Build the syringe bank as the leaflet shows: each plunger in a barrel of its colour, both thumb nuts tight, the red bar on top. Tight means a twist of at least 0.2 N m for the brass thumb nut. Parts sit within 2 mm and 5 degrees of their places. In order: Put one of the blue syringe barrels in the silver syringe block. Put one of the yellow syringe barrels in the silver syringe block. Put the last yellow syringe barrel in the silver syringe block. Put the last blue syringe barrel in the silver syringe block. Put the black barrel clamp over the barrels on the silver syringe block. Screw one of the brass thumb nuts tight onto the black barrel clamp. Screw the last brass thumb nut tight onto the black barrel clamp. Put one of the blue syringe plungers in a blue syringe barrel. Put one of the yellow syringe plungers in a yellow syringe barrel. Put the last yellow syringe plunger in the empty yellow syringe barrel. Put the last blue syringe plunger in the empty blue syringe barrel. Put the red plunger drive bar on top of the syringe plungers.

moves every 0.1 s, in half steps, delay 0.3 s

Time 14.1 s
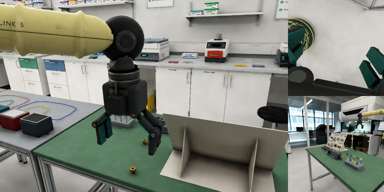C519 R489564354500600500593500463112e376497318

hold
B503500499
B512500495
B524500490
B535500486
B544499482
B553499478
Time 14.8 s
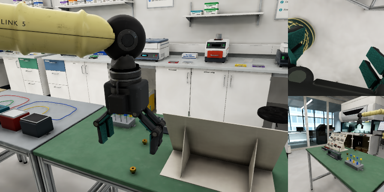C519 R491563356500600500592500462112e377497320

R501500498 B560499477
B564499475
B565498474
B566498474
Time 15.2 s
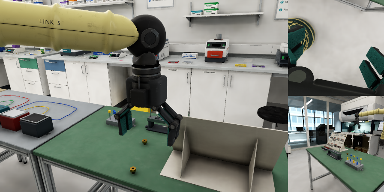C519 R503563364500600500590500457112e385497334

B563499477
B558499479
B549499480
B540499484
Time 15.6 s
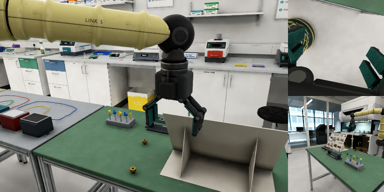C519 R520564375500600500587500450112e400497353

R498498499 B530499489
B519500494
hold
hold
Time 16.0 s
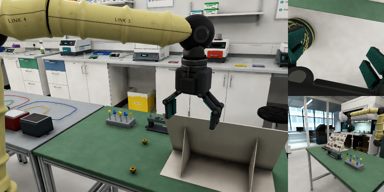C519 R532564382500600500584500445112e412497368

hold
R499500502
hold
hold
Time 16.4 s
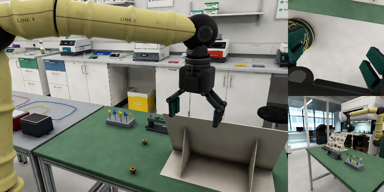C519 R534564384500600500583500445112e415497372

hold
hold
hold
R498496499
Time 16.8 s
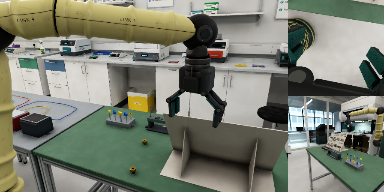C519 R534564384500600500583500445112e415497372

R500492500e500492500
R500486500e500484500
R499480502e500478500
R497474501e500474500
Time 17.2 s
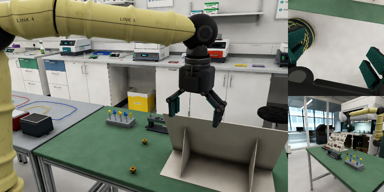C519 R534563384500600500583500445112e415497372

R498466499e500466500
R500460500e500460500
R500454500e500458500
R499448502e500458500
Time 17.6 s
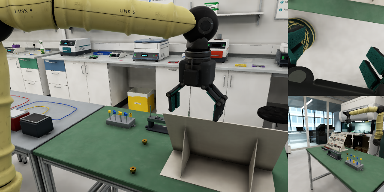C519 R534558384500600500583500445112e415493372

R497448501e499458497
R498454499e499458497
R500460500e500458500
R500458500e502458501
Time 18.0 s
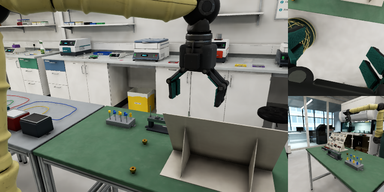C519 R534548384500600500583500445112e415484371

R499456502e500458500
R498456499e500458500
R498460499e500458500
R500460500e500458500
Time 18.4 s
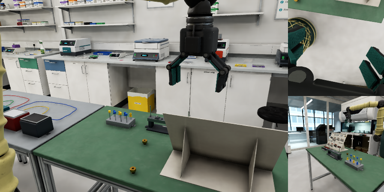C519 R534539384500600500583500445112e415475371

R499460502e500460500
R499460502e500460500
R498460499e500460500
R498456499e500458500
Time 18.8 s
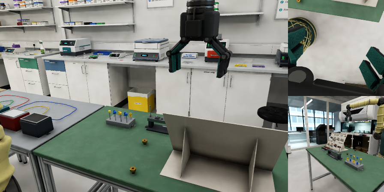C519 R534530384500600500583500445112e415466371

R500458500e500458500
R499460502e500458500
R499456502e500458500
R498456499e500458500
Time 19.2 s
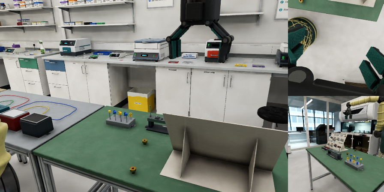C519 R534521384500600500583500445112e415457371

R498458499e500458500
R498460499e500458500
R499460502e500460500
R499460502e500460500
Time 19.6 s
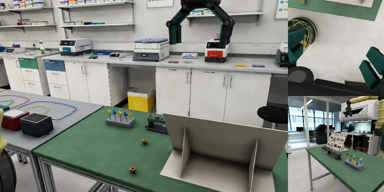C519 R534512384500600500583500445112e415448371

R500456500e500460500
R500458500e500460500
R500460500e500460500
R498462499e500460500
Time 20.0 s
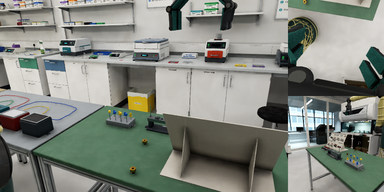C519 R534503384500600500583500445112e415440371

R498460499e500460500
R497460501e500458500
R499456502e500458500
R499456502e500458500
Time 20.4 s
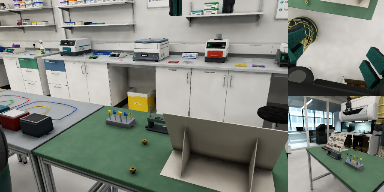C519 R534495384500600500583500445112e415431371

R500458500e500458500
R498458499e500458500
R500456500e500458500
R499460502e500460500
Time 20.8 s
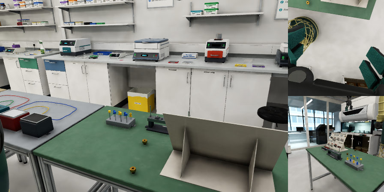C519 R534486384500600500583500445112e415422371

R499460502e500460500
R498460499e500458500
R498458499e500458500
R498460499e500458500
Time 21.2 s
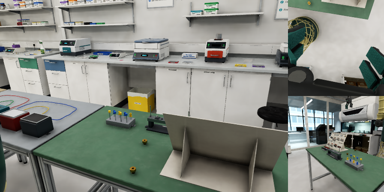C519 R534477384500600500583500445112e415413371

R499464502e501458503
R499472502e501462503
R500478500e499472502
R500484500e500484500
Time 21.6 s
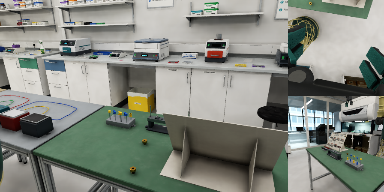C519 R534468384500600500583500445112e415404371

R500490500e500492500
hold
hold
hold
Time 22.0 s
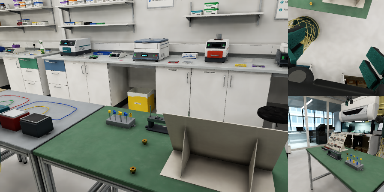C519 R534464384500600500583500445112e415398372

R493512514494486511460e515510535
R485528528488468523460e530524577
R482548547479452536460e548532584
R478560559474440545460e562528562
R475566559471432550460e569528550
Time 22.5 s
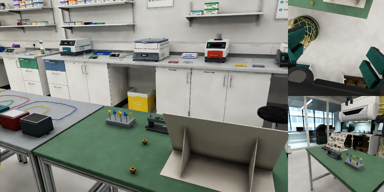C519 R533465384497600499586502448112e416398374

R473564556471430550467e563530547
R471564559471428550500e556534552
R473566565470428548500e545536556
R477568565472428544500e533536558
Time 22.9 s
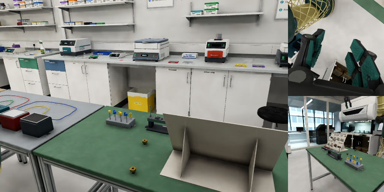C519 R529477396473593475596524485046e428404389

R480568564474424541500e519536558
R480568564474422536500e502532556
R481568567476420533500e489528551
R480570571481416528500e487518534
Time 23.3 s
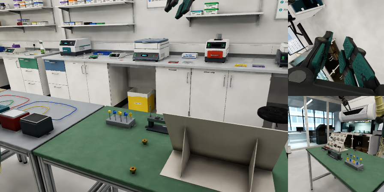C519 R524491409467572439578557525025e438412400

R483570575486414522500e482508517
R486570574494414515500
R488570575501412512500
R486570581508410506500
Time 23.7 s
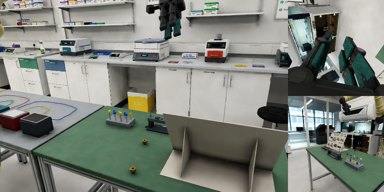C519 R521506424496553415537579548025e438418411

R486570586518412500500
R486568590531416496500e464470465
R483564593546422495500e488466451
R476558592556434496500e474474464
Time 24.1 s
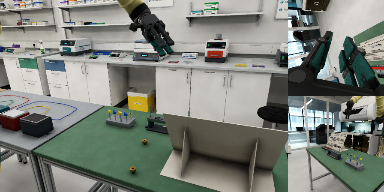C519 R518522441545552428494583556025e430417413

R471550584561448496500e438492497
R469538572557466499500e438502510
R470528557548478503500e469502506
R478524545543486505500e509498496
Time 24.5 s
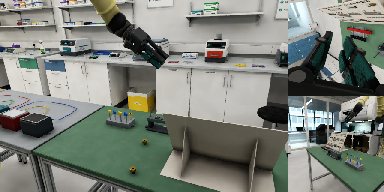C519 R515536461575562479462567564025e424413407

R481526540545492506500e563494479
R479526543548494507500e605494468
R471528555558498510500e640506466
R464532564565502514500e663526473
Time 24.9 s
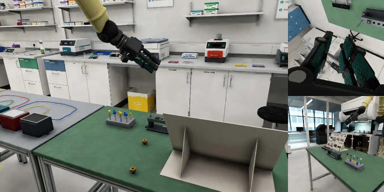C519 R508543475576562517449543575025e417413409

R458540571575510521500
R453546577583516528500
R451550580584524533500
R449554579581530539500
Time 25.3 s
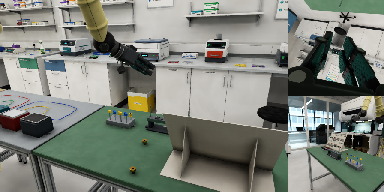C519 R502550486572556542445508583025e443415403

R450558578574534544500e579610569
R454564575570536548500e560610570
R457568572564542554500e558616562
R461574570556544561500e560620550
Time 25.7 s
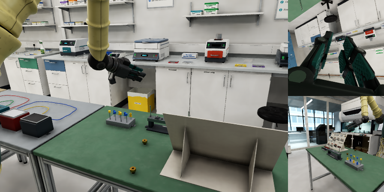C519 R491560504569541559465448578025e472434411

R463576569547544566500e556616539
R466578568540546569500e551616532
R469580567533546574500e551612518
R473582565528544576500e553610507
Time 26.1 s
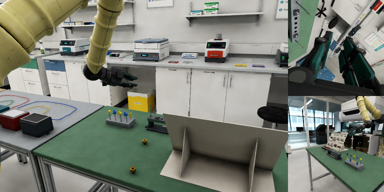C519 R481574520571542557513413548025e485458424

R476582562522542577500e552610500
R475582559519540580500e548610494
R476580558516538581500e544608489
R477576556513534577500e539608487
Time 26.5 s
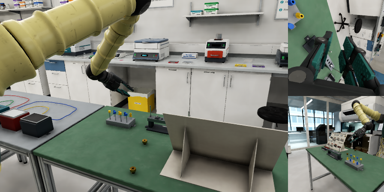C519 R474591535560564548567427513025e495483429

R485562546511528565500e533598484
R489546533510522550500e522574489
R495526518506512531500e515542488
hold
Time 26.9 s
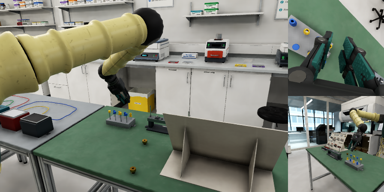C519 R468608548530585543595475483025e503506429

hold
R500500500
hold
R501516503
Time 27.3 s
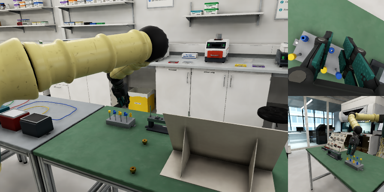C519 R467614553513588545596500473025e506517427

R502536505
R499550506
R501552503e494532508
R500544500e498530504
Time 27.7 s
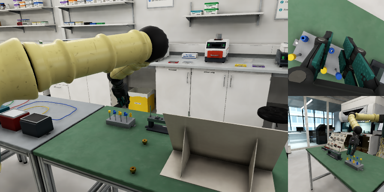C519 R467615553513588545596500473025e506517427

R501526498
R499512497
R498504499
hold
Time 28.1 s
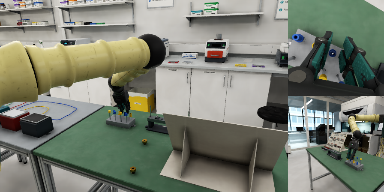C519 R467626554513588545596500473025e504524429

R500500500500502500475
hold
R500498500500500500500
hold
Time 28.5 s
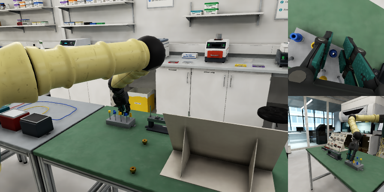C519 R467627554513588545596500473025e504525429

hold
R498500499
hold
hold
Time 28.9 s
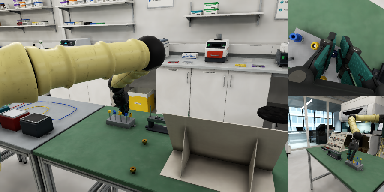C519 R467627554513588545596500472011e504524429

R500474500
R500444500e507470490
R506420497500506500500e511460488
R515414492500514500500e510448485
R529408484500526500500e512438481
R538422466497534501500e519452472
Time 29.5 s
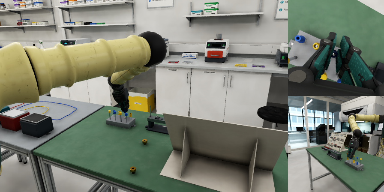C519 R467620554513588545596500472011e505521428

R553442447498538499500e527458462
R562470426498540499500e532464452
R567490416500540500500e538478445
R573496418500538500500e539488444
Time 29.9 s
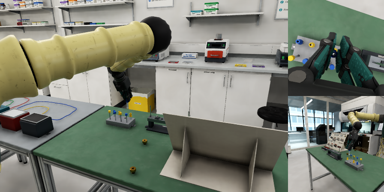C519 R474602549522588542589500453011e508510423

R583500433498540499500e532494453
R594502455498540499500e522500467
R603502476498540499500e514502478
R610504488498538499500e508508489
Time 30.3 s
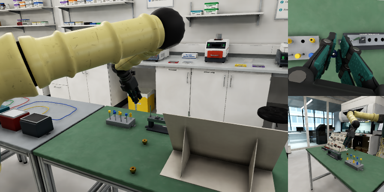C519 R489599531533588535572501430011e516505411

R610506493498538499500e505512496
R601512493498536499500e503516499
R566530492501526498500e502526505
R532542494501516498500
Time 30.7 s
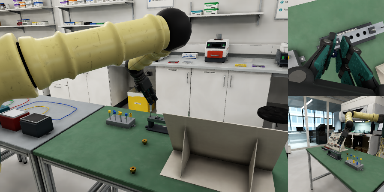C519 R512600526541588523549500413011e520505406

R508530498
R499512497
hold
R498498499
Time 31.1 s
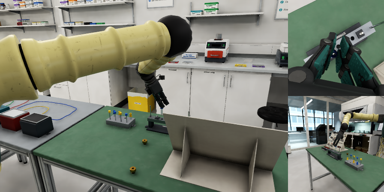C519 R524606525544589515533500406011e520510406

hold
hold
hold
R496498503
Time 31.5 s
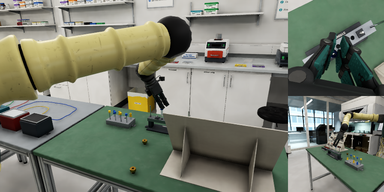C519 R524607525544588516533500406011e520510406

hold
hold
R500500500
hold
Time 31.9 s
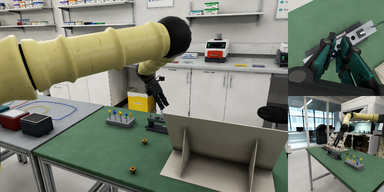C519 R524607525544588516533500406011e520510407

R500506500
R502518501498500499500
R502526501497500501500
R502524501
R500524500
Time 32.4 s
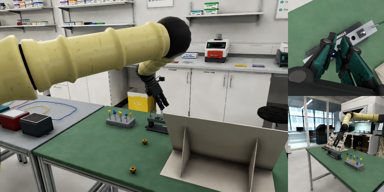C519 R524608525544588515533500406011e520511407

R498530499e499524506
R498538499
R500540500
R500532500
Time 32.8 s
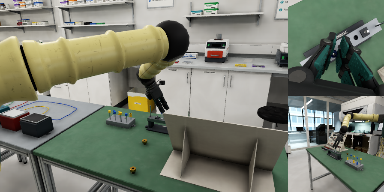C519 R524614525544589514533499406011e519513409

R500520500
R498510499
hold
hold
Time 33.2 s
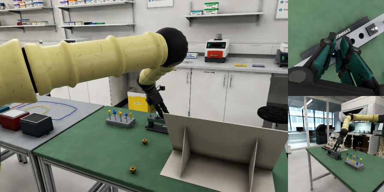C519 R525621525544589514533499406011e519518410

hold
R500500500500500500514
R500500500500500500508
hold
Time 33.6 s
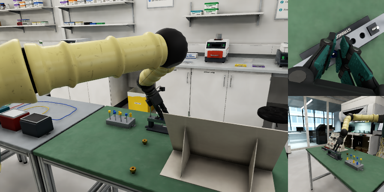C519 R524622525544589515533499406011e519518410

hold
R499486502
R497462501e505484491
R489438508500494500505e504474493
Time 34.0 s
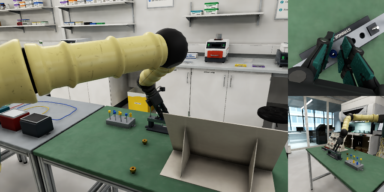C519 R525622525544589515533499406019e519518410

R475428518500482500500e501462494
R460436542500472500500e491466509
R448462568500464500500e480490530
R441486582500462500500e471504541
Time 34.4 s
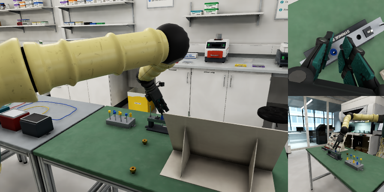C519 R523613526543589516536499407025e519515409

R434498583500460500500e467512550
R426500567502460501500e473510538
R411500544502460501500e481502524
R402502518502460501500e491500513
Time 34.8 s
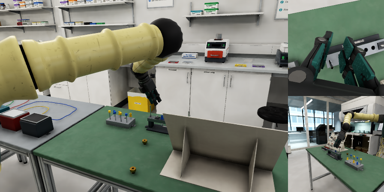C519 R512606541538589527559499419025e515512414

R397504502502460501500e498498504
R402518498502460501500e498506504
R415542502502462501500
R439558508502468501500
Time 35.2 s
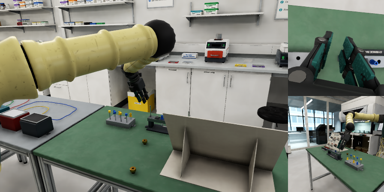C519 R493606549528589537580499440025e511512420

R468558508502480501500
R489544503499490502500e497530505
R496520500
hold
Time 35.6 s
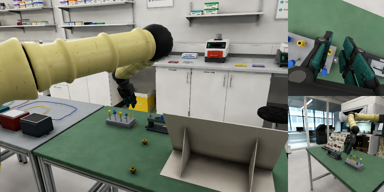C519 R477615550518588543593499463025e510516423

hold
hold
hold
hold
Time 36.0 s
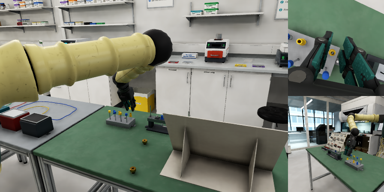C519 R476619550516589544594500465025e509519424

R503500499
R501500498
R501500498
hold
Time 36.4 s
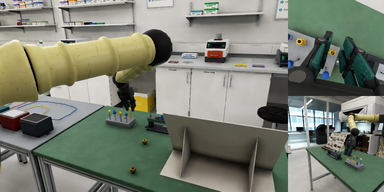C519 R476619550516589544594500465025e509519424

hold
R498520499
R498540499
R498542499
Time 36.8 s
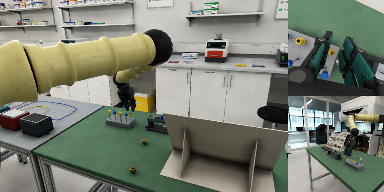C519 R476619550516589544594500465025e509519423

R499526502e499520502
R498512499
hold
hold
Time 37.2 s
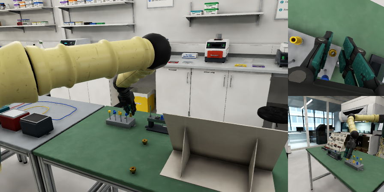C519 R476626550516589543594500465025e508522425

R499500502500500500475
hold
hold
hold
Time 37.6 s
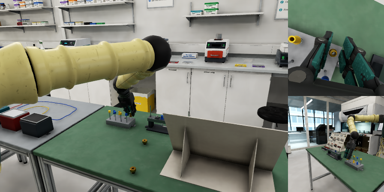C519 R476627550516589544594500465025e508524425

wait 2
R500474500
R503446499500502500500
R510426494500508500500e509456487
R524420488500518500500e516458479
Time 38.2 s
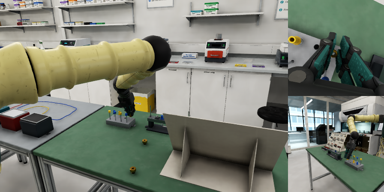C519 R476627550516589544594500465012e508524425

R546422481500532500500e515454476
R565426476500544500500e514456478
R576446481498548499500e507472486
R587454494498550499500e499476497
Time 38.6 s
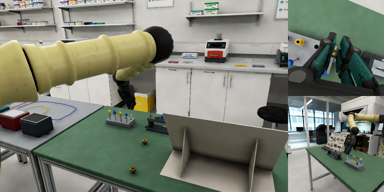C519 R479614548519588543591500459012e511516421

R593478504498552499500e492492507
R597492504499552497500e489506517
R591500482499552497500e498506504
R580500456499550497500e509500487
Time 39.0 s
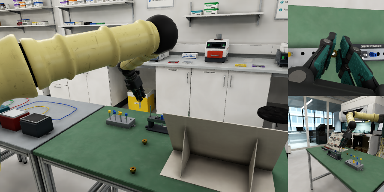C519 R495601545532589534572501431012e512509418

R571498431499550497500e519494472
R565500417498550499500e526494464
R565512417498550499500e526502464
R562526429498548499500
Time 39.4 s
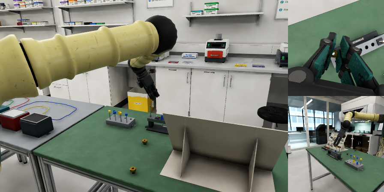C519 R514600541542589519541500409012e512509418

R544540455498532499500
R521546482498516499500
R505532496
hold
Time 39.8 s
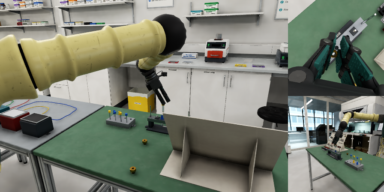C519 R528602524547588503506500400012e518509410

R498498499
hold
R500502500
R500510500499500502500
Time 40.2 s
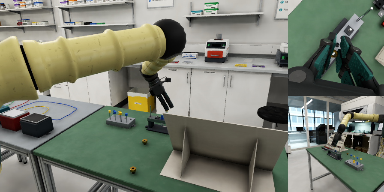C519 R531608522547588499499500400012e517512411

R498518499e501518503
R498520499
R498520499
R500526500
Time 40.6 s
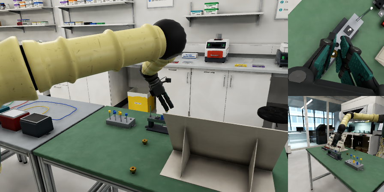C519 R531609521546589499499499400012e517512411

R498536499
R498538499
R498534499e498522504
R500524500
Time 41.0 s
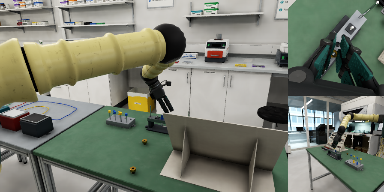C519 R531614521546589499499499400012e517516412

R501514498
hold
R498502499498500499500
hold
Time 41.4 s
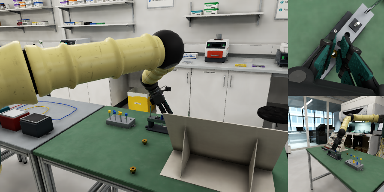C519 R531622521546589499499499400012e517520413

hold
R501500498500500500514
R501500498500500500508
hold
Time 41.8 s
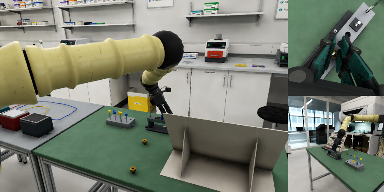C519 R531622521546589499499499400012e516520414

R497498501
R497494501
R497472501
R494448503500498500505e504472493
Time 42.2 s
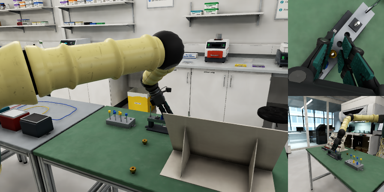C519 R531622521546589499499499400020e517520414

R474432515500486500500e503462490
R450432526500472500500e500462496
R431434536500462500500e496460500
R425442539500458500500e493466505
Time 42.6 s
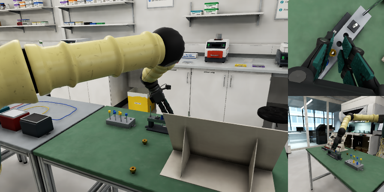C519 R530617522546589499500499400023e517517413

R419456541499456502500e489474512
R414468543499458502500e486478513
R408482546502456501500e482486522
R407494548502456501500e480494525
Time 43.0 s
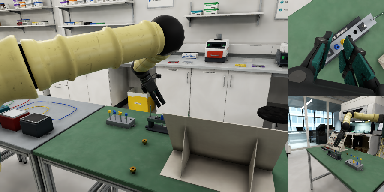C519 R517603529545588511525499403025e516509413

R407498548502458501500e478500529
R402500548502456501500e476506533
R408508546500456500500e477512531
R410518545500456500500e475520534
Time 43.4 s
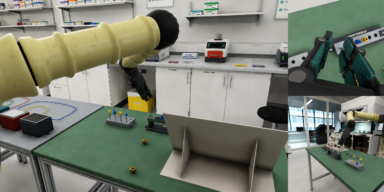C519 R498598538539588525555499416025e512505417

R417534542501458503500e477524531
R420550539501458503500e479534527
R425562535502456501500e478542529
R429566532502458501500e479550527
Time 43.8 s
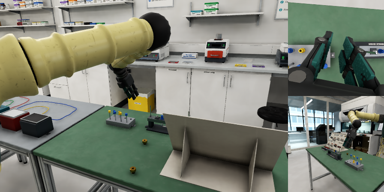C519 R478600549530588536579499438025e507508425

R451562524502470501500
R473552513502484501500
R491532504502494501500
hold
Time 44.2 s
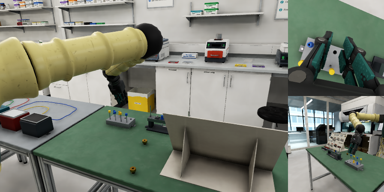C519 R462612557517589543594499466025e502516432

hold
hold
hold
hold
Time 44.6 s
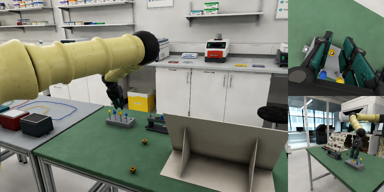C519 R458619559513588545596500473025e500521434

R498520499
R498540499
R498542499e495528504
R501528498
R501514498
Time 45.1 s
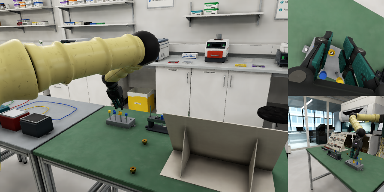C519 R458621559513588545596500473025e500521434

hold
hold
R500500500500500500475
hold
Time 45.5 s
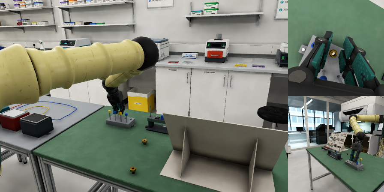C519 R458627559513588545596500473025e499525435

hold
hold
hold
hold
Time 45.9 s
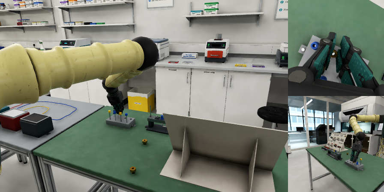C519 R458627559513588545596500473012e499525435

R500474500
R501446498e508470493
R514426491500506500500e515458485
R531426485500516500500e521456477
R554428474500528500500e528456469
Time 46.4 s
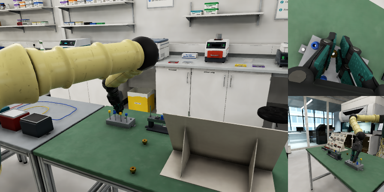C519 R458626559513588545596500473011e499524434

R572432466500536500500e529454466
R574448453498540499500e529460463
R574454446498542499500e530464460
R569468435498542499500e533470454
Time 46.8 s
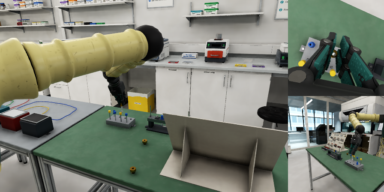C519 R465610555518588544593500462011e504515429

R564482423498542499500e535476451
R564494418498542499500e532480452
R568498423498542499500e532488453
R577502439498542499500e525494461
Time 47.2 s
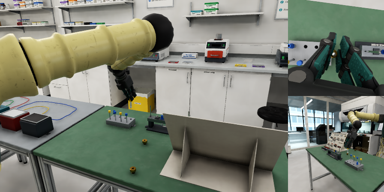C519 R482600541531588536575500434011e513506417

R588502458498540499500e519502472
R598502473497540501500e513504480
R604500483498542499500e508508489
R605500485499542497500e506512492
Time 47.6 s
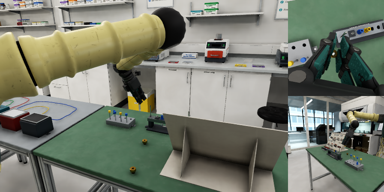C519 R495599528539588526555501416011e517504410

R605502485501540498500e506510494
R600512483501540498500e504516497
R590522480498538499500e502522501
R560536484498526499500e500526504
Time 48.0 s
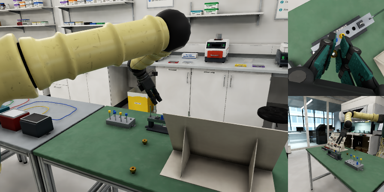C519 R517599523545588512527500404011e520506407

R525544491501512498500e501526503
R505532496
hold
hold
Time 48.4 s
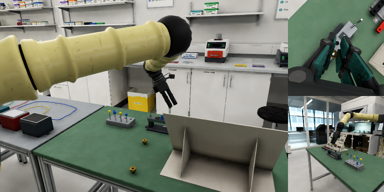C519 R536604519546589500501500400011e520511407

hold
hold
hold
R497498501
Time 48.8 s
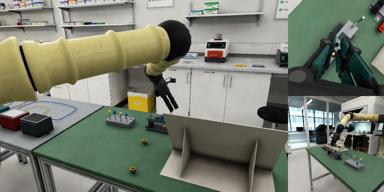C519 R537608518547588500500500400011e520513407

hold
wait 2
R500510500
R500520500497500501500
R500522500
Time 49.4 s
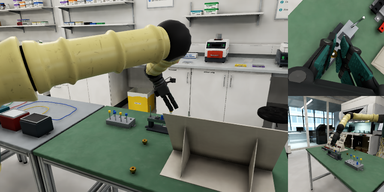C519 R536608518547588500500500400011e520513407

R499518502
R498526499
R498534499e499522502
R500538500e499524502
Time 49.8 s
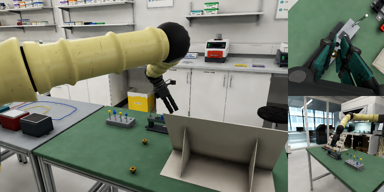C519 R537612518546589499500499400011e520515408

R501536498e498520504
R500524500e497512505
R498514499e499512502
Re500506500
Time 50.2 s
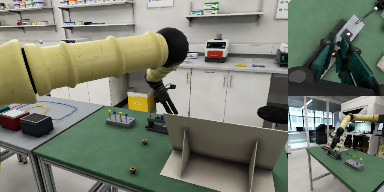C519 R537618519546589499500499400011e519519410

R498502499
hold
hold
R498500499500500500514
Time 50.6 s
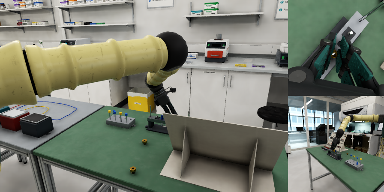C519 R537622519546589499500499400011e519521410

R498500499500500500508
hold
hold
R500486500
R499462502
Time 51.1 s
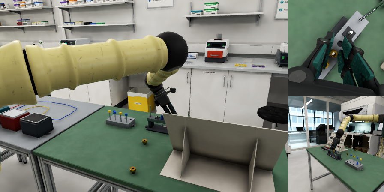C519 R537622518546589499500499400021e519521410

R486442509500494500505
R463434519500482500500e499460497
R442436528500472500500e498466499
R431440536500466500500e495464502
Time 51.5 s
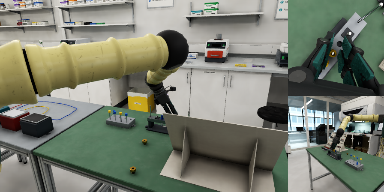C519 R537619519546589499500499400020e519519409

R425450539500464500500e491470509
R422460540500464500500e488478514
R418472540499464502500e485484519
R414482543501462503500e483488523
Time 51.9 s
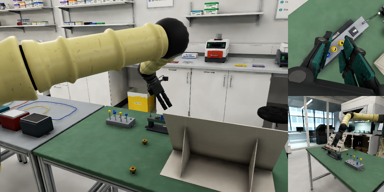C519 R526605524546588508519499402025e519510409

R410490545502462501500e481496528
R410496545502462501500e480502530
R406500545500462500500e477502531
R409500544500462500500e473500533
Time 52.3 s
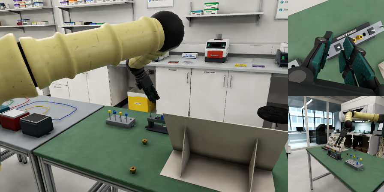C519 R509599533542589520544499410025e516506413

R410500543502464501500e473502533
R411502544501464503500e474506532
R414508543501462503500e476516533
R417520542502462501500e476524533
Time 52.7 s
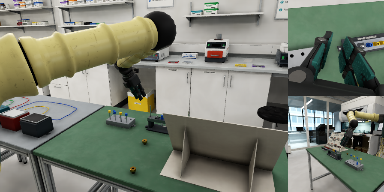C519 R489599543535588531568499426025e510506420

R419536538502462501500e472528535
R422548536502464501500e470532536
R425554535502464501500e471540534
R425556535502462501500e472548531
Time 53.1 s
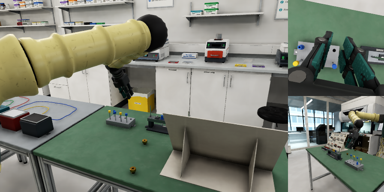C519 R470600552525588540585500448025e505509427

R440554527500468500500
R464552517500482500500
R483536507502492501500
R496518500
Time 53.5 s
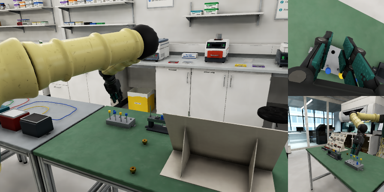C519 R454611561513588545596500473025e498517435

hold
R501500498
hold
hold
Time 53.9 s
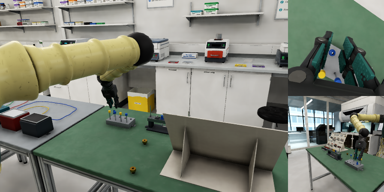C519 R449619563509588546598500482025e495522438

R500520500
R500540500
R498542499e496532503
R498528499
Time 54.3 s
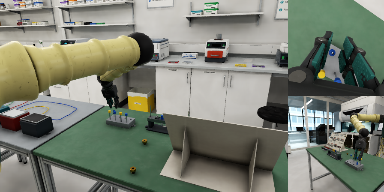C519 R449619563509588546598500482025e495522438

hold
R498502499
hold
R499500502500500500475
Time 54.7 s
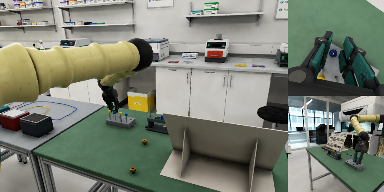C519 R449627563509588546598500482025e494527439

R500500500
hold
hold
hold
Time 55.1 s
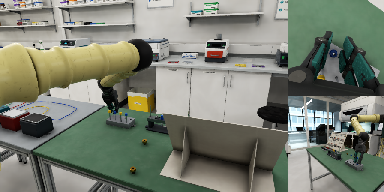C519 R449627563509588546598500482024e494527439

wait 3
R500474500
R503446499
R515428492500506500500e516456486
R534426482498516499500e524454476
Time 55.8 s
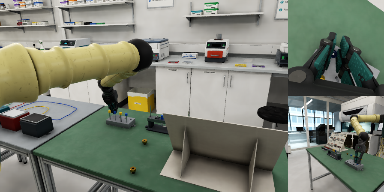C519 R449627563509588546598500482011e494527439

R560430473498526499500e529452470
R577436466497534501500e537456461
R588444465500538500500e533460463
R591454469500540500500e530470464
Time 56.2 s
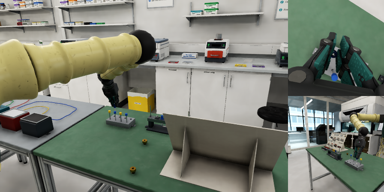C519 R452614561511588546597500476011e498519436

R599466480498540499500e520478475
R606480488498540499500e514486482
R608494494498540499500e511502488
R610498493501540498500e511504488
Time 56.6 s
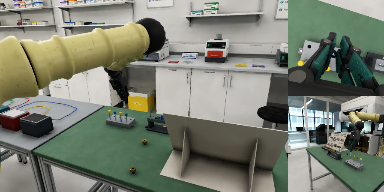C519 R470602554522588542588501452011e505510427

R607500482501540498500e513502484
R598498468499538497500e517502482
R592498449499538497500e526500468
R585498434500538500500e530490460
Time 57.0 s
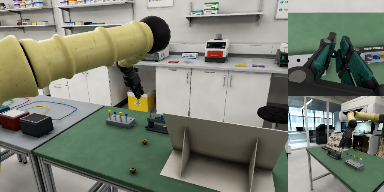C519 R493599551533589533570500428011e508510424

R581500428500538500500e531494458
R582498426498540499500e530494457
R581502423498540499500e529498459
R580502425498538499500e527496458
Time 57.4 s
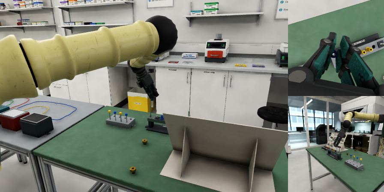C519 R513599541541588522547500412011e513509417

R579510431498538499500e522506467
R575520440498536499500e517510473
R552538462498526499500e508520489
R525546484500512500500e503524499
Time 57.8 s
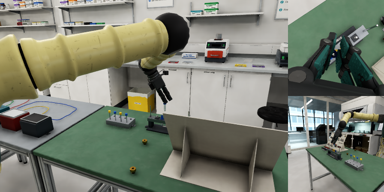C519 R531600525546588509519500402011e520508407

R505532496e500518504
hold
hold
hold
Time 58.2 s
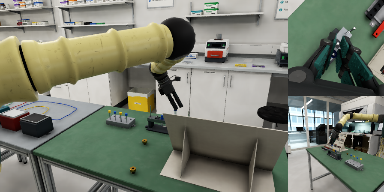C519 R543607516546589500500500400011e522512404

R499510502
R499520502
R500522500
R498520499
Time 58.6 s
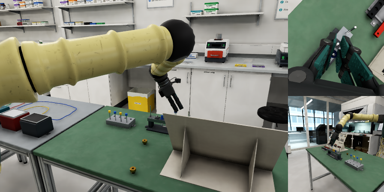C519 R543608515547588500500500400011e522513404

R498526499502500501500
R498536499e501526503
R500538500
R500534500
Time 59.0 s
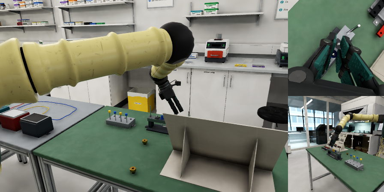C519 R543612516546589500500500400011e522515405

R500522500
R498512499
R498504499
hold
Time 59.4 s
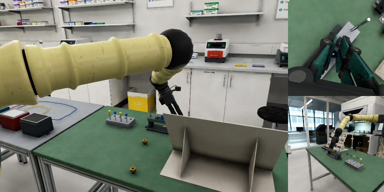C519 R543620516546589500500500400011e521519406

hold
R500500500500500500515
R498500499500500500508
hold
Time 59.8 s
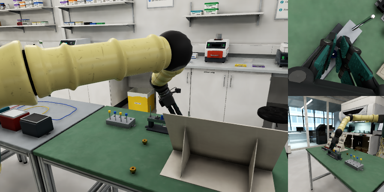C519 R543622516546589501500501400011e521520406

hold
R499494502
R499474502
R503450499499496502525e507476486
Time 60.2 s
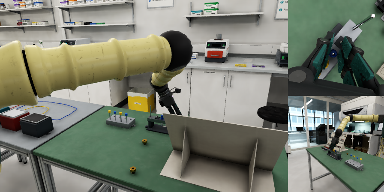C519 R543622515546589501500501400019e521520406

R514428491498474508500e524466454
R527422483496450516500e536460428
R542438472490438519500e529452432
R551460468485434519500e523466444
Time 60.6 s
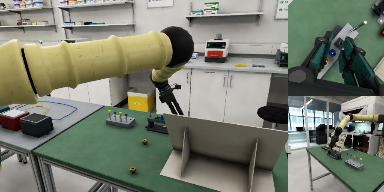C519 R543615515545589502504500400034e522517405

R555476468482434517500e520490449
R561486462479432514500e518506457
R567494454476432512500e514518469
R570498453477432510500e510520481
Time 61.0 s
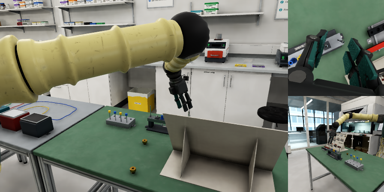C519 R552603509530595511548495412045e528509391

R568500457477432510500e506518494
R569500455475430509500e503520499
R571498452473428508500e499518506
R574498451473428508500e495518518
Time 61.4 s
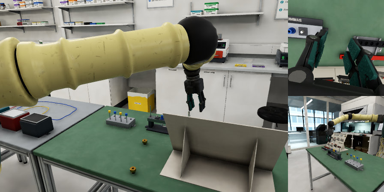C519 R567602500517598506585489448044e531511384

R576502450473426508500e493520526
R575506452471424507500e489522533
R569520455470418502500e489524530
R560544459471412496500e491526520
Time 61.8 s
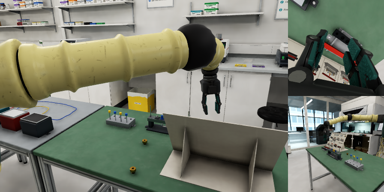C519 R583602489509599494600491500044e531515385

R552566466473410488500e498526508
R540582476476410481500e505522491
R527582483481426481500e505518487
R515568490488452485500e503518490
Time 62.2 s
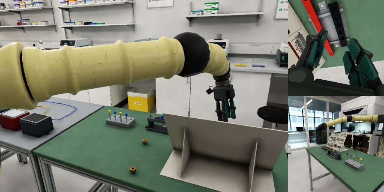C519 R598609479517597480580498559045e529521390

R505542498496474491500e503516495
R499516502
hold
hold
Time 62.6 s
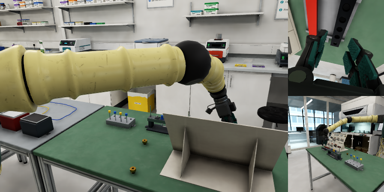C519 R603625476537591481545501589045e529526389

hold
hold
R499520502
R499540502500498500500
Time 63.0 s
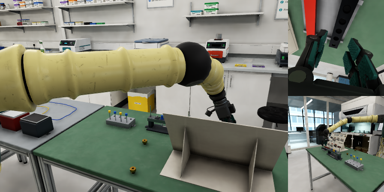C519 R603626476538591482543500590045e530527389

R498552504
R499550502
R498536499
R497520501
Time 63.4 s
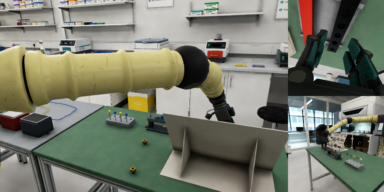C519 R603632477538591482543500590045e529529390

R497506501
hold
hold
R500498500500500500460
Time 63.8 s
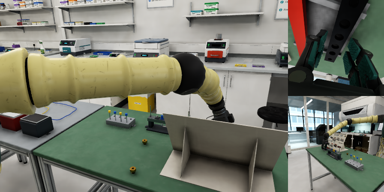C519 R603639477538591482543500590045e527534393

R500498500498500499460
R497498501498500499460
R497498501500500500473
hold
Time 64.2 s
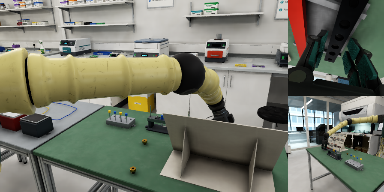C519 R603639477538591482543500590035e527534393

hold
hold
hold
hold
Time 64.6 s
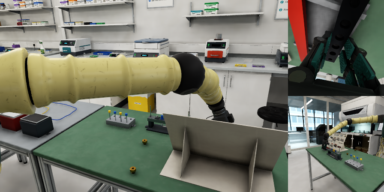C519 R603639477538591482543500590027e527534393

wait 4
R496472500e507488486
R489446503
R469430515
R446428526
R431426531e504448493
R426432529e503456490
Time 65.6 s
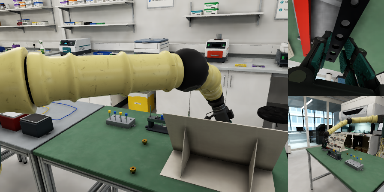C519 R602632477538591482543500590027e529531391

R418444522
R408460512500500500500
R402474502e505466482
R395488497e504478488
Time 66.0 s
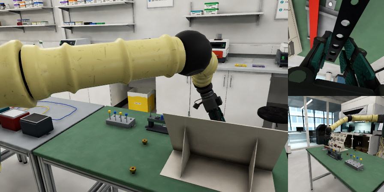C519 R587617483539591482542500591027e530519389

R397498507e497484501
R401502525e490492524
R408502546e480494546
R416500564e473500560
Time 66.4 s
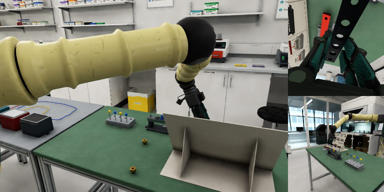C519 R567612484539590483542499591027e530512385

R419498572500500500500e468506569
R423500572e465508570
R426500572501500498500e462504568
R429502566e462506564
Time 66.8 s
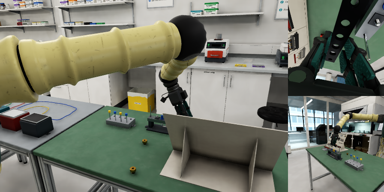C519 R548613495539591482542499591027e527510394

R442506553e469512549
R464510533
R483510516
hold
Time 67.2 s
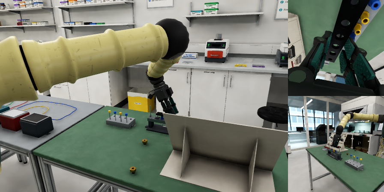C519 R533613510539590482542499591027e519512409

hold
hold
R506502519
R513506536
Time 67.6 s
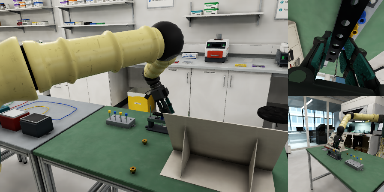C519 R530615513539590483543499591027e516514414

R513512536
R508514523498500499500
R502508508
hold
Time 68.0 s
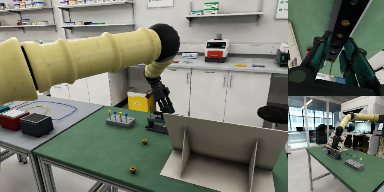C519 R531616518539590482543499590027e514515417

hold
hold
hold
hold
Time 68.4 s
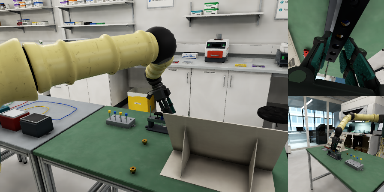C519 R532618520539590482543500590027e512517420

R500500500
R500506500e501508498
R498510499e502514501
R498510499
R500508500
R500510500
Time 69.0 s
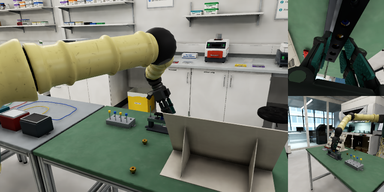C519 R532619520539590482543500590027e512518420

R500510500
R498510499
R498510499
R497510501
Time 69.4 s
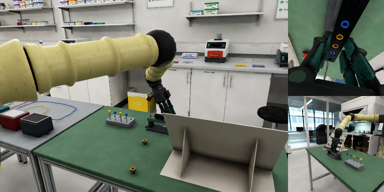C519 R532621520539590482543500590027e512520420

R499506502
R500502500
hold
hold
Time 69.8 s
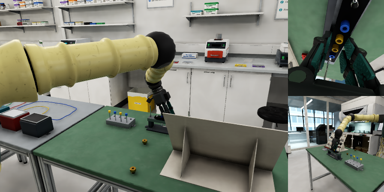C519 R532623520539590482543500590027e511521421

R498502499500500500515
R498502499500500500510
hold
hold
R499488502
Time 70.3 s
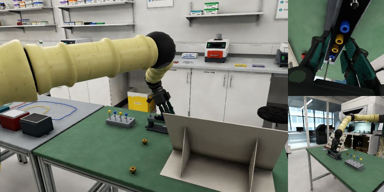C519 R532623519539590482543500590039e511521421

R500464500e506484494
R492444485501494503500e521462468
R476444456501482507505e541452440
R462456430502472510500e554452415
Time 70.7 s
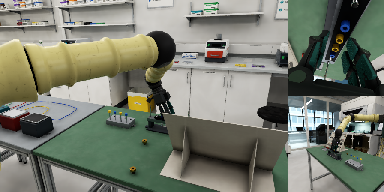C519 R532622520539590482543500590038e511520421

R455476415502468513500e555458405
R450492410501466516500e551470403
R448498409498466517505e546480404
R448500409497466514505e540492412
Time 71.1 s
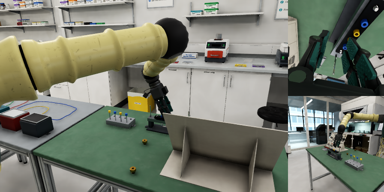C519 R526612509537592489529500596038e519512409

R449500408497464514500e537496409
R449500408498464517500e533494409
R449500408498466517497e529494407
R448502407498464517500e525502409
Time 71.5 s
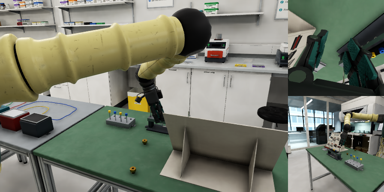C519 R515611490530595498503502600043e528506389

R447502408499464515500e522508412
R448506409497466514500e518506415
R448516409494466515500e514512422
R449524412493464514500e512516430
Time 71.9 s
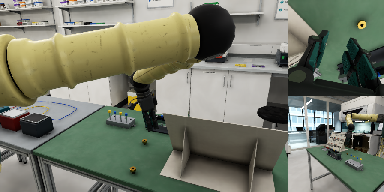C519 R504611471519598504476501597040e534506369

R451532413493464514500e509518441
R453538414493464514500e507520445
R453540414491464513500e505522453
R459540428493472510500e504524463
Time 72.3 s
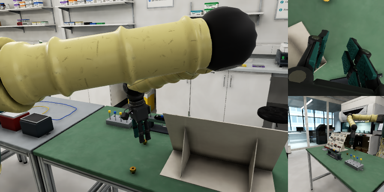C519 R494615452509599505451501587040e537508352

R474542455494482506500
R487536477496490503500
hold
R496504498499500502500
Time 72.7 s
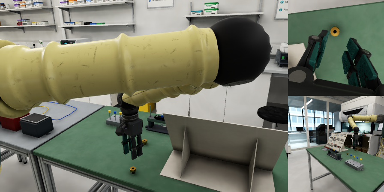C519 R485624435501600501433500574040e538512342

hold
hold
hold
hold
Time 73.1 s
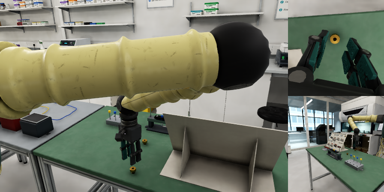C519 R484627434500600500430500572040e538514342

R501500503
hold
hold
hold
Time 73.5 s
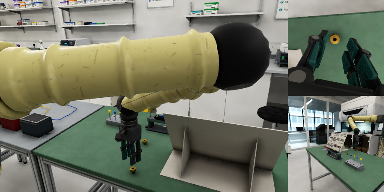C519 R484627434500600500430500572040e538514342

R500520500500500500503
R502540501
R502550501
R499546502501500498495e501526514
R497534501
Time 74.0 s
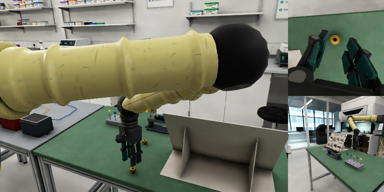C519 R484630434500600500431500572043e538515343

R498520499
R498508499500500500505
R500502500
R500500500500500500490
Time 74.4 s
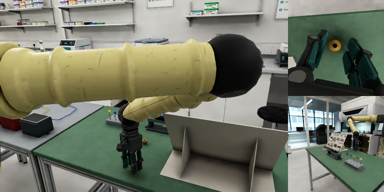C519 R484639434500600500431500572043e539519347

R500498500500500500462
hold
hold
hold
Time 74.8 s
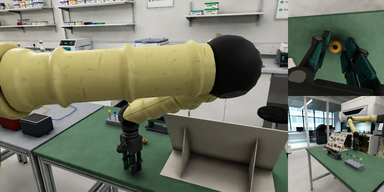C519 R484640434500600500431500572029e539520347

hold
hold
hold
R498500499
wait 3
R497474501
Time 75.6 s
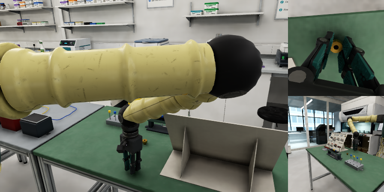C519 R484640434500600500431500572021e539520347

R499448502
R506428510500498500500e500468479
R514420521500496500500e498468483
R525416538499494502500e497464494
R534422552499494502500e496466503
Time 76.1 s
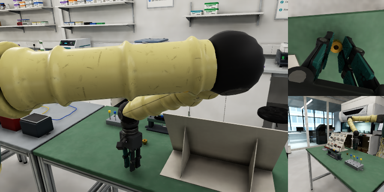C519 R484634434500600500431500572021e539517345

R541440567500492500500e495470527
R544460580498492499500e495478547
R546480588498492499500e494484562
R546496592501492498500e492494570
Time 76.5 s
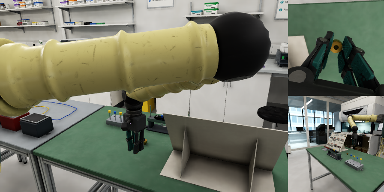C519 R489617441499600500428499569021e538510343

R546502592503494499500e491500568
R548502589503494499500e489504567
R552500589501492498500e489508564
R558500587501492498500e488512561
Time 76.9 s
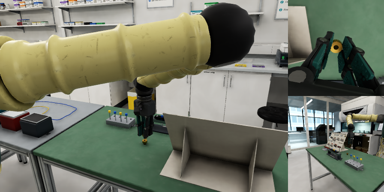C519 R500612459499600499424500565021e537507356

R563502581503494499500e487512559
R569500575503494499500e487510550
R573500572503492499500e485514553
R575502572501492498500e483522557
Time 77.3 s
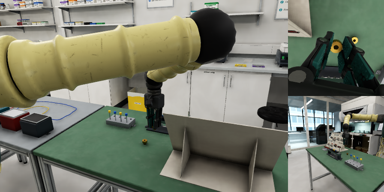C519 R511612478499600499420500560021e534508370

R575500572502492496500e483522554
R574500571502494496500e479520557
R574500569502494496500e475524564
R571502567501492498500e472528562
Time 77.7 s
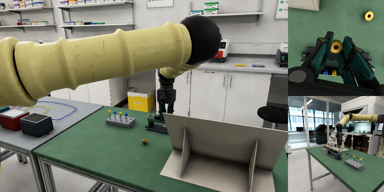C519 R527612494499600499417499556021e531512383

R552514548
R531526528
R513520509
hold
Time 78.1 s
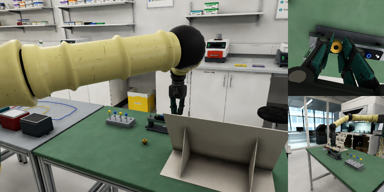C519 R543612509499600499414499552021e526517396

R498500499501498498500
R498500499
hold
hold
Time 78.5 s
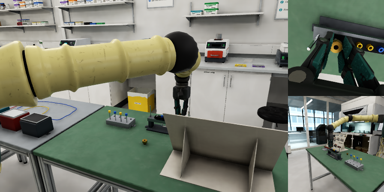C519 R547616513500600500414500551021e524520401

R500502500
R500506500
R497508501
R497506501
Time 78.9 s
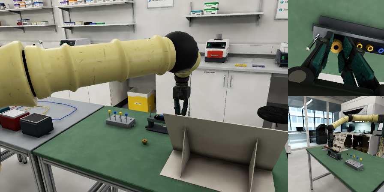C519 R547616513500600500413500550021e524520401

R497502501
hold
hold
R499500502500520500500
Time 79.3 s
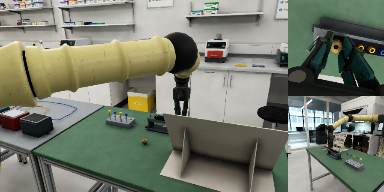C519 R547617512500600499414501550021e524521401

R499502502500544500500e499502502
R499502502501570498500
R497502501501592498500e500494504
R497502501501604498500
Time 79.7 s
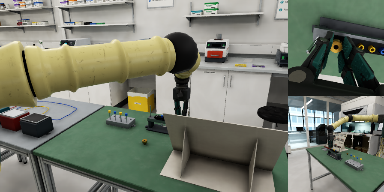C519 R547617512500600499417500555021e524521401

R497502501501606498500e499492506
R497502501498606499500
R497500501498606499500
R497500501498606499500e495488504
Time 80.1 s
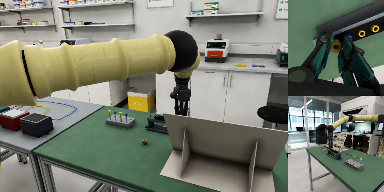C519 R547617512500600500465500594021e524519402

R498500499498604499500
R496500498498604499500e495488509
R496500500498604499500
R496500500498606499500e494486508
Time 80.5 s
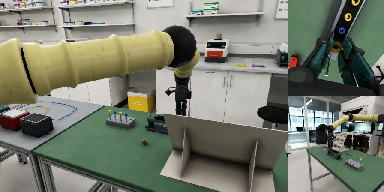C519 R547617512500600500542500591021e523517403

R496500500498606499500
R496500500498606499500e494488508
R496500500498606499500
R496500500498606499500e492486511
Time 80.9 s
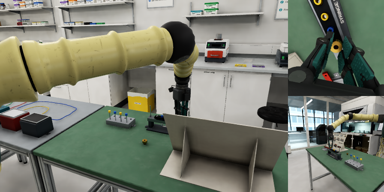C519 R547617512500600500593500536021e522514404

R496500500498604499500
R495500502498604499500e490484511
R495500502498604499500
R495500502498606499500e489484512
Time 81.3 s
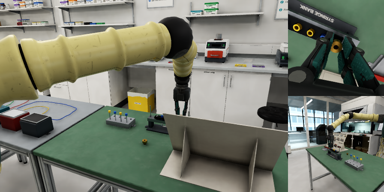C519 R547618512500600500591500459021e521510406

R495500502498606499500
R495500502498604499500e486482518
R494500503498606499500
R495500504498604499500e484484517
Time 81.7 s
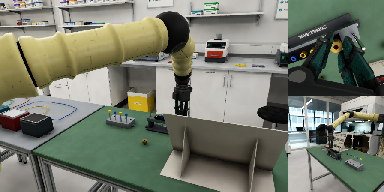C519 R547618512500600500535500407021e519507408

R495500504498604499500
R495500504498606499500e482482517
R495500504498602499500
R495500504500582500500
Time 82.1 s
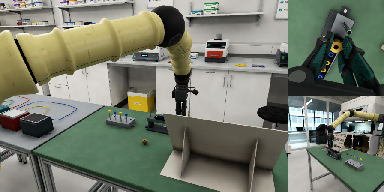C519 R547618512500600500459500409021e516503412

R497498505501556498500e492492511
R497494505500528500500
R497490505500510500500
R497488505
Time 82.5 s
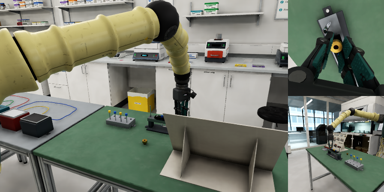C519 R547618512500600500409500458021e512499416

hold
hold
R496496503502498501514
R496500503502496501508
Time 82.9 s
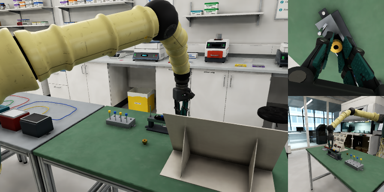C519 R547618512500600499405500470021e512498416

R496500503502480501500
R496500503500458500500
R496500503502428501500
R497500501502404501500e520520479
R501498498502396501500
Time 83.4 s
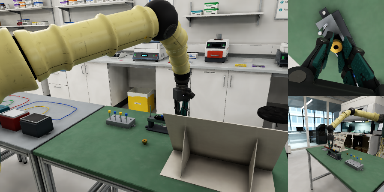C519 R547618512500600500406500465021e512499416

R501500498499394502500
R500498500499396502500e516522483
R497498501500396500500
R498500499502394501500
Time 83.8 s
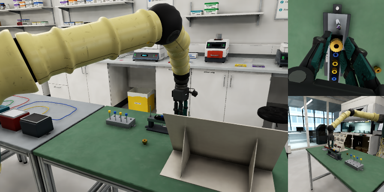C519 R547618513500600500445500416029e515502413

R498500499501396503500e513522484
R500500500499396502500
R499500502500396500500e509520491
R497500501502394501500
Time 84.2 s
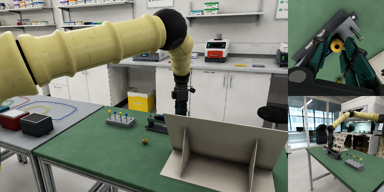C519 R547618513500600500521500402029e518506410

R498498499502396501500e511518488
R500498500500396500500
R498502499499394502500e506520492
R497500501499396502500
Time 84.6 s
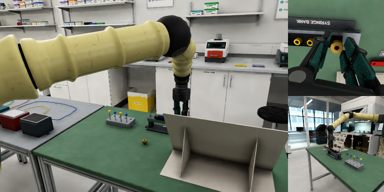C519 R547618513500600500584500445029e520510407

R499500502502396501500e507516490
R500498500502396501500
R499500497500396500500e507518490
R497500501500394500500
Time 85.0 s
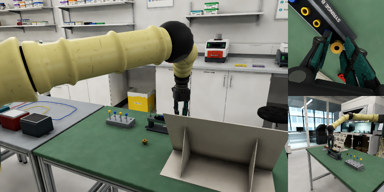C519 R547618513500600499598501521029e521514405

R497500501501394503500
R497498501501396503500e505514491
R498500499500396500500
R498502499500396500500
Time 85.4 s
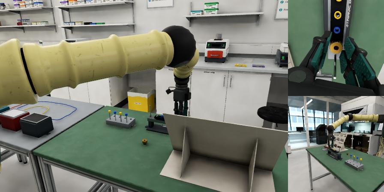C519 R547618512500600500555500584029e523517403

R500500500502396501500e505510496
R500500500501394503500
R500502500502400501500e505516496
R497504501500420500500
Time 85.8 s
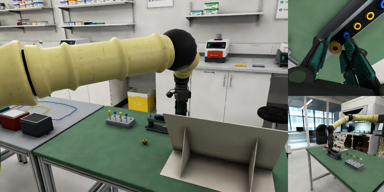C519 R547618513500600500480500598029e523519402

R498502499500444500500
R497498501500472500500
R498498499500490500500
hold
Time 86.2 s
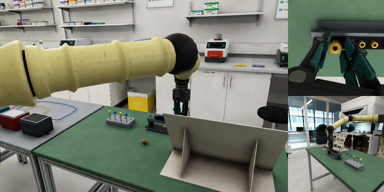C519 R547619512500600500421500561029e524522401

hold
R499498502500502500471
hold
R498498499500500500500
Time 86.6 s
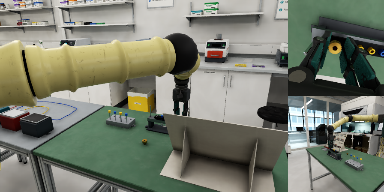C519 R547619512500600500413500550029e524522401

R498500499
hold
hold
R496500500500502500500
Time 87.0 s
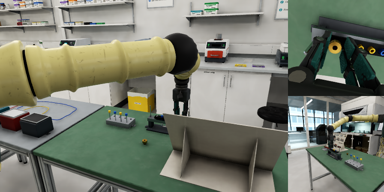C519 R547618513500600500414500551029e524522401

R496500500500520500500e501504503
R496500500500542500500
R496500500500568500500e500500504
R495500502498592499500
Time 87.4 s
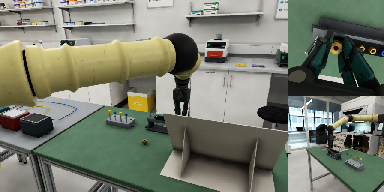C519 R547618512500600500414500551021e524522401

R495500502498604499500e495490504
R495500502498606499500
R496500500498606499500e496490507
R496500500498606499500
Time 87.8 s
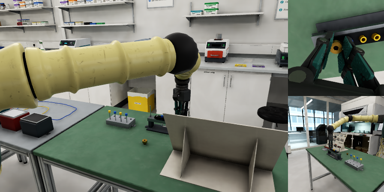C519 R547619512500600500447500585021e524521401

R497500501498606499500e494488511
R495500502498608499500
R495500502498606499500e494490511
R496498503498604499500
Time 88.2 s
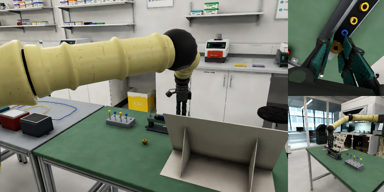C519 R547619512500600501522499598021e523518402

R496498503498606499500e494492506
R496498503498606499500
R496498503498606499500
R496498503498606499500e491484513
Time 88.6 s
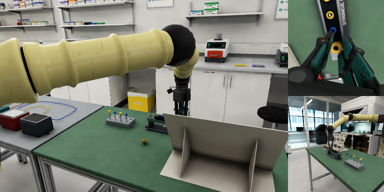C519 R547619512500600500585500553021e522515404

R496498503498606499500
R497498501499606497500e492482511
R496498503499606497500
R496498503499606497500e490482511
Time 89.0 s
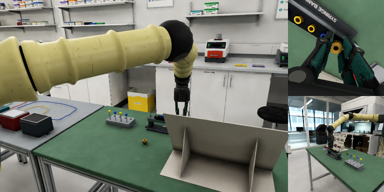C519 R547619512500600500598500478021e521513406

R496498503498604499500
R496498503498604499500
R496498503498606499500e486482518
R496498503498606499500
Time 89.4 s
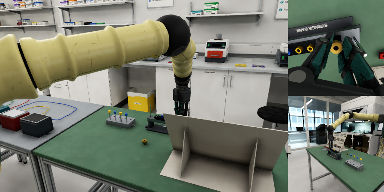C519 R547619512500600500553500415021e519509408

R496498503498606499500e485482515
R496498503498606499500
R496498503498606499500e483482518
R496498503498600499500
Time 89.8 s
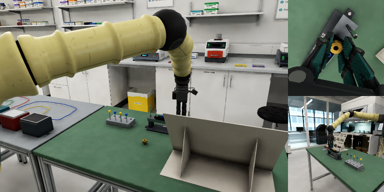C519 R547619512500600500478500402021e517505411

R496498503498580499500
R496496503498556499515e488488510
R496496503500530500508
R497494501500508500500
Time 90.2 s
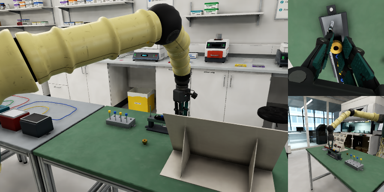C519 R547619512500600500416500446021e514501414

R500494500500482500500
R500496500500458500500
R500498500500430500500e512512486
R498500499500406500500
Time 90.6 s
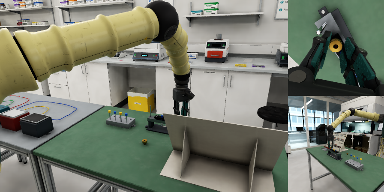C519 R547618513499600500405499469029e512499416

R498500499500398500500e517520480
R498500499502396501500
R500500500501396503500
R500500500499396502500e512522486
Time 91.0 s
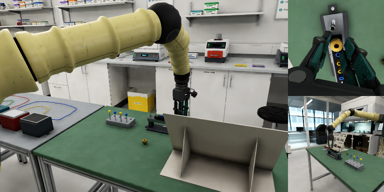C519 R547618513500600500431500428029e514501413

R498500499500394500500
R500500500500394500500e513522484
R497498501500396500500
R498500499501396503500
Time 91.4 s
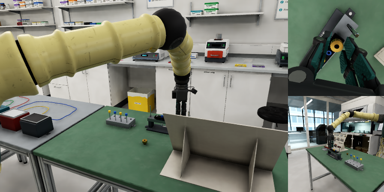C519 R547618513500600500501500400029e517506410

R499498502501394503500e509518487
R500500500500396500500
R498500499500396500500
R497500501502394501500e508516489
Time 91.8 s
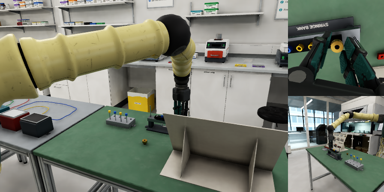C519 R547618513500600500572500430029e520509407

R497500501502396501500
R498500499499396502500e506518489
R500498500500394500500
R500500500500394500500e506516494
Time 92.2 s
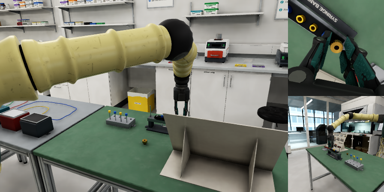C519 R547618513500600500600500501029e521513405

R497498501502394501500
R498500499501394503500e506516494
R500500500499394502500
R500502500500396500500e503512495
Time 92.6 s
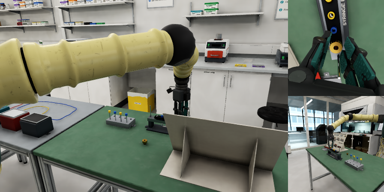C519 R547618513500600500570500571029e523516403

R497500501502396501500
R498500499502396501500e506514494
R500500500502396501500
R500502500500400500500e503514495
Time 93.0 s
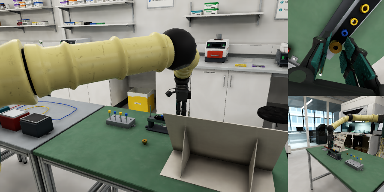C519 R547618513500600500499500600029e523519402

R497502501500420500500
R497502501499444502500
R498498499500472500500
R498498499500492500500
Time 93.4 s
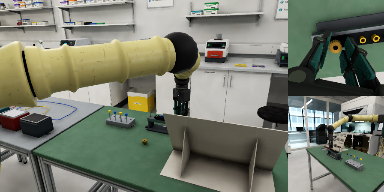C519 R547618513500600500430500571029e524521401

hold
hold
R499500502500500500471
hold
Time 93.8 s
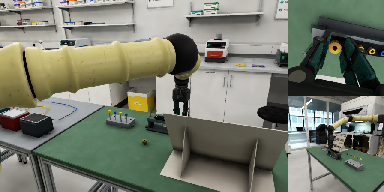C519 R547619512500600500414500550029e524522401

hold
hold
R496498500500504500500
R496498500500520500500
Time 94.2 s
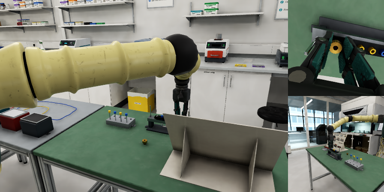C519 R547619512500600500414500550021e524522401

R496498500500540500500e500498500
R496498500500570500500
R495498502499592497500e497492505
R495498502499604497500
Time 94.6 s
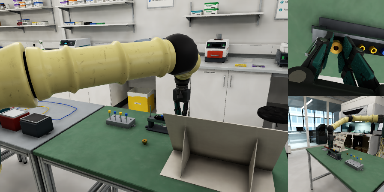C519 R547619512500600500417500555021e524522401

R495498502500606500500e497490505
R496498500500606500500
R496498500498608499500e497494505
R496498500498606499500
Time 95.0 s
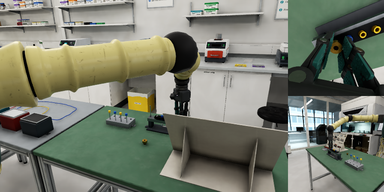C519 R547619512500600500465500594021e524520402

R495498502498606499500
R495498502498606499500e494486508
R495498502499604497500
R497498501498606499500e494486508
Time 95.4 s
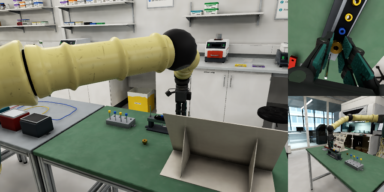C519 R547619512500600500541500591021e523518403

R497498501498608499500
R496498503499606497500e493484505
R496498503499606497500
R497498501500606500500e494486506
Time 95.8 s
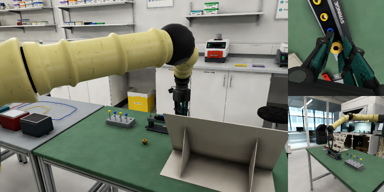C519 R547619512500600500593500536021e522515404

R496498503500606500500
R496498503499606497500e492486511
R496496503499604497500
R496496503499604497500
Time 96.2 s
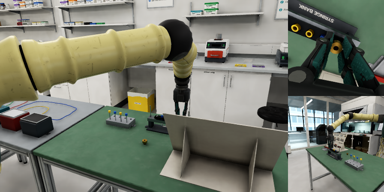C519 R547619512500600500591500459021e521512406

R497496501498606499500e488480514
R496496503500606500500
R496496503499604497500e487480511
R496496503499606497500
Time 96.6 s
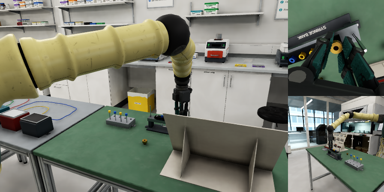C519 R547619512500600500536500407021e519508409

R496496503500606500500
R496496503500606500500e485480515
R496496503498602499500
R496496503498582499500e486486513
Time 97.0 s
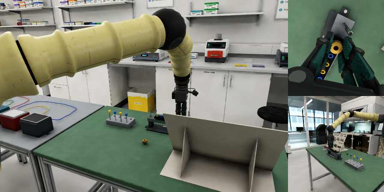C519 R547619512500600500460500409021e516504411

R496496503501556498514
R496494503501528498508
R496492503500506500500
R496490503500482500500
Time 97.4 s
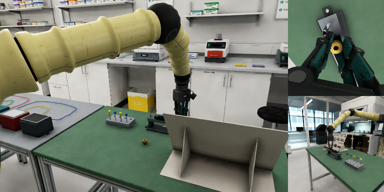C519 R547619512500600500409500458021e513501415

R496490503500458500500
R498494499500430500500e515514485
R501500498499406502500
R501502498501396503500
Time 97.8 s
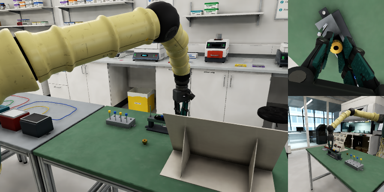C519 R547619513500600500406500465027e513500415

R500500500501396503500e517522482
R498498499500396500500
R497498501500396500500e512520486
R497500501502394501500
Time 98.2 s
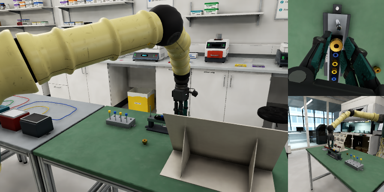C519 R547618513500600500446500416029e515503412

R501502498499396502500e512522486
R500500500499396502500
R499500502502394501500
R497498501502394501500e510516485
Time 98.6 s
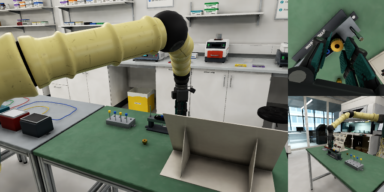C519 R547618513500600500521500402029e518507409

R498498499500394500500
R498500499500396500500e509522491
R497500501499396502500
R498500499499396502500
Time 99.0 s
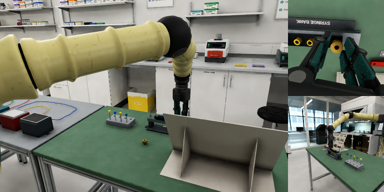C519 R547618513500600500584500445029e520511406

R500498500502396501500e507514490
R498500499502396501500
R500500500500394500500
R499500502500394500500e504514497
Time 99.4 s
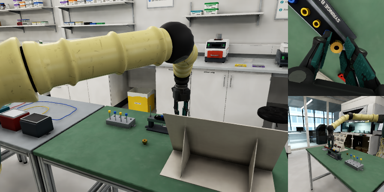C519 R547618513500600499598500520029e522514405

R497500501499396502500
R498500499501396503500e506516494
R498498499502394501500
R498500499502396501500e506514494
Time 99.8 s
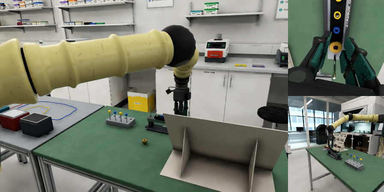C519 R547618513500600500555500584029e523517403

R499500502500396500500
R500502500500396500500e504516497
R500502500501400503500
R498502499501420503500
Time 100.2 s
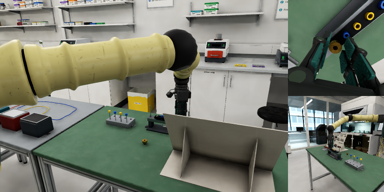C519 R547618513500600500480500598029e524520402

R498500499500444500500
R497498501500470500500e502508496
hold
hold
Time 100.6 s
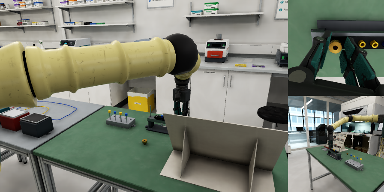C519 R547619513499600500421500561029e524522401

hold
R498500499500500500471
hold
hold
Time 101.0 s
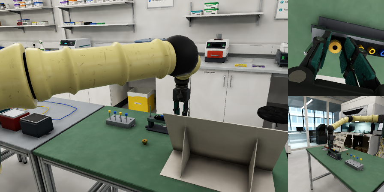C519 R547618513500600500414500550029e524523401

hold
R496500503500504500500
R496500503500520500500
R496500503500540500500
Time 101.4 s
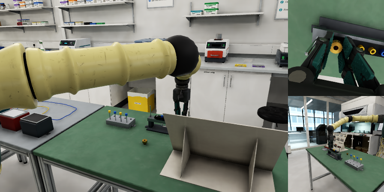C519 R547619512500600500414500550021e524523400

R497500501499570497500
R497500501499594497500e498492504
R497500501498604499500
R497500501498606499500e495490504
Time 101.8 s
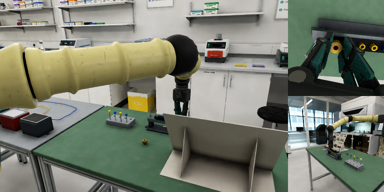C519 R547619512500600500422500563021e524522401

R497500501498606499500
R497500501498606499500e495490509
R497500501498606499500
R497498501498604499500e496492507
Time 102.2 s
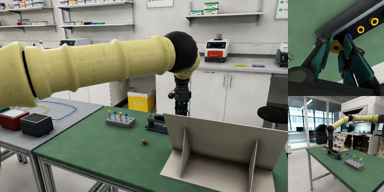C519 R547619512500600500484500599021e524520402

R497498501498604499500
R497498501498606499500
R496498500498606499500e494484508
R496498500499606497500
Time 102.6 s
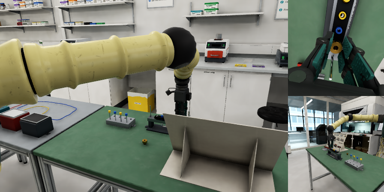C519 R547619513500600500558500581021e523518403

R496498500499606497500e495486504
R496498500498604499500
R496498500498604499500e494488508
R496498500498604499500
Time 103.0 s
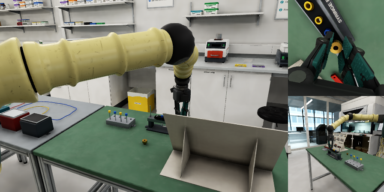C519 R547619513500600500599500516021e522514405

R496498500498604499500
R495498502498604499500e490486515
R495498502498604499500
R495498502498606499500e489484512
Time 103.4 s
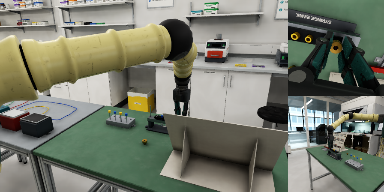C519 R547619512500600500581500442021e521511406

R495498502498606499500
R495498502498604499500e487482516
R496498503498604499500
R496498503498604499500e484482517
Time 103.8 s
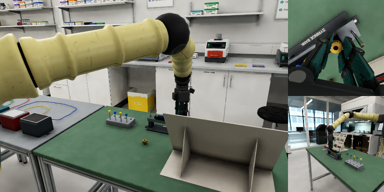C519 R547619512500600500516500401021e519508409

R496498503498606499500
R496498503500600500500e486482513
R496498503501580498500
R496496503501556498515
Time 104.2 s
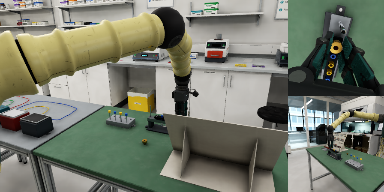C519 R547619512500600500442500419021e516504412

R496496503500530500508
R496494503500506500500
R500494500501482498500
R500496500500458500500e510510489
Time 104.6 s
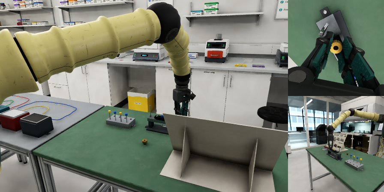C519 R547619512500600500406500465022e513500415

R501498498500430500500
R500500500500408500500e517520482
R497500501500396500500
R500498500499396502500
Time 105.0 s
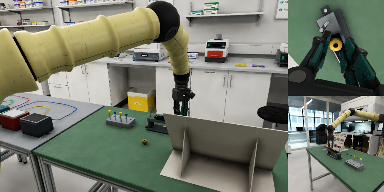C519 R547618513500600500410500456029e514500414

R498498499499396502500e514522487
R497500501502394501500
R498502499502394501500
R500498500499396502500e510520485
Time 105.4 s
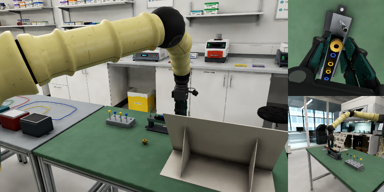C519 R547618513500600500463500407029e516504411

R498500499499396502500
R500500500502396501500
R500500500502396501500e508514489
R497498501500396500500
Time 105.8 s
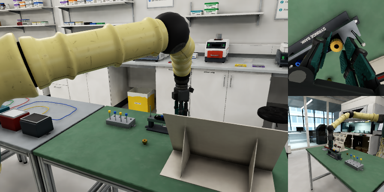C519 R547618513500600500540500408029e519508408

R497500501500396500500e507518490
R497500501499396502500
R498500499499394502500e506520492
R500498500502394501500
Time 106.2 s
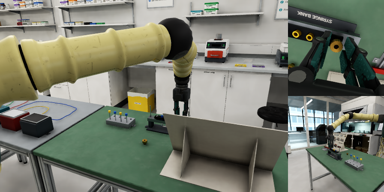C519 R547618512500600500593500462029e521512406

R498500499502396501500
R499498502502396501500e506514494
R497500501500396500500
R500500500500394500500e506518494
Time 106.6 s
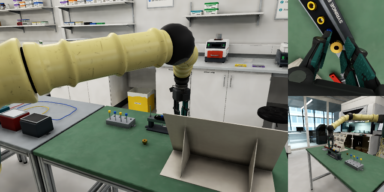C519 R547618513500600500592500539029e522515404

R498500499499396502500
R499500497499394502500
R499500502502394501500e504512493
R499500502502394501500
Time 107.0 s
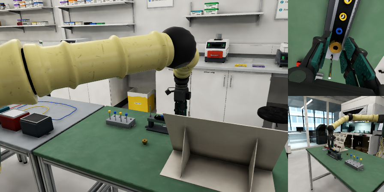C519 R547618513500600500538500593029e523518403

R498502499502396501500e506516494
R498502499499400502500
R498504499499420502500
R499502502500444500500e501508498
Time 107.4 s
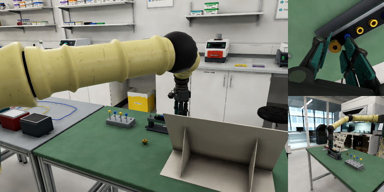C519 R547618513500600500461500592029e524521402

R500500500500472500500
R498498499500490500500
hold
hold
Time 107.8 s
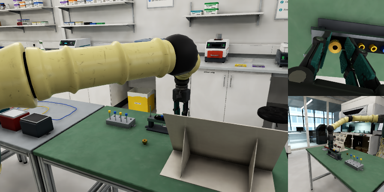C519 R547619513500600500416500554029e524523401

R499500502500502500471
hold
hold
hold
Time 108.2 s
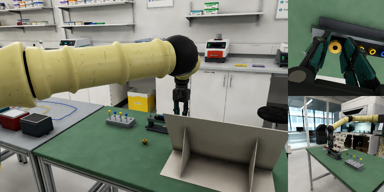C519 R547619513500600500414500550029e524523401

R496500500500502500500
R496500500500518500500
R496500500500540500500
R496500500500566500500e500498500
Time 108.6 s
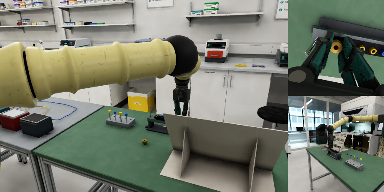C519 R547619512500600500414500551021e524523401

R496500500501588498500
R496500500499598497500
R495500502498600499500e496494507
R495500502498600499500
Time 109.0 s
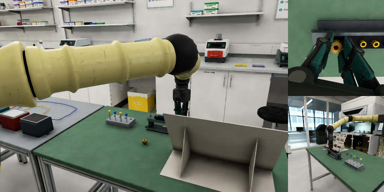C519 R547619512500600500431500573021e524522401

R496500500500598500500
R497500501498600499500e495492504
R497500501498600499500
R496500503498600499500
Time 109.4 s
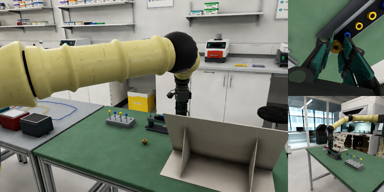C519 R547619512500600500497500600021e524520402

R495500502498600499500e494488506
R495500502498598499500
R497500501500598500500e496490507
R497500501501598498500
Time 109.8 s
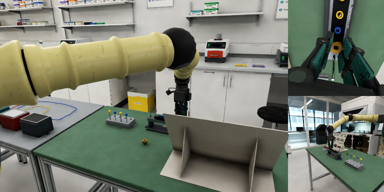C519 R547619512500600500565500576021e523517403

R497498501499600497500e496490507
R496498503498600499500
R496498503500596500500
R496498503500578500500
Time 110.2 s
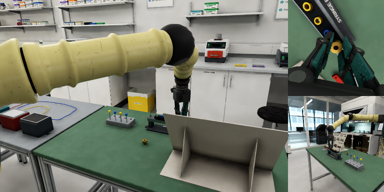C519 R547619512500600500599500514021e522515404

R497498501500556500500e498494504
R497498501500530500500
hold
hold
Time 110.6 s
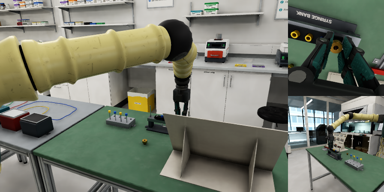C519 R547619512500600500586500449021e520512406

R496498503500514500500
R496498503501528498500
R496498503501532498500
R497498501498532499500
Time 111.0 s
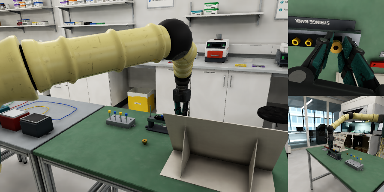C519 R547619512500600500579500438021e521512406

R497498501498534499500e498500504
R497498501500534500500
R497498501500532500500
R497498501500532500500
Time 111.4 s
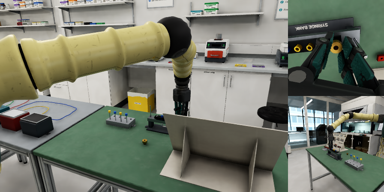C519 R547619512500600500563500423021e520510407

R496498503500534500500
R496498503500534500500
R496498503501532498500
R497498501501532498500
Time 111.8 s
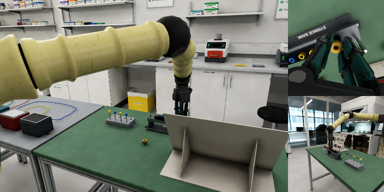C519 R547619512500600500543500410021e519510408

R497498501500534500500e499498502
R496498503500534500500
R496498503500534500500
R496498503500534500500
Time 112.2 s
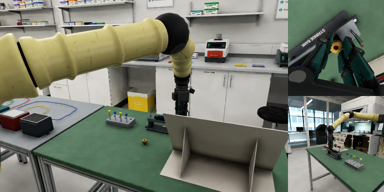C519 R547619512500600500520500402021e519508409

R496498503500526500500
R497498501500518500500
R497498501500514500500
R497498501500514500500
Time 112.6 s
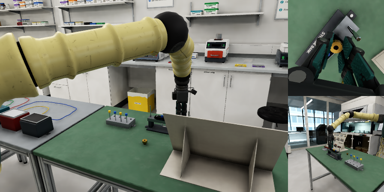C519 R547619512500600500496500400021e518507410

R497498501500498500500
hold
hold
hold
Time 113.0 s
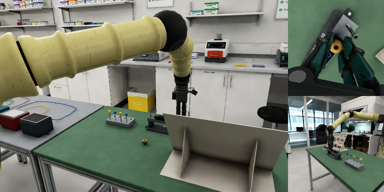C519 R547619512500600500487500401021e517506410

hold
R497498501500500500500
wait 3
R497498501500500500515
R497498501500500500508
hold
hold
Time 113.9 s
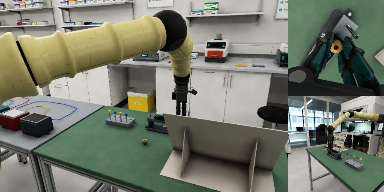C519 R547619512500600500490500401021e517506410

R501496498
R501474498
R498450499500496500511
R481440492500472500500
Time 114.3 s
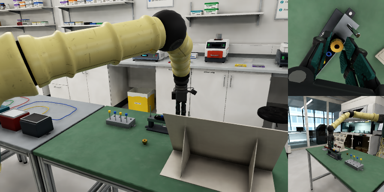C519 R547619513500600500490500401029e517506410

R462450482499444502500e514466465
R450470476499420502500e519478460
R442490469501404503500e521486461
R435502468501396503500e519490460
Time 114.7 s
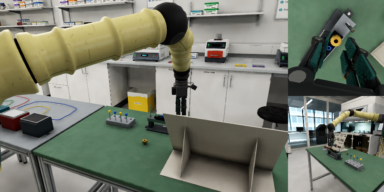C519 R546611512501600500498500400040e518500408

R434500470499394502500e518496462
R433500469499396502500e516500470
R435502468499396502500e516502470
R437510469501396503500e514506473
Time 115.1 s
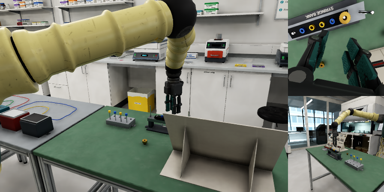C519 R534607506500600501561500421040e522496399

R441518471501396503500e513514480
R442524474499396502500e511518483
R444530473499396502500e509522491
R444536473499396502500e508524493
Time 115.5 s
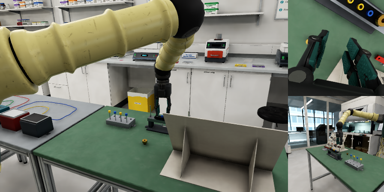C519 R520608499500600501599500486040e525496392

R446540474499396502500e507524495
R448542475501396503500e505526498
R451542476501402503500e504526500
R462544482502428501500e503526504
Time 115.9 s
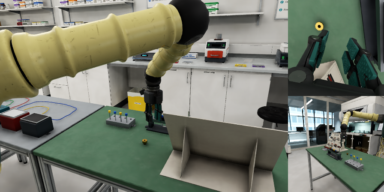C519 R508614494500600500580500560040e527500390

R476540490500456500500e501522507
R489526494500480500500
hold
R500500500
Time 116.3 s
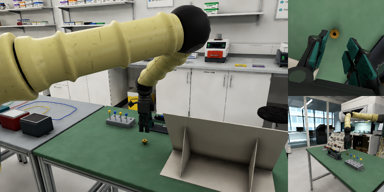C519 R498624489500600500524500597040e528505390

hold
R497502501500500500503
R497520501500500500503
R497538501500500500496
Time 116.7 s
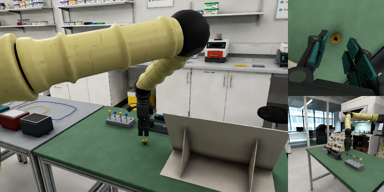C519 R497627488500600500515500599040e528507390

R498548499
R500548500e497532514
R500536500
R499520497
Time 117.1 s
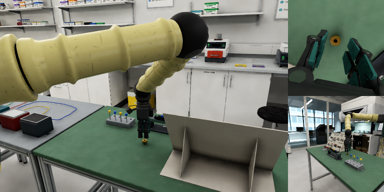C519 R497632488500600500515500599039e527509392

R498508499
hold
hold
R500498500500500500462
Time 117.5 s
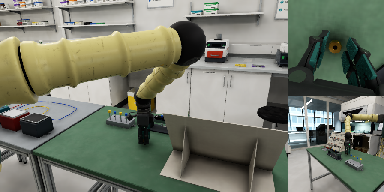C519 R497639488500600500515500599038e527514394

hold
hold
hold
hold
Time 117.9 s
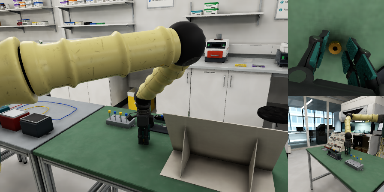C519 R496640488500600500515500599035e527514394

hold
R500474500
R501448503500496500500e504470484
R507428517500478500500e502468488
R514426533500458500500e497478501
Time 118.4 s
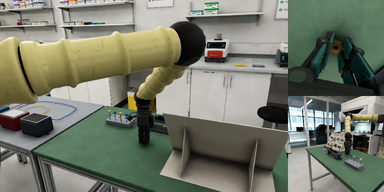C519 R497640488500600500515500599021e527514394

R522426552500440500500e493478510
R525436559499430502500e490490519
R529444565500426500500e487496525
R531454569500424500500e484506535
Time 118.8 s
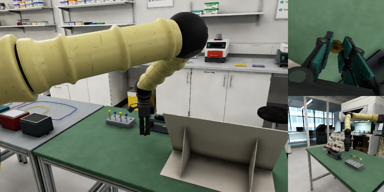C519 R498626492500600501499499600021e527508392

R532470576500424500500e479516543
R536484582502426501500e476524550
R536496582503426499500e473534556
R537502580503428499500
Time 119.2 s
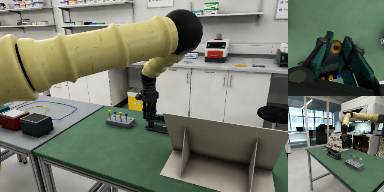C519 R505614505499600499447500585021e525507398

R527514560503446499500
R515524535503468499500
R506518514501486498500
R501508503501496498500
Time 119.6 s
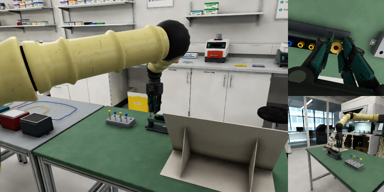C519 R513612523499600499411499545021e519514410

hold
R498498499
R500500500
R500508500
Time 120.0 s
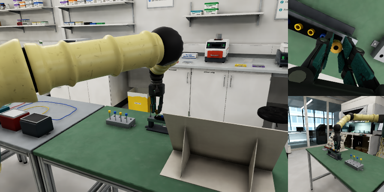C519 R515616527499600500405500531021e516517414

R501514498
R499514497
R498510499
hold
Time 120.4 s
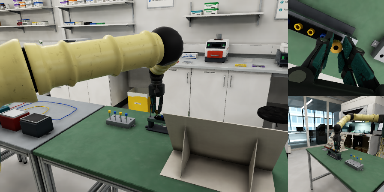C519 R515617527500600500405500531021e516518414

hold
R496506498500520500500
R496506498498542499500e499504502
R496506498498570499500
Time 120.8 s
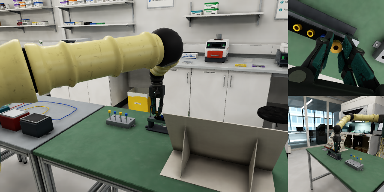C519 R516618527500600500405500531021e516518414

R496504498498592499500
R496504498498602499500e495490504
R496504498498606499500
R497504496498608499500e494488506
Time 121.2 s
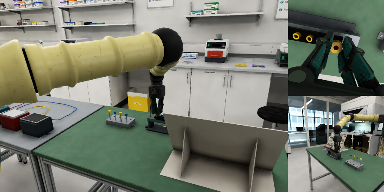C519 R516618527500600501419500558021e516518414

R497504496498606499500
R497504496498606499500e494486508
R497504496498606499500
R497504496497606501500e491484509
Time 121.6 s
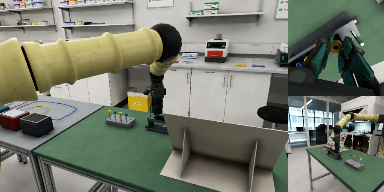C519 R516618527500600501482499598021e515515416

R497504496497606501500e493490510
R497502496498608499500
R496502495497606501500e489482512
R496502495497606501500e489484512
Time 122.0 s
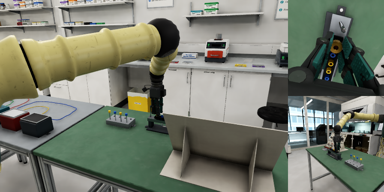C519 R516618527500600501556499583021e513511417

R496502495496606500500
R496502495497606501500e487484516
R495502497497606501500
R496502495497606501500e485482515
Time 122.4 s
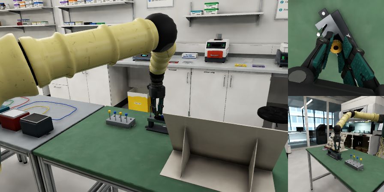C519 R516618527500600501598500518021e512507419

R495502497498606499500
R495502497498608499500e482480517
R495502497497608501500
R496502498497606501500e480482517
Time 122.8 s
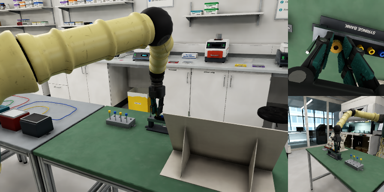C519 R516618527500600501583501444021e508503422

R496502498497606501500
R496502498498606499500e476480519
R496502500498606499500
R496502500498606499500
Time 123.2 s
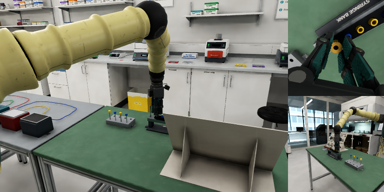C519 R516618527500600501519501402021e505498425

R496500500498602499500e473480522
R496500500497582501500
R498500499499558502500
R497496501500530500500
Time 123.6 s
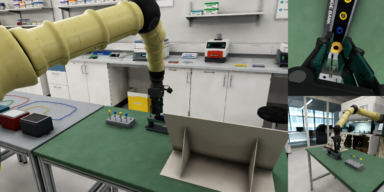C519 R516618527500600501444501417021e499493429

R496492500
R496490500
hold
hold
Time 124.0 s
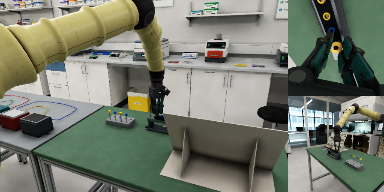C519 R516618527500600500414500449021e496491432

R496492500500500500515
R496494500500498500508
R498496499500482500500
R501500498499460502500
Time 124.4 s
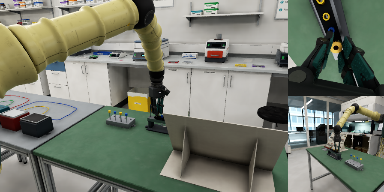C519 R516618527500600500413500450021e495490432

R503500499499430502500e525520484
R501500498500408500500
R498500499500396500500e527522478
R497500501502394501500
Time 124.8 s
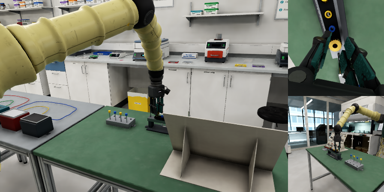C519 R515617527500600500422500438029e496490431

R500500500501396503500e527526478
R500502500499396502500
R500502500500396500500e523528483
R500500500502396501500
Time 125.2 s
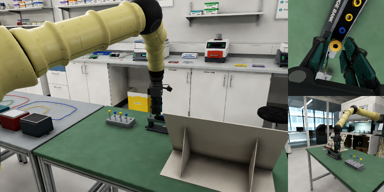C519 R515617527500600500483500401029e502495427

R499500497502394501500
R498498499502394501500e517520484
R499498502500394500500
R498502499500396500500e515526488
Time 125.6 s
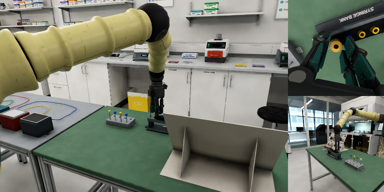C519 R515618527500600500557500418029e507501423

R497500501500396500500
R500500500500396500500
R500500500501396503500e511522492
R498502499501394503500
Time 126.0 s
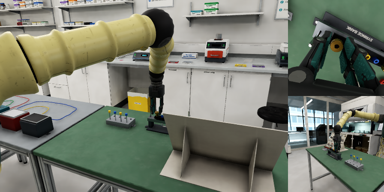C519 R515617527500600500599500483029e510505420

R498500499502396501500e513522489
R500498500502394501500
R500500500500394500500e508522493
R497498501500396500500
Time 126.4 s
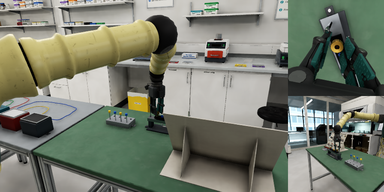C519 R515618527499600500582501557029e512509418

R497500501502396501500
R498500499502394501500e508516493
R498502499500396500500
R501502498500396500500e506518492
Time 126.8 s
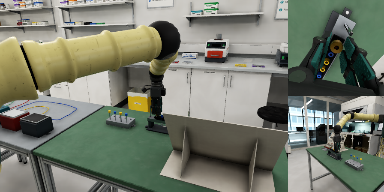C519 R515617527500600500518500598029e514513416

R499502502501396503500
R500504500501398503500
R497500501500420500500e503514499
R498500499500444500500
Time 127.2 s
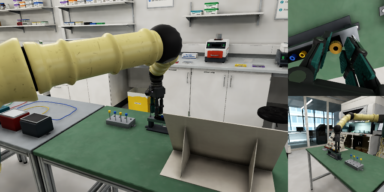C519 R515618527500600500443500582029e515516415

R500500500500470500500
hold
hold
hold
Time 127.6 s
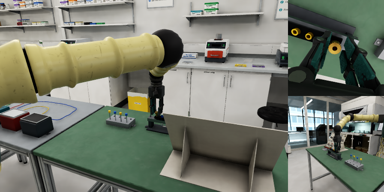C519 R515618527500600500406500535029e516519414

R498500499500500500471
hold
hold
hold
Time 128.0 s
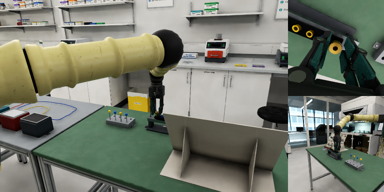C519 R515618527500600500405500531029e516519414

R496498498500512500500
R496498498500530500500
R496498498500556500500
R496498498500582500500e498492504
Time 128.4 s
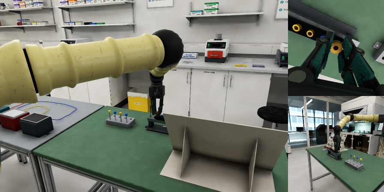C519 R516618527500600500405500531021e516519414

R496498498498600499500
R496498498498606499500e496490503
R496498498498608499500
R496498498498608499500e494486508
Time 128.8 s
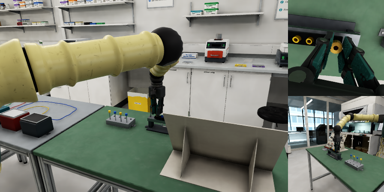C519 R516618527500600500424500564021e516518415

R496498498498606499500
R496498498498606499500e493484510
R496498498498608499500
R496498498498606499500e492482507
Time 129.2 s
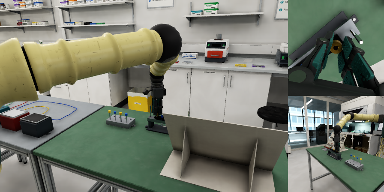C519 R516618527500600501492499600021e515515416

R496498498498606499500
R496498498498608499500e492484507
R496498498497606501500
R496498498497606501500
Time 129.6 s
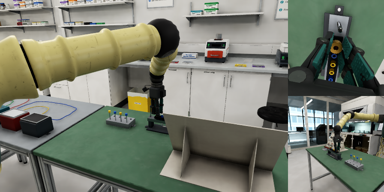C519 R516618527500600501564499577021e513511417

R496498498498606499500e488480510
R496498498498606499500
R496498498498606499500
R496498498498608499500e483476516
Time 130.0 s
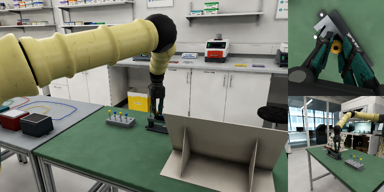C519 R516618527500600501600500509021e511507419

R496498498497608501500
R496498498497606501500e485482512
R496498498498606499500
R496498498498606499500e478474516
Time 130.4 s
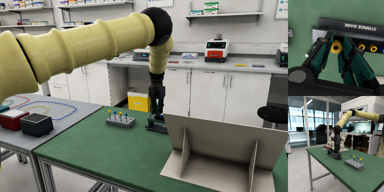C519 R516619527500600501576501436021e508503422

R496498498498608499500
R496496498498606499500e476476519
R496496498497606501500
R496496498497606501500e473478522
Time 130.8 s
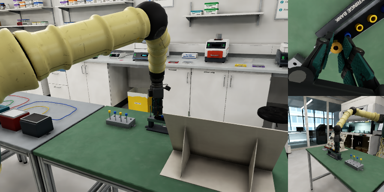C519 R516619527500600501509501400021e505498425

R496496498498594499500
R496496500498572499500e480488517
R496494500498544499515
R496492498498518499508
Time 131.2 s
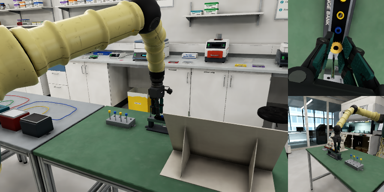C519 R516619527499600501436500423021e499493429

R496492498499496502500
R496490498499472502500
R496490498500444500500
R496490498500418500500e523514483
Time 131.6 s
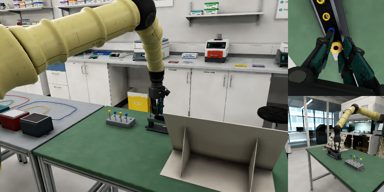C519 R516619527500600500414500450021e496491431

R498496499500402500500e529524479
R502502501499396502500
R502502501499396502500
R498500499500394500500e525526482
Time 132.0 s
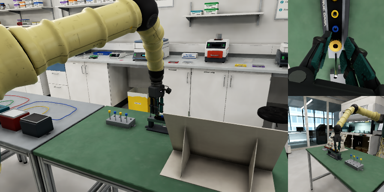C519 R515617527500600500439500421029e499493429

R496498498502394501500
R500498500501396503500
R500502500499396502500e517528489
R499502502500394500500
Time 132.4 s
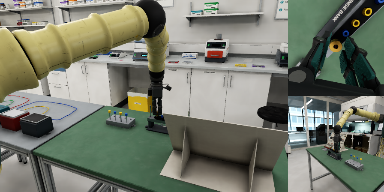C519 R515618527500600500513500401029e505498425

R500500500502394501500e517522484
R498498499502396501500
R498500499502396501500e515524488
R498500499500394500500
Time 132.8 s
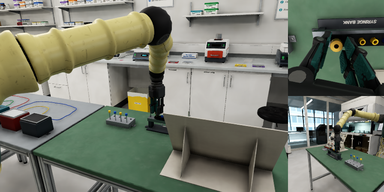C519 R515618527500600500579500439029e509503422

R498502499500396500500e511522492
R499498502502396501500
R500500500501396503500e510520489
R500500500500394500500
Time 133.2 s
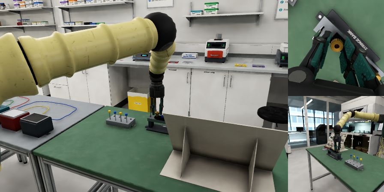C519 R515618527500600500599500512029e511507419

R498502499500396500500e509522491
R497498501500396500500
R498500499502396501500
R498498499501394503500e507514490
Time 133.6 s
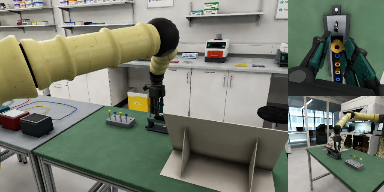C519 R515618527500600500562500579029e513511417

R500500500499396502500
R502502501500394500500e506520494
R499502502502394501500
R498504499502396501500
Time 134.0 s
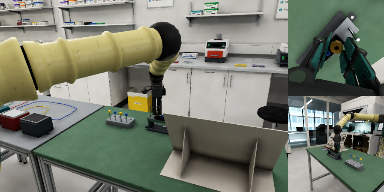C519 R515617527500600500488500599029e515515415

R498500499502408501500e505510496
R498500499500432500500
R500500500500458500500
R499500502500482500500
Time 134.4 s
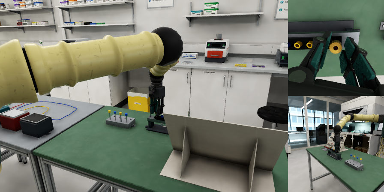C519 R515618527500600500421500562029e516518415

hold
hold
hold
R498498499500502500471
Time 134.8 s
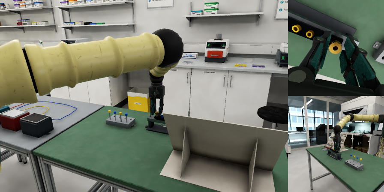C519 R515618527500600500405500531029e516519414

hold
R498500499500500500500
R496500498
R496500498500510500500e502504496
R496500498500528500500e502502496
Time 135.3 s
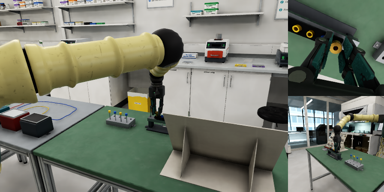C519 R516618527500600500405500532022e516519414

R496500498497554501500
R496500498497584501500e495494504
R495500497498602499500
R496500498498606499500e495488504
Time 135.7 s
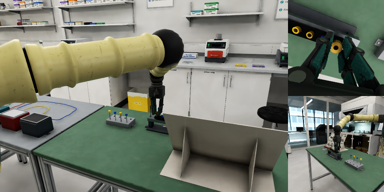C519 R516618527500600501408500540021e516519414

R496500498498604499500
R496500498498604499500e494486508
R496500498498606499500e495488504
R496500498498608499500
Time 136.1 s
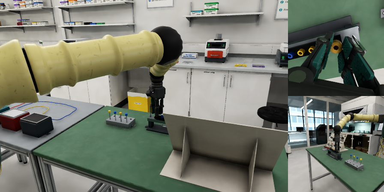C519 R516618527499600500455499589021e515517415

R496500498498606499500e493486510
R496498498498606499500
R496498498498606499500e492482507
R496498498497606501500
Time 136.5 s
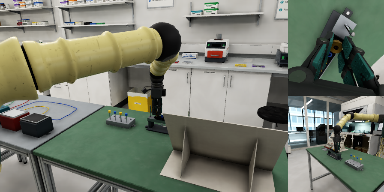C519 R516618527499600501530499595021e514514416

R496498498497606501500e489484512
R496498498498606499500
R496498498498608499500e488482514
R496498498497608501500
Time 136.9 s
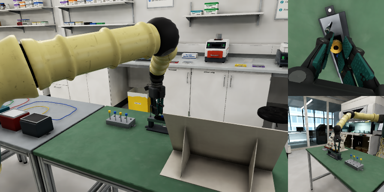C519 R516618527500600501589500546021e513510418

R496498498497606501500e487482511
R496498498498606499500
R496498498498606499500e484478514
R496498498498606499500
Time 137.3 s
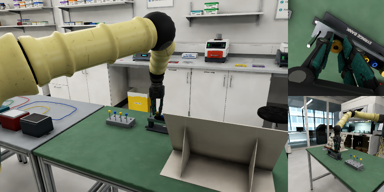C519 R516619527500600501595501470021e510506420

R496498498498606499500e482476513
R496498498498608499500
R496498498498608499500e479478518
R496498498498606499500
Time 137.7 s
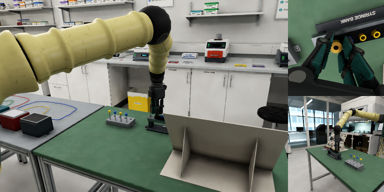C519 R516619527500600501547501412021e507501423

R496498498498604499500
R496498498498606499500e471474521
R496496498498594499500
R496496498498572499500
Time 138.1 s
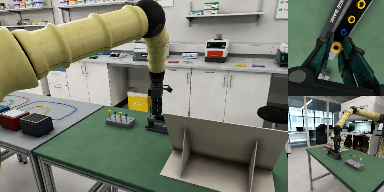C519 R516619527500600501470501405021e503496426

R496496498497544501514
R496494498497520501508e496498503
R500492500500494500500
R500496500500470500500
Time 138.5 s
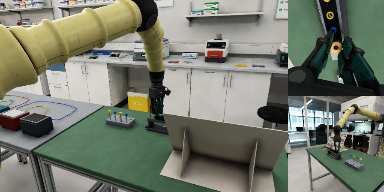C519 R516619527500600501418500443021e497492430

R500498500500444500500
R500500500500418500500e525522484
R498500499500402500500
R501500498500396500500e526524480
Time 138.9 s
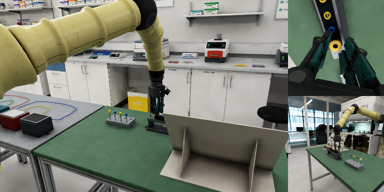C519 R515618527499600500419500442029e498492430

R500500500499394502500
R500502500501396503500e524526481
R497500501502396501500
R498500499502396501500e520522483
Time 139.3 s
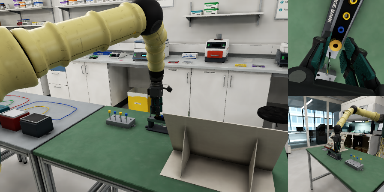C519 R515617527500600500474500403029e503496426

R498500499500396500500e520526483
R500500500500396500500
R500500500500396500500e515524488
R497500501499394502500
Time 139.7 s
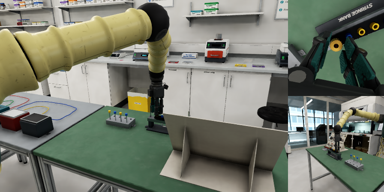C519 R515618527500600500549500413029e507501423

R498500499501396503500
R500500500502394501500e514520487
R498500499502394501500
R497498501500394500500e510520489
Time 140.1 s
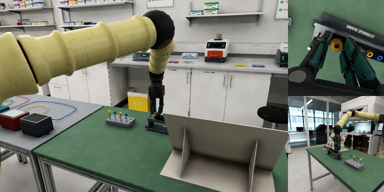C519 R515618527500600500596500473029e510506420

R500500500500396500500
R500502500501396503500
R500498500501396503500e508518493
R498498499500396500500
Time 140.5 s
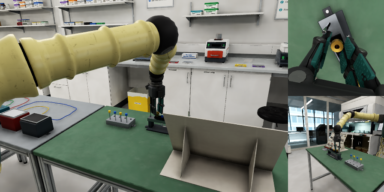C519 R515617527500600500587500549029e513510418

R498500499502394501500e507518495
R497500501502394501500
R500502500502396501500e507516490
R500500500502396501500
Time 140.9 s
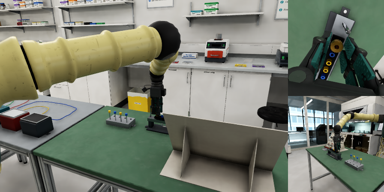C519 R515618527500600500528500596029e514513416

R498502499500396500500e506518494
R497502501500394500500
R497502501500406500500
R499500502502432501500e504512497
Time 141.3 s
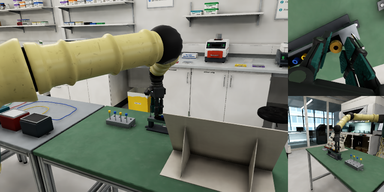C519 R515618527499600500452499588029e516517415

R498500499500458500500
R501502498500482500500
R500500500
hold
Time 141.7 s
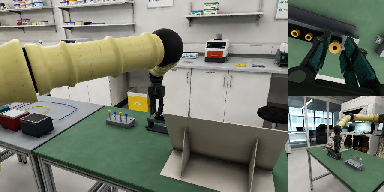C519 R515618527500600500408500539029e516519414

hold
R498498499500500500471
hold
R500500500
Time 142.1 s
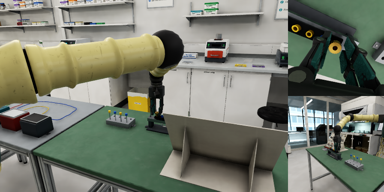C519 R515618527500600500405500531029e516520414

hold
R496500498500512500500
R496500498500530500500
R496500498497556501500e496494503
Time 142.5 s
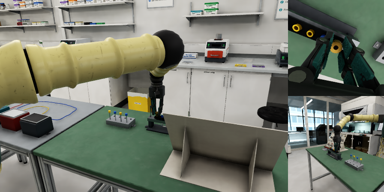C519 R516618527500600500405500531021e516520414

R496500498497582501500
R496500498498598499500e496490503
R496500498498604499500
R496500498498608499500e494488506
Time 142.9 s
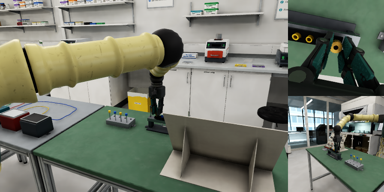C519 R516618527500600500419500558021e516519414

R496500498498608499500
R496500498498606499500e494486508
R496500498498606499500
R496500498498606499500e494488506
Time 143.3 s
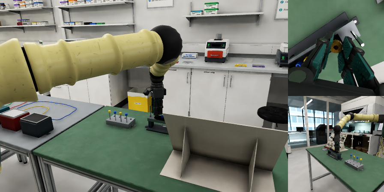C519 R516618527500600501482499598021e515516415

R496500498498606499500
R497500496497608501500e492482507
R496498498497606501500e491484509
R496498498496606500500
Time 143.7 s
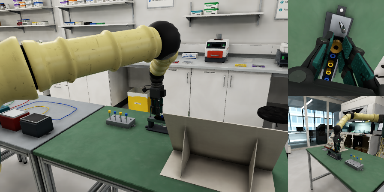C519 R516618527500600501556499583021e514513416

R496498498498608499500e489482512
R496498498498608499500
R496498498498608499500e488480510
R496498498498604499500
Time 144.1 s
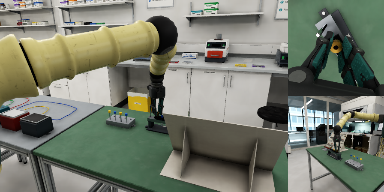C519 R516619527500600500598500519021e512509418

R496498498498606499500e486480513
R496498498498606499500
R496498498498606499500
R496498498498608499500e481478519
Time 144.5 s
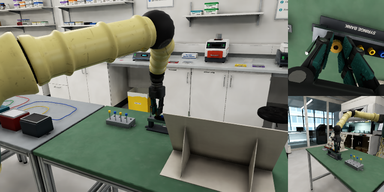C519 R516619527500600501583501444021e510505420

R496498498498606499500
R496498498497604501500e480480517
R496498498497606501500
R496498498498608499500e476478519
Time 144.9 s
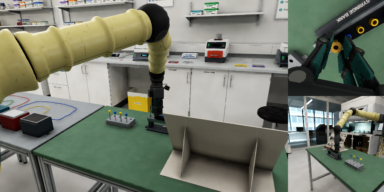C519 R516619527500600501518501402021e507501423

R496498498498608499500
R496498498498594499500
R496496498498570499500e480484517
R496496500498544499515
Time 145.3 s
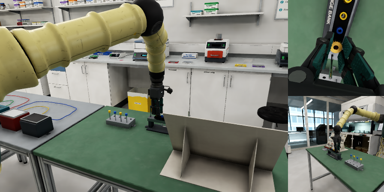C519 R516619527500600501444501417021e502496427

R496494498497520501508
R498492499500494500500
R500496500500472500500
R500498500500444500500
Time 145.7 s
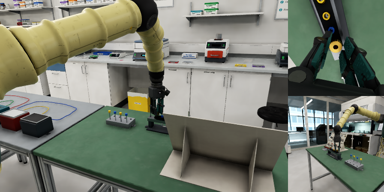C519 R515619527500600500413500450035e498492430

R500500500500416500500e525522484
R500498500500400500500
R500500500499398502500e525528482
R498500499499398502500
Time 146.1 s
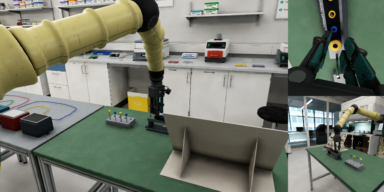C519 R515618527500600500432500427029e499493429

R498502499502396501500e524524481
R500498500502394501500
R501500498500396500500e518524487
R497500501500394500500
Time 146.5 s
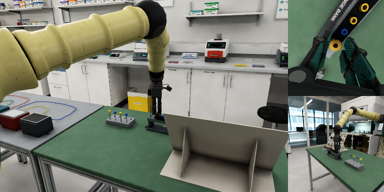C519 R515618527500600500502500400029e504498425

R497500501501394503500e519528485
R498500499499396502500
R501500498500396500500
R500500500502396501500e513520489
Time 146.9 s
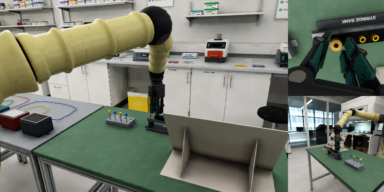C519 R515618527500600500573500431029e508502422

R497500501502394501500
R498502499502396501500e513522489
R500498500500396500500
R500500500500396500500e509520491
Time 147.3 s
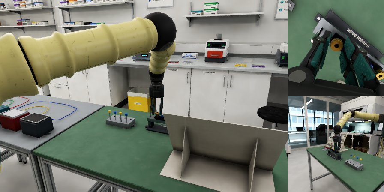C519 R515618527500600500600500502029e511507419

R497500501501394503500
R498502499499396502500e508520489
R500498500500394500500
R500500500502396501500e507514490
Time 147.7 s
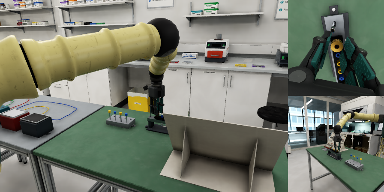C519 R515618527500600500569500572029e513511417

R499498502502396501500
R498500499500394500500e506518492
R497500501500394500500
R500504500501396503500
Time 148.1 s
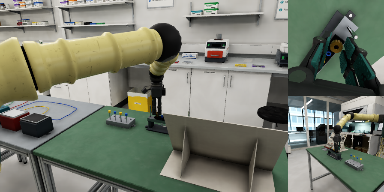C519 R515618527500600500498500600029e515515416

R500502500501394503500e505516496
R498502499500408500500
R498502499500432500500
R499500502502458501500e503506495
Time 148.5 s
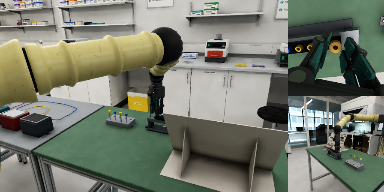C519 R515618527499600500428500570029e516518415

R499502502500482500500
R498502499500496500500
hold
hold
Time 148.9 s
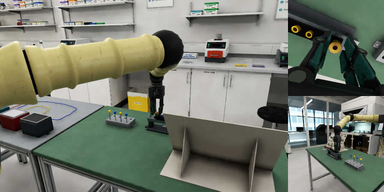C519 R515618527500600500405500531029e516520414

R500498500
R500498500500500500471
hold
hold
hold
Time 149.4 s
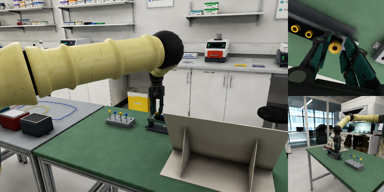C519 R515619527500600500405500531029e516520414

R497500501500504500500
R497500501500520500500
R497500501500540500500e500500500
R497500501500566500500
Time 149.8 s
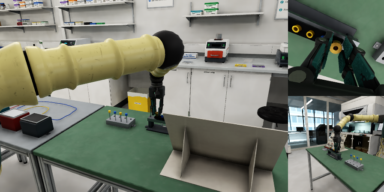C519 R516618527500600500405500531023e516520414

R497500501498588499500e495490504
R497500501498596499500
R497500501498596499500e495488504
R498500499498598499500
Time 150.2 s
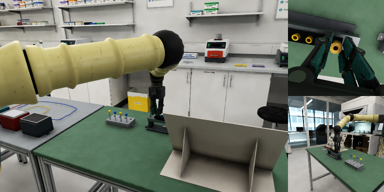C519 R515619527499600500418499557023e516519414

R498500499498598499500e495488504
R498500499496598498500
R499500497496598498500e494490508
R499500497496598498500
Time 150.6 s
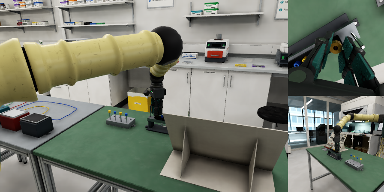C519 R515619527499600501477499597023e515516415

R499500497498598499500
R499500497498600499500e492484507
R497498496498598499500
R498498495497596501500e494488506
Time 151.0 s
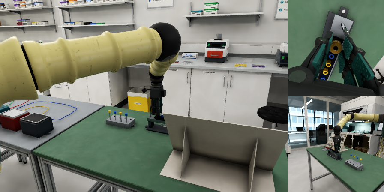C519 R515619528500600501547499588023e514514416

R498498495497596501500
R498498495497600501500e491484509
R497498494497594501500
R497498494497578501500e494490508
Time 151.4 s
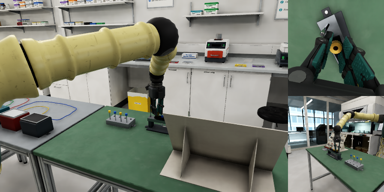C519 R515619528500600501594500534023e513510418

R496498495497554501500
R494498494497528501500
R494498494497510501500
hold
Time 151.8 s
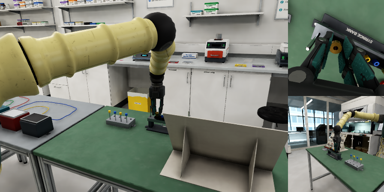C519 R516619528500600501595501468023e511507420

hold
R494498494497512501500
R494498494497526501500
R494498494497532501500
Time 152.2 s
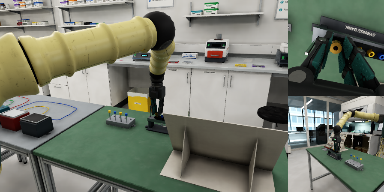C519 R516619528500600501590501455023e510506420

R494498494497532501500e496494503
R494498494497532501500e499500502
R494498494497532501500
R494498494497532501500
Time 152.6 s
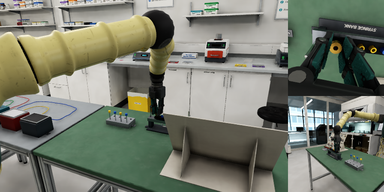C519 R516619528500600501581501442023e510505421

R496498498497532501500
R496498498498532499500
R495498497500532500500
R495498497499534502500e497494501
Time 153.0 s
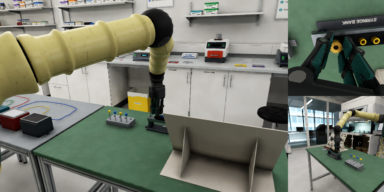C519 R516619527500600501565501424021e509504422

R496498498499534502500
R496498498498532499500
R496498498498532499500
R496498498500534500500e498494499
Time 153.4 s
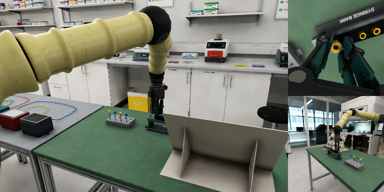C519 R516619527500600501545501411021e508502423

R496498498499532502500
R496498498499524502500
R496498498500518500500
R498498499500498500500
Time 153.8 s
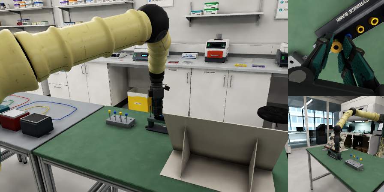C519 R516619527500600501522500403021e507501423

hold
hold
hold
hold
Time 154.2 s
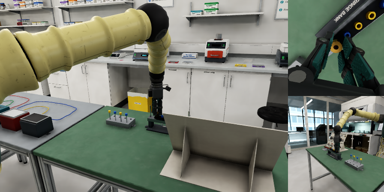C519 R516619527500600501513501401021e506500424

R498498499500500500514
R498498499500500500508
hold
hold
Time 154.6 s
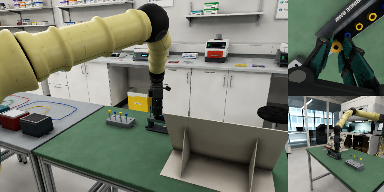C519 R516619527500600501514501401021e506500424

R499498502
R499480502
R497456501
R493436501499494497503e500462487
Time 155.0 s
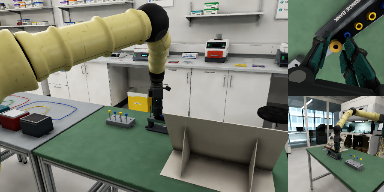C519 R515619527500600501514501401029e506500424

R486428501501484494500
R463444510506468489494
R437470516511454483500
R420490519513446480500e477460510
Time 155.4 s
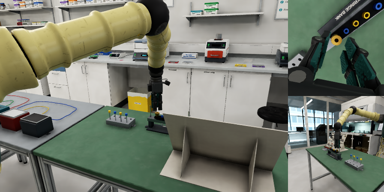C519 R514609527501600501518501402032e506495422

R415496520515444481500
R415498520514446482500
R415500519514446482500e467464516
R415500520517444482500e468470517
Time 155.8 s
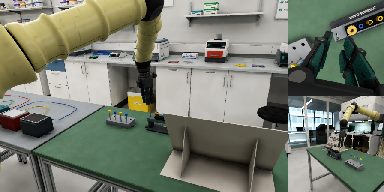C519 R501603531512599511550504414026e502485422

R415506520517444482500e467474519
R424518519517446484500e469484520
R436536514518448487500e478500520
R457548509515460492500e489514517
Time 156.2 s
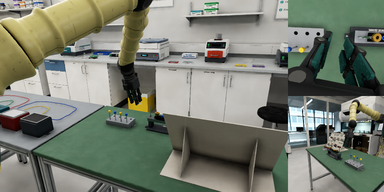C519 R481604536518594531584502446026e494476427

R478550504508476498500
R495534502
R500512500502498501500
hold
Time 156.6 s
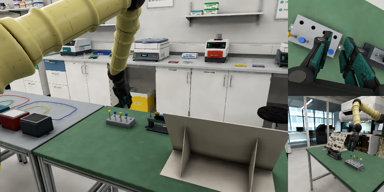C519 R471611538514589544596499472026e490476431

hold
hold
hold
hold
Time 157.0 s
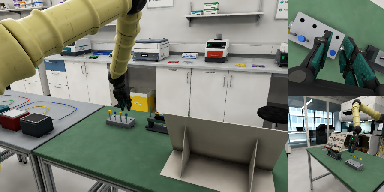C519 R470614538512588545597500474026e490479432

R500500500
hold
R500502500
hold
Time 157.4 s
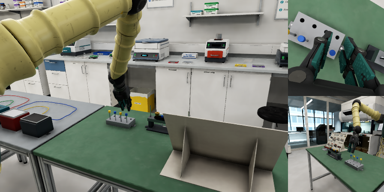C519 R470614538512588545597500474026e490479432

R500500500
R500506500
R498526499
R498542499
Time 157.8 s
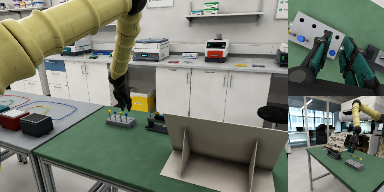C519 R471615539512588545597500474026e490479432

R498538499
R500524500
hold
R498500499
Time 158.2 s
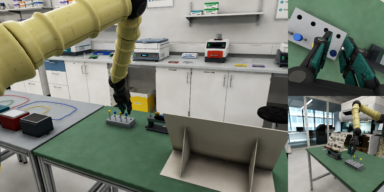C519 R471621538512589545596500474026e490482434

hold
R498500499500500500474
hold
hold
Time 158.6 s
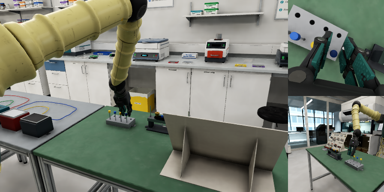C519 R470623538512588545596500474026e490485435

hold
hold
hold
hold
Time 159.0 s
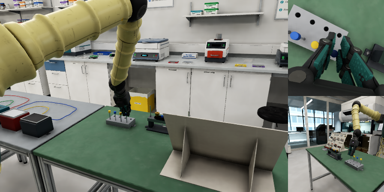C519 R470623538512588545596500474014e490485435

hold
hold
R497498501
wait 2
R500476500
R501452498e505468482
R511434497500506500500e507456474
R526430493500514500500e505454473
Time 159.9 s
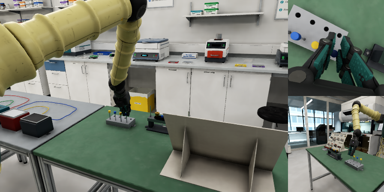C519 R470622538512589545596500474014e490484435

R549432490500526500500e507454470
R562438485500536500500e507460470
R570440483498540499500e507462470
R570442478498540499500
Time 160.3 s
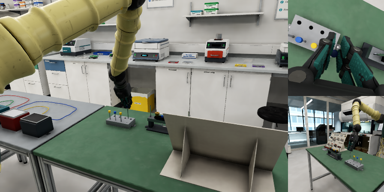C519 R474608537516588544594500467014e491476430

R565454467500540500500
R560470455500540500500e502468474
R564482459499540497500e506482480
R573494469498540499500e508498489
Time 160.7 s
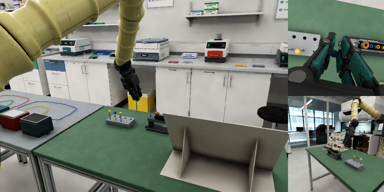C519 R489596533527588538581500441014e492467423

R583500485498540499500e510512498
R592500497498540499500e512520504
R592502501499538497500e510526507
R588506501501536498500
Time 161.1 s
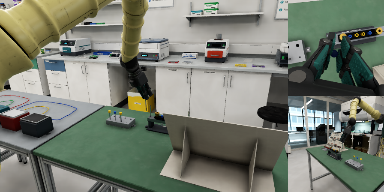C519 R504593525537588528560500420014e494463419

R561520501501526498500
R529530502501512498500
R506526501
hold
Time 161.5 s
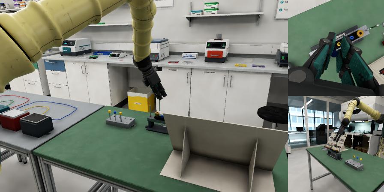C519 R523594524543589517537500407014e496469419

R498498499500500500500
hold
hold
R496504500
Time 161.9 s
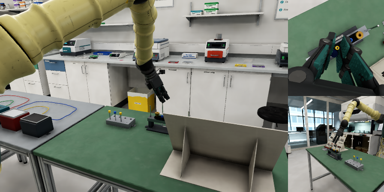C519 R525598525544588516534500406014e496472422

R493506501
R494506499
R496508500502500501500
R498510499
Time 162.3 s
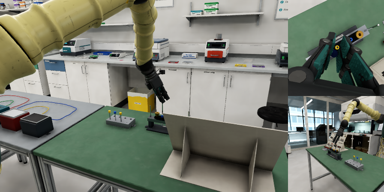C519 R524599524544588516534500406014e496472422

R498510499
R498508499
R498508499e504508502
Re504506500
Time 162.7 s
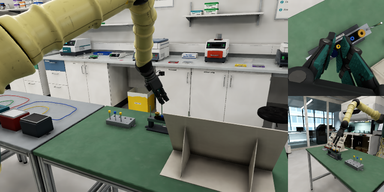C519 R524600524544588517534501406014e496473423

hold
hold
hold
R499514502
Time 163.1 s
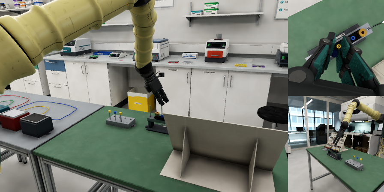C519 R523602524544588517534501406014e496474423

R500532500
R500542500e501526514
R500540500e502526513
R498536499e501524512
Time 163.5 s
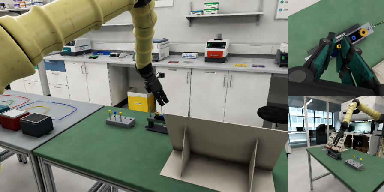C519 R523604524544588516534501406014e496475423

R498528499e499518511
R498520499e498512508
R498514499e500510504
R498508499
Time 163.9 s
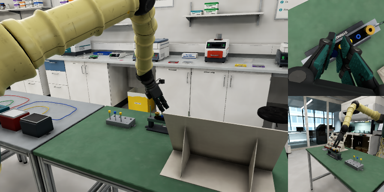C519 R524612525544588517534501406014e497480426

hold
hold
hold
R498498499500500500514
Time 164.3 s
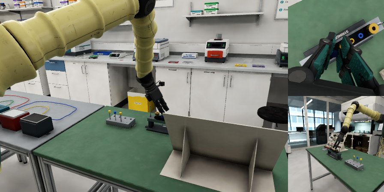C519 R524615525544588517534501406014e496482427

R498498499500500500508
hold
hold
R500486500
R500464500
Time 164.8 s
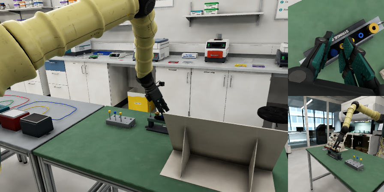C519 R524615524544588517534501406022e496482427

R486444504500494500505e499464484
R460436511500482500500e497456480
R439444517500472500500e490458485
R423460521498466499500e486466493
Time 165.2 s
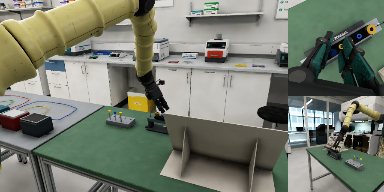C519 R524611524544588517534501406022e496479426

R417476524498464499500e484476501
R413488527500464500500e483484507
R409496527499464502500e483490511
R409500527499464502500e485494512
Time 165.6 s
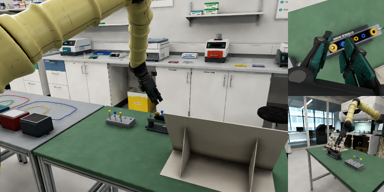C519 R512600528541588524551500414027e494471423

R410502525500464500500e484498514
R410508525500462500500e483502516
R413514524501462503500e485510519
R415526523501464503500e489518521
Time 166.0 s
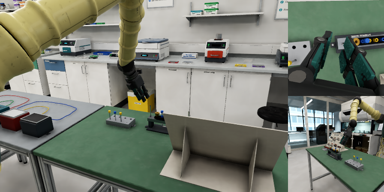C519 R493598533533588534572500430027e490468426

R422540520500464500500e489528526
R426548520500464500500
R440552516500470500500
R463550510502480501500
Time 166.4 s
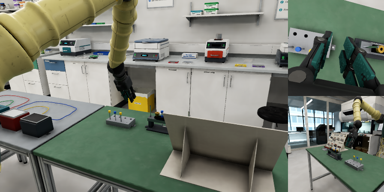C519 R474602539522588541588500453027e487470430

R482538504
hold
R500502500500500500500
hold
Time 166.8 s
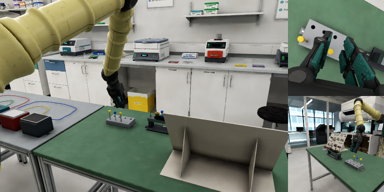C519 R462612542513588545596499473027e484477436

hold
R500520500e508518502
R500540500
R501542498
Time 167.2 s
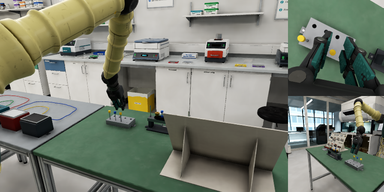C519 R461615542513588545596500473027e483479437

R500526500
R498512499
R498502499
hold
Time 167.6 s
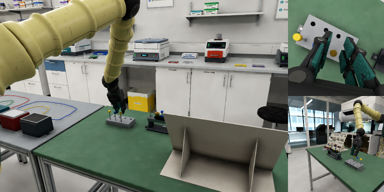C519 R461621543513588545596500473027e484484439

R500500500500500500473
hold
hold
hold
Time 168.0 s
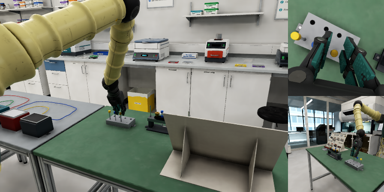C519 R461623542513588545596500473027e484485439

hold
hold
R500474500
R503448499
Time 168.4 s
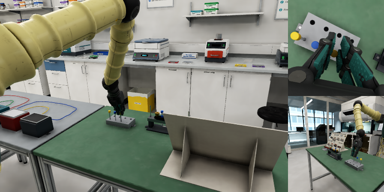C519 R461623542513588545596500473014e484485439

R514428496500508500500
R528424490500518500500e507448470
R548420487500532500500e509448466
R564422482498542499500
R570426478498546499500
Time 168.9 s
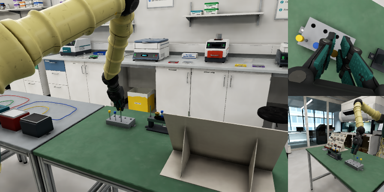C519 R463614542514588545596500471014e484478437

R572424479498546499500
R574428480498546499500e505462469
R577436478500546500500e508470472
R584454474500548500500e508480477
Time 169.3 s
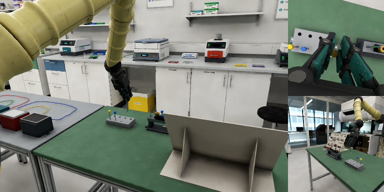C519 R475597538525588540584500446014e485466429

R591472473498548499500e510492485
R596496472498548499500e512508495
R598514473499546497500e512518502
R597528470499546497500e514530507
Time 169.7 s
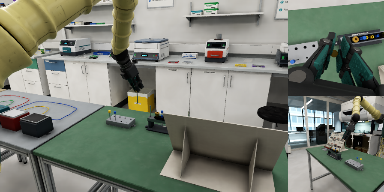C519 R492583533537588529561501421014e487459423

R595536471500546500500e517536511
R595540471500546500500e518542514
R587540473499544497500e518546514
R558546481499530497500
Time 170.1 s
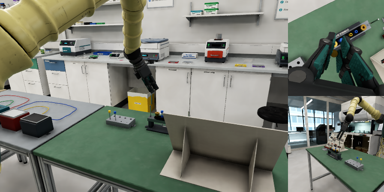C519 R512585527545588514531500405014e490463422

R525546491501514498500
R505528498
hold
R498498499
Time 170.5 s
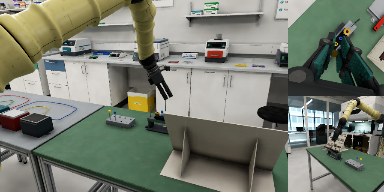C519 R530594521547589500501500400014e494472425

hold
hold
hold
R497500501
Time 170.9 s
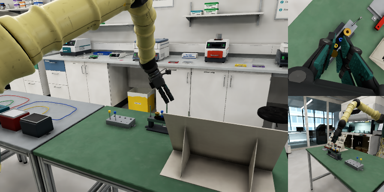C519 R531598521547588500499500400014e494475426

R496502500
R496506500
R496508500501500498500
R497508501
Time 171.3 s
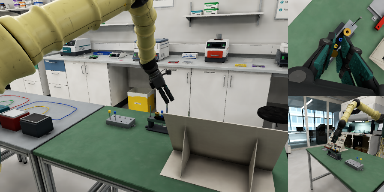C519 R531598521547588500499500400014e494475426

R497508501
R497508501
R500508500
R500506500
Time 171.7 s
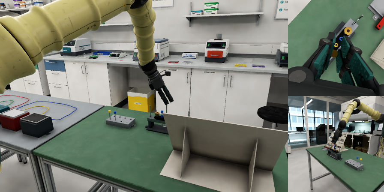C519 R530600521548588500499501400014e493475427

hold
hold
hold
R500516500
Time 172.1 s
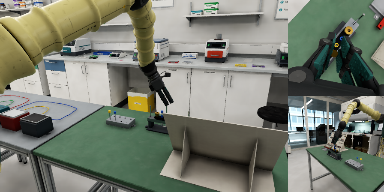C519 R530602521548588500499501400014e493476428

R500532500
R500542500e504528509
R500540500e505528507
R498536499
R498528499
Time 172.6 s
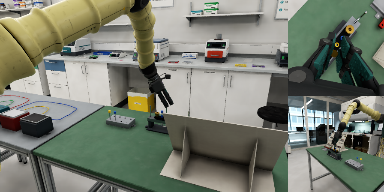C519 R530605521548588500499501400014e493478429

R498518499
R498512499
R500506500
hold
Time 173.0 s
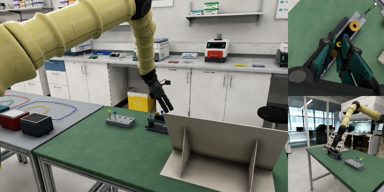C519 R530613521548588500499500400014e493483431

hold
hold
R500498500500500500515
R500498500500500500508
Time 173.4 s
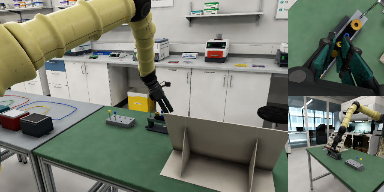C519 R530615521548588500499501400014e493485432

hold
hold
R498496499
R497474501
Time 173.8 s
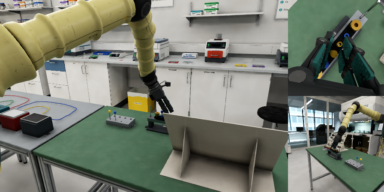C519 R530615521548588500499501400022e493485432

R494452503500498500505e501468485
R469442511500486500500e496456482
R441446518500472500500e488450485
R421458526500464500500e481456492
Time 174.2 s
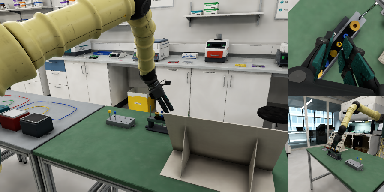C519 R530611521548588500500501400022e493483431

R413466531499460502500
R411480532499458502500
R412488530500460500500e479478505
R410494529500460500500e483486507
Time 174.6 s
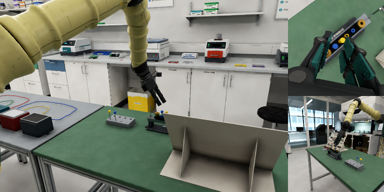C519 R517601526547588511521501402027e491473428

R409498531499460502500e481490510
R408500533499460502500e480494512
R409500531499460502500e483498511
R406502532500458500500e484502514
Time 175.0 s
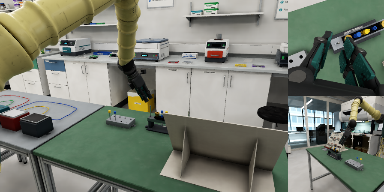C519 R498598532541588524550500413027e486468430

R408506528502458501500
R410514529501458503500
R410522529499458502500e483520523
R413530528500460500500e484526526
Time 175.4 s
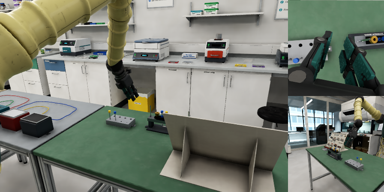C519 R478599539533588535573500432027e481467433

R413534528502460501500e486530527
R415536528500460500500e485534528
R419538525499462502500e486538527
R442538519501472503500e491536522
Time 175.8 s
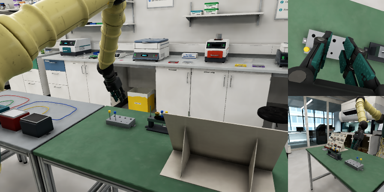C519 R459604546521588542590500457027e477471438

R466540509502482501500e492532519
R487526502
hold
R502498501500500500500
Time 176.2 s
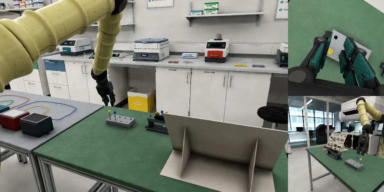C519 R444612551509588546598500480027e474479444

R500498500
hold
R500502500
R500520500
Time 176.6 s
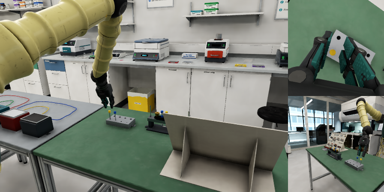C519 R443615551508588546598500482027e473481445

R500538500
R498540499
R498528499
R498512499
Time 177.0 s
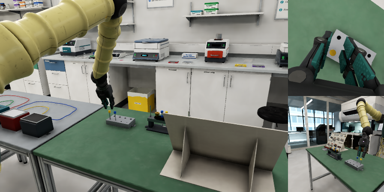C519 R443617551508588546598500482027e473482446

hold
R501500498
R501500498500500500473
R500500500
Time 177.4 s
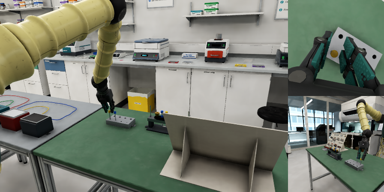C519 R443622551508588546598500482027e472486448

hold
hold
hold
hold
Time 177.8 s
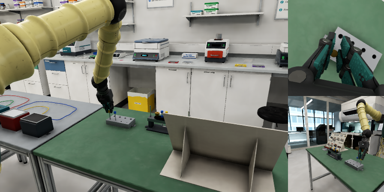C519 R443622551508588546598500482014e472486448

R500476500e510488489
R500450500
R506426497500506500500
R514418494500514500500
R527412492500522500500e505440469
R539410487498530499500e507440465
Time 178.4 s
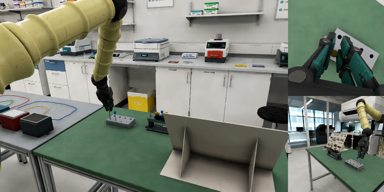C519 R443618551508588546598500482013e473483446

R550418479498536499500e505442464
R557436469500538500500
R569458455500538500500
R576478445498536499500e516464465
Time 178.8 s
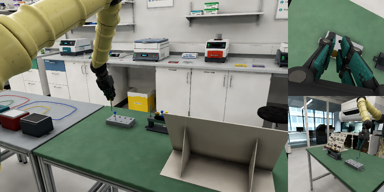C519 R449599549516588545594500467013e474470439

R582494439498536499500e522476467
R586500437498536499500e523480469
R586500439500536500500e523482469
R585498441500536500500e522486471
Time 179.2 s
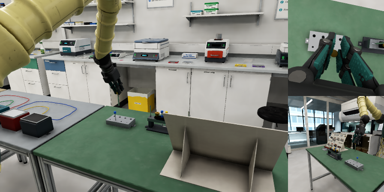C519 R463589540527588539582500443013e476459432

R589500452498536499500e524496476
R597500466498536499500e525504482
R602500479498536499500e527514487
R603500489499536497500e527520492
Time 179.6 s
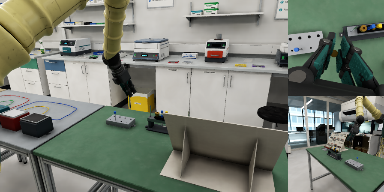C519 R481589526535588531564501423013e481455425

R603500493501536498500
R602500495501536498500
R602500495500534500500e525532500
R602500495498534499500e527538501
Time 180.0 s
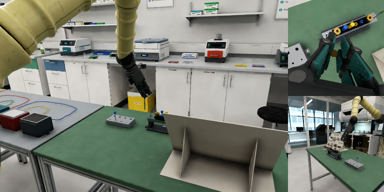C519 R502589521542588519541500409013e487458421

R597512492499534497500e523544508
R585524493501532498500
R553538494501522498500
R520542497501510498500
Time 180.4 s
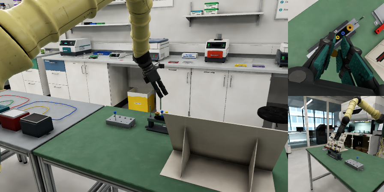C519 R525589519546589507516500401013e493465421

R501528498
hold
hold
hold
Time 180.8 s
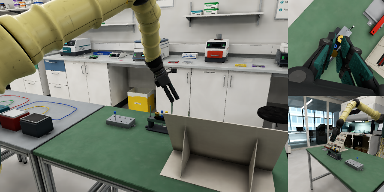C519 R537597518547589500499500400013e495473424

hold
R496504503
R493506501
R493506501503500499500
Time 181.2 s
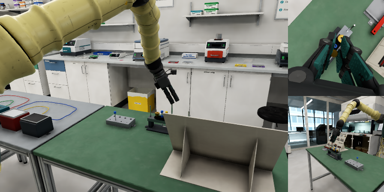C519 R537598518547588500499500400013e495474424

R496506500
R497508501
R499508502
R499508502
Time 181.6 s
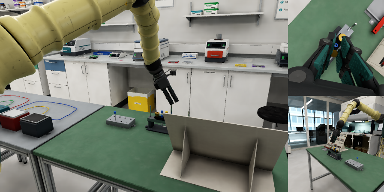C519 R536599518547588500499501400013e495474425

R500508500
Re506506497
hold
hold
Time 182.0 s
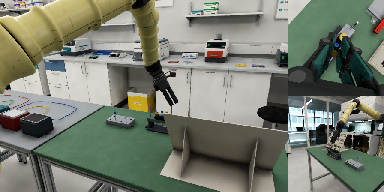C519 R536601518547588501499501400013e495475425

R498516499
R498532499
R499542502
R499540502
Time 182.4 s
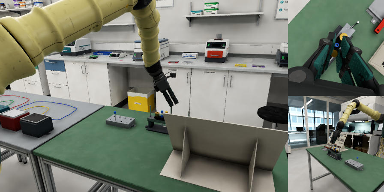C519 R536602518547588501500501400013e495476425

R498534499
R499528497e506522506
R500520500
R502512501
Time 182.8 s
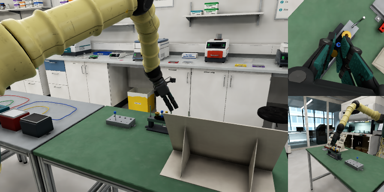C519 R536610518547588500499501400013e495481428

hold
R498500499
hold
hold
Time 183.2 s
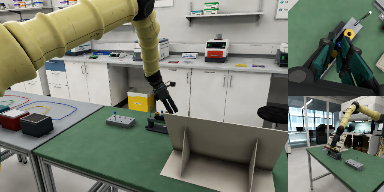C519 R536614518547588501499501400013e496484429

R500500500
R500500500500500500514
R500500500500500500508
hold
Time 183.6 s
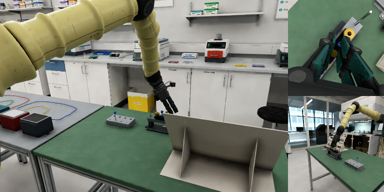C519 R536614518547588501500501400013e496484429

hold
R498494499
R498474499
R495452502500498500505
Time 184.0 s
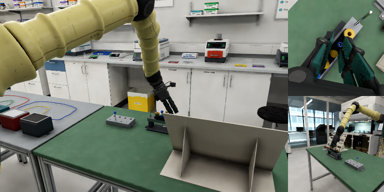C519 R536615518547588501500501400022e496484429

R470442509500486500500
R442446519500474500500e490454485
R425456526500464500500e488458489
R420468528497460501500e482462495
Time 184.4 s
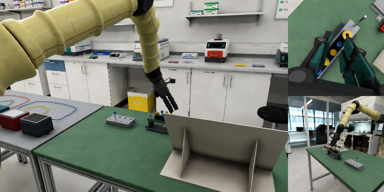C519 R535608519547588502501501400027e495480428

R414480529499460502500e479470500
R412488530500460500500e480478503
R409492531500458500500e481482506
R410496529499458502500e483486507
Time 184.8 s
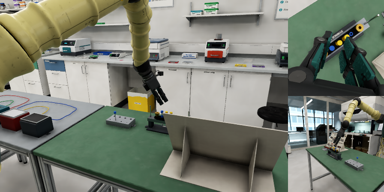C519 R520599524545588513528500404027e492471426

R410500529499458502500e484492509
R410500529500458500500e484494509
R410504529502460501500e485498512
R410508529502460501500e485504515
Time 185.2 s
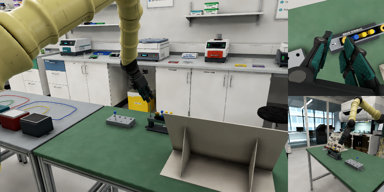C519 R500598531539588526556500417027e487467427

R413516527499460502500e488512519
R413524528499458502500e487518520
R415530528500458500500e488524523
R416534526500458500500e489530526
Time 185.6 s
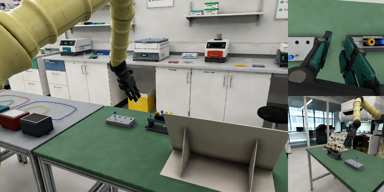C519 R481600537529588537578500438027e483466430

R415534528502458501500e489532526
R422536524502462501500
R446540517500472500500
R469538511499484502500
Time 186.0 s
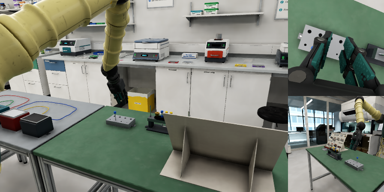C519 R462606543517588544594499465027e480471436

R485526503
R497508501502498501500
hold
hold
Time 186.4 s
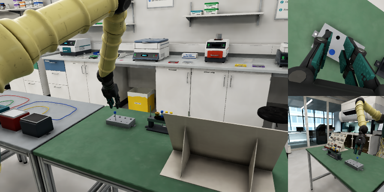C519 R452614547508589545598500482027e478478441

R500520500
R500540500e501528512
R500542500e502532513
R500526500
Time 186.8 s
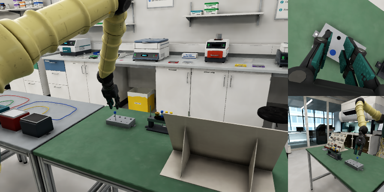C519 R452615547508588546598500482027e478479441

R499514497
hold
hold
R500498500500500500473
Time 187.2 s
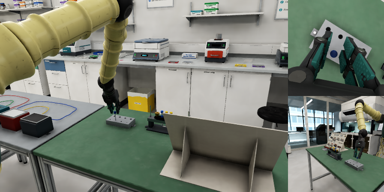C519 R452622547508588546598500482027e478484444

hold
hold
hold
hold
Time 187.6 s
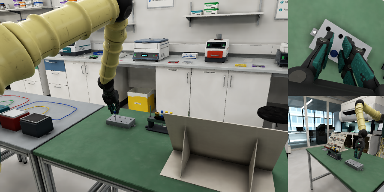C519 R452623547508588546598500482014e478484444

hold
R500476500
R502448501500502500500
R516432495500508500500
R534430486500518500500e515452467
R558434481500528500500
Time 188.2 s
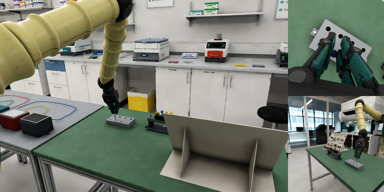C519 R452621547508588546598500482013e478483443

R573438478498534499500
R578442476498538499500
R579444474498540499500e517462464
R580444472500540500500e519466465
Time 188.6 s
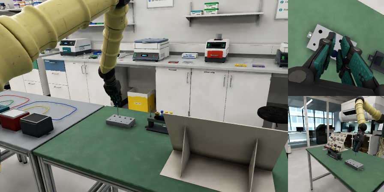C519 R459606544514588545595500470013e480472437

R582446473500540500500e513468466
R583454472498538499500e511474470
R585464472498538499500e513482475
R587476472498540499500e515490481
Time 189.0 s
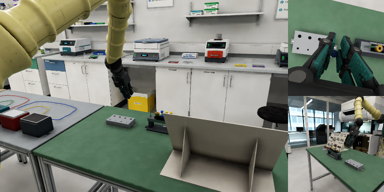C519 R476594539526588540583501445013e483463429

R593486470500540500500e516496483
R596496469501538498500e516504486
R596498467499538497500e517508489
R594500468498538499500e520514492
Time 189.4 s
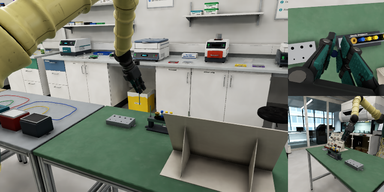C519 R495586532536589530564500423013e486459423

R594504468500538500500e519516494
R594512468501540498500e519522499
R592520467499540497500e519530503
R589530468498538499500e521538507
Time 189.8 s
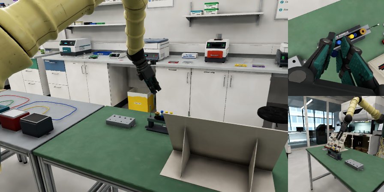C519 R515585525543589519540500408013e491461420

R583536472498536499500e519544510
R555542482501524498500e513540514
R524544493501512498500
R506526497
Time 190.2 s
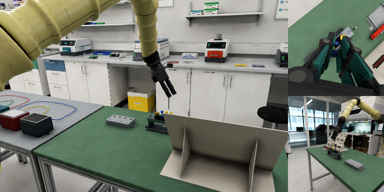C519 R535589518546589505511500401013e495467420

R498508499
hold
hold
hold
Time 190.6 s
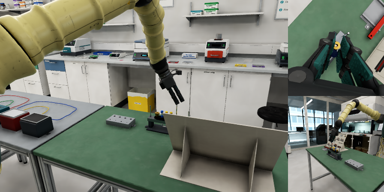C519 R544598515547588499499500400013e497474422

R496504500
R493506501
R493506501
R495506502
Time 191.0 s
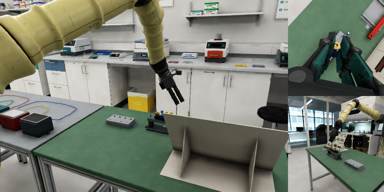C519 R544598515547588500499500400013e497474422

R497508501
R498508499
R498508499
R498508499
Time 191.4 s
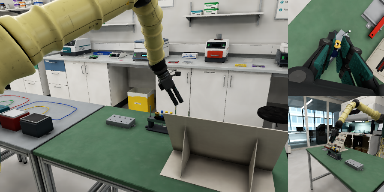C519 R542599515547588500499500400013e497474423

hold
hold
hold
hold
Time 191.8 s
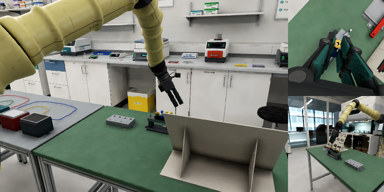C519 R542601515547588500499500400013e496475424

R500514500
R500532500
R500542500e501528514
R499540502501500498500e502528513
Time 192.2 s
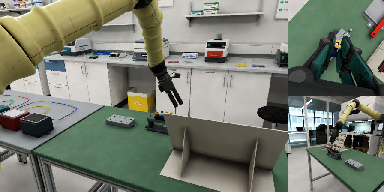C519 R542602515547588500499500400013e496476424

R497534501e501524512
R498530499e499520511
R498520499e501514507
R498510499
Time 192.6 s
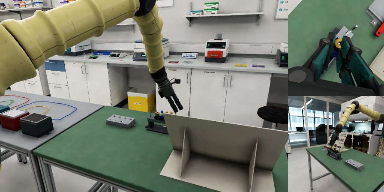C519 R542610515547588500499500400013e497481426

R498504499
hold
hold
R500500500498500499514
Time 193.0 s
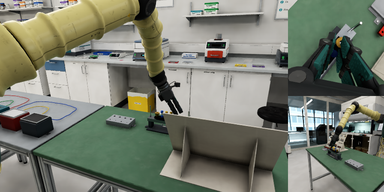C519 R542614515547588500499500400013e497484428

R500500500498500499508
hold
hold
R498494499
R500474500
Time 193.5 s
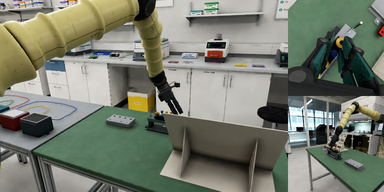C519 R542614515548588499499500400022e496484428

R505450496501494503516
R523444478498468512500e549462429
R542452459493442521500e587478388
R555472448491434522500e596504379
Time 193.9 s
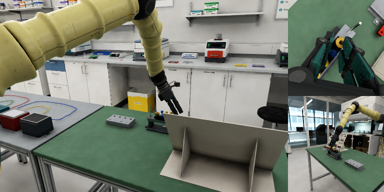C519 R542611515548588500500500400022e497480426

R553490447487434520500e583524395
R550498452483434518500e575540402
R547498455482436517500e570558410
R547500450481436515500e558562424
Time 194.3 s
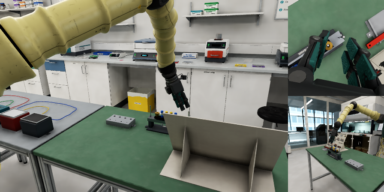C519 R550602508536593510533497406038e510478408

R553500447481434515500
R553502447480432517500
R553502447478430516500
R554506445478428511500e518544483
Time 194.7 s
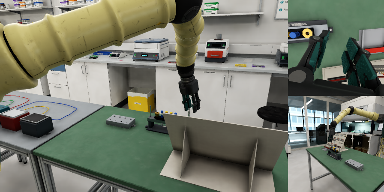C519 R560602498519598510574493433038e524488389

R559510441476422507500e513542489
R563520436472418501500e505532498
R564528439472416494500e502522505
R564536439471412487500e502514501
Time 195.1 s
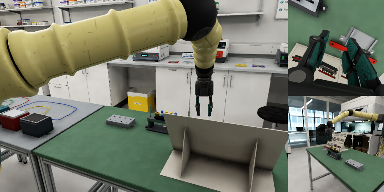C519 R572603486505600501598495480038e529497382

R564538439473412483500e505508496
R561538440473414483500e505504482
R560540441474416481500e507502479
R547540455481434485500e508504481
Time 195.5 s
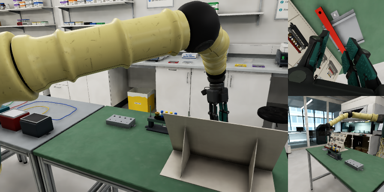C519 R586609471513598485590495542038e531503381

R530534473487456491500e504506488
R513520489494478494500e503506499
R501506498497492496500e501502503
hold
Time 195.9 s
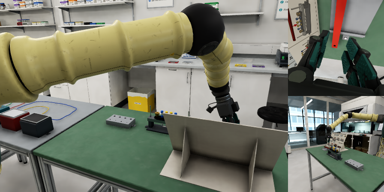C519 R599618459534592481552499585038e532505377

hold
R508526498
R516554495
R516572495
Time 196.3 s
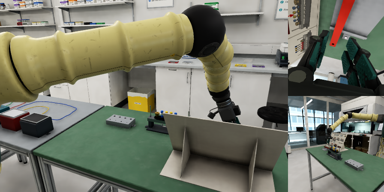C519 R601620458538591482543501590038e532505377

R513570498e498550512
R505552498501498498500
R499530497
R497510501
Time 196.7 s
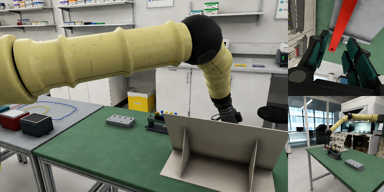C519 R603630457538591481543501590038e532512381

hold
hold
R498498499500500500462
hold
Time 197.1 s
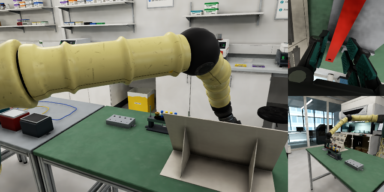C519 R604638457538591482542500591038e532518382

hold
R499498502
hold
hold
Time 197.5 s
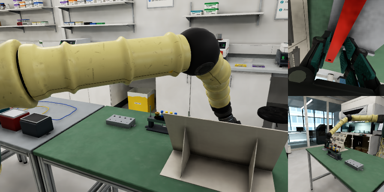C519 R604639457538591482542500591022e532518382

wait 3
R497498501
hold
R497496501
hold
hold
R496474503
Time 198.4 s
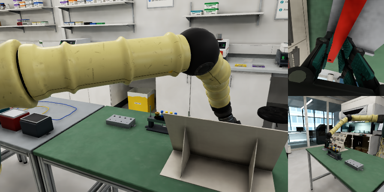C519 R604639457538591482542500591021e532518382

R492448507
R474428520
R451426533e496452498
R442424546e493454505
R441426548e490454511
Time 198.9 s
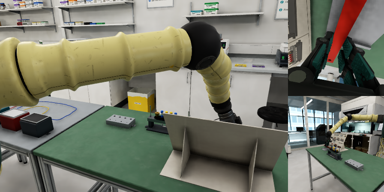C519 R603632458539591482542500591021e532514381

R441426548e486452513
R440428545e485454515
R436432548e483458518
R433440553500502500500e481464526
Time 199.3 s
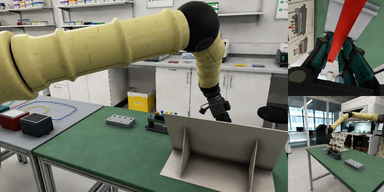C519 R591616467539590482542500591021e530503382

R428456559e478472538
R422474563e476482546
R419488563e474490549
R418494565e472494553
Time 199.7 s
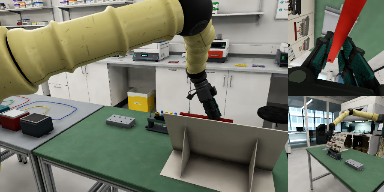C519 R578603478539590482543499590021e527494386

R417498562e471498555
R417498562e469498554
R420498562e468502556
R423500561e468504551
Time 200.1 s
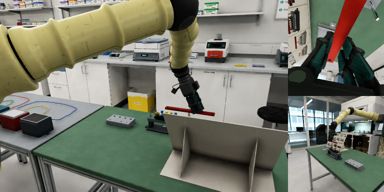C519 R561600492539590482543500590021e522491397

R439506547
R462512530
R485508512
R495502502
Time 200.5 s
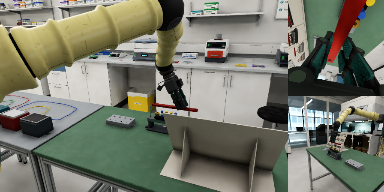C519 R544601505539590482543500590021e515491409

hold
hold
R497500523
R494502542503500499500
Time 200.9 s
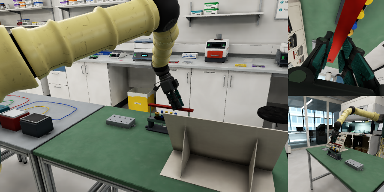C519 R541602507539590482543500590021e512492413

R492508541
R494510528
R498506512
hold
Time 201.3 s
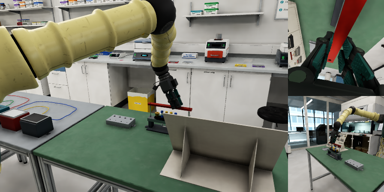C519 R540603513539591482543499590021e510494417

R498498499
hold
hold
hold
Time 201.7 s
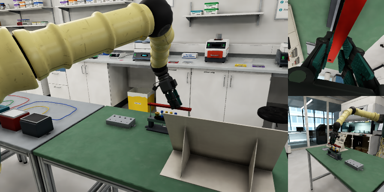C519 R540604515539591483543499590021e509496420

R500500500
R500506500
R500510500
R498508499
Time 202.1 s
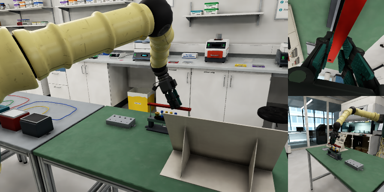C519 R540605515539590483543499590021e509496420

R498508499e504508497
R497510501e502510501
R497510501e502510501
R497508501
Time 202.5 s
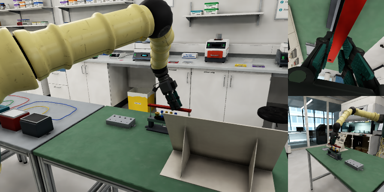C519 R540606515539590483543499590021e509497420

R497510501
R497508501
R497510501
R497510501
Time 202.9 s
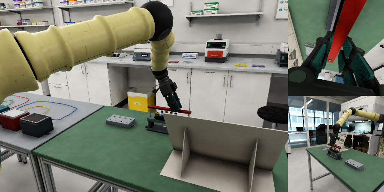C519 R540609515539590483543499590021e509499420

R497506501
hold
hold
R497498501
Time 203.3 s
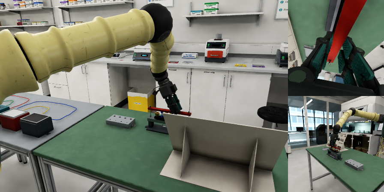C519 R540611515539590483543499590021e509501421

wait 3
R497500501500500500514
R497500501500500500511
hold
R500498500
R500488500
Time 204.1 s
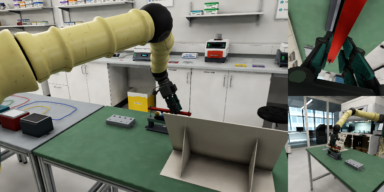C519 R540611516539590483543499590029e509501421

R500468500
R496446498500500500528
R490430488e507454474
R483418477e511444463
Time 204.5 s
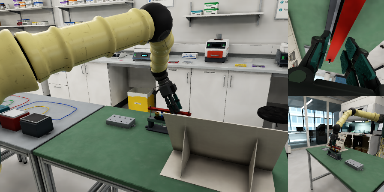C519 R540610516539590483543499590033e508500421

R474416464e513436455
R470422459
R473438465
R481458476
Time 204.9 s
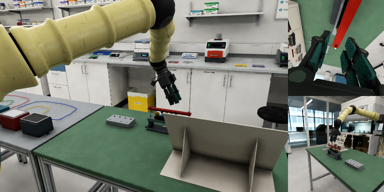C519 R538594512539590483543498590033e510490416

R490482488
R499496497
hold
R500500500500500500500
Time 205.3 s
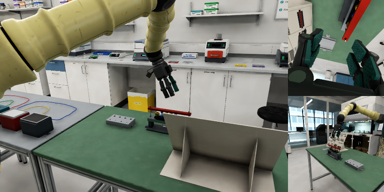C519 R533583506539590484542498591061e511479408

hold
hold
hold
hold
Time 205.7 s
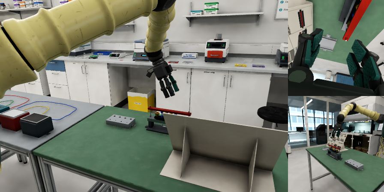C519 R533583506539590483543498590061e511478407

hold
hold
hold
hold
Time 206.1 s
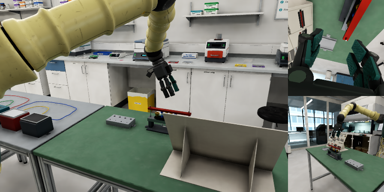C519 R533583506539590483543498590060e511478407

hold
hold
hold
hold
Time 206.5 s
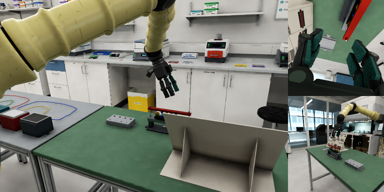C519 R533583506539590483543498590060e511478407

done
